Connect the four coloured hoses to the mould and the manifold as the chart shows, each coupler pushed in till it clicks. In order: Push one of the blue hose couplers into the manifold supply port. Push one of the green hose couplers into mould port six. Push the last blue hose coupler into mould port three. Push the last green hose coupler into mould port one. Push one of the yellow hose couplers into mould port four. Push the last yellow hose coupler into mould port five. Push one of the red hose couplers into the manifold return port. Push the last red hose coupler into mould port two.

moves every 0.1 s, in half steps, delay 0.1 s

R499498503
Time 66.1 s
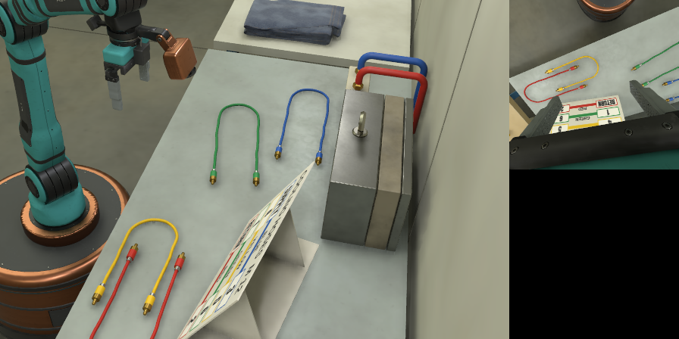C541 R440690525500600500534500594110

R509504509499502498500
R527516521497506493494
R550532537495512489500
R571546549493516484490
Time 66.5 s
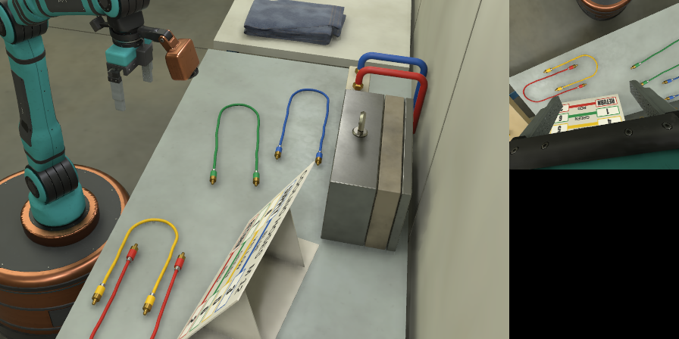C541 R443691526501600499536500593104

R588556559491520480500
R599562563489522476496
R603566567489522476500
R604566569488522475495
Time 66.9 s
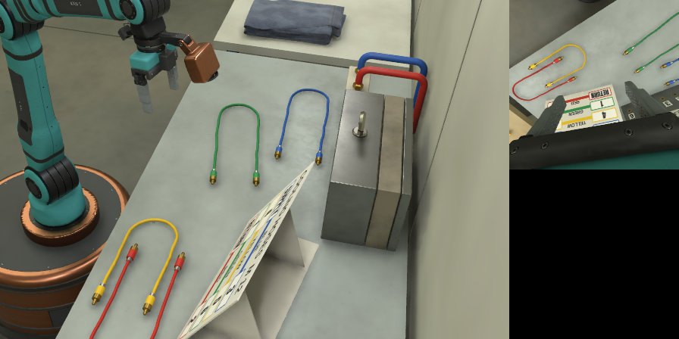C541 R457701535511599493546501589096

R604568569487522475500
R603566567487522475496
R603566567486522478500
R602566565486522478496
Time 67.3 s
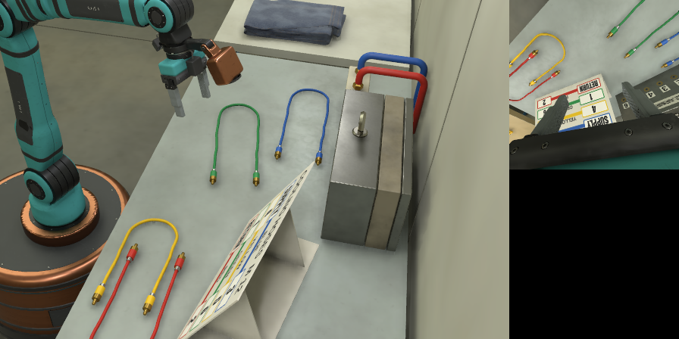C541 R474712545522596484557501582087

R603566567484522479500
R603566567484522479496
R603566567484522479500
R602568565484522479496
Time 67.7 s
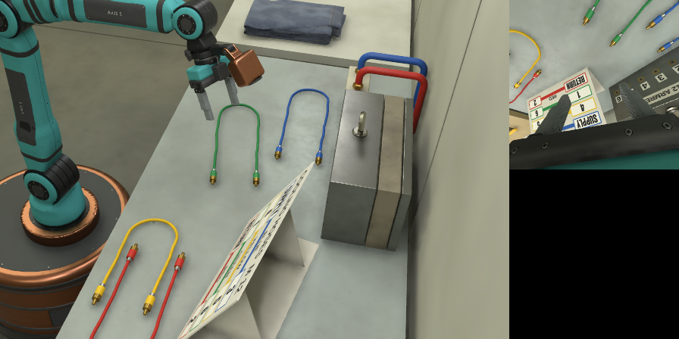C541 R491723555529591472567501574079

R601566566482522480500
R601566566483522481496
R601566566481522482500
R600566564482522484496
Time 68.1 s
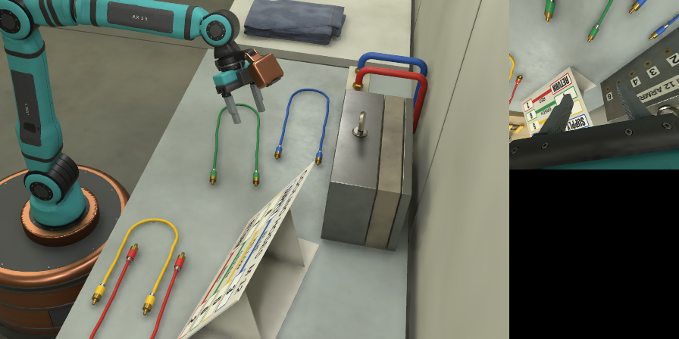C541 R508734566534585459576501564071

R600564564479522483500
R599564563480520485496
R599564563480520485500
R597564563481520487496
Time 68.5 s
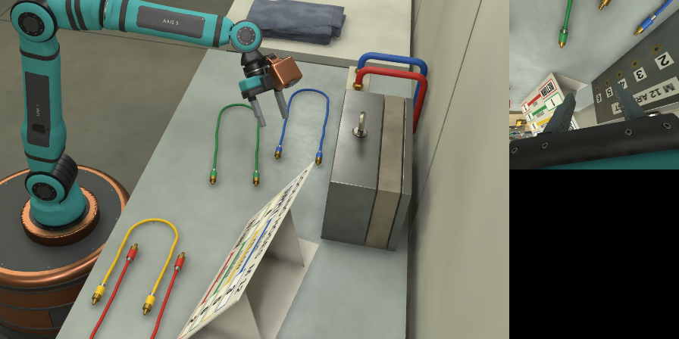C541 R525745576535576445584501554063

R597564563479522488500
R597564563479522488497
R595562560479520488500
R587556557480520489500
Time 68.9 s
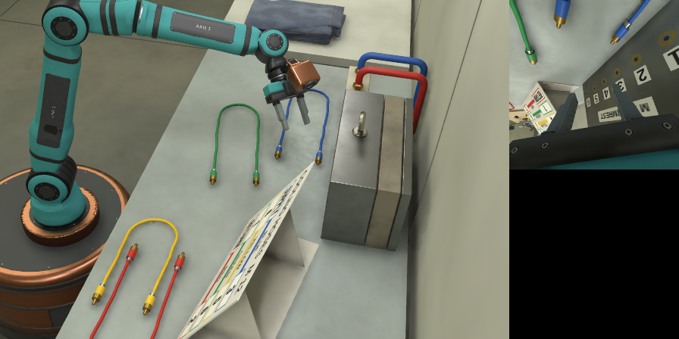C541 R541756586532567433590500543056

R574548547483516492500
R557536538486512493500
R537524523491508495500
R517510512495504498503
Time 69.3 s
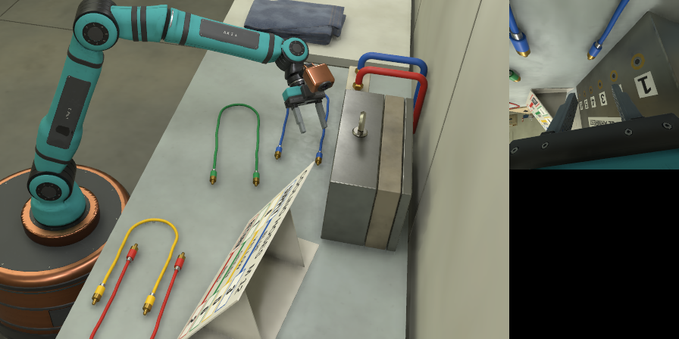C541 R554764593529559424594500535056

hold
R499498498500500500495
hold
hold
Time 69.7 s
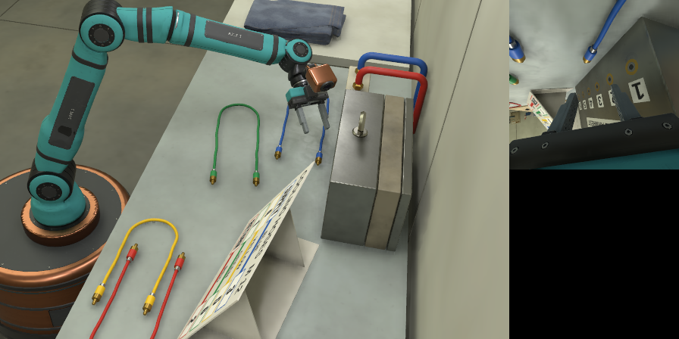C541 R555765595528557423594500534054

hold
hold
R497496499
hold
R497494499
R495492498
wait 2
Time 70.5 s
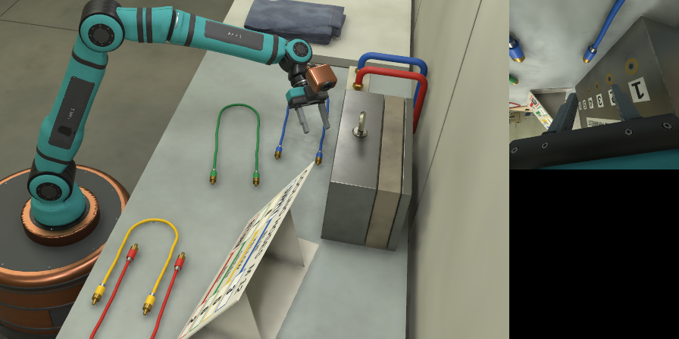C541 R555765594528557423594500534054

hold
hold
R501514493500506500497
R503534488500512500492
R509560481500520500500
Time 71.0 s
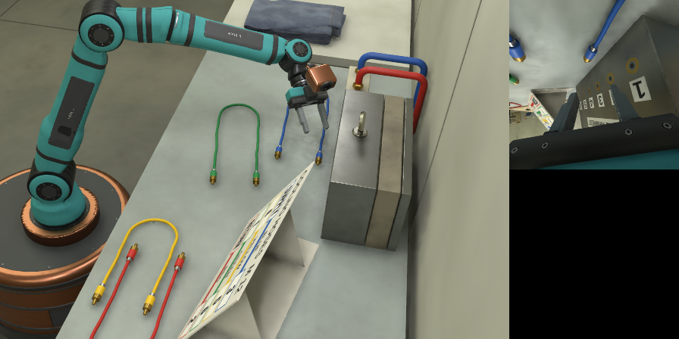C541 R555766594527557423594500533046

R511576475502526499500
R510580474503524501500
R506574475503520501500
R503560479
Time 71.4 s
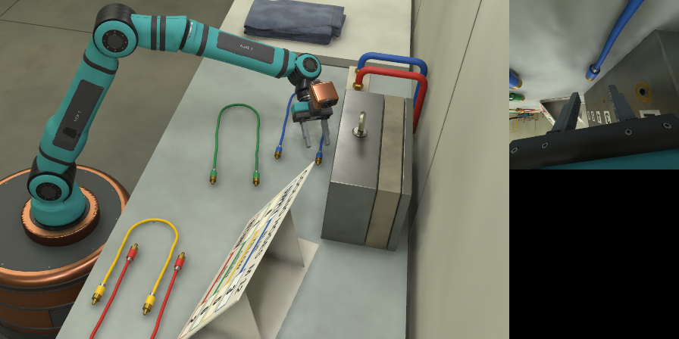C541 R557778590517558420598500521046

R501544482500506500503
R499526487
R499510494500500500495
R499502498
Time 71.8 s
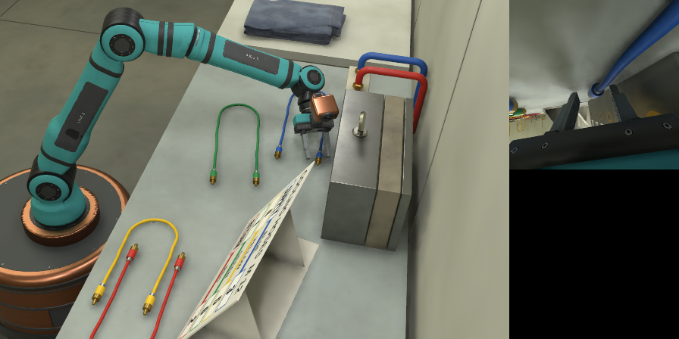C541 R558785588514558420599500517046

hold
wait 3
R497496499500500500460
R497496499500500500460
R497496499500500500460
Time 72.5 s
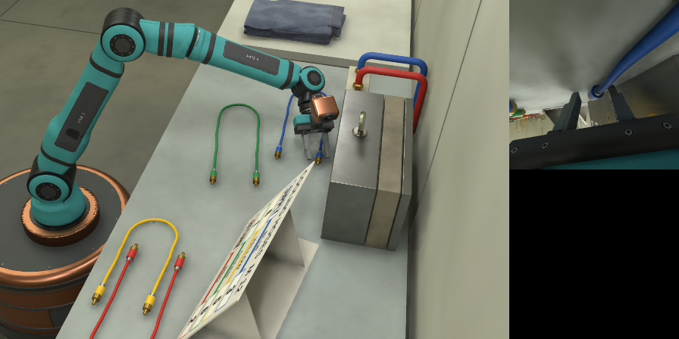C541 R558786588514558420599500517041

hold
hold
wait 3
R498480510500496500500
R497458523500494500500
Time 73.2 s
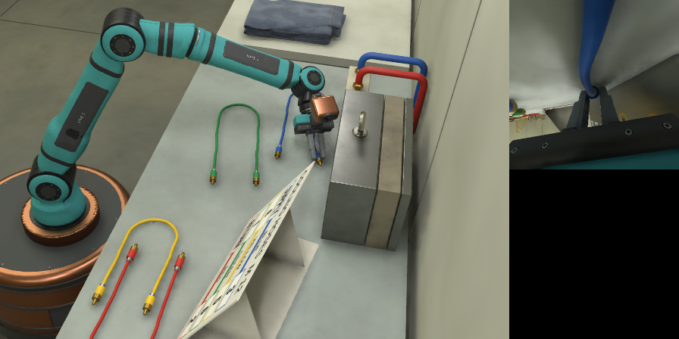C541 R558786588514558420599500517017

R497428541499488498500
R495410557501482497500
R496404574502472499500
R498412593502464499500
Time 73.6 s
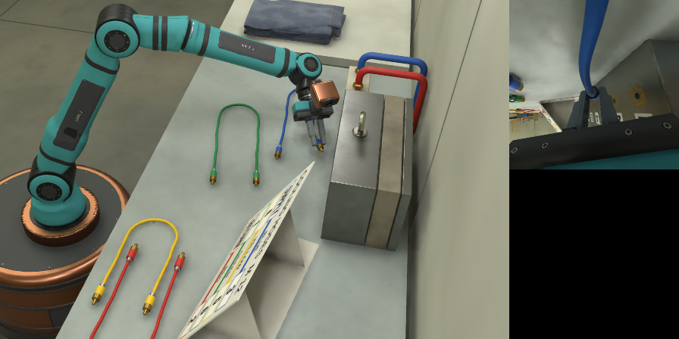C541 R558775595520558421597500524017

R503432608500454500500
R505454621500446500500
R506476625500440500500
R505490627502438499500
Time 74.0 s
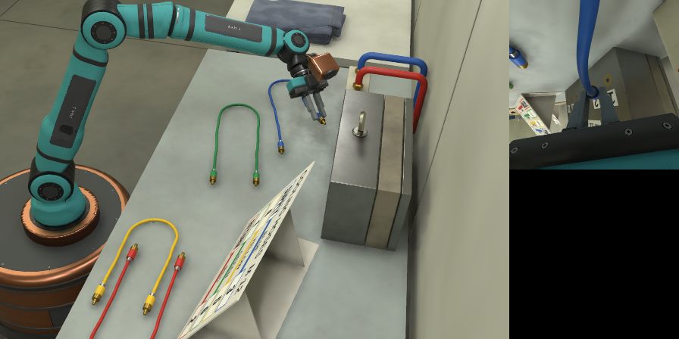C541 R559765612538558428588501548017

R505500627502438499500
R508502628502438499500
R508502628502436499500
R508502628502436499500
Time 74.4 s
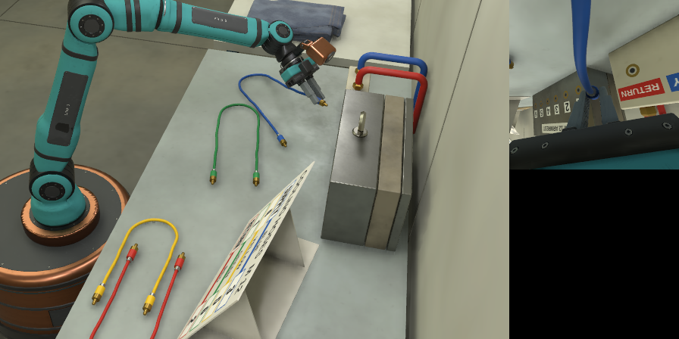C541 R560765633560558445567501574017

R507504626502436499500
R512508622502438499500
R526522605502446499500
R539534581502456499500
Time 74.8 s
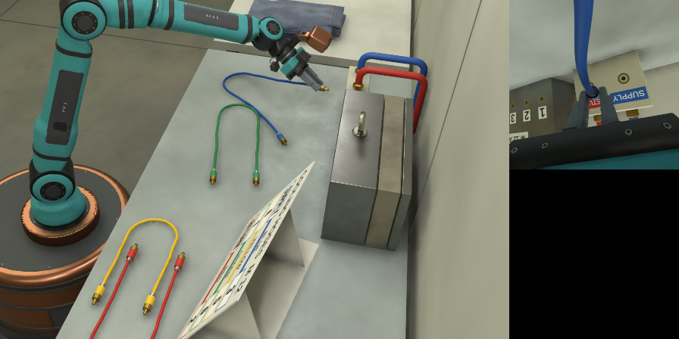C541 R563766653575558469537501593017

R544542548502470499500
R540538521
R526524504
R512510497
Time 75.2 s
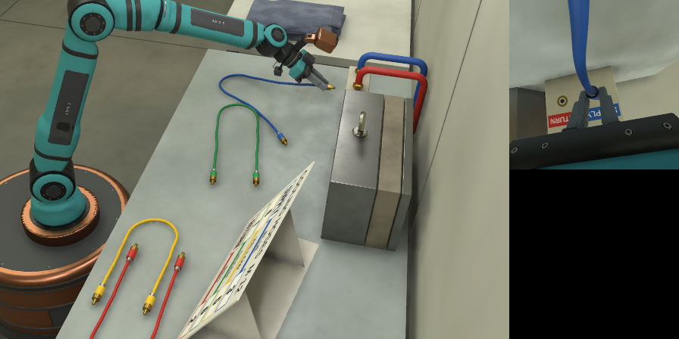C541 R570772662579558482522501598017

hold
hold
hold
R514496496
R525494493
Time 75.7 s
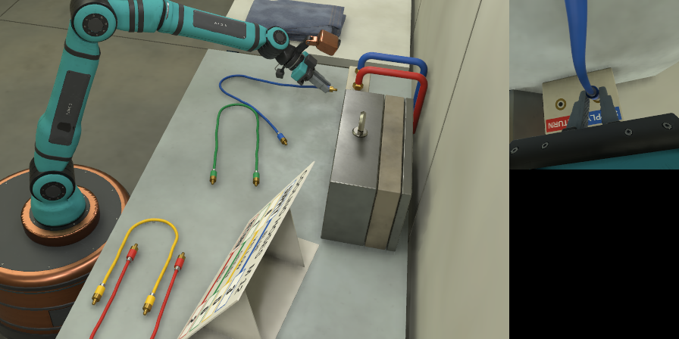C541 R571773661579558482522500598017

R533496491
R532496492
R526496495
R520494495
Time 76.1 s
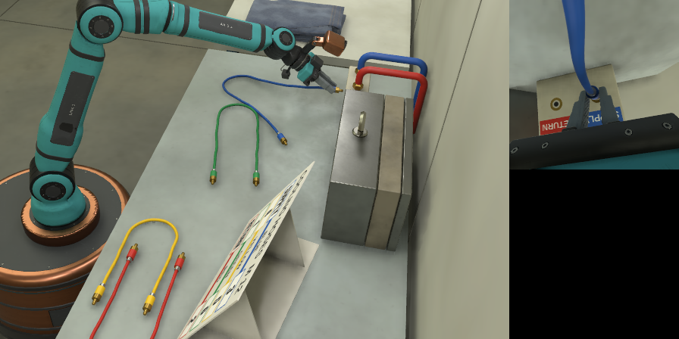C541 R576773660579558482522500598017

R511496495
hold
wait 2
R507496497
R514496496
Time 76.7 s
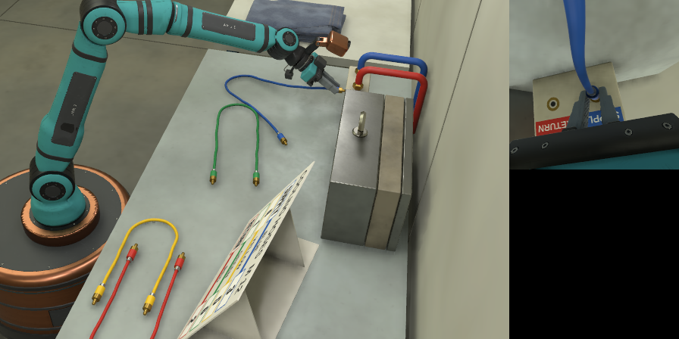C541 R578773660579558482521500598017

R519496494
R519496494
R517496494
hold
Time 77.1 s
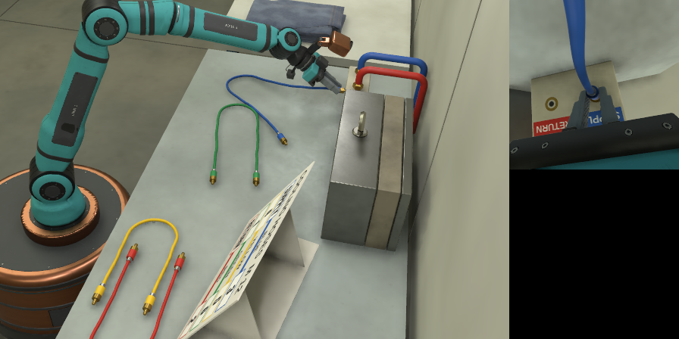C541 R580773660579559482522500598017

hold
R499496498
R493496499
R491496500
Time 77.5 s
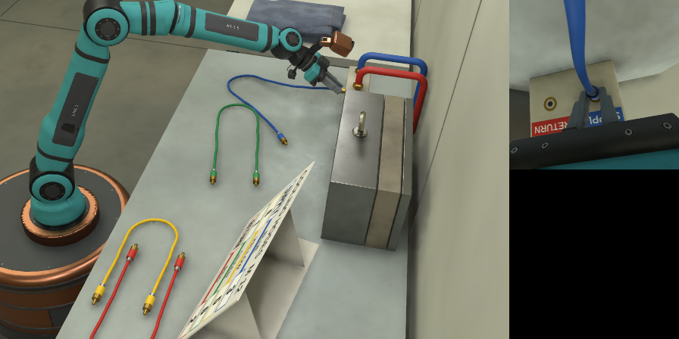C541 R580773659579559482522500598017

hold
hold
R497494499500500500500
hold
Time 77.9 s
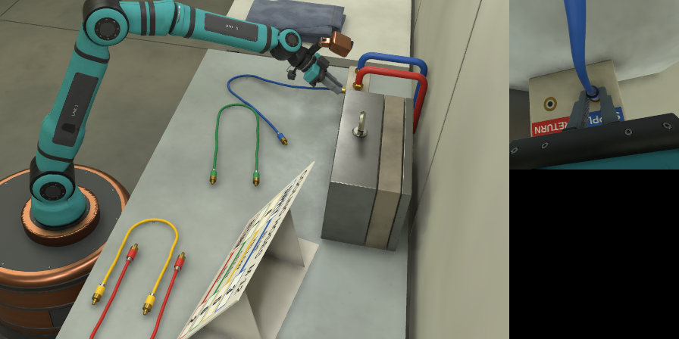C541 R580773659580558483521500598017

hold
hold
R497496499
hold
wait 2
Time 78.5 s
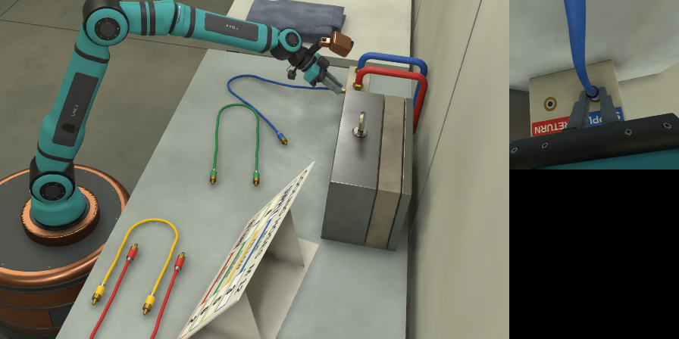C541 R580773659579558483521500598017

R497496499500500500517
hold
hold
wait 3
R478478501
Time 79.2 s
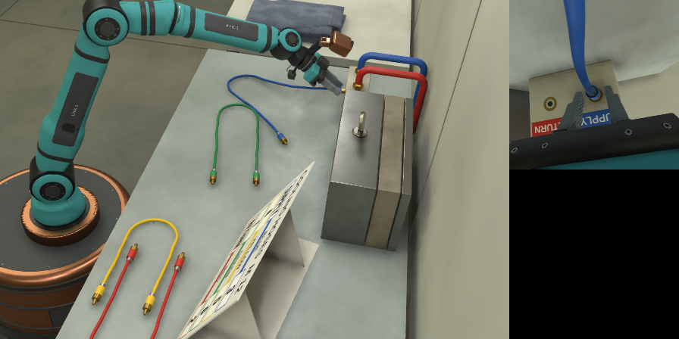C541 R580773659579558483521500598034

R458460499500504500500
R427442485500510500500
R406438464500520500500
R395454434500532500500
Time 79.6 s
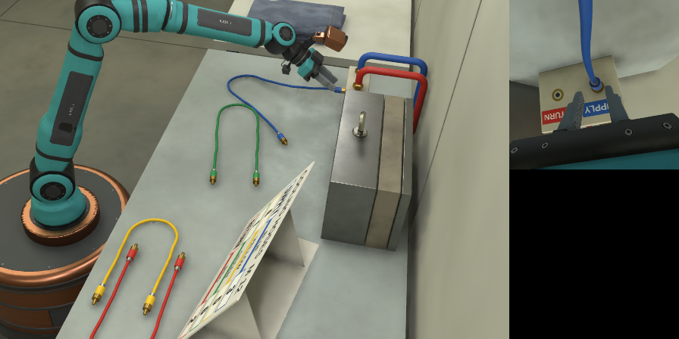C541 R573767659579558480524500597034

R389472412500540500500
R389490397500546500500
R388498390500550500500
R387502387501552502500
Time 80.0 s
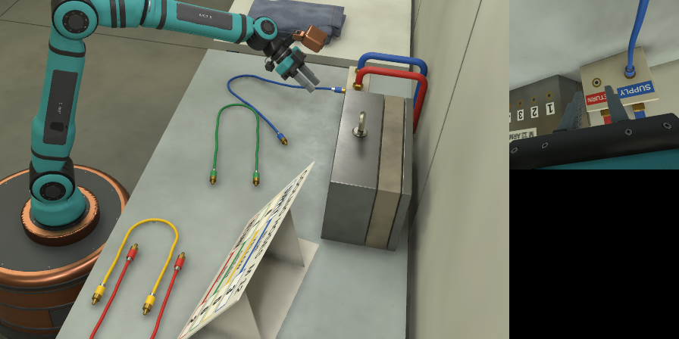C541 R556763645573558464544500590034

R386502385501552502500
R386502385499552503500
R386504385499552503500
R387504387499552503500
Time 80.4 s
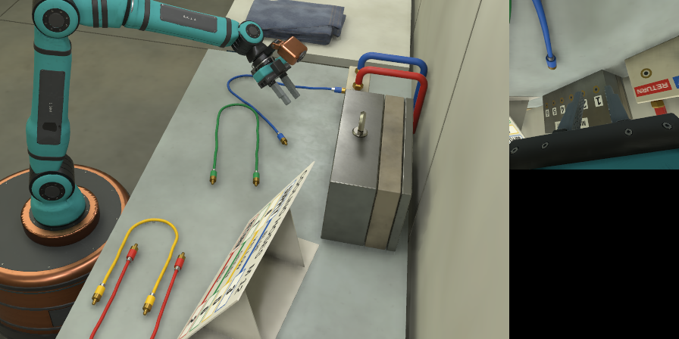C541 R538764627560559446567499574034

R386504385500552500500
R386502385500550500500
R386502385501550502500
R387502387501552502500
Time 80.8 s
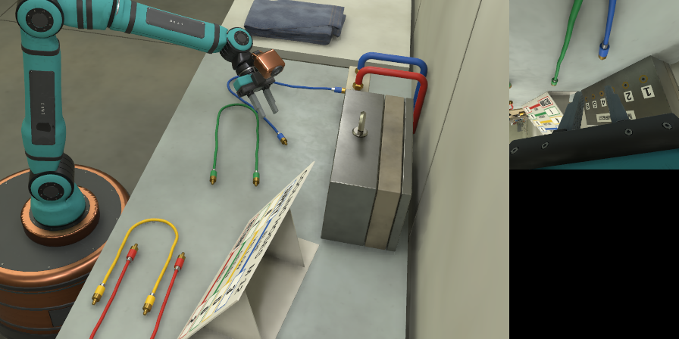C541 R519765609543559432585499552034

R387504387499552503500
R387502387499552503500
R386504389499550503500
R392502393501548502500
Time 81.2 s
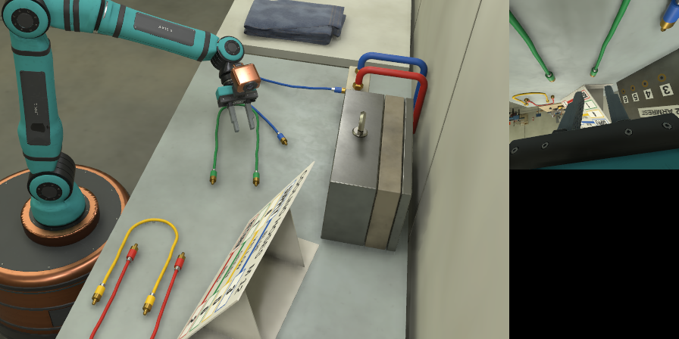C541 R501766591522560423596499527034

R401502402500546500500
R417502419500538500500
R437500439500530500500
R461500463
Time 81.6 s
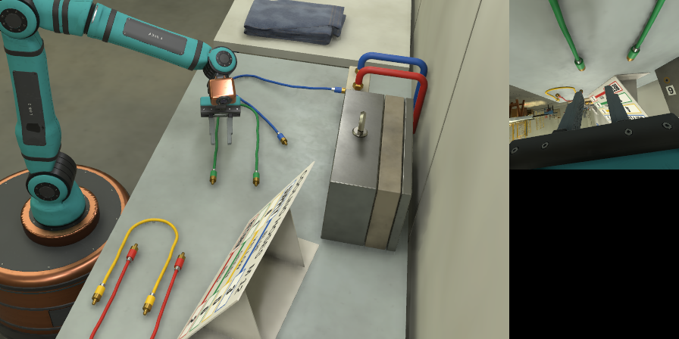C541 R486766576503560420600499503034

hold
hold
hold
hold
hold
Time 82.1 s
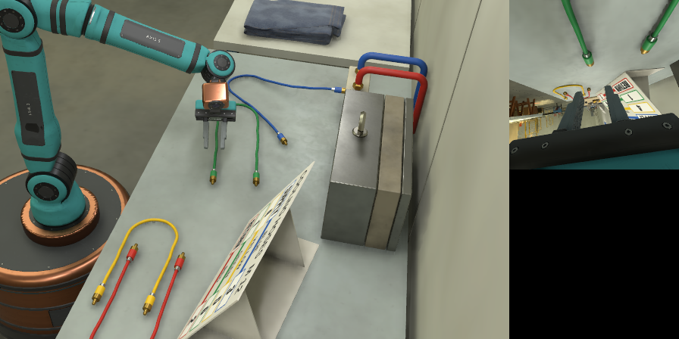C541 R482766573499560420600499498034

hold
R498500501
hold
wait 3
R498514492
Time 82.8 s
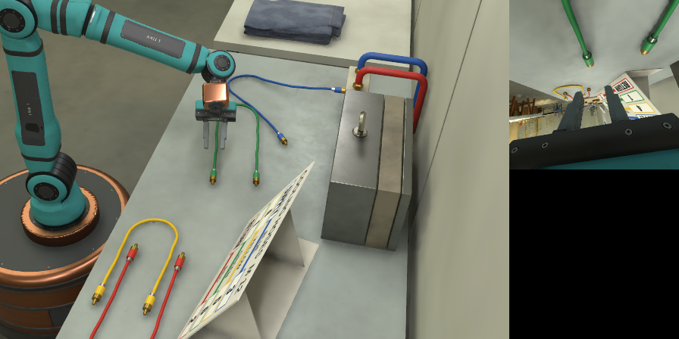C541 R483767573499560420600500498034

R498532486498502501500
R498554477
R497568470496502500500
R496572471496502500500
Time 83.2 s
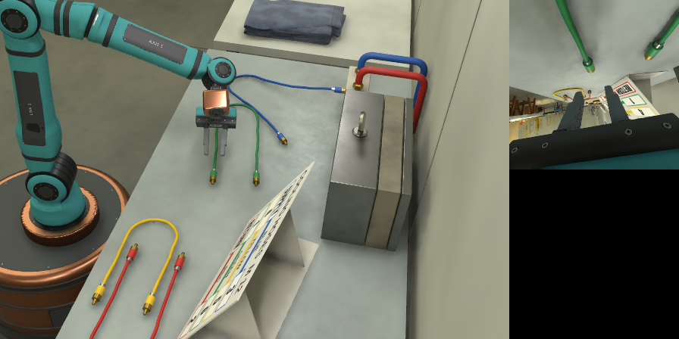C541 R483772571498559419600500497034

R496568473
R497556479
R498544486
R497526493
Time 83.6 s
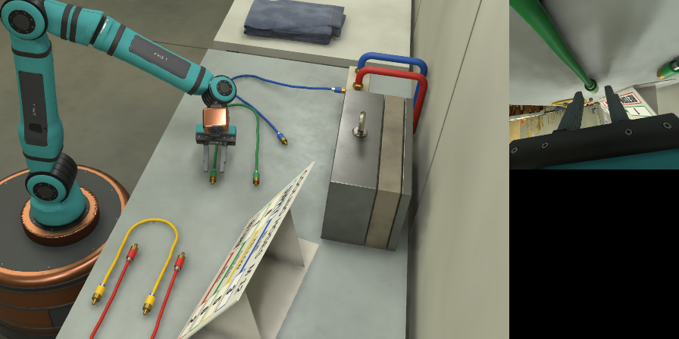C541 R482783566497558418600500496034

hold
hold
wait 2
R497498499500500500466
hold
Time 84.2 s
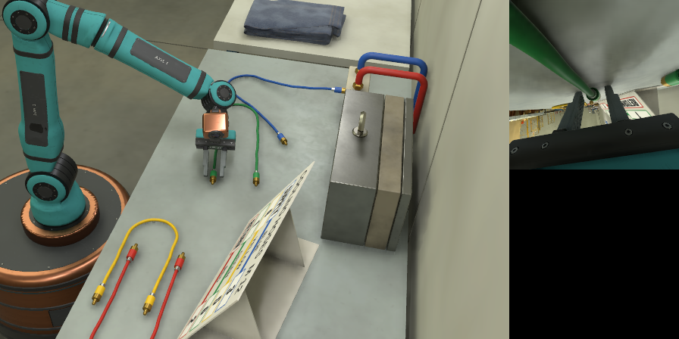C541 R482786566497558418600500496034

hold
hold
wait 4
R505476496500496500500
R513452490500490500500
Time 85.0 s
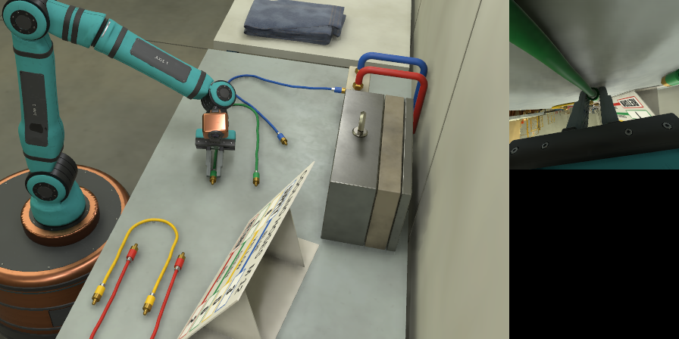C541 R482786566497558418600500497017

R523420483500482500500
R533404476499474503500
R547404468498464510500
R561418461497454517500
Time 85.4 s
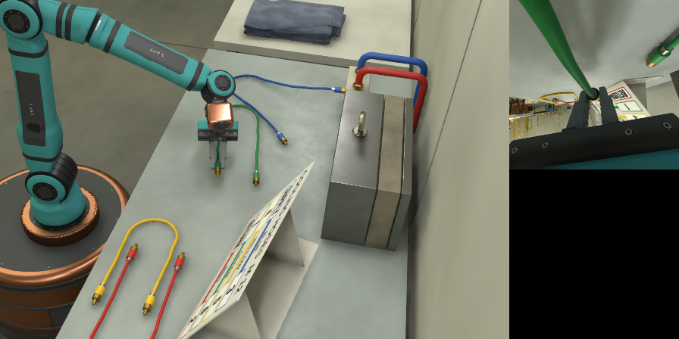C541 R486774563505558419600501507017

R570442455494448525500
R571464452491446528500
R571482452487446530500
R569494453485446529500
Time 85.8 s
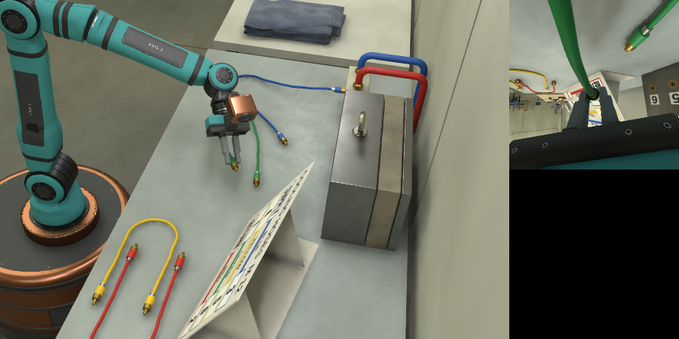C541 R497765556519557420593516533017

R570502455482446528500
R568504456479446527500
R568504456479446525500
R568504456477448526500
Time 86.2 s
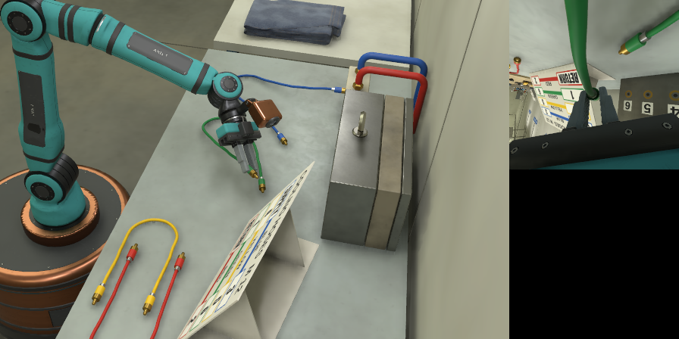C541 R509765548533554423575535556017

R568506456476448524500
R568506456472448521500
R568506456472446520500
R568506456471446518500
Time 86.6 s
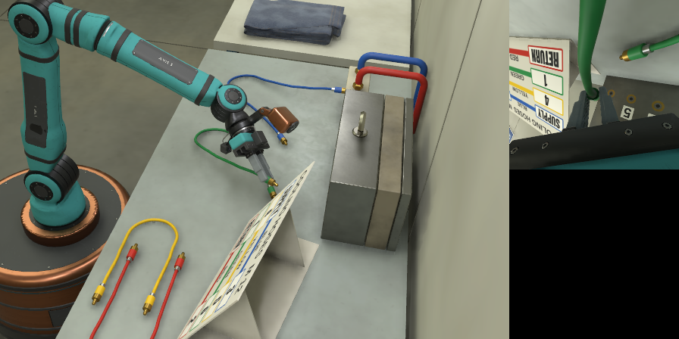C541 R520766541548549427551552569017

R569510453470448516500
R570512451470450511500
R572522445474458510500
R571526443478466505500
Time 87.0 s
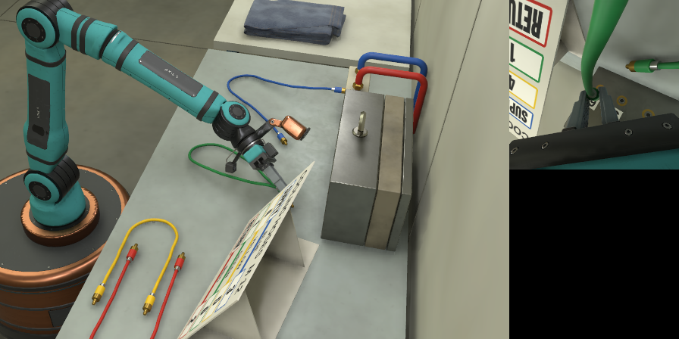C541 R532768533563543435525568569017

R560528448486478504500
R545524460
R524514476
hold
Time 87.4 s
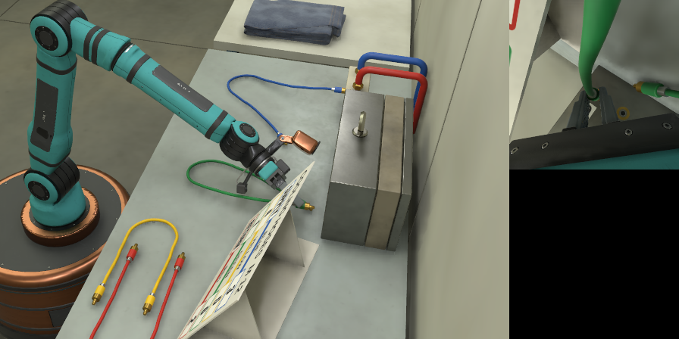C541 R541773524570540440515573566017

R501500497
hold
hold
R511498499
R521498497
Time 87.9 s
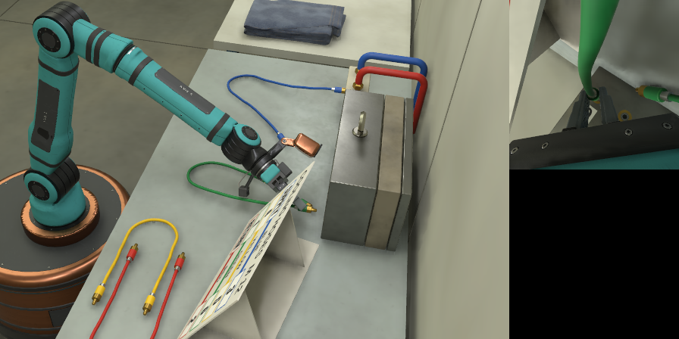C541 R542773523570540441515573566017

R527498496
R524496495
R519496498
R514496498
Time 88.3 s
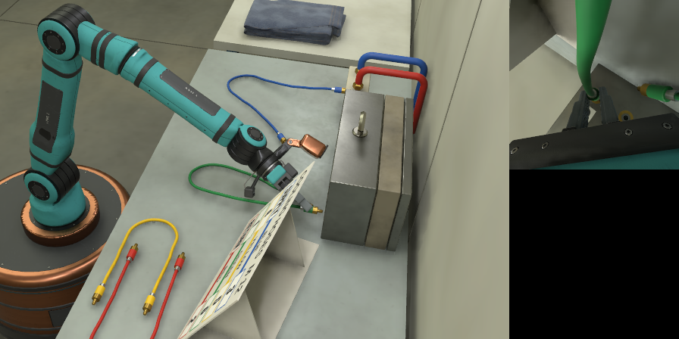C541 R546773523570540441515573566017

hold
R504496500
R502496499
hold
hold
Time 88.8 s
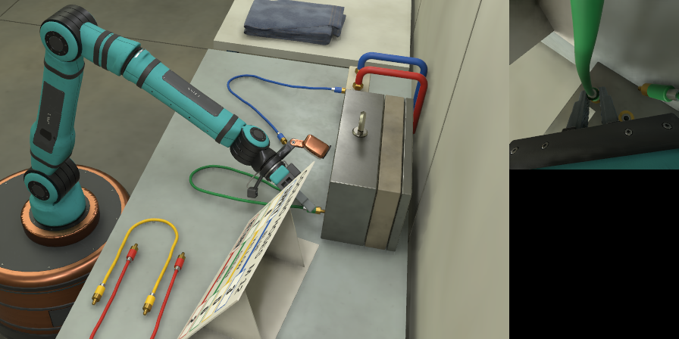C541 R548773522570540441515573566017

hold
R505496498
R514496496
R520496495
R522496495
hold
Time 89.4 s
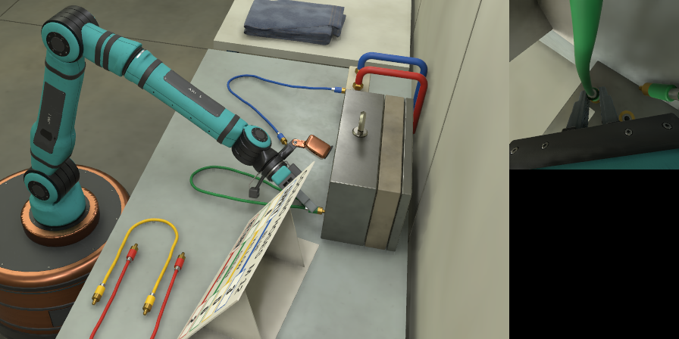C541 R549773522570540441515573567017

hold
hold
hold
R500496500
R494496501
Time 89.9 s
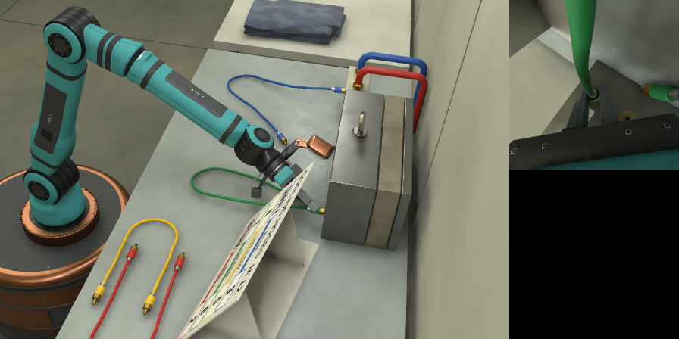C541 R550773522570540441515573567017

R492496502
hold
hold
hold
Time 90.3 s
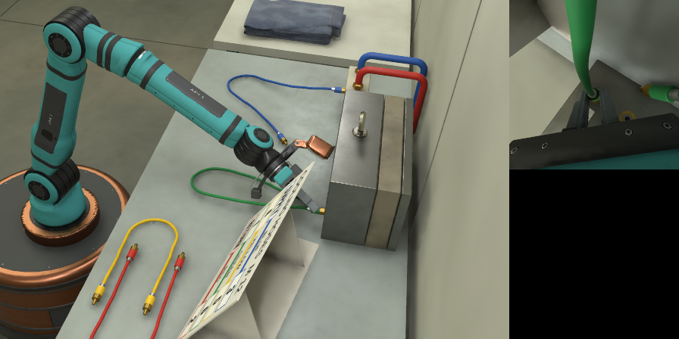C541 R550773522570540441515573566017

R498496501
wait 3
R498498501
hold
hold
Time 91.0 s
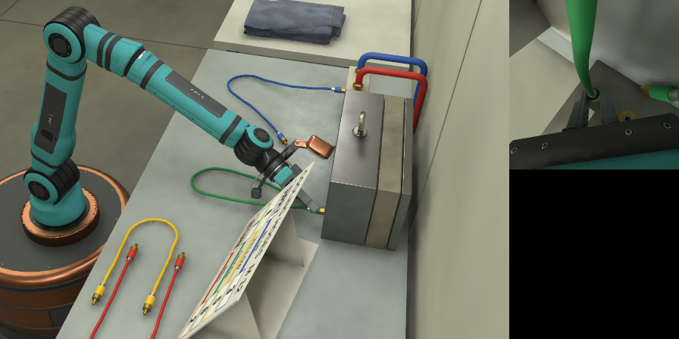C541 R550773522570540441515573567017

hold
R498498501500500500517
hold
hold
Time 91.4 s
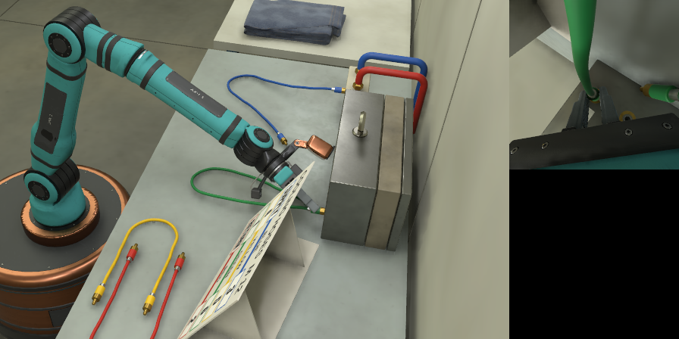C541 R550773522570540441515573566028

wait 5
R498496501
hold
hold
hold
R484484518
R472472539502502499500
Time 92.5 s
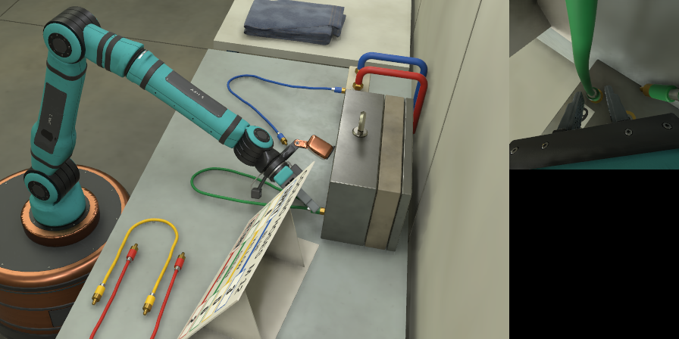C541 R550773522570540441515573566034

R459460569505506498500
R454458591512514497500
R459468613520524495500
R463478627525532493500
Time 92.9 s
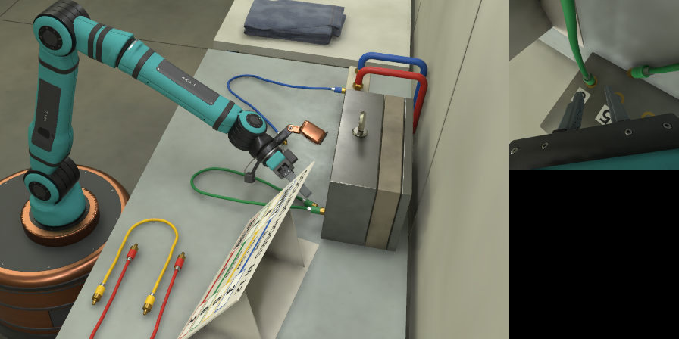C541 R544768533568541439519571568034

R469490635531538490500
R473494638534542487500
R475498637535544484500
R475498639534544482500
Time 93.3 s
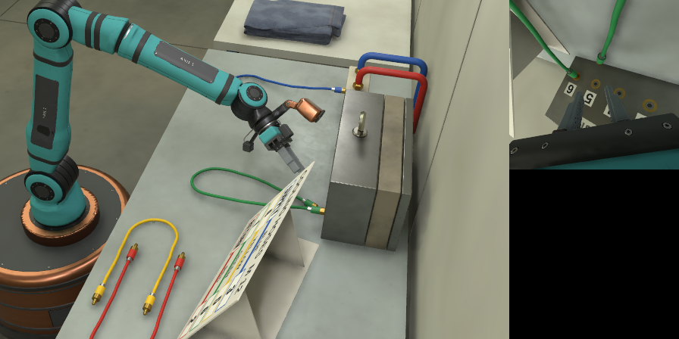C541 R540766554557548433538557573034

R475498639533544481500
R475498639532544479500
R475498637530544475500
R475498637528544474500
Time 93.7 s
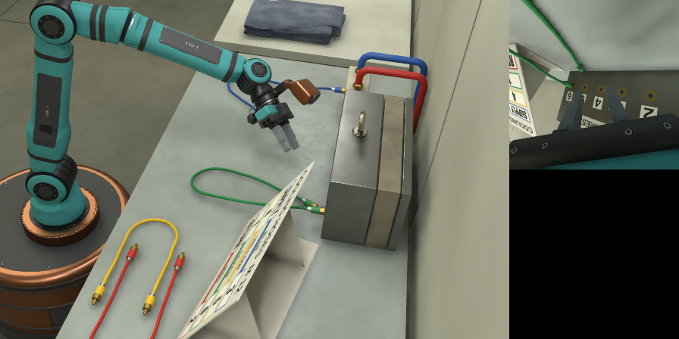C541 R536766577546555430561538570034

R475498637527546472500
R475498637524544471500
R476500630522542472500
R478498620518538472500
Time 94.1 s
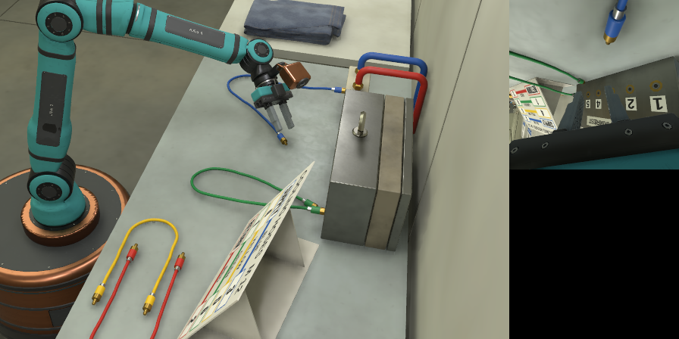C541 R532766600537558428581517556034

R482498596516532477500
R487498572511524482500
R492498541507516490500
R496498520
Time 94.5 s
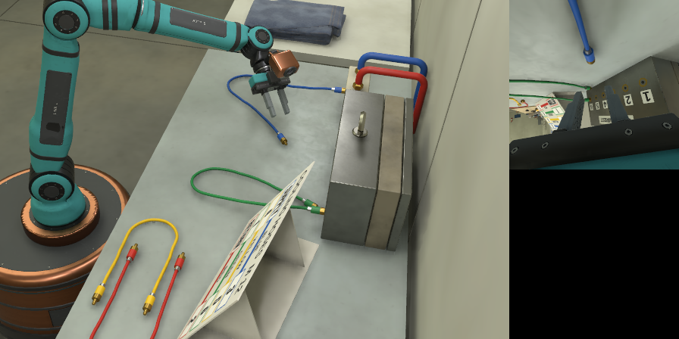C541 R530767615533560427591502542034

hold
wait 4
R498496496
hold
hold
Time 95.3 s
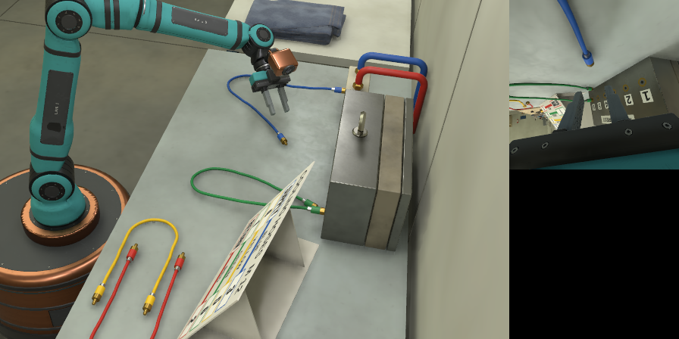C541 R530767617531560426592501539034

hold
hold
R499514494
R503532488
R506556480499502498500
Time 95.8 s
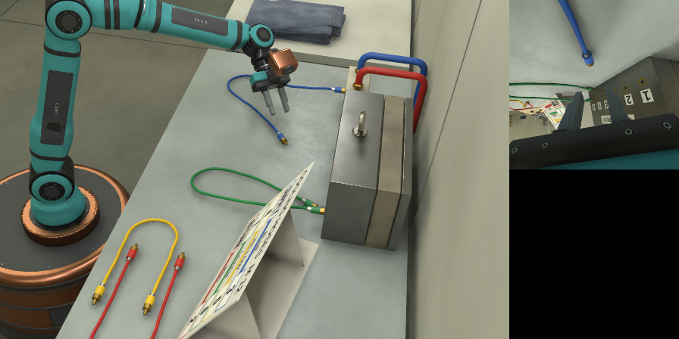C541 R530767617531560426592501539034

R508568474
R507574473500504500500
R506568475
R504556480
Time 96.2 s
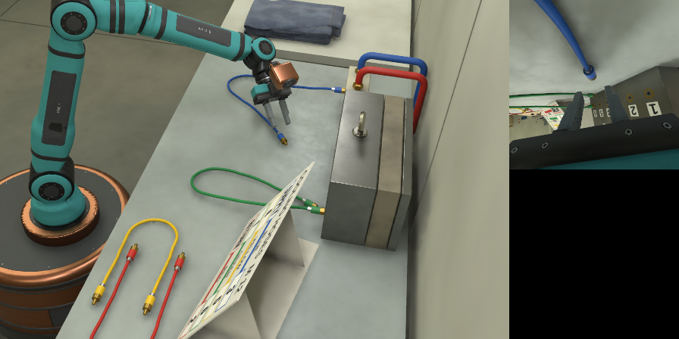C541 R531777613531559426592500538034

R502542486
R500524491
R498510496
hold
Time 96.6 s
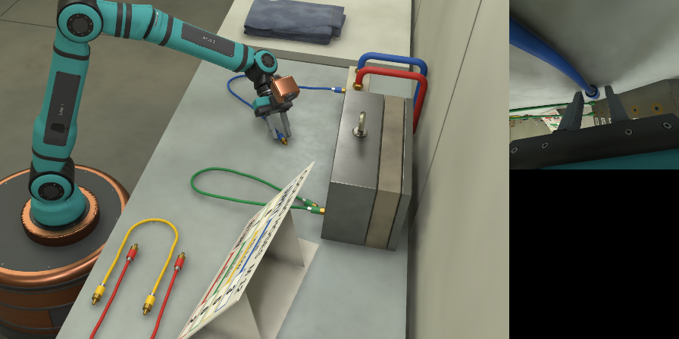C541 R532786610530560426593501538034

hold
R497498499
hold
R497498499502500499466
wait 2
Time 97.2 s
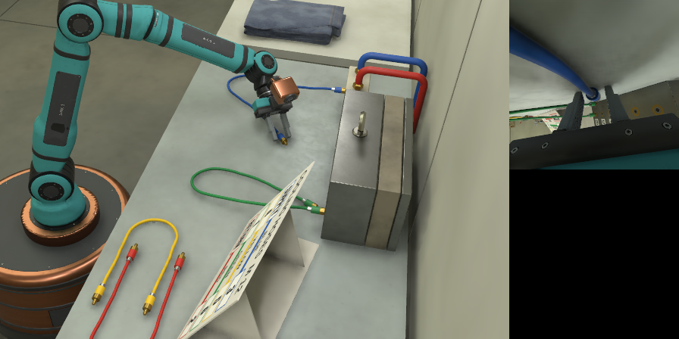C541 R532786610530560426593500538025

hold
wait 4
R499476494500496500500
R501454488500494500500
R504422480500488500500
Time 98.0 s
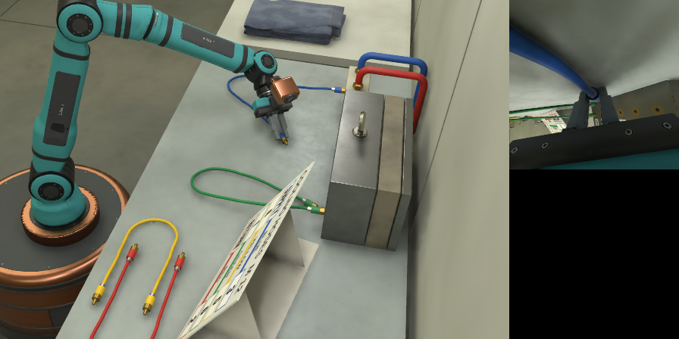C541 R532785610531560426592500539017

R507406473503482501500
R517408455506470504500
R524426436511458510500
R532462421514452516500
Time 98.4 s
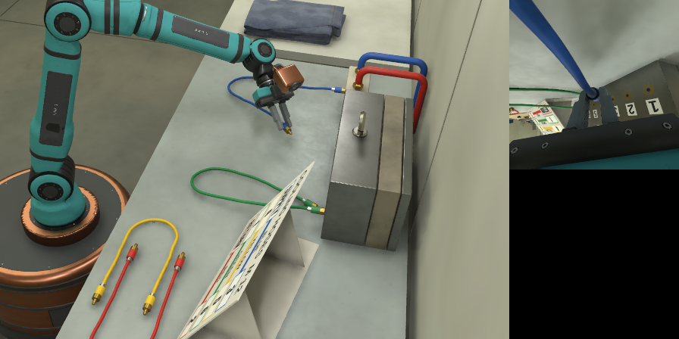C541 R534772605537562431587501549017

R536492415515448519500
R535510414513446518500
R533516414508442514500
R526504418503440503500
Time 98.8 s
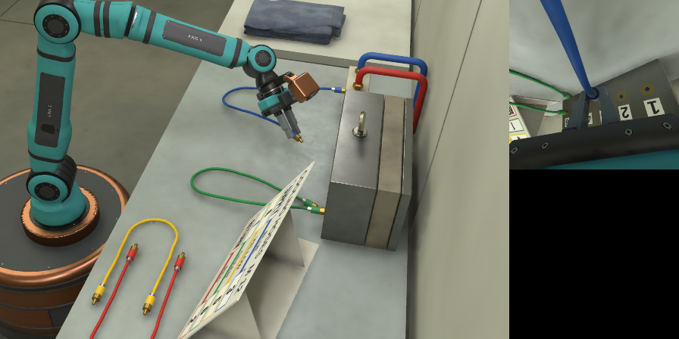C541 R540770592547572449569505572017

R520494423499440494500
R515484432497446484500
R512480440496452477500
R513486450498460477500
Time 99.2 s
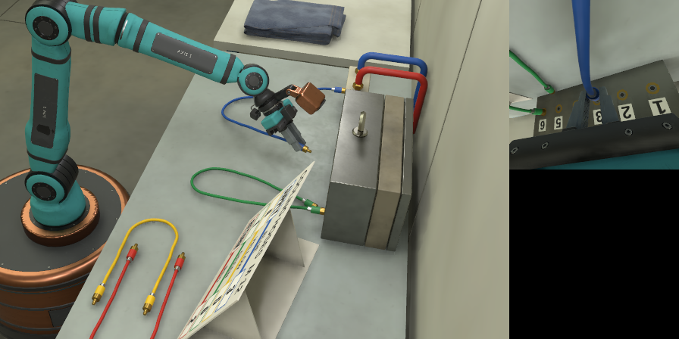C541 R544770580563570467543504590017

R517494459500468480500
R524504467500474485500
R531514471499480489500
R533524476498488492500
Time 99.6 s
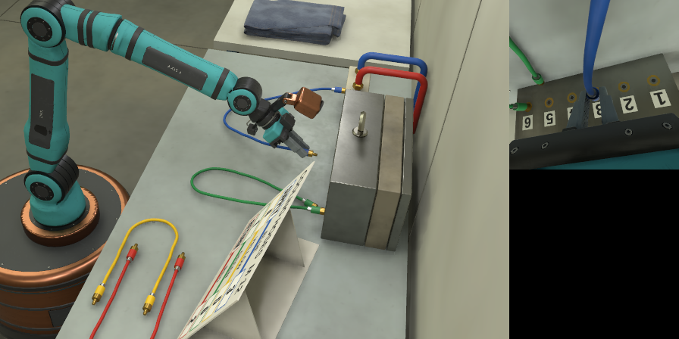C541 R547769573575563479526501597017

R533526485500494496500
R523518492
hold
hold
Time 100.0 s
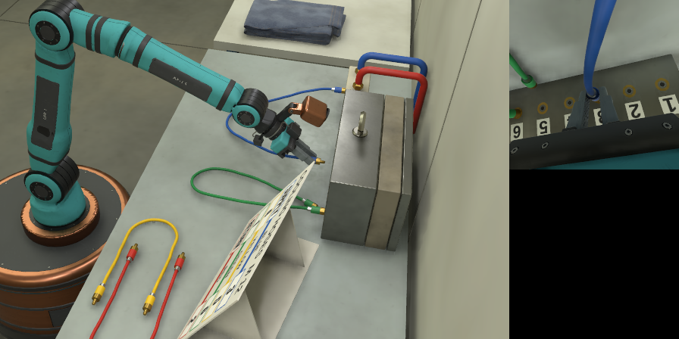C541 R552773570577561482522500598017

hold
hold
hold
R498498501
R499498503
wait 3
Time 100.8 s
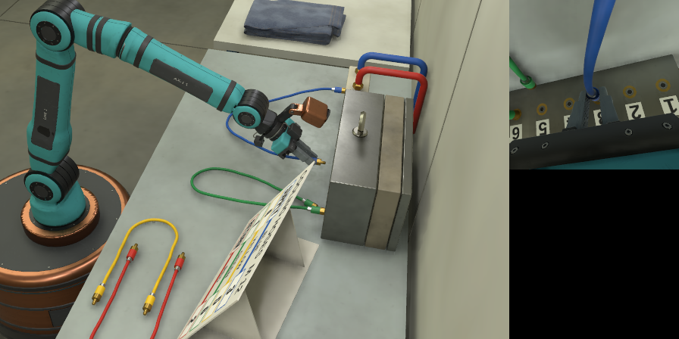C541 R552774571577561482522500598017

R510496498
R523496496
R529496496
R527496496
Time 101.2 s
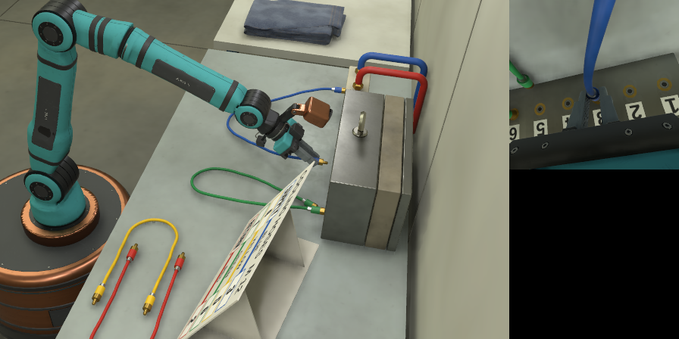C541 R555773570577561482522500598017

R521496497
R516496497
R515498495
R516498497
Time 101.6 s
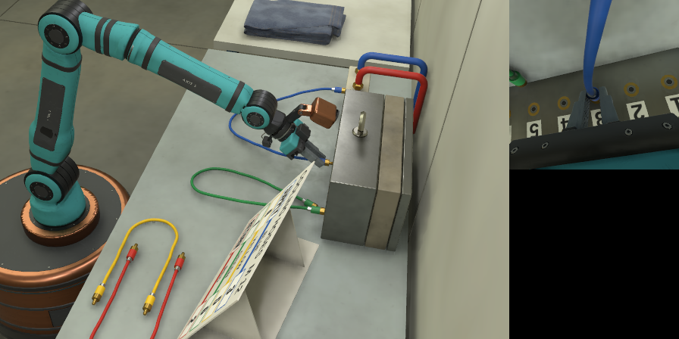C541 R558773570577561482522500598017

R518498496
R518498496
R516498497499498498500
R514498496
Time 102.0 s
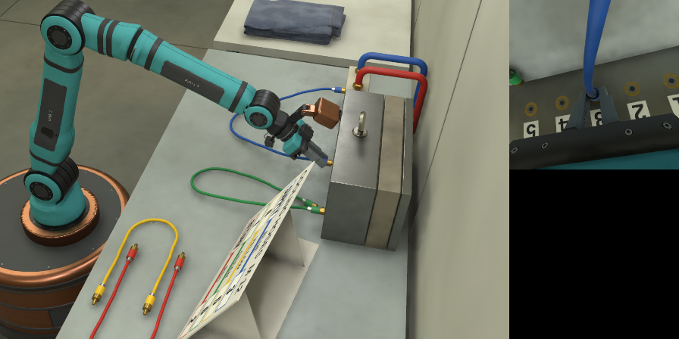C541 R560773569577562482522500598017

hold
hold
hold
R500498500
R494498501
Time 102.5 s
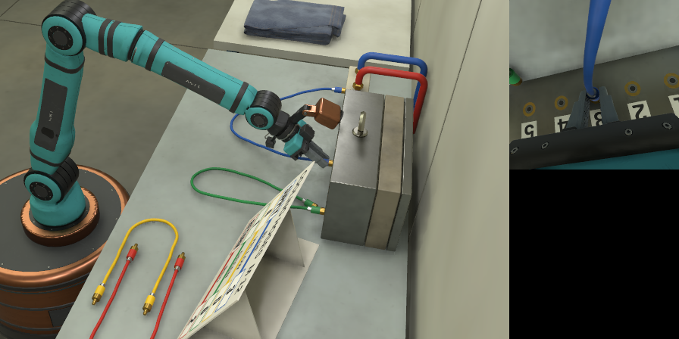C541 R560773569577562483521500598017

R492498502
hold
hold
hold
R494498501501500502517
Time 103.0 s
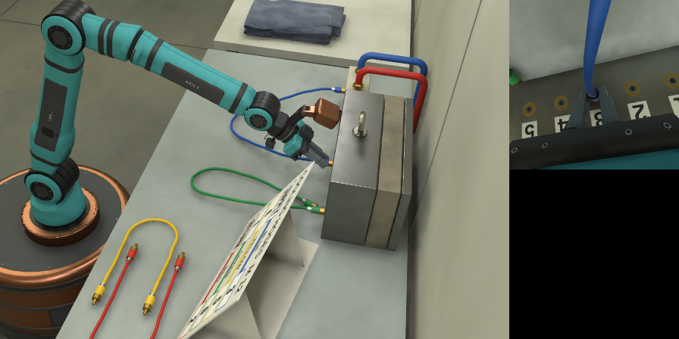C541 R560773569578560483521500598017

R496496500
R498496501
hold
hold
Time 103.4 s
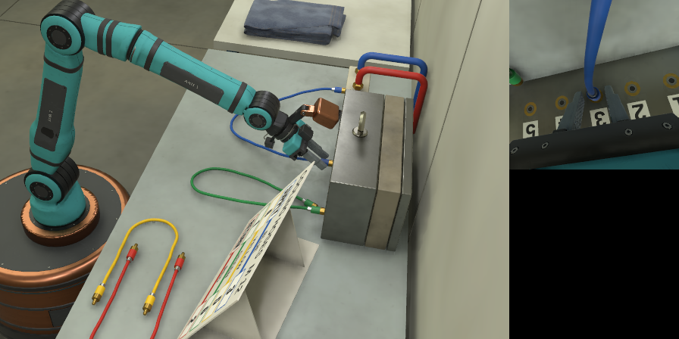C541 R560773569578561483521500598034

hold
hold
R487482500
R473466499500504500500
R455448488499510498500
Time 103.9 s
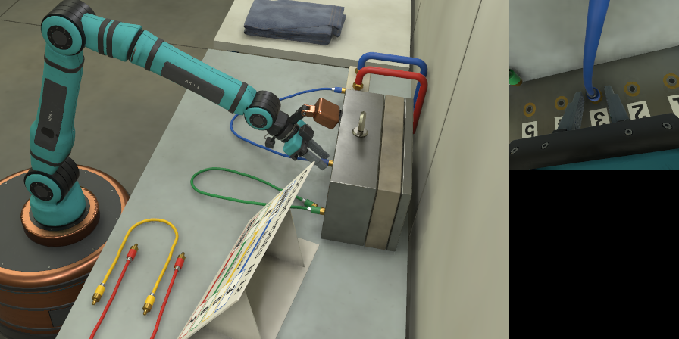C541 R560773569577561483521500598034

R444444473499520498500
R445458452499528498500
R452476438499534498500
R461492430498536496500
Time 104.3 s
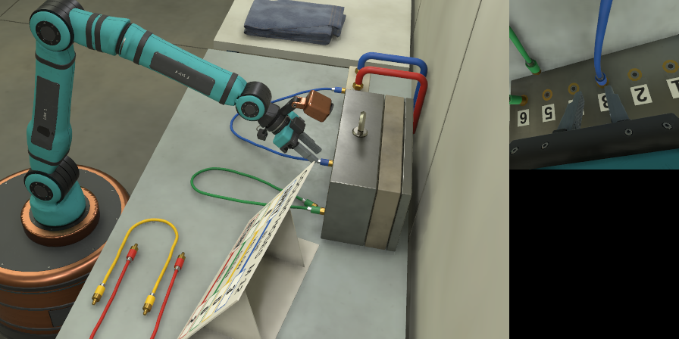C541 R552765566576560476530500596034

R468500425498538496500
R470502424498540496500
R473504427497538497500
R477504436497534497500
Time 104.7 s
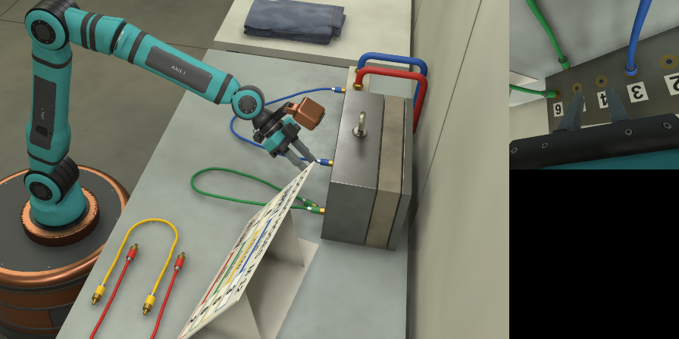C541 R546765554571559461549500587034

R480504447497528497500
R487500466
R492500482
hold
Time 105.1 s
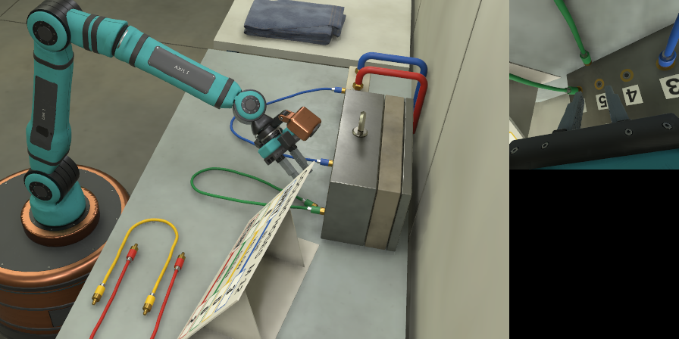C541 R543766545564557449562500578034

R497498499
hold
hold
R503514497500502500500
R509532491
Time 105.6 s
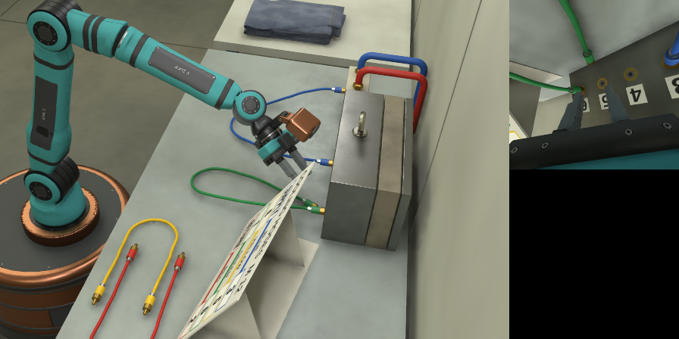C541 R543766544563557448563500577034

R518556485
R522570481
R521572484501500502500
R518570485
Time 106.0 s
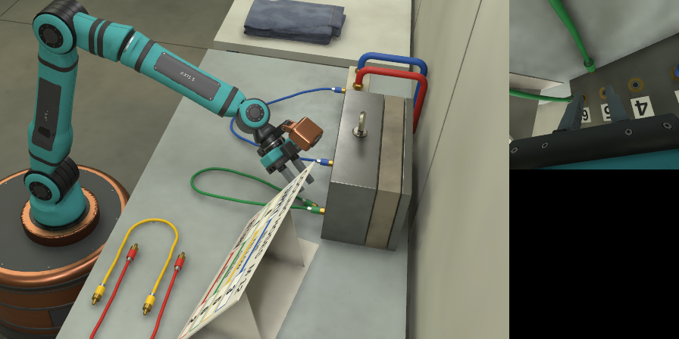C541 R545773542563557447564500577034

R513556490
R509542491
R505524496
R501510497
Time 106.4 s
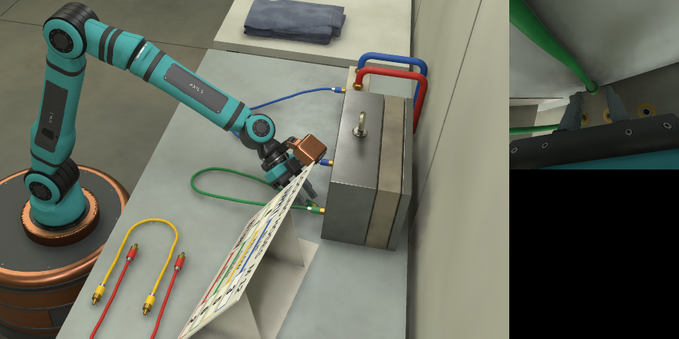C541 R548784540562558448564501577034

hold
hold
hold
R498498501500500500466
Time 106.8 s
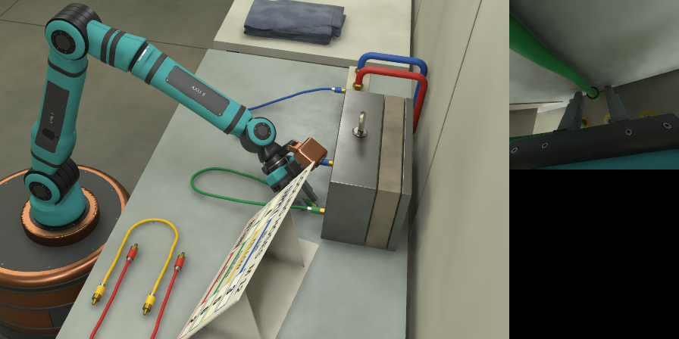C541 R548786540562558448564501577034

hold
hold
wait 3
R495478509500498500500
R493458519
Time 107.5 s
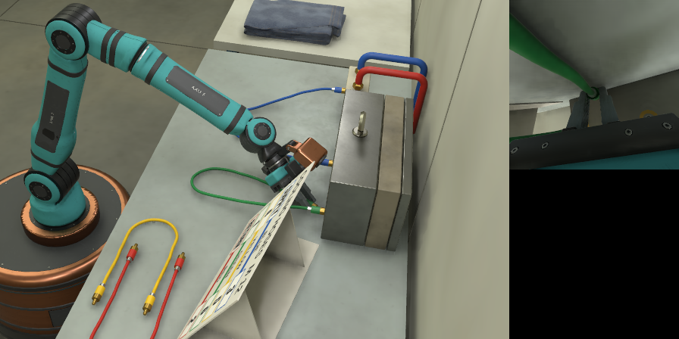C541 R548786540562558448564501577017

R489428534499494498500
R487410548499492498500
R486404566500488500500
R488410585502484499500
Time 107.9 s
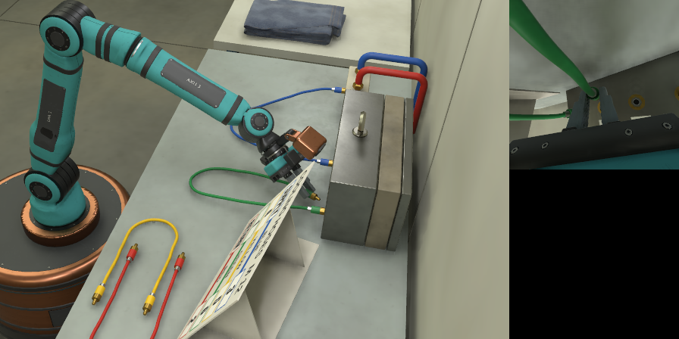C541 R547777544564558449562501578017

R495432605503478501500
R503456622500474500500
R507480631500472500500
R509494636500470500500
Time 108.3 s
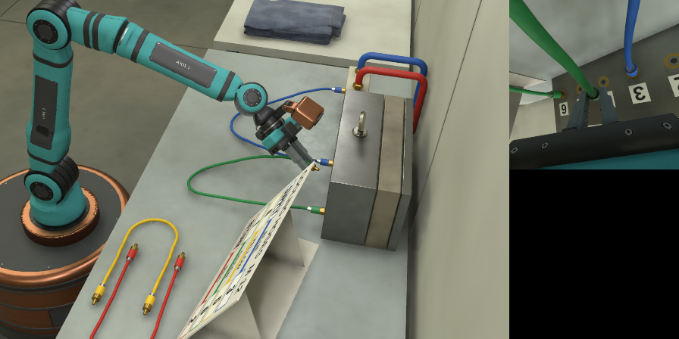C541 R547765559569558456553500585017

R509500636502468499500
R511504636503468501500
R513506635503468501500
R518512630501470502500
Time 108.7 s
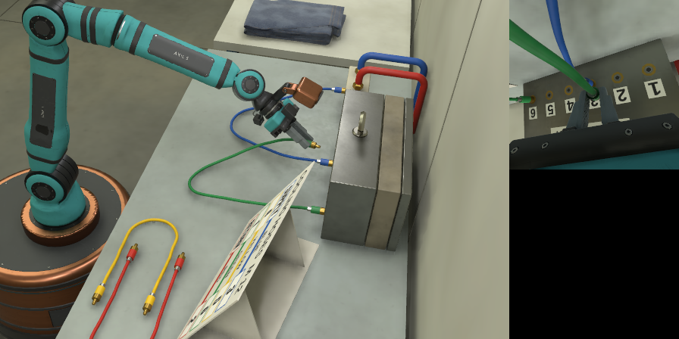C541 R549765581575558468539501592017

R529524608500474500500
R541536580500480500500
R547542545502488499500
R541538518
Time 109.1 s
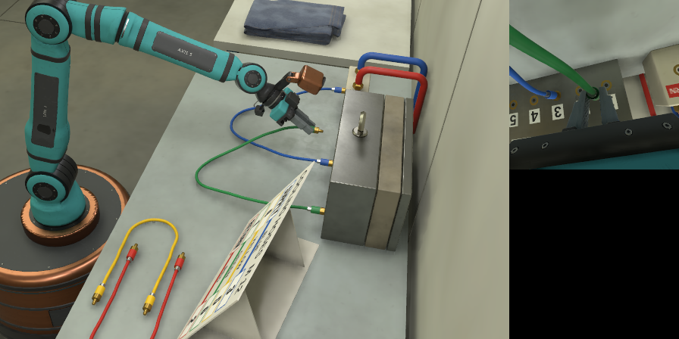C541 R553768600579558480524501597017

R526522504
hold
R501500497
hold
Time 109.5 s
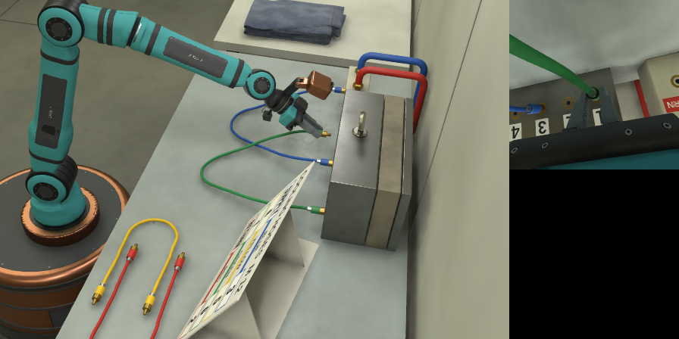C541 R559774602579559482522500598017

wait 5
R497496499
hold
hold
R509496496
R522494495
R527496492
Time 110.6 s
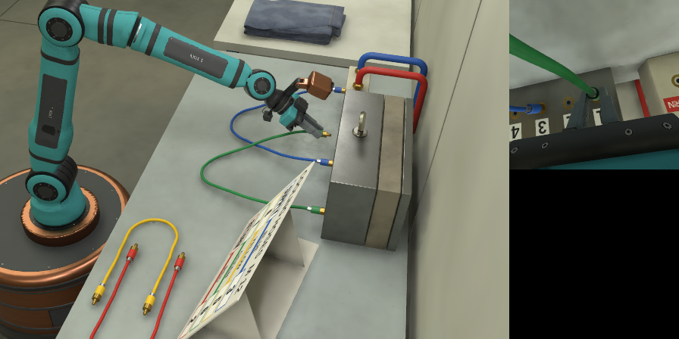C541 R560773602579558482522500598017

R525496493
R519496494
R517496494
R515496495
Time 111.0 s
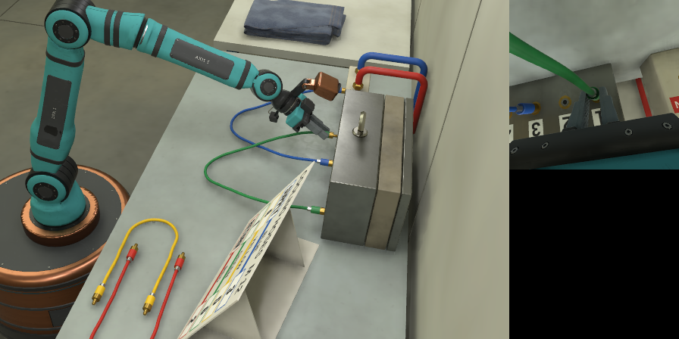C541 R564773601579559482522500598017

R517498494
R517498494
R517498494
R517498494
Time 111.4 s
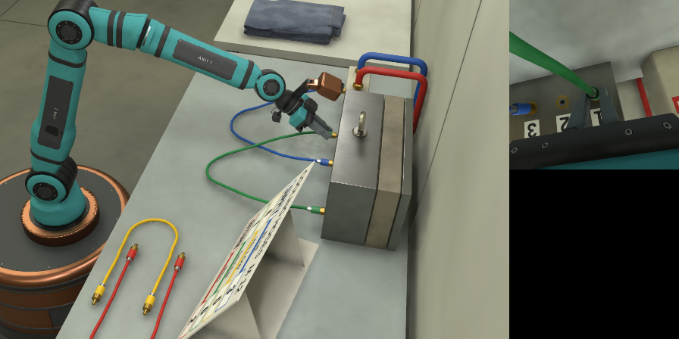C541 R566773601579559482522500598017

hold
hold
hold
R498496496
R493496499
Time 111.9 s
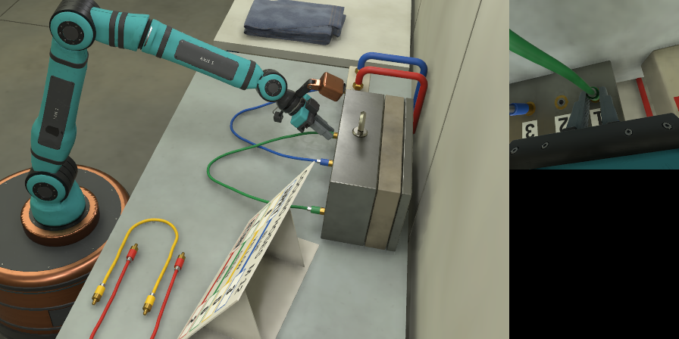C541 R567773600579559482522500598017

R490496498
hold
hold
hold
R493496499500500500517
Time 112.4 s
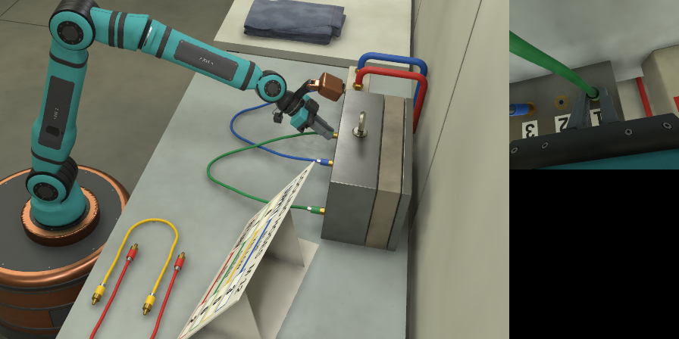C541 R567773600579558483521500598017

R495496498
hold
hold
hold
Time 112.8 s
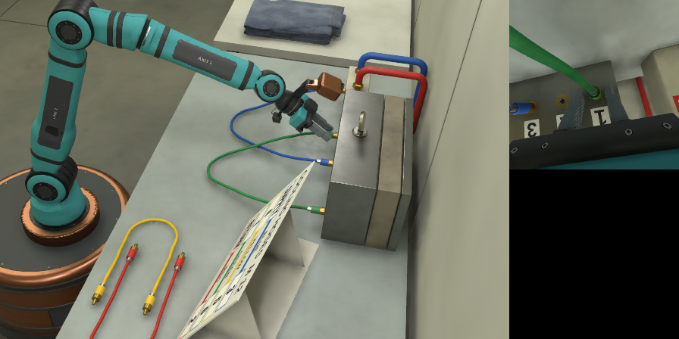C541 R566773600579558483521500598034

R499498498
hold
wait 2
R483478501500502500500
R464458499
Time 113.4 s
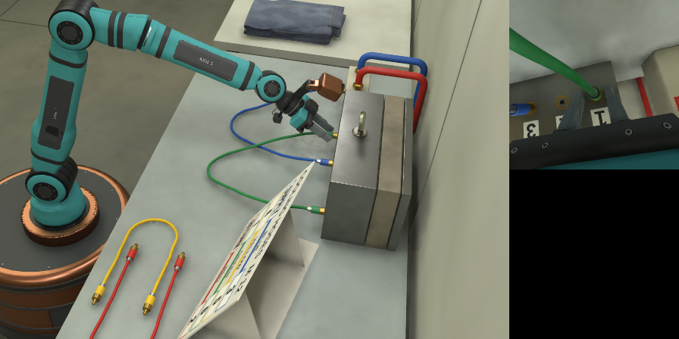C541 R567773600579558483521500598034

R437440483500508500500
R416438459500516500500
R405454427500526500500
R401474402500534500500
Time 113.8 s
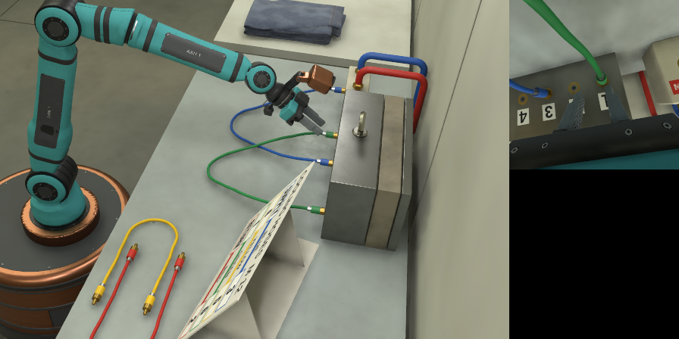C541 R557765597578558478526500596034

R404490386500538500500
R404498377501540502500
R403500375501540502500
R403500375499542503500
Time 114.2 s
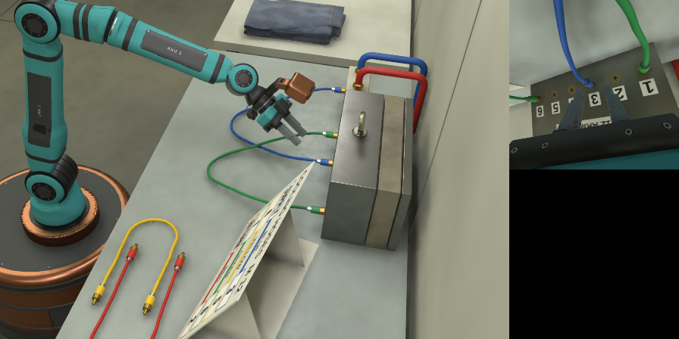C541 R541763579572559463545500589034

R403500375498542501500
R403500375498542501500
R403500375498542501500
R403502375500542500500
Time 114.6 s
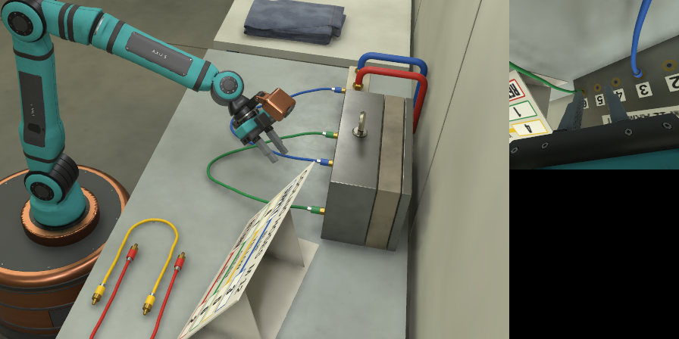C541 R526764559562559448564500577034

R403502375500542500500
R403502375500542500500
R404500377499542503500
R404500377499542503500
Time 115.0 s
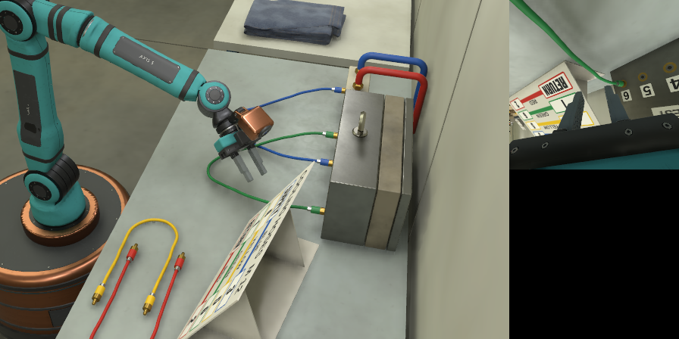C541 R510764539549559436580499560034

R404502377499542503500
R402502378500542500500
R402502378500540500500
R404502377498540501500
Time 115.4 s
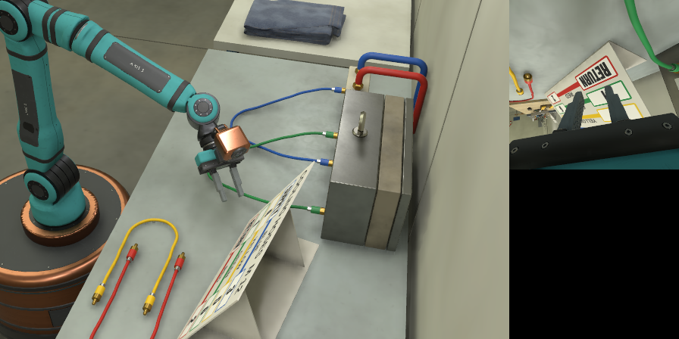C541 R495765520533559427591499541034

R404502377499542503500
R405502378499542503500
R405500378500542500500
R405500378500540500500
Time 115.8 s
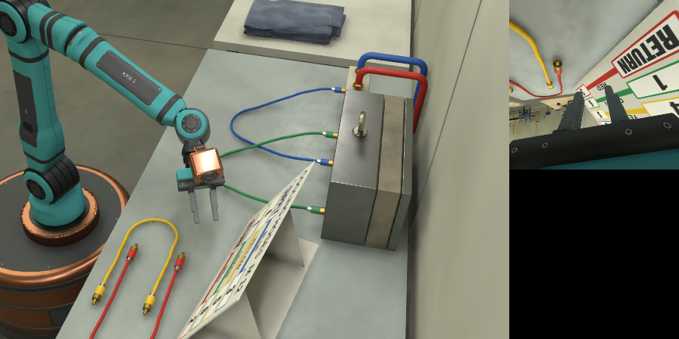C541 R479765500516560421598500519034

R405500378500540500500
R406502380499540503500
R408502386499540503500
R415500396498536501500
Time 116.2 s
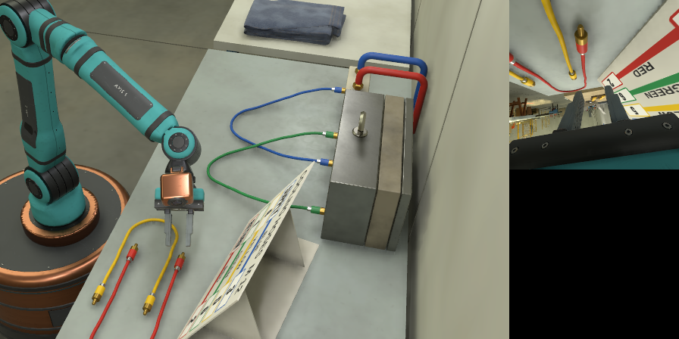C541 R464766480498560420600499497034

R432500414500530500500
R449498436498522501500
R469498461498514501500
hold
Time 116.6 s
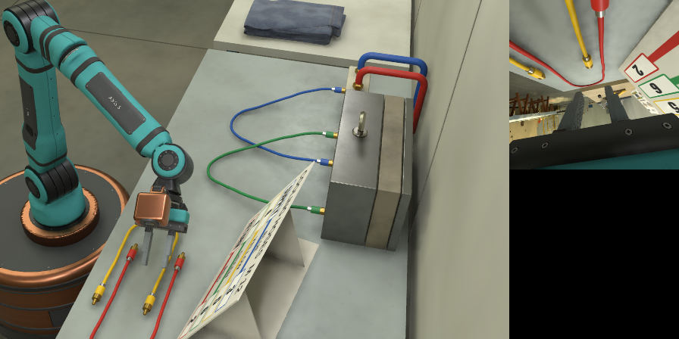C541 R453766467486560421598499481034

hold
hold
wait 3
R500498504
R501498506
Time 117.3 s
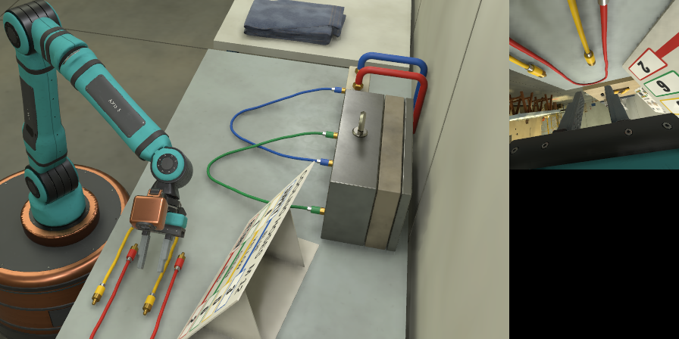C541 R452766465484560421598500479034

hold
hold
hold
hold
R498514495500496500503
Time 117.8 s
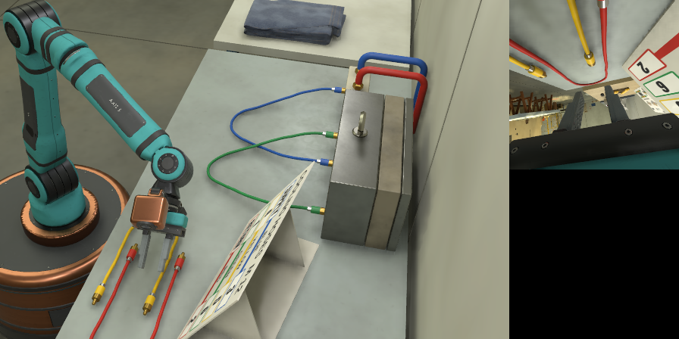C541 R452766466484560421598500479034

R495532485500492500496
R493558475500486500500
R490570469500482500496
R491574471500484500500
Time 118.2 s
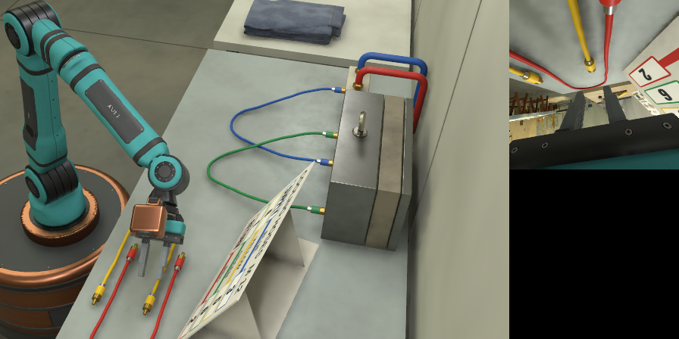C541 R452772463487560421599500484030

R493568475500488500500
R496554482
R497538488
R498520495
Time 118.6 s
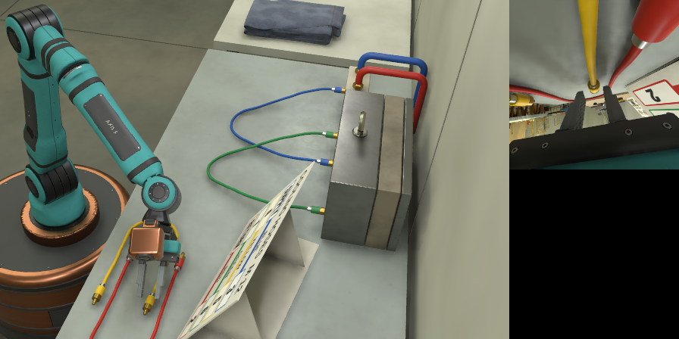C541 R451783458492560420600500491030

hold
R499502503
hold
R499498503
hold
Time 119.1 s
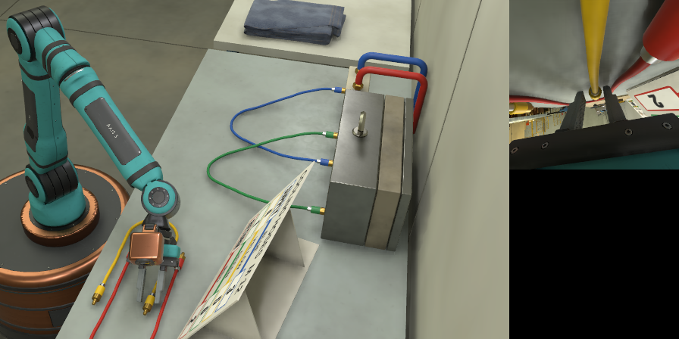C541 R450786458493560420600500491030

R499496503500500500470
hold
R499496503
hold
hold
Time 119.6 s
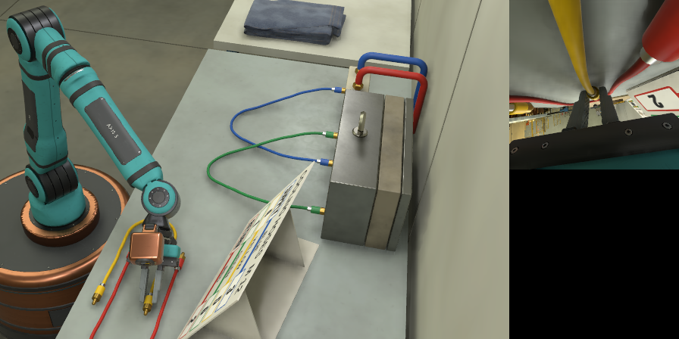C541 R450786458493560420600500491017

hold
R501474506
R501448513
R506414528500498500500
R510396546
R521404576500494500500
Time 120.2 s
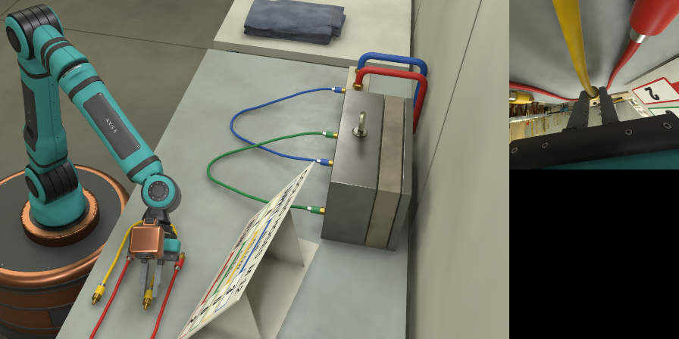C541 R451780459493560420600500491017

R531428602500492500500
R541456624500490500500
R544476636500490500500
R544488640502490499500
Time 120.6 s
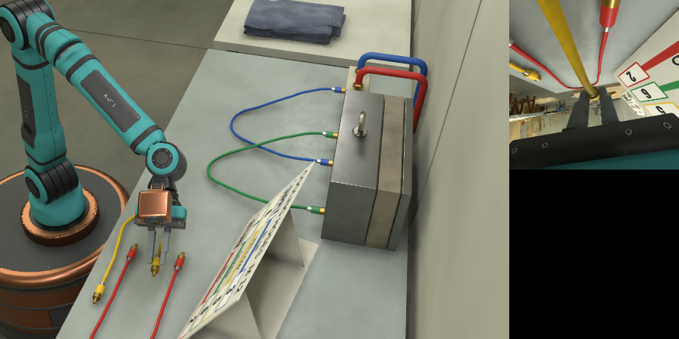C541 R456767473496560420600500495017

R547492641502490499500
R547494641502488499500
R547492641502488499500
R549494640502488499500
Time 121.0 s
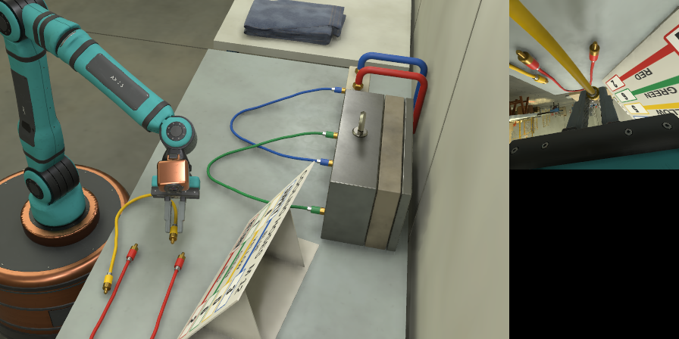C541 R463765496500560420600500500017

R551492640502486499500
R559496638502482499500
R566496635500476500500
R577496630500470500500
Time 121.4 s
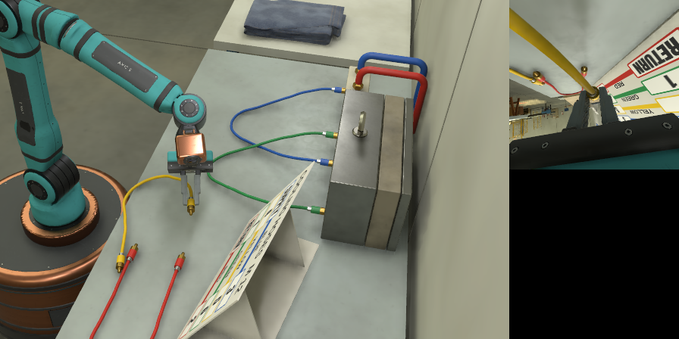C541 R472764518506560420600500508017

R588496625502462499500
R599498615502454499500
R610498606502444499500
R619500587502438499500
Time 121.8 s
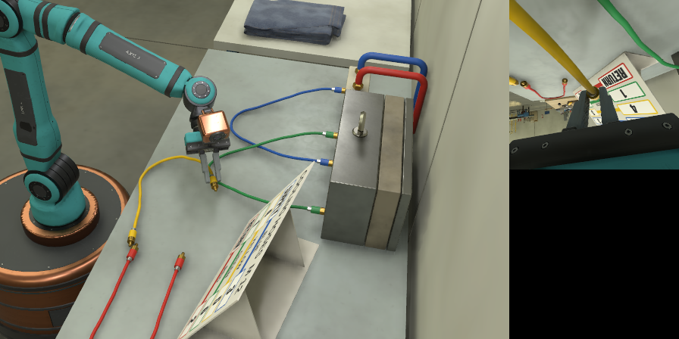C541 R486764538521560423596500527017

R622500570502434499500
R619500549502432499500
R615502535502432499500
R610502524501434497500
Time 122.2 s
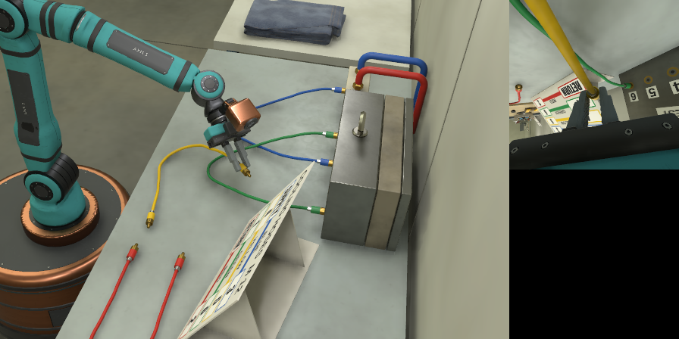C541 R505764551546560435582501558017

R605502518501436497500
R593500515501444497500
R580498512501450497500
R570498508501458497500
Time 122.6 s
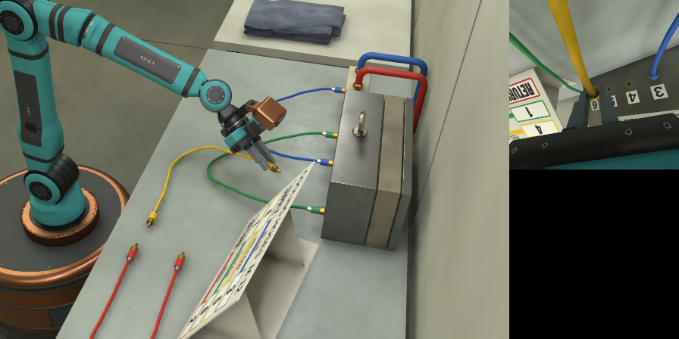C541 R523765555565561455556501583017

R562500507499464498500
R559504504499468498500
R559508504499470498500
R564518501501472497500
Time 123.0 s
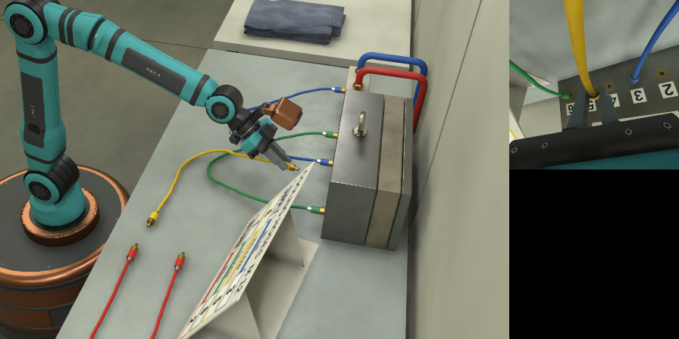C541 R533766556574561470537501593017

R568526500499476498500
R565534497500482500500
R553532496
R531524497
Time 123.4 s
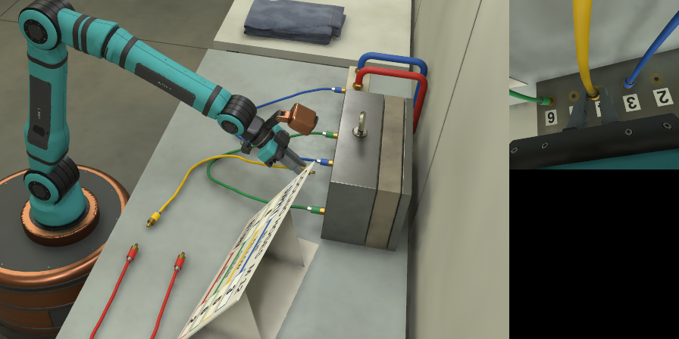C541 R544770556577560481524501597017

hold
hold
hold
hold
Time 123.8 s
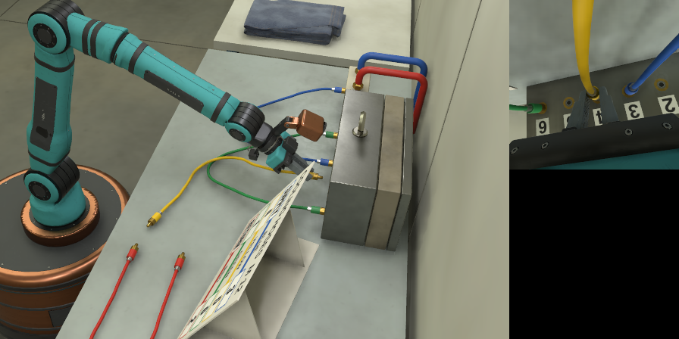C541 R549773555578561482522501598017

hold
hold
R497498499
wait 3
R511496499
R523494498
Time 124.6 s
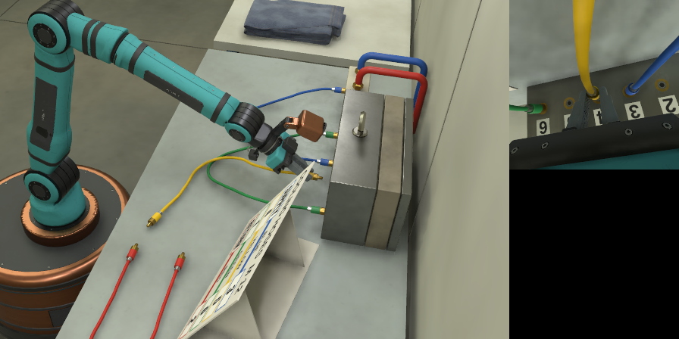C541 R548773555578561482522501598017

R529496496
R526496495
R522496495
R518496496
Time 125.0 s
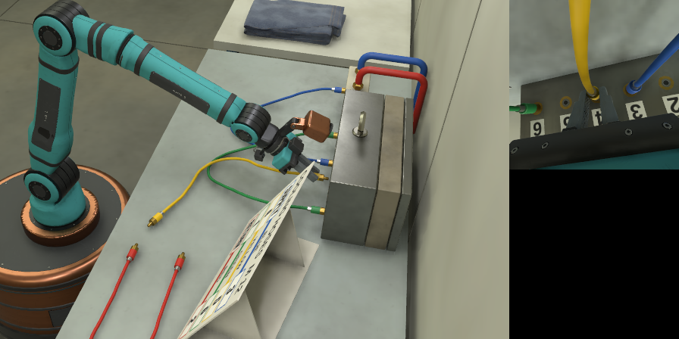C541 R553773554577561482522501598017

R516498497499500498500
R516498497
R518498496
R518496496
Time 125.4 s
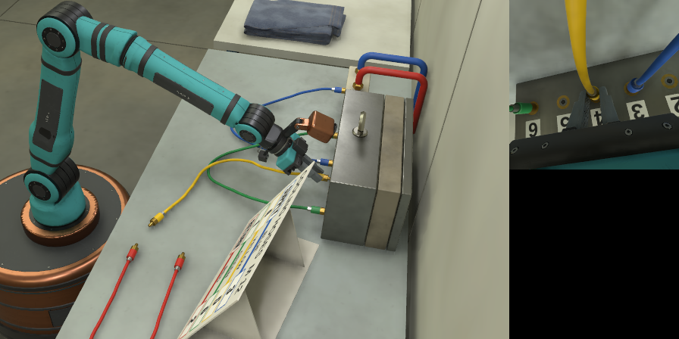C541 R555773554578561482522501598017

R518498496
hold
hold
hold
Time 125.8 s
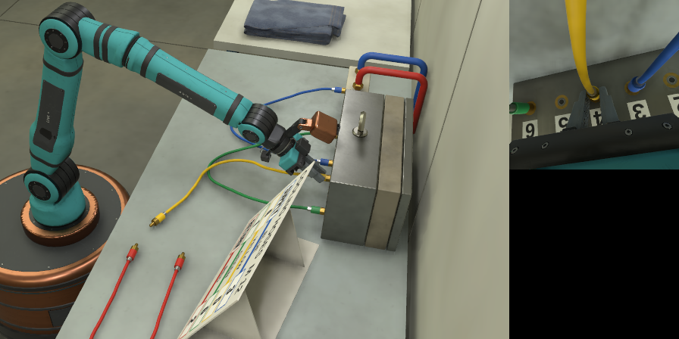C541 R557773553577561483522501598017

hold
R500498500
R494498501
R492498502
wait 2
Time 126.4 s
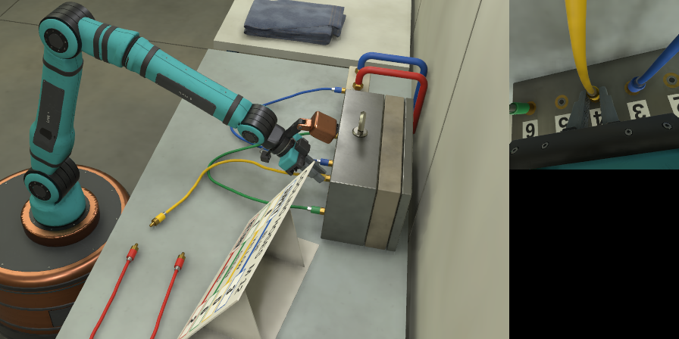C541 R557773553578560482522501598017

hold
R496496500501500502517
hold
R498496501
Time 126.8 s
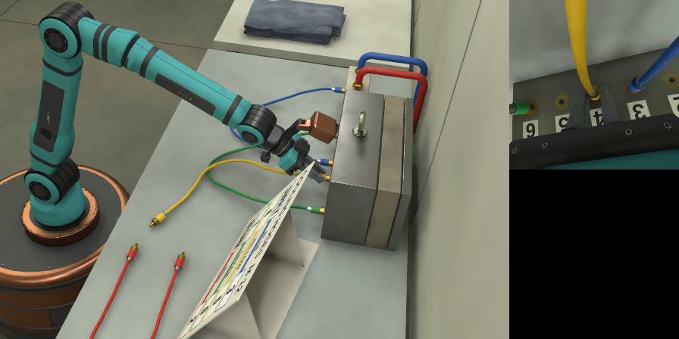C541 R556773554578560482522501598030

hold
R503498501
hold
hold
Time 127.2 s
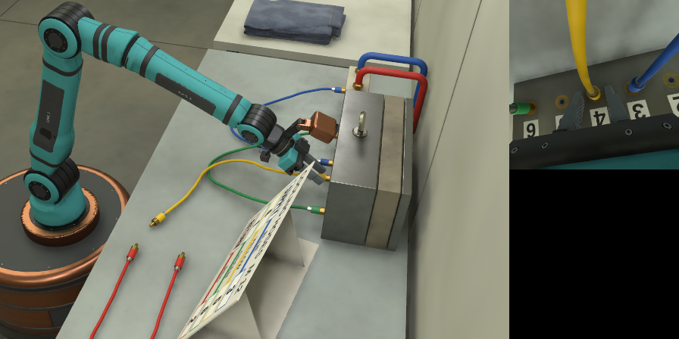C541 R556773554578560482522500598034

hold
hold
R483480501
R465462501500504500500
R439448492502512504500
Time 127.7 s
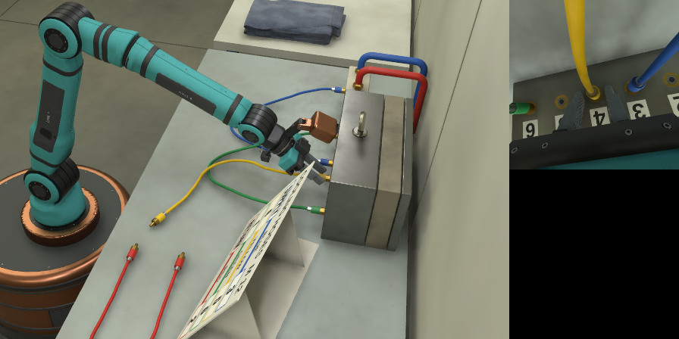C541 R556773554578561482522500598034

R420446479506524508500
R407462459510536513500
R401478442512548517500
R395496429515558518500
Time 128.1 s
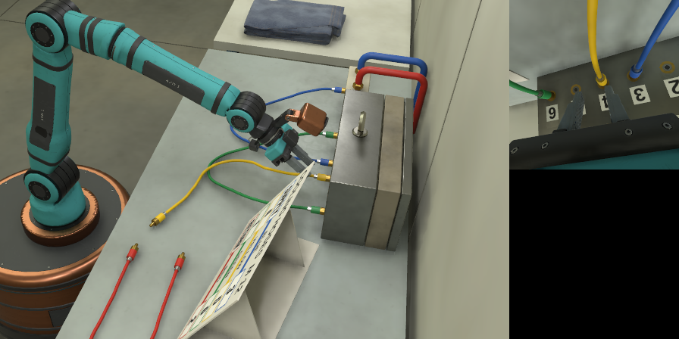C541 R545765551573564476532499595034

R390506427515566518500
R382510433512572512500
R377508442508574507500
R374504454502576504500
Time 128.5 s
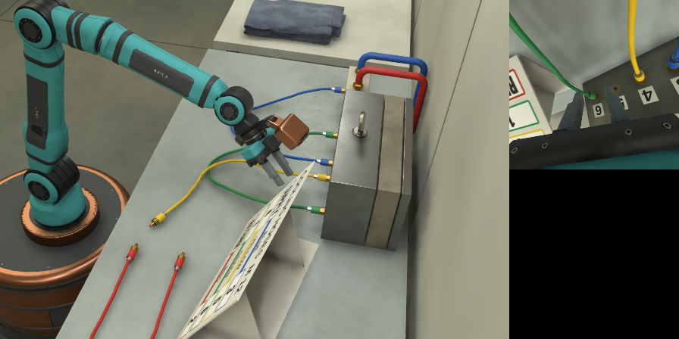C541 R528766540557572460562495579034

R371502464499576503500
R371500473496576500500
R371500478491576500500
R372498484489576501500
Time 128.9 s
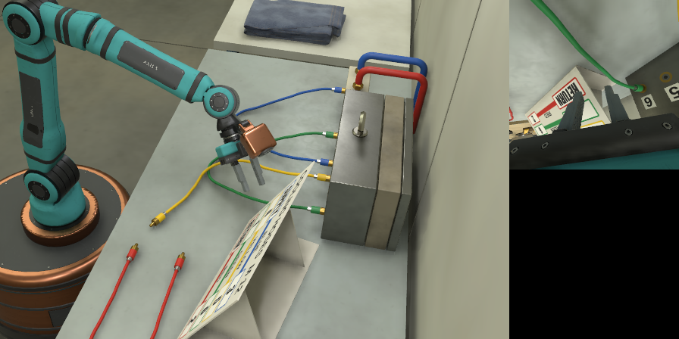C541 R508766534535573442588495547034

R372500488488576503500
R371498491486576504500
R370498494487576506500
R370498494485576507500
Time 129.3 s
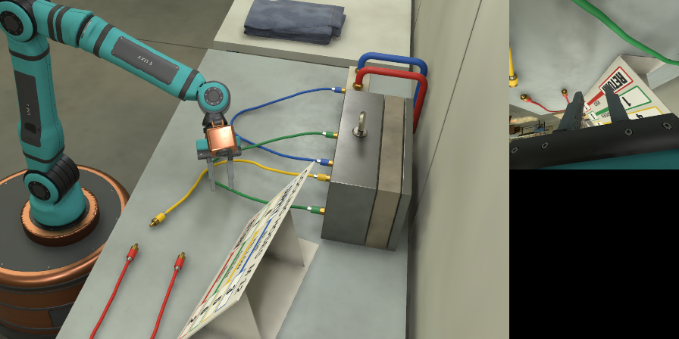C541 R487767531508570429600496507034

R372498495488574508500
R378498497489572509500
R388498496491566509500
R407498498493554510500
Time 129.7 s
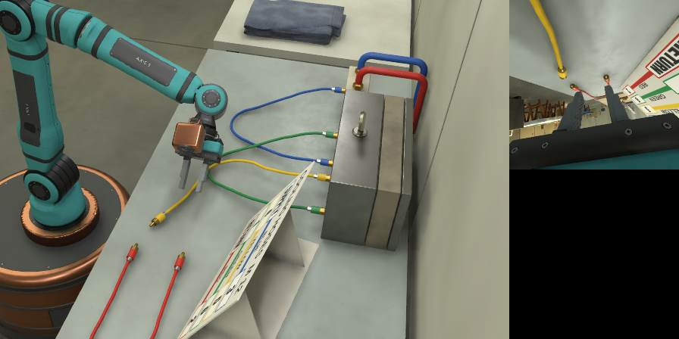C541 R466766530476564427594497467034

R429500499495542509500
R456500500
R478500501500514504500
hold
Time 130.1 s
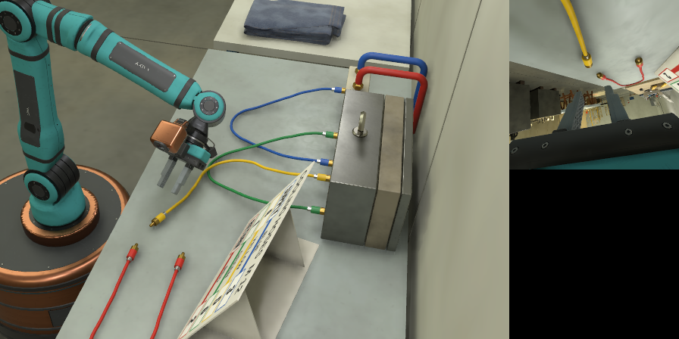C541 R454766530456560434583499444034

hold
hold
R493514494
R490532487500502500500
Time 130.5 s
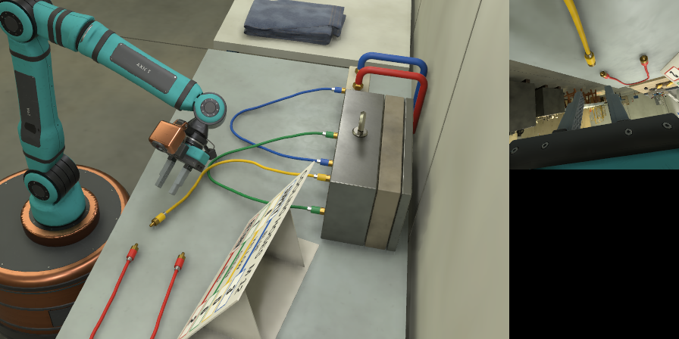C541 R453766530453560435581500442034

R486554478500504500500
R483568473500506500500
R481574473
R483570477499504498500
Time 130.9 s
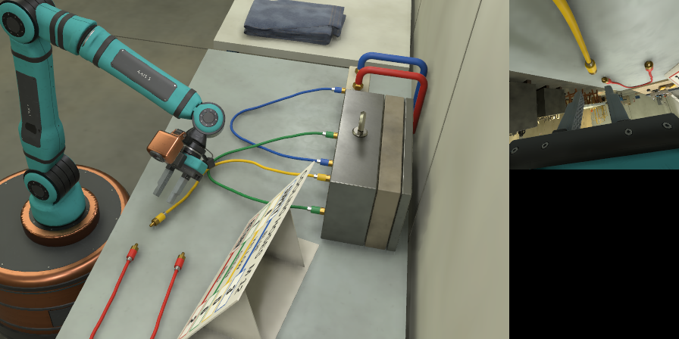C541 R451774527452560436580500440034

R486558484
R489542490
R493526494
hold
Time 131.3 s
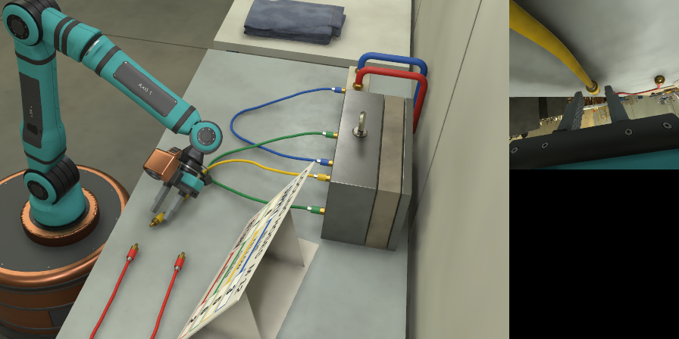C541 R449784524451560437579499439034

hold
hold
hold
R498498501500500500466
hold
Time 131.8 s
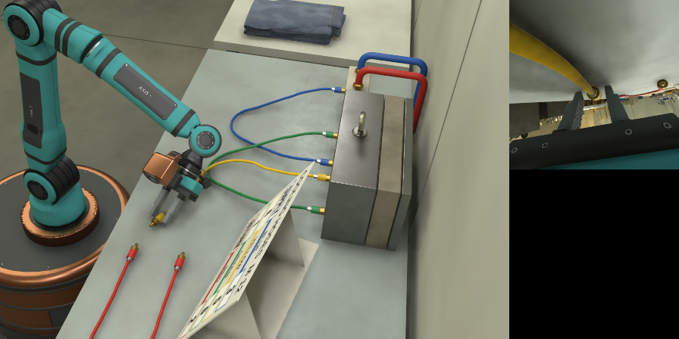C541 R449786523451560437579499439034

hold
hold
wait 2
R508476503500494500500
R522452505500486500500
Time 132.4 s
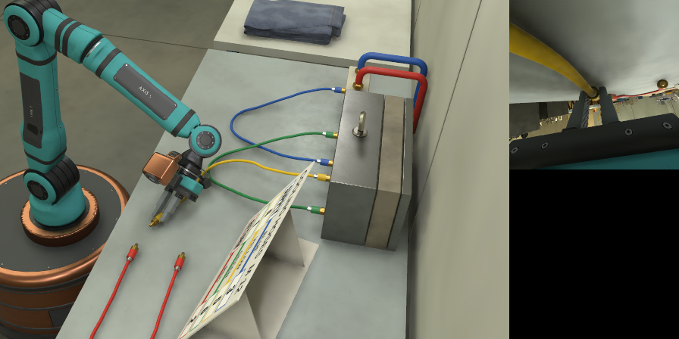C541 R449786523451560437579499439017

R539418509502472499500
R553400511502462499500
R563404513503450497500
R570422514506442495500
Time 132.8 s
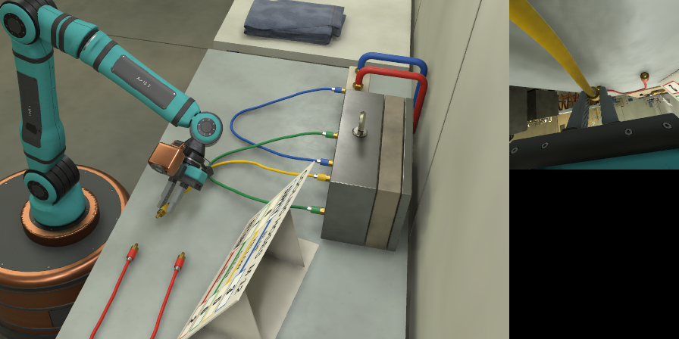C541 R454776524459561432586500449017

R571452511510436493500
R571474511513434494500
R570492510515434495500
R569502510515434495500
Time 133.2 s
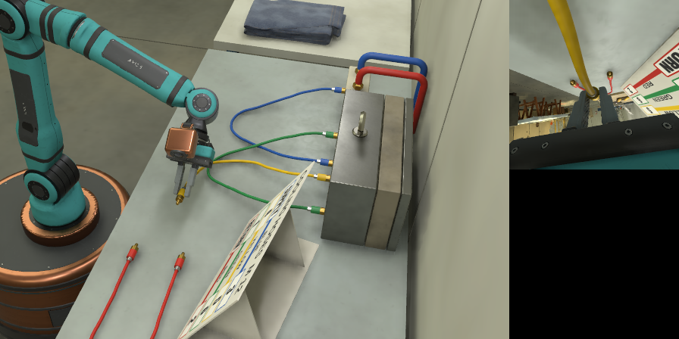C541 R465766526484565426598500479017

R566508509516434497500
R567510511516434497500
R569510510515434500500
R574510512515434500500
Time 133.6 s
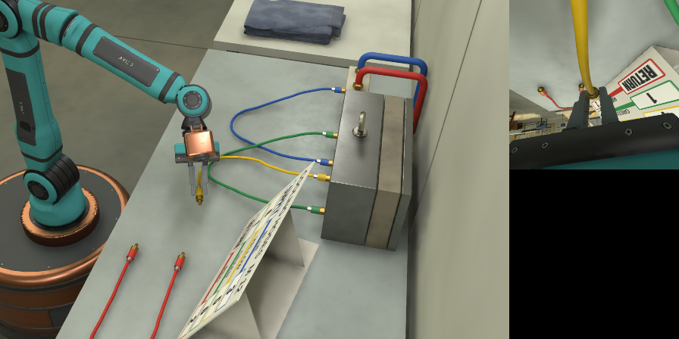C541 R477767527511571431599499516017

R579508514512434501500
R585506518509434500500
R593502521504432500500
R601500524499432498500
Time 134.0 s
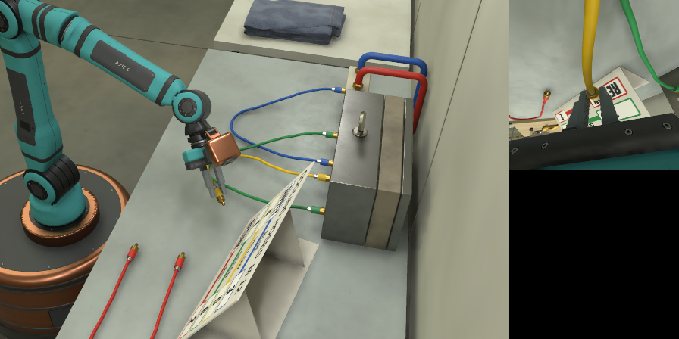C541 R489769529533576445587499550017

R614496527495432494500
R622494530491434489500
R630488535488438483500
R633486536488442479500
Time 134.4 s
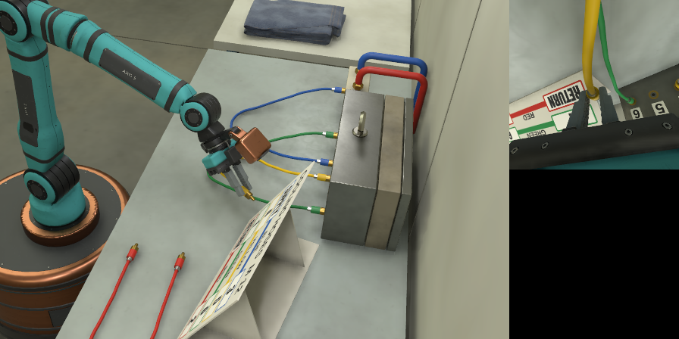C541 R507769533552575460562499578017

R628486534488446479500
R620492531490452478500
R611508522492462482500
R603522514495470485500
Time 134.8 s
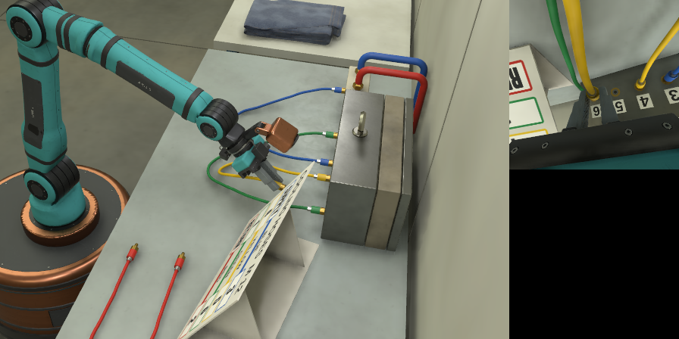C541 R528767538570566474535500594017

R586534505498482490500
R564534500499490494500
R536524497
hold
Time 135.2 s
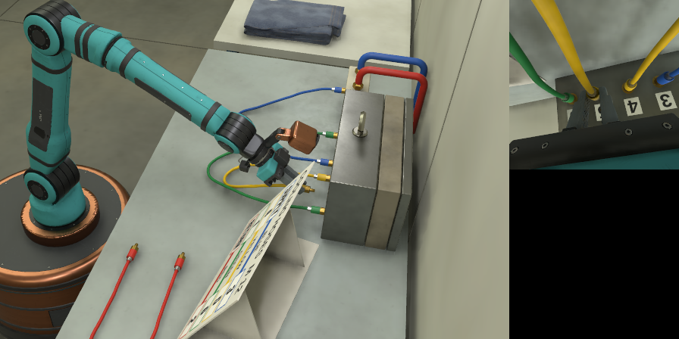C541 R543772539577561482522501597017

hold
hold
R512498501
R524498500
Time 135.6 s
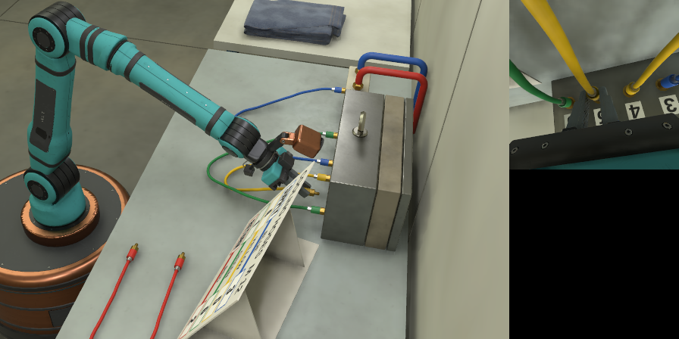C541 R545773539578560482522501598017

R530498499
R527500496
R521496497
R518496496
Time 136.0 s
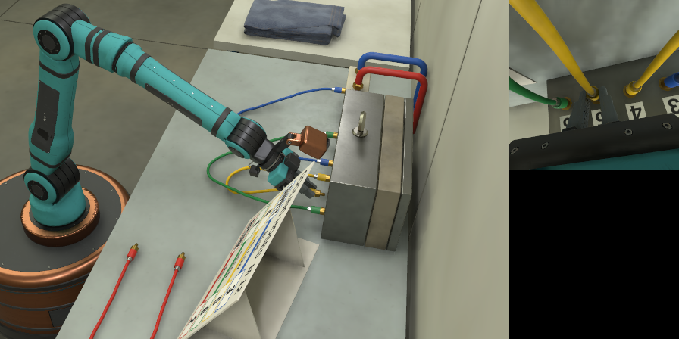C541 R550774539577561482522501598017

R516498497
R516500497
R518498496
R518498496
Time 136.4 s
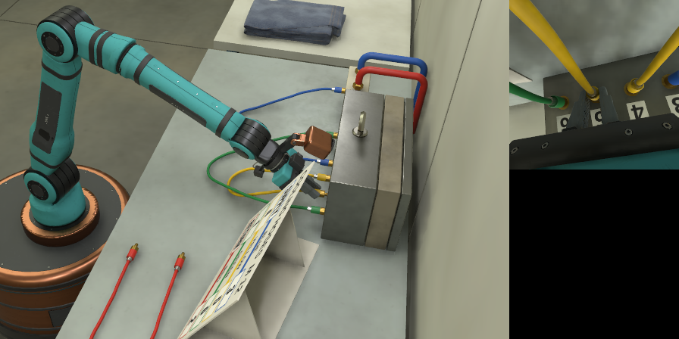C541 R552773538578561482522500598017

R516500497
hold
hold
hold
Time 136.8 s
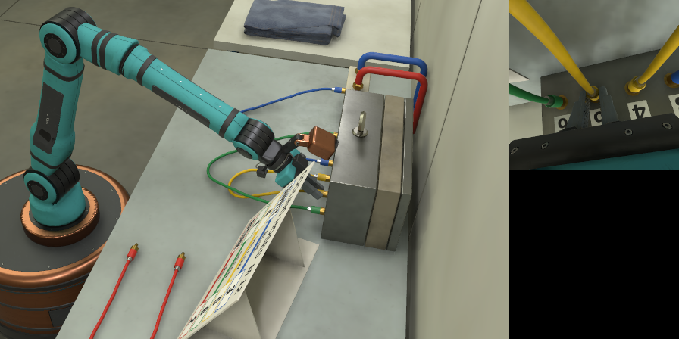C541 R554773538577561483521500598017

R500500500
R495500502
R492500502
hold
hold
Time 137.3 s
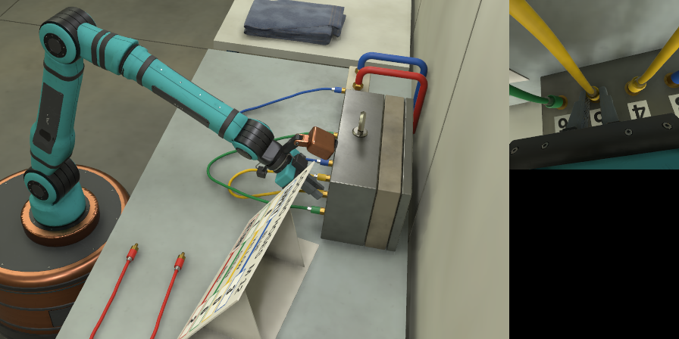C541 R554773538578560482522501598017

hold
R495498502501500502517
R496498502
hold
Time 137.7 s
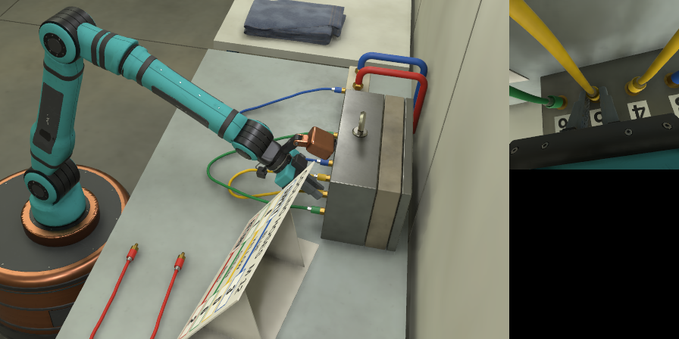C541 R554773538578560482522500598027

R500498500
hold
R500498500
hold
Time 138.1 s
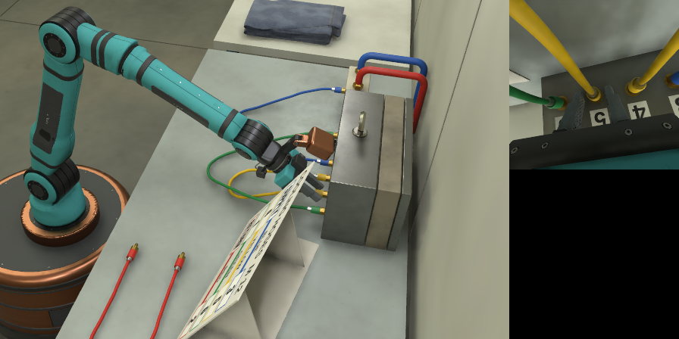C541 R554774538578561483522500598034

hold
R484480503
R465462505
R432444505500498500500
R406440501501494502500
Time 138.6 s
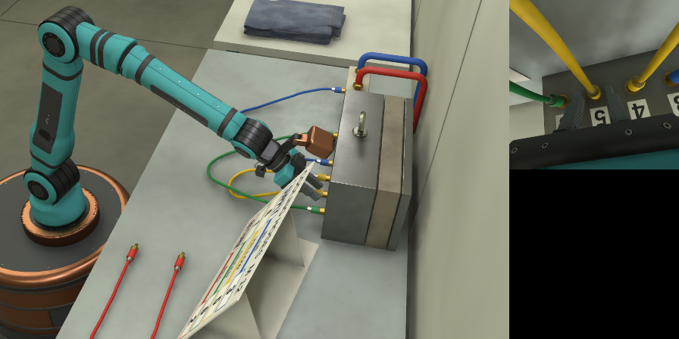C541 R552772538578561483522500598034

R382454492500492504500
R368472485500488504500
R362488477500486504500
R360498472502482504500
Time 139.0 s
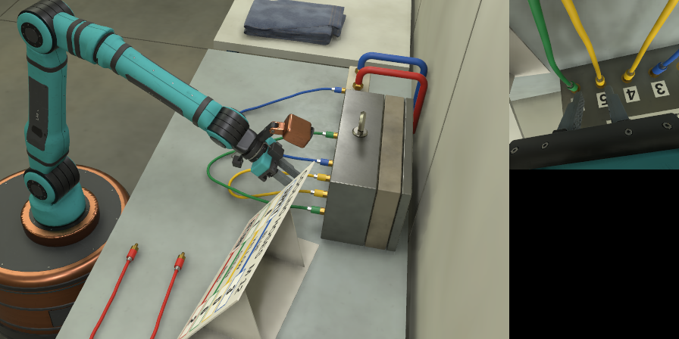C541 R535764537577562485518501598034

R362502462502476504500
R364504457500468504500
R367504449500462504500
R370502443499458503504
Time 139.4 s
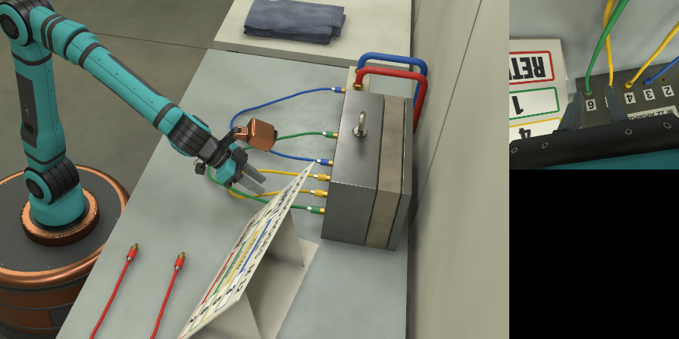C541 R513764532578563495506500600034

R372504437501454502500
R375502434501450502497
R376502431501446502500
R377502429501442502500
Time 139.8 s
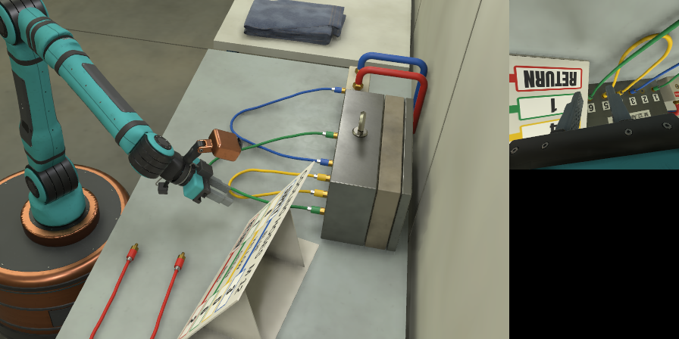C541 R492765523576564514481501598037

R376504427501440502500
R377504424501440502500
R377504422501440502500
R377504422499438503500
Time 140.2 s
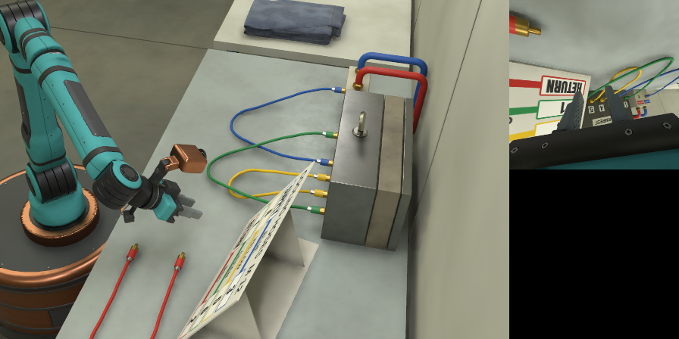C541 R472765511568564537451501587035

R374504421500438504500
R375504423502438504500
R378504426502440504500
R387504431501444502500
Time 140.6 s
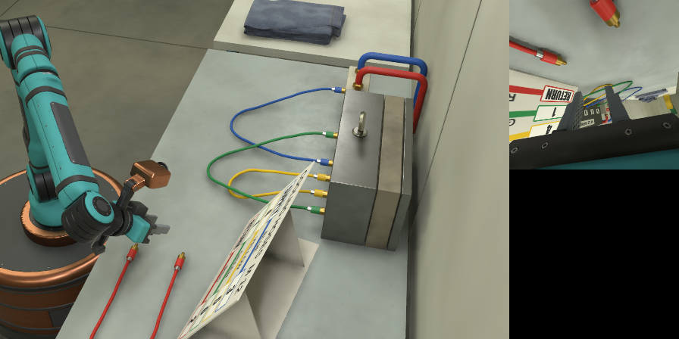C541 R452766499551564557425502566035

R408502443501454502500
R430502457501464502500
R458500475
R477500488
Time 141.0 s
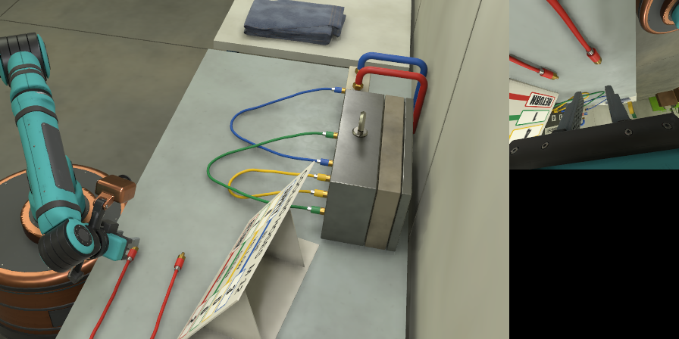C541 R436767489534564569410502543035

R492498497499496503500
hold
hold
hold
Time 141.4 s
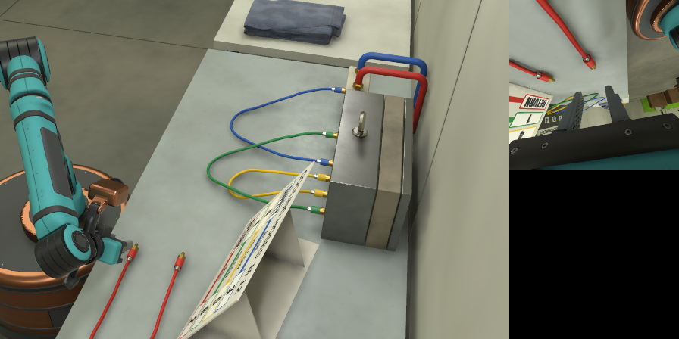C541 R433767487530564570408501539035

R499498503
hold
R500498504
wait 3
R502512510502500499500
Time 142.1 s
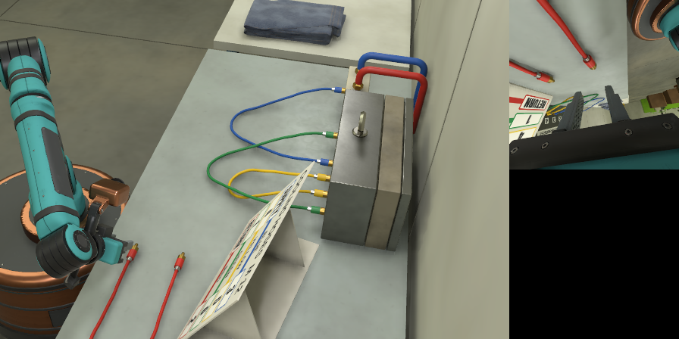C541 R433767487530565570408500539035

R506530517504498498500
R510552526505498498500
R512566532507496497500
R512568532
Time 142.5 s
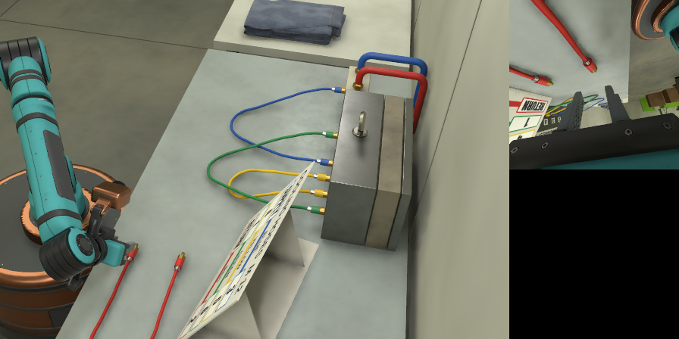C541 R434771489530563571408500538035

R511566528505498498500
R505554522
R505542515
R502526510
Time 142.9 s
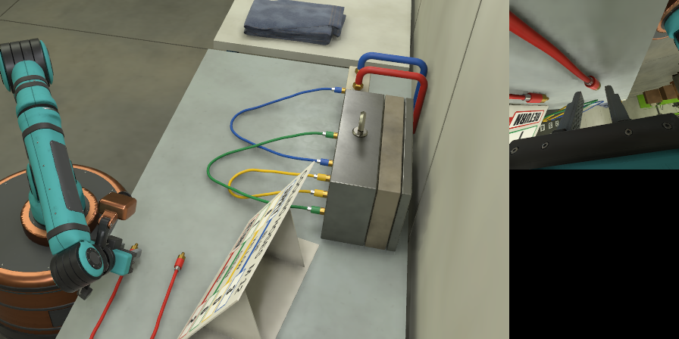C541 R436782493530560574407501537035

hold
hold
hold
hold
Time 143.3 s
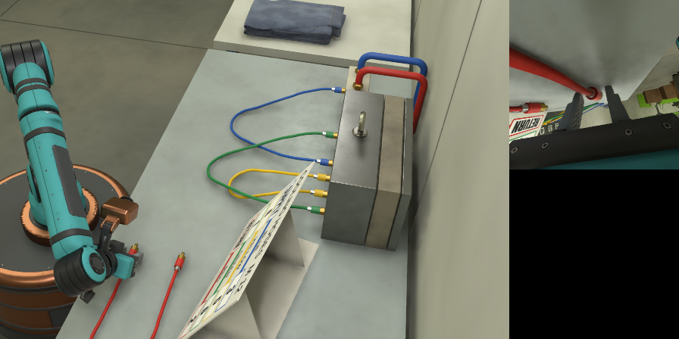C541 R436786494530560574407501537035

R499496503500500500464
hold
hold
hold
hold
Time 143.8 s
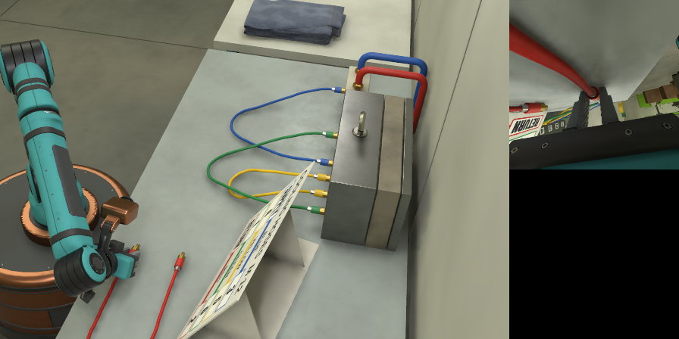C541 R437786494530560574407500537017

hold
R501476511
R505452522
R514418540
R521400556498502501500
R536402578500508500500
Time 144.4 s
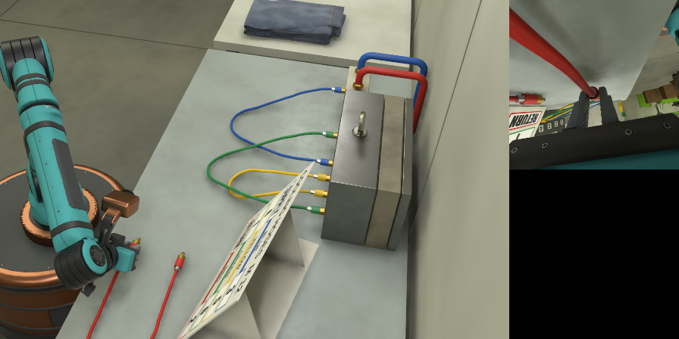C541 R437780497530560574407500537017

R549420598500516500500
R565446613500522500500
R571466622500526500500
R576480624499528498500
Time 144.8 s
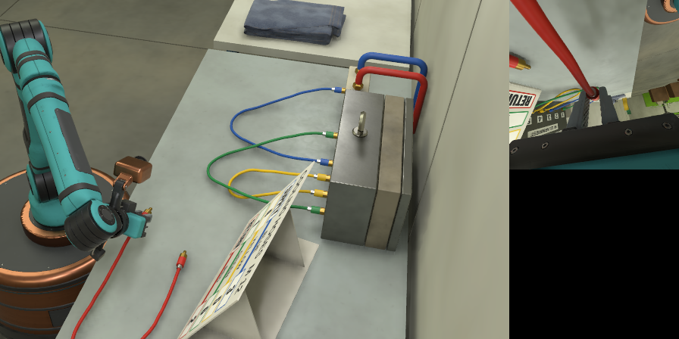C541 R445767511534561572410500543017

R577486625499530498500
R577488625499530498500
R578490627499530498500
R579490625501532497500
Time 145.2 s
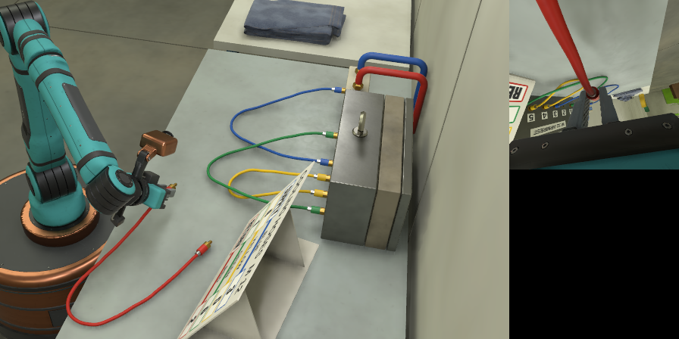C541 R458764530545561565417500556017

R581492624501532497500
R582492621499532498500
R585494619499532498500
R587494619499532498500
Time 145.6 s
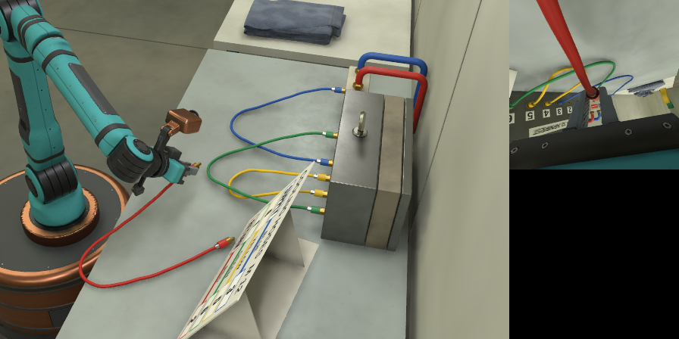C541 R471763550555561557428500570017

R589496618499532498500
R590496615499534498500
R592496614499534498500
R593498612501534497500
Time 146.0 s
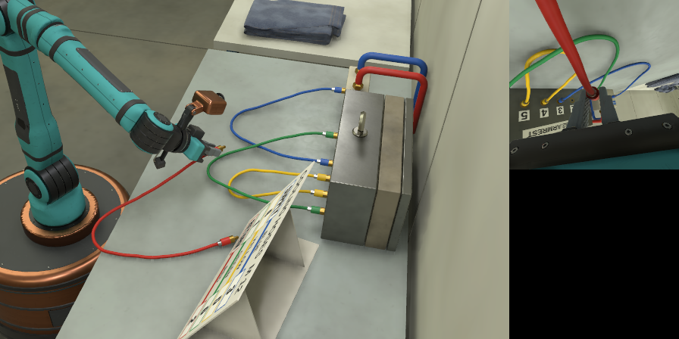C541 R486763569564561546442500581017

R595500611501534497500
R594500609501534497500
R596500608499534498500
R597500607499534498500
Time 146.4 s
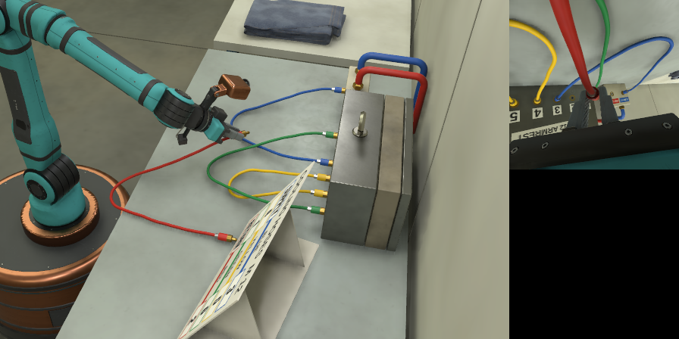C541 R502763586572561533458500591017

R599500606499534498500
R598500605499532498500
R594502600499532498500
R586502593499530498500
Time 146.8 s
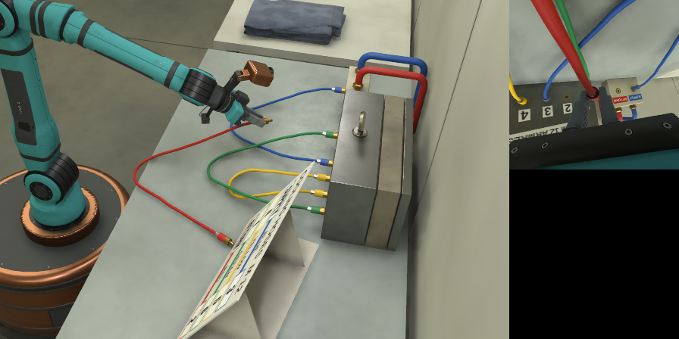C541 R518763603577561519476500597017

R578500583501528497500
R570498576501524497500
R564498568501520497500
R562500564501520497500
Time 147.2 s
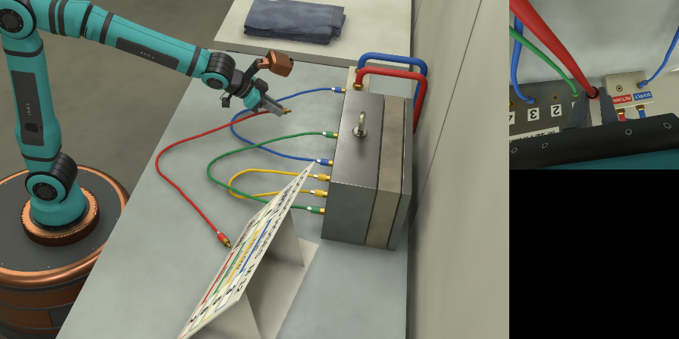C541 R532764617579561506492501600017

R560500563499520498500
R563500566500522500500
R566500569500522500500
R577506573502524499500
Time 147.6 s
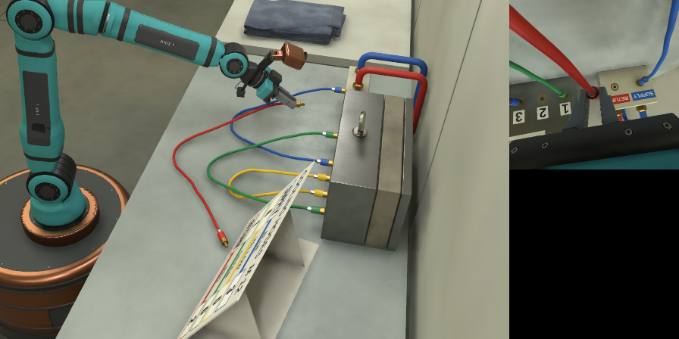C541 R542765627579561497503501600017

R586512573501526497500
R591524560501522497500
R589536541499518498500
R575540519
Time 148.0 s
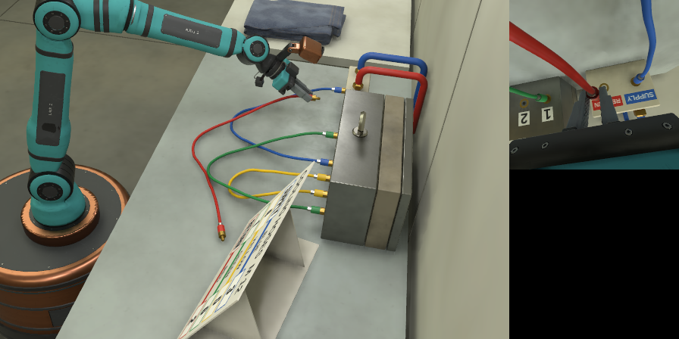C541 R556767639578561486517500599017

R556536503
R534522498
hold
hold
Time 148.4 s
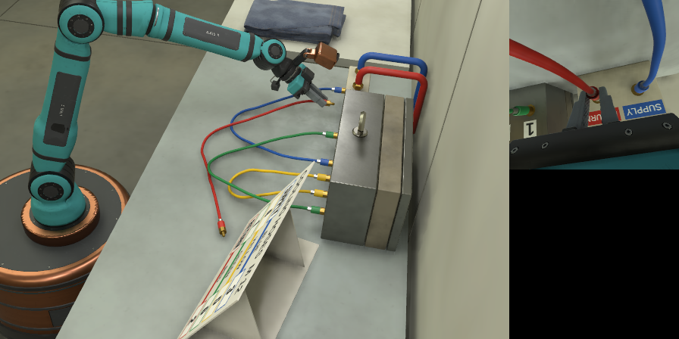C541 R567774641578561483521501598017

hold
hold
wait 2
R496496495
hold
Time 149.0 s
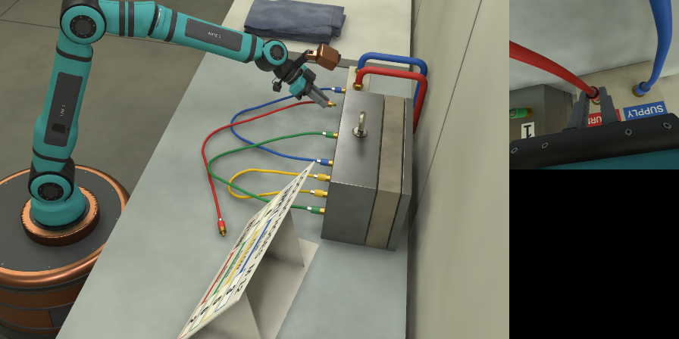C541 R568774641578561483521501598017

hold
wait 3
R499496498
R511494495
R523492494
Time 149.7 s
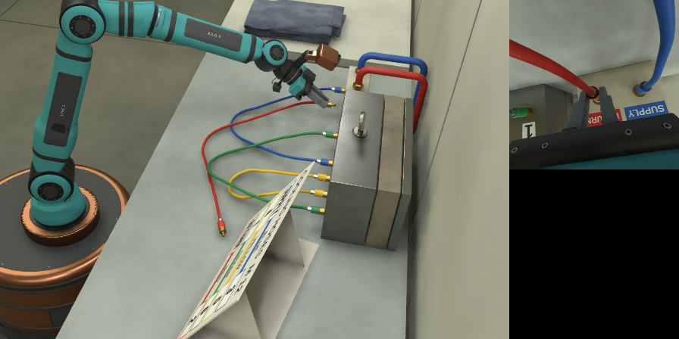C541 R567774640578561483521501598017

R528492494
R526494495
R520494495
R517494494
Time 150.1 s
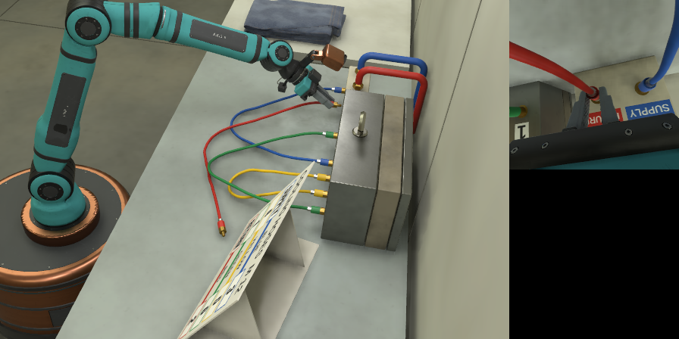C541 R572773640578561483521501598017

R515496495
R515496495
R517498494
R519498494
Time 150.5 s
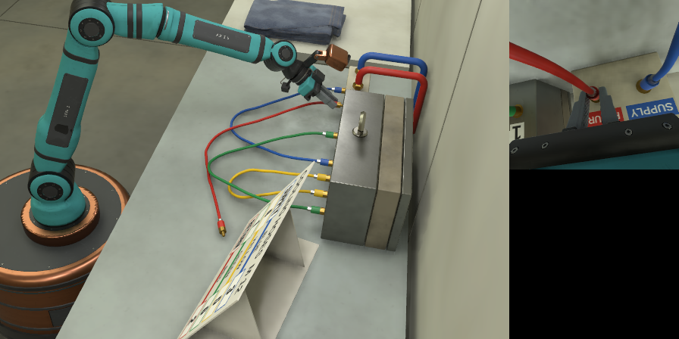C541 R574773639577561483521501598017

hold
hold
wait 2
R499498498
R493498499
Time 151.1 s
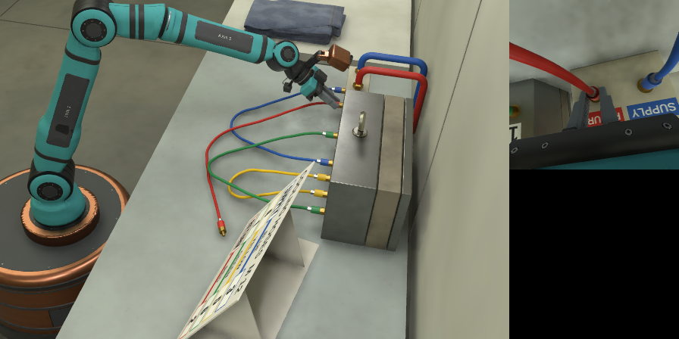C541 R576773639577561483521501598017

R491498500
hold
R493496499500502500500
hold
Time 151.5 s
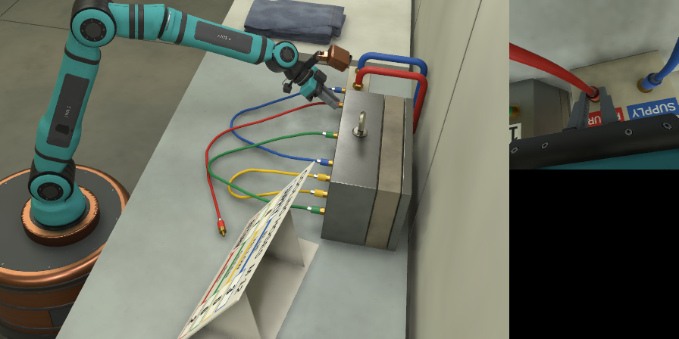C541 R576773639578560483521500598017

hold
hold
R495496498500502500517
hold
R497496499
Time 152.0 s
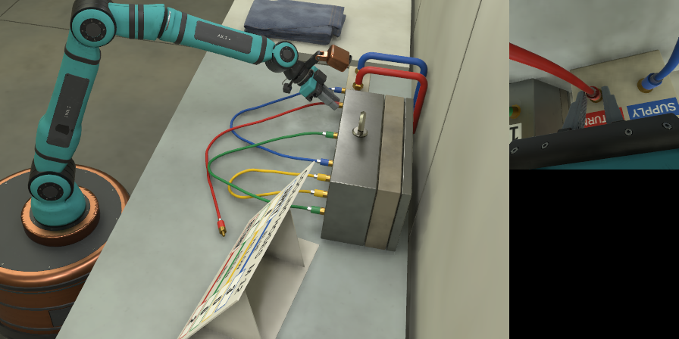C541 R575773639578560483521500598034

hold
hold
hold
hold
R484478499
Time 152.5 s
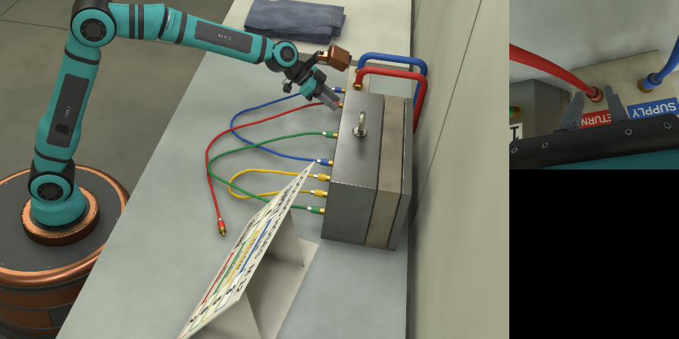C541 R575773639578560482522500598034

R466462498
R442442483500506500500
R423440461500512500500
R412452428500518500500
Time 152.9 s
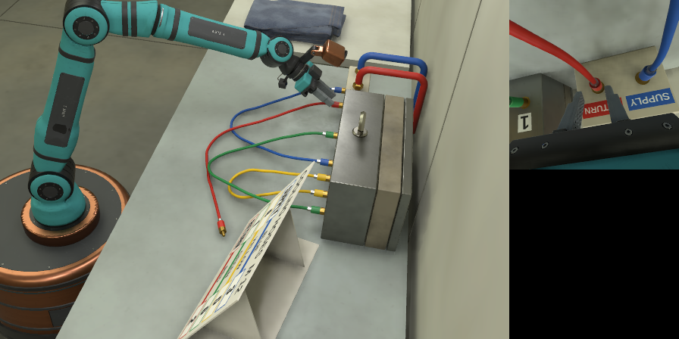C541 R570768638578560481523500597034

R409472403500524500500
R411488387500526500500
R414498379500528500500
R415500376500528500500
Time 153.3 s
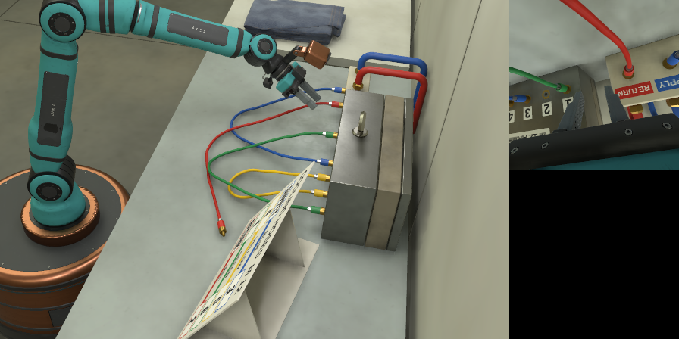C541 R556763623575560472535500594034

R415502376500530500500
R415502376498530501500
R415502376498530501500
R415502376498530501500
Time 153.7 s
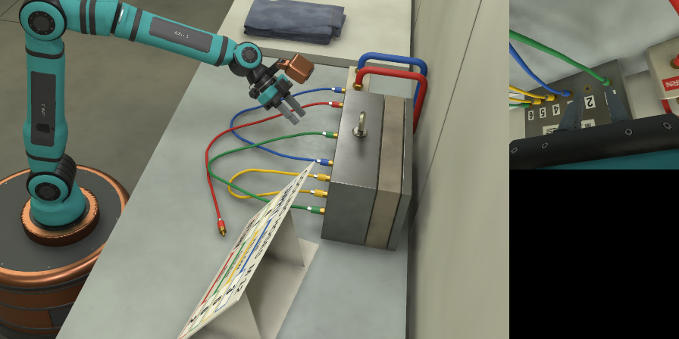C541 R542764603570560461549500587034

R416500374500530500500
R416502374500530500500
R414502374500530500504
R415502376498530501500
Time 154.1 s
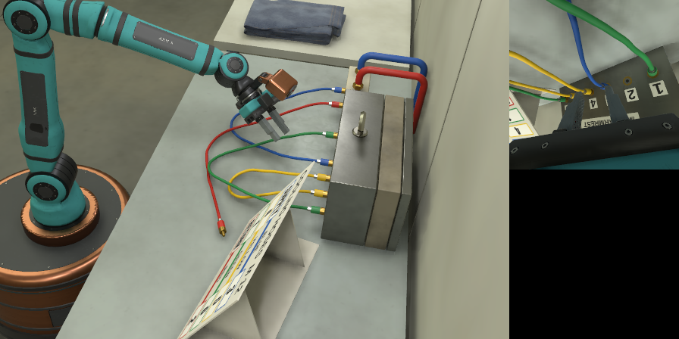C541 R528764583563560450563500578034

R415502376498530501497
R415500376498530501500
R415502376500530500500
R415500376500530500500
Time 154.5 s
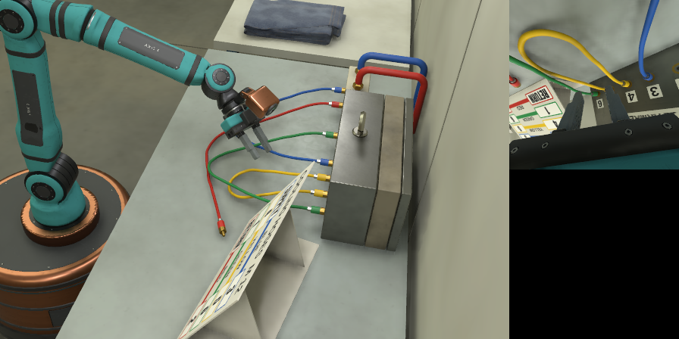C541 R515765564554560440574500567035

R415502376500530500500
R416502378499530503500
R416502378498530501500
R421500384498530501500
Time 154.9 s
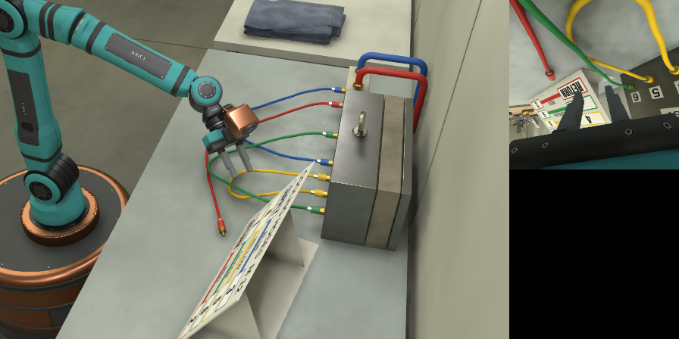C541 R501766544543560433584500554035

R427500393498526501500
R440500413498522501500
R454500433498516501500
R471500460
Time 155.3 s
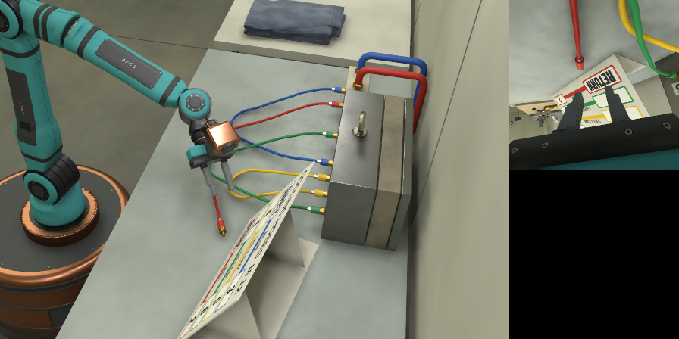C541 R490766527533560427591500542035

R485498481500506500500
hold
hold
hold
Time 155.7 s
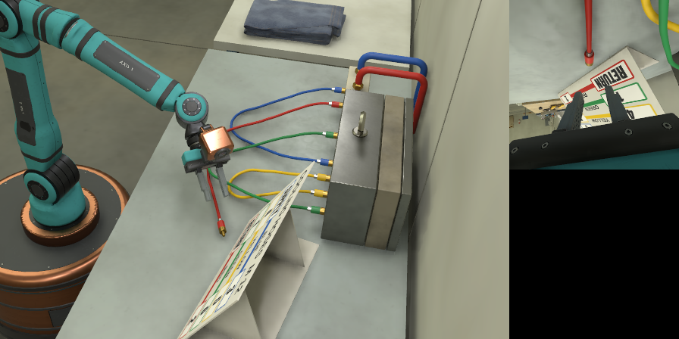C541 R487766524531560426592500538035

hold
hold
R499498503
hold
hold
R499498503
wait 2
R502514495
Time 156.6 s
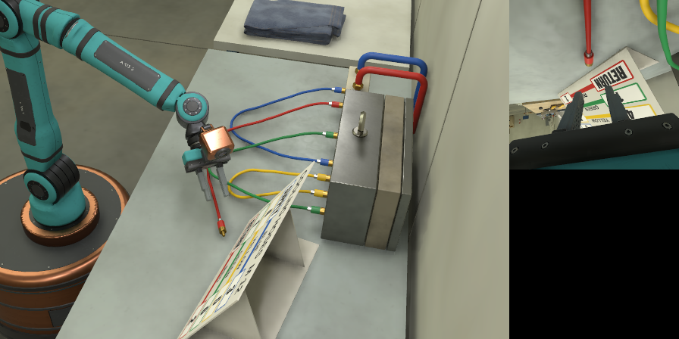C541 R487766524531560426592500538035

R504532489
R508556479
R509568476500498500500
R508572474
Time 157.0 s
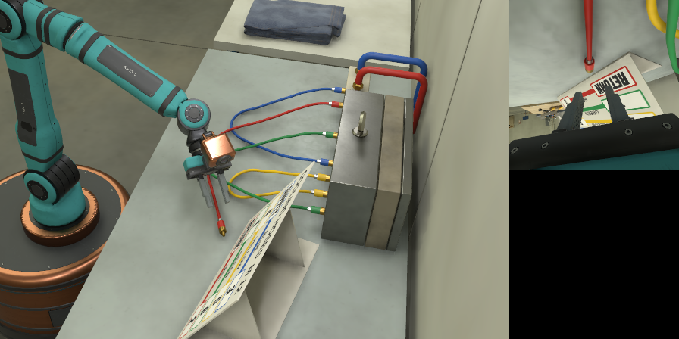C541 R488772522531560426592500538035

R507568477
R505556482
R506544489
R502526495
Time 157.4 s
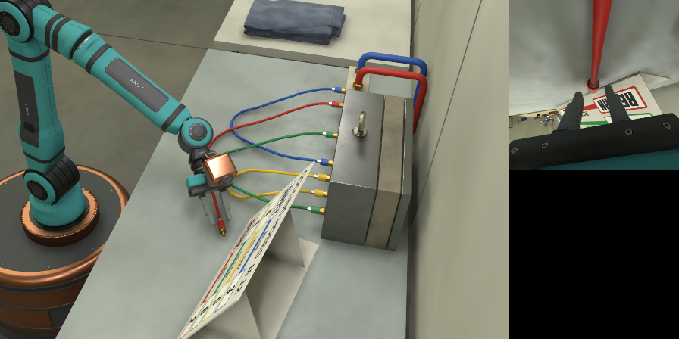C541 R490783518531560426592500539035

hold
hold
hold
hold
R500498500500500500465
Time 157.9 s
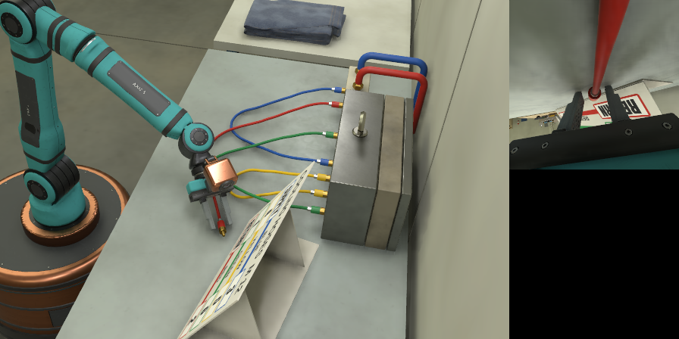C541 R490786518531560426592500539035

hold
hold
hold
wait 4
R490478507
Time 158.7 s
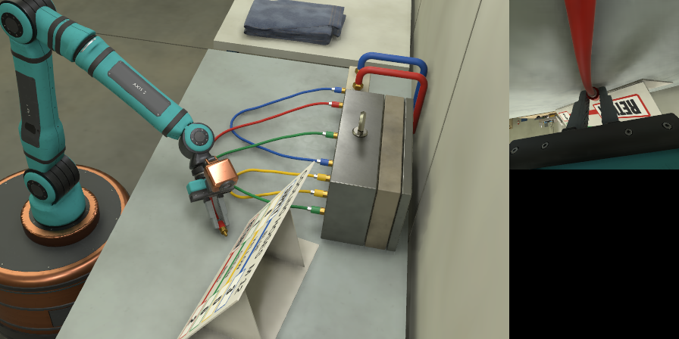C541 R490786517531560426592500539017

R481456511
R470424520
R464404532500498500500
R468402556500494500500
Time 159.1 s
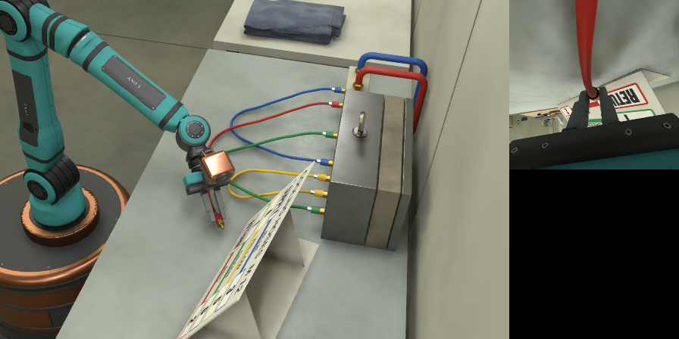C541 R487779519531560426592500539017

R480410582500488500500
R497434609500482500500
R513456624500478500500
R523472632500476500500
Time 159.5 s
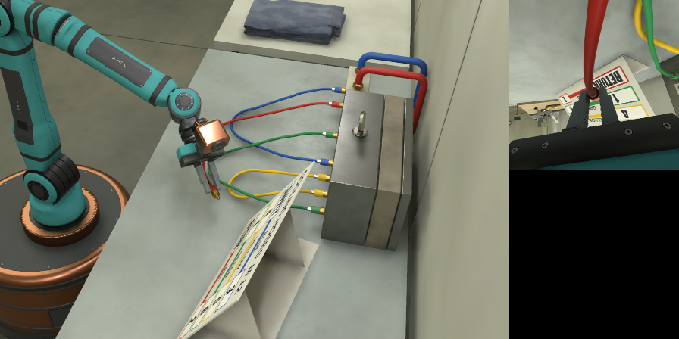C541 R484765533536560428589500545017

R533480635500472500500
R545484633502468499500
R561488628502464499500
R580492617503460501500
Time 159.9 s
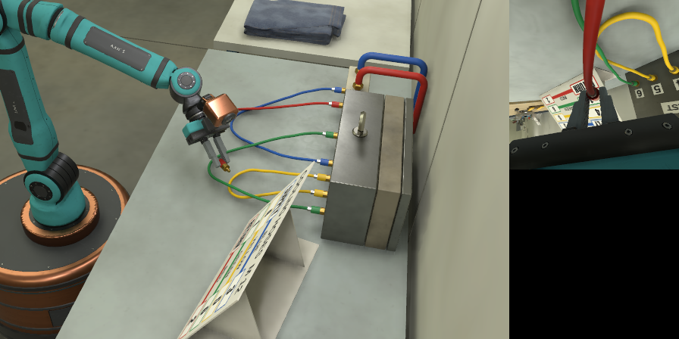C541 R491762554546560434581501558017

R595496606503458501500
R610500593502456499500
R619502582502454499500
R627506572500452500500
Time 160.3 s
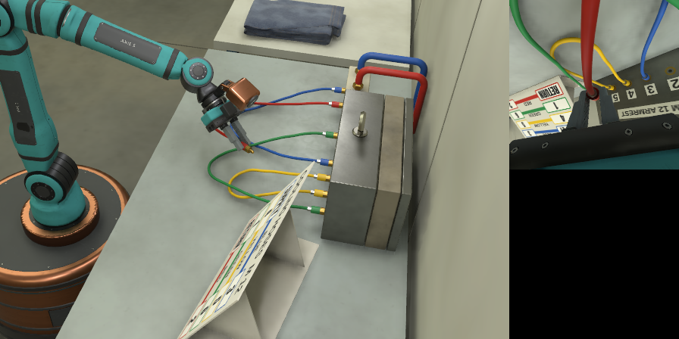C541 R506762571559560447566501575017

R630506564502452499500
R633508556501452497500
R632510552501452497500
R628514545501456497500
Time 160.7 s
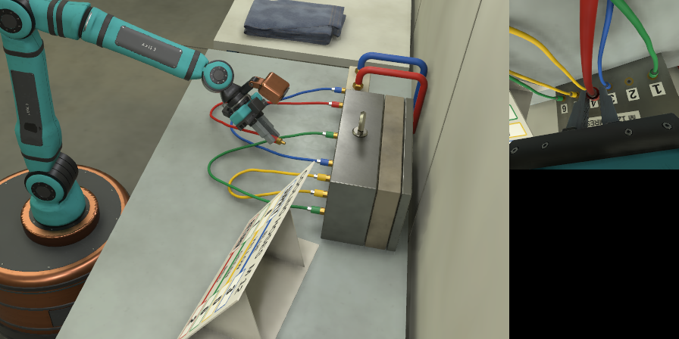C541 R527763581571561464544501590017

R622522537501462497500
R609532523501472497500
R595542511499480498500
R573544502499488498500
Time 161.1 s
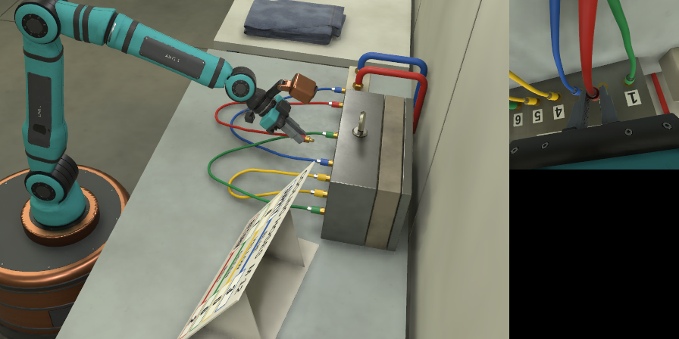C541 R547767587577561479526501597017

R553540496
R529526496
hold
hold
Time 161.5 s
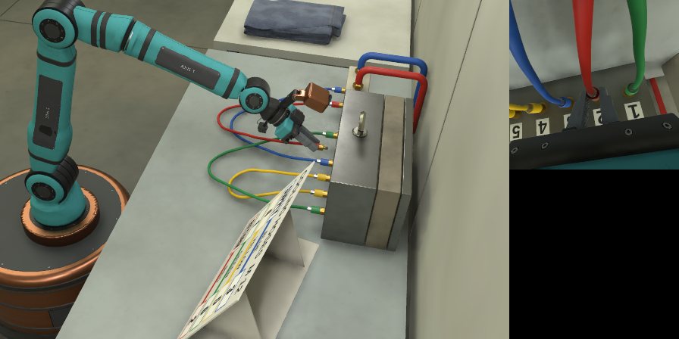C541 R555774586578560482522501598017

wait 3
R499498498
hold
hold
R509494496500498500500
R522492495500496500500
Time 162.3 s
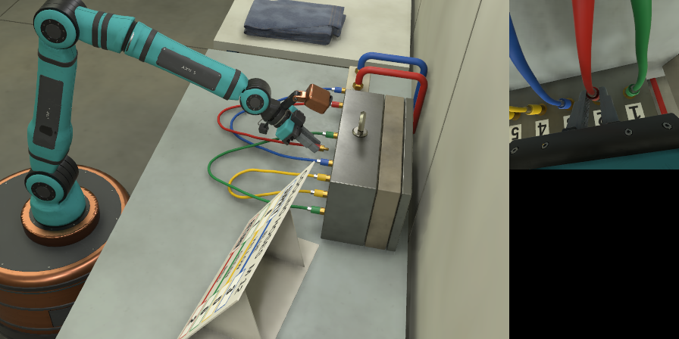C541 R556774586578560482522501598017

R528494494
R526496495
R520496495
R518496496
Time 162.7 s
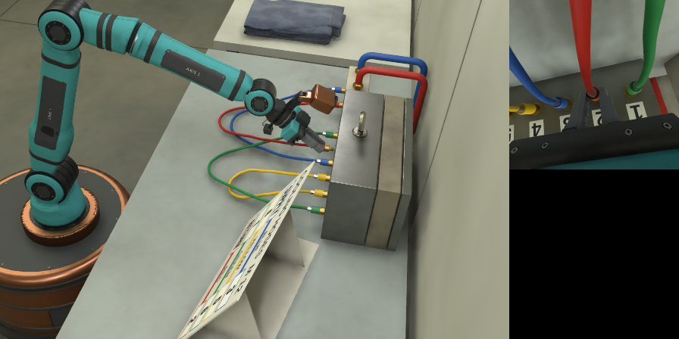C541 R560774585578560483520501598017

R516496497
R517498494
R517498494
R519498494
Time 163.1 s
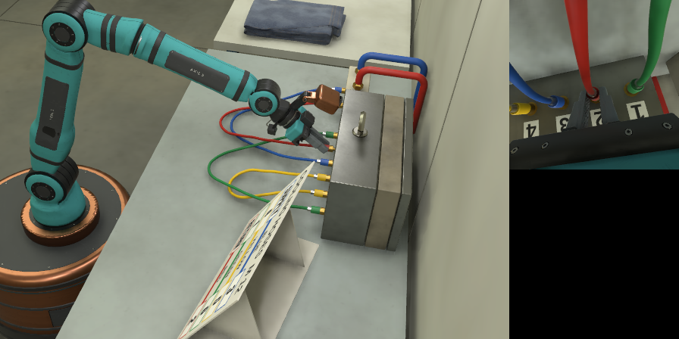C541 R562773585578561484520501598017

R517498494
hold
hold
R501498497
R493498499
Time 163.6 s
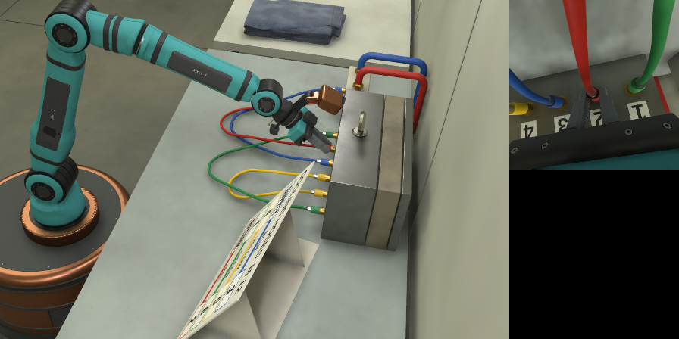C541 R564773585577561484520501598017

R491498500
hold
hold
hold
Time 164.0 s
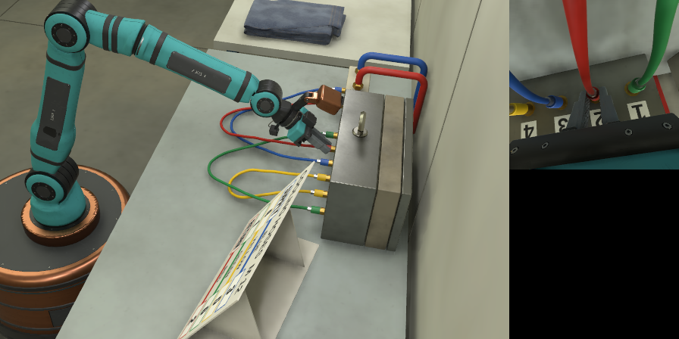C541 R564773585578560484520501598017

R495496498501500502517
hold
R497496499
hold
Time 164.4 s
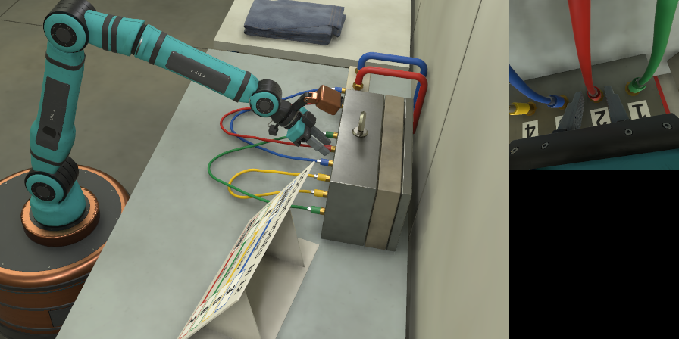C541 R563773584578560484520501598034

R502498499
hold
hold
hold
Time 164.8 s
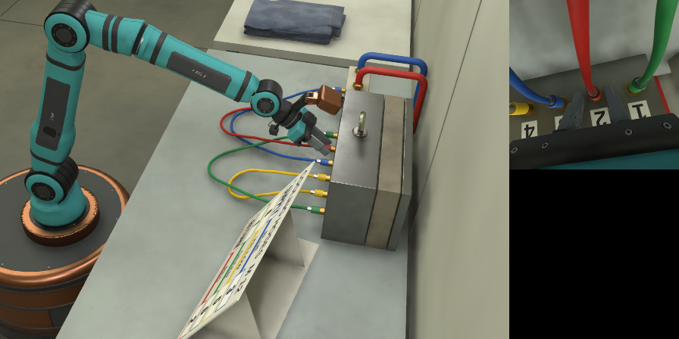C541 R564773584578561484520501598034

R486482502
R470464507500500500504
R450438512
R433422517502502504511
R421412520502502508500
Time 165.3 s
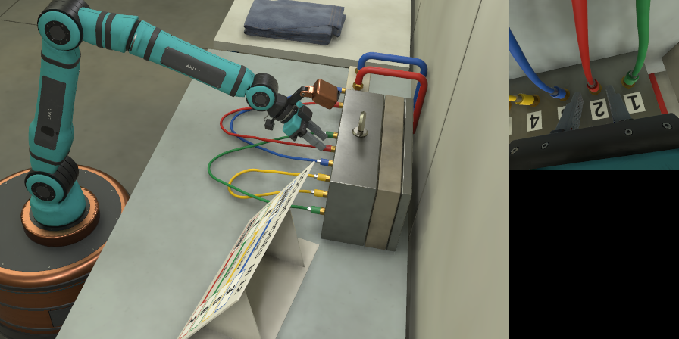C541 R559768586578561484520501598046

R413410526502502510511
R408410529501500513500
R405412532502500514508
R409418531503502516500
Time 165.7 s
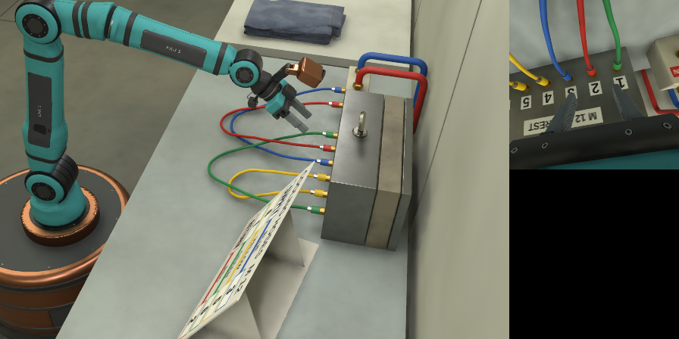C541 R545754590574565484521501598065

R417426529504502514504
R434440524503502512500
R450456516502500508500
R469472510
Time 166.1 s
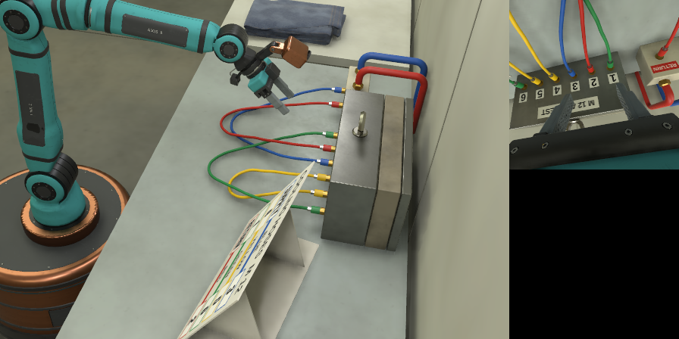C541 R532742595569570484522500598070

hold
hold
hold
hold
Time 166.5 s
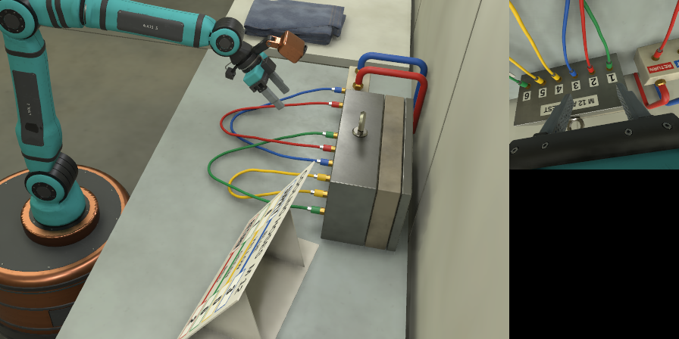C541 R530740596568572485521501598070

hold
hold
hold
hold
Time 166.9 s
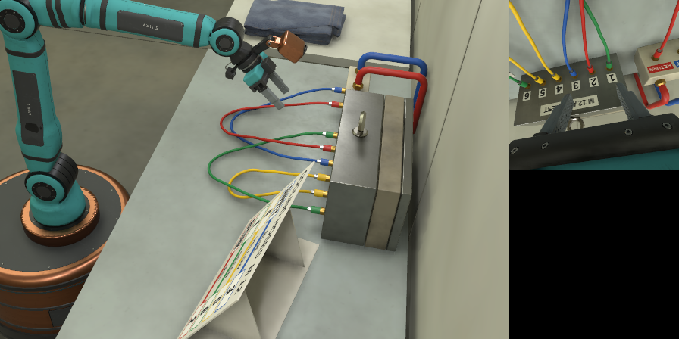C541 R530740596568572485521501598070

hold
hold
hold
hold
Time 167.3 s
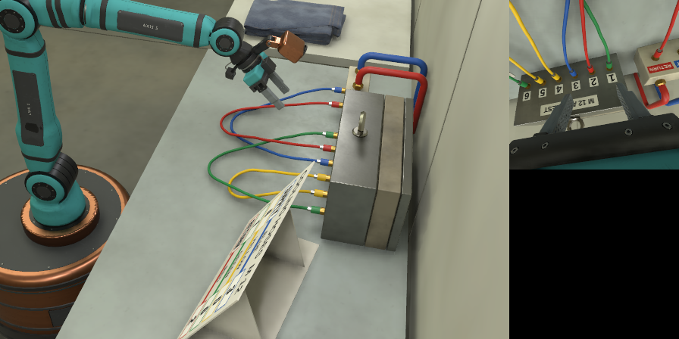C541 R530740596568572485521501598070

done
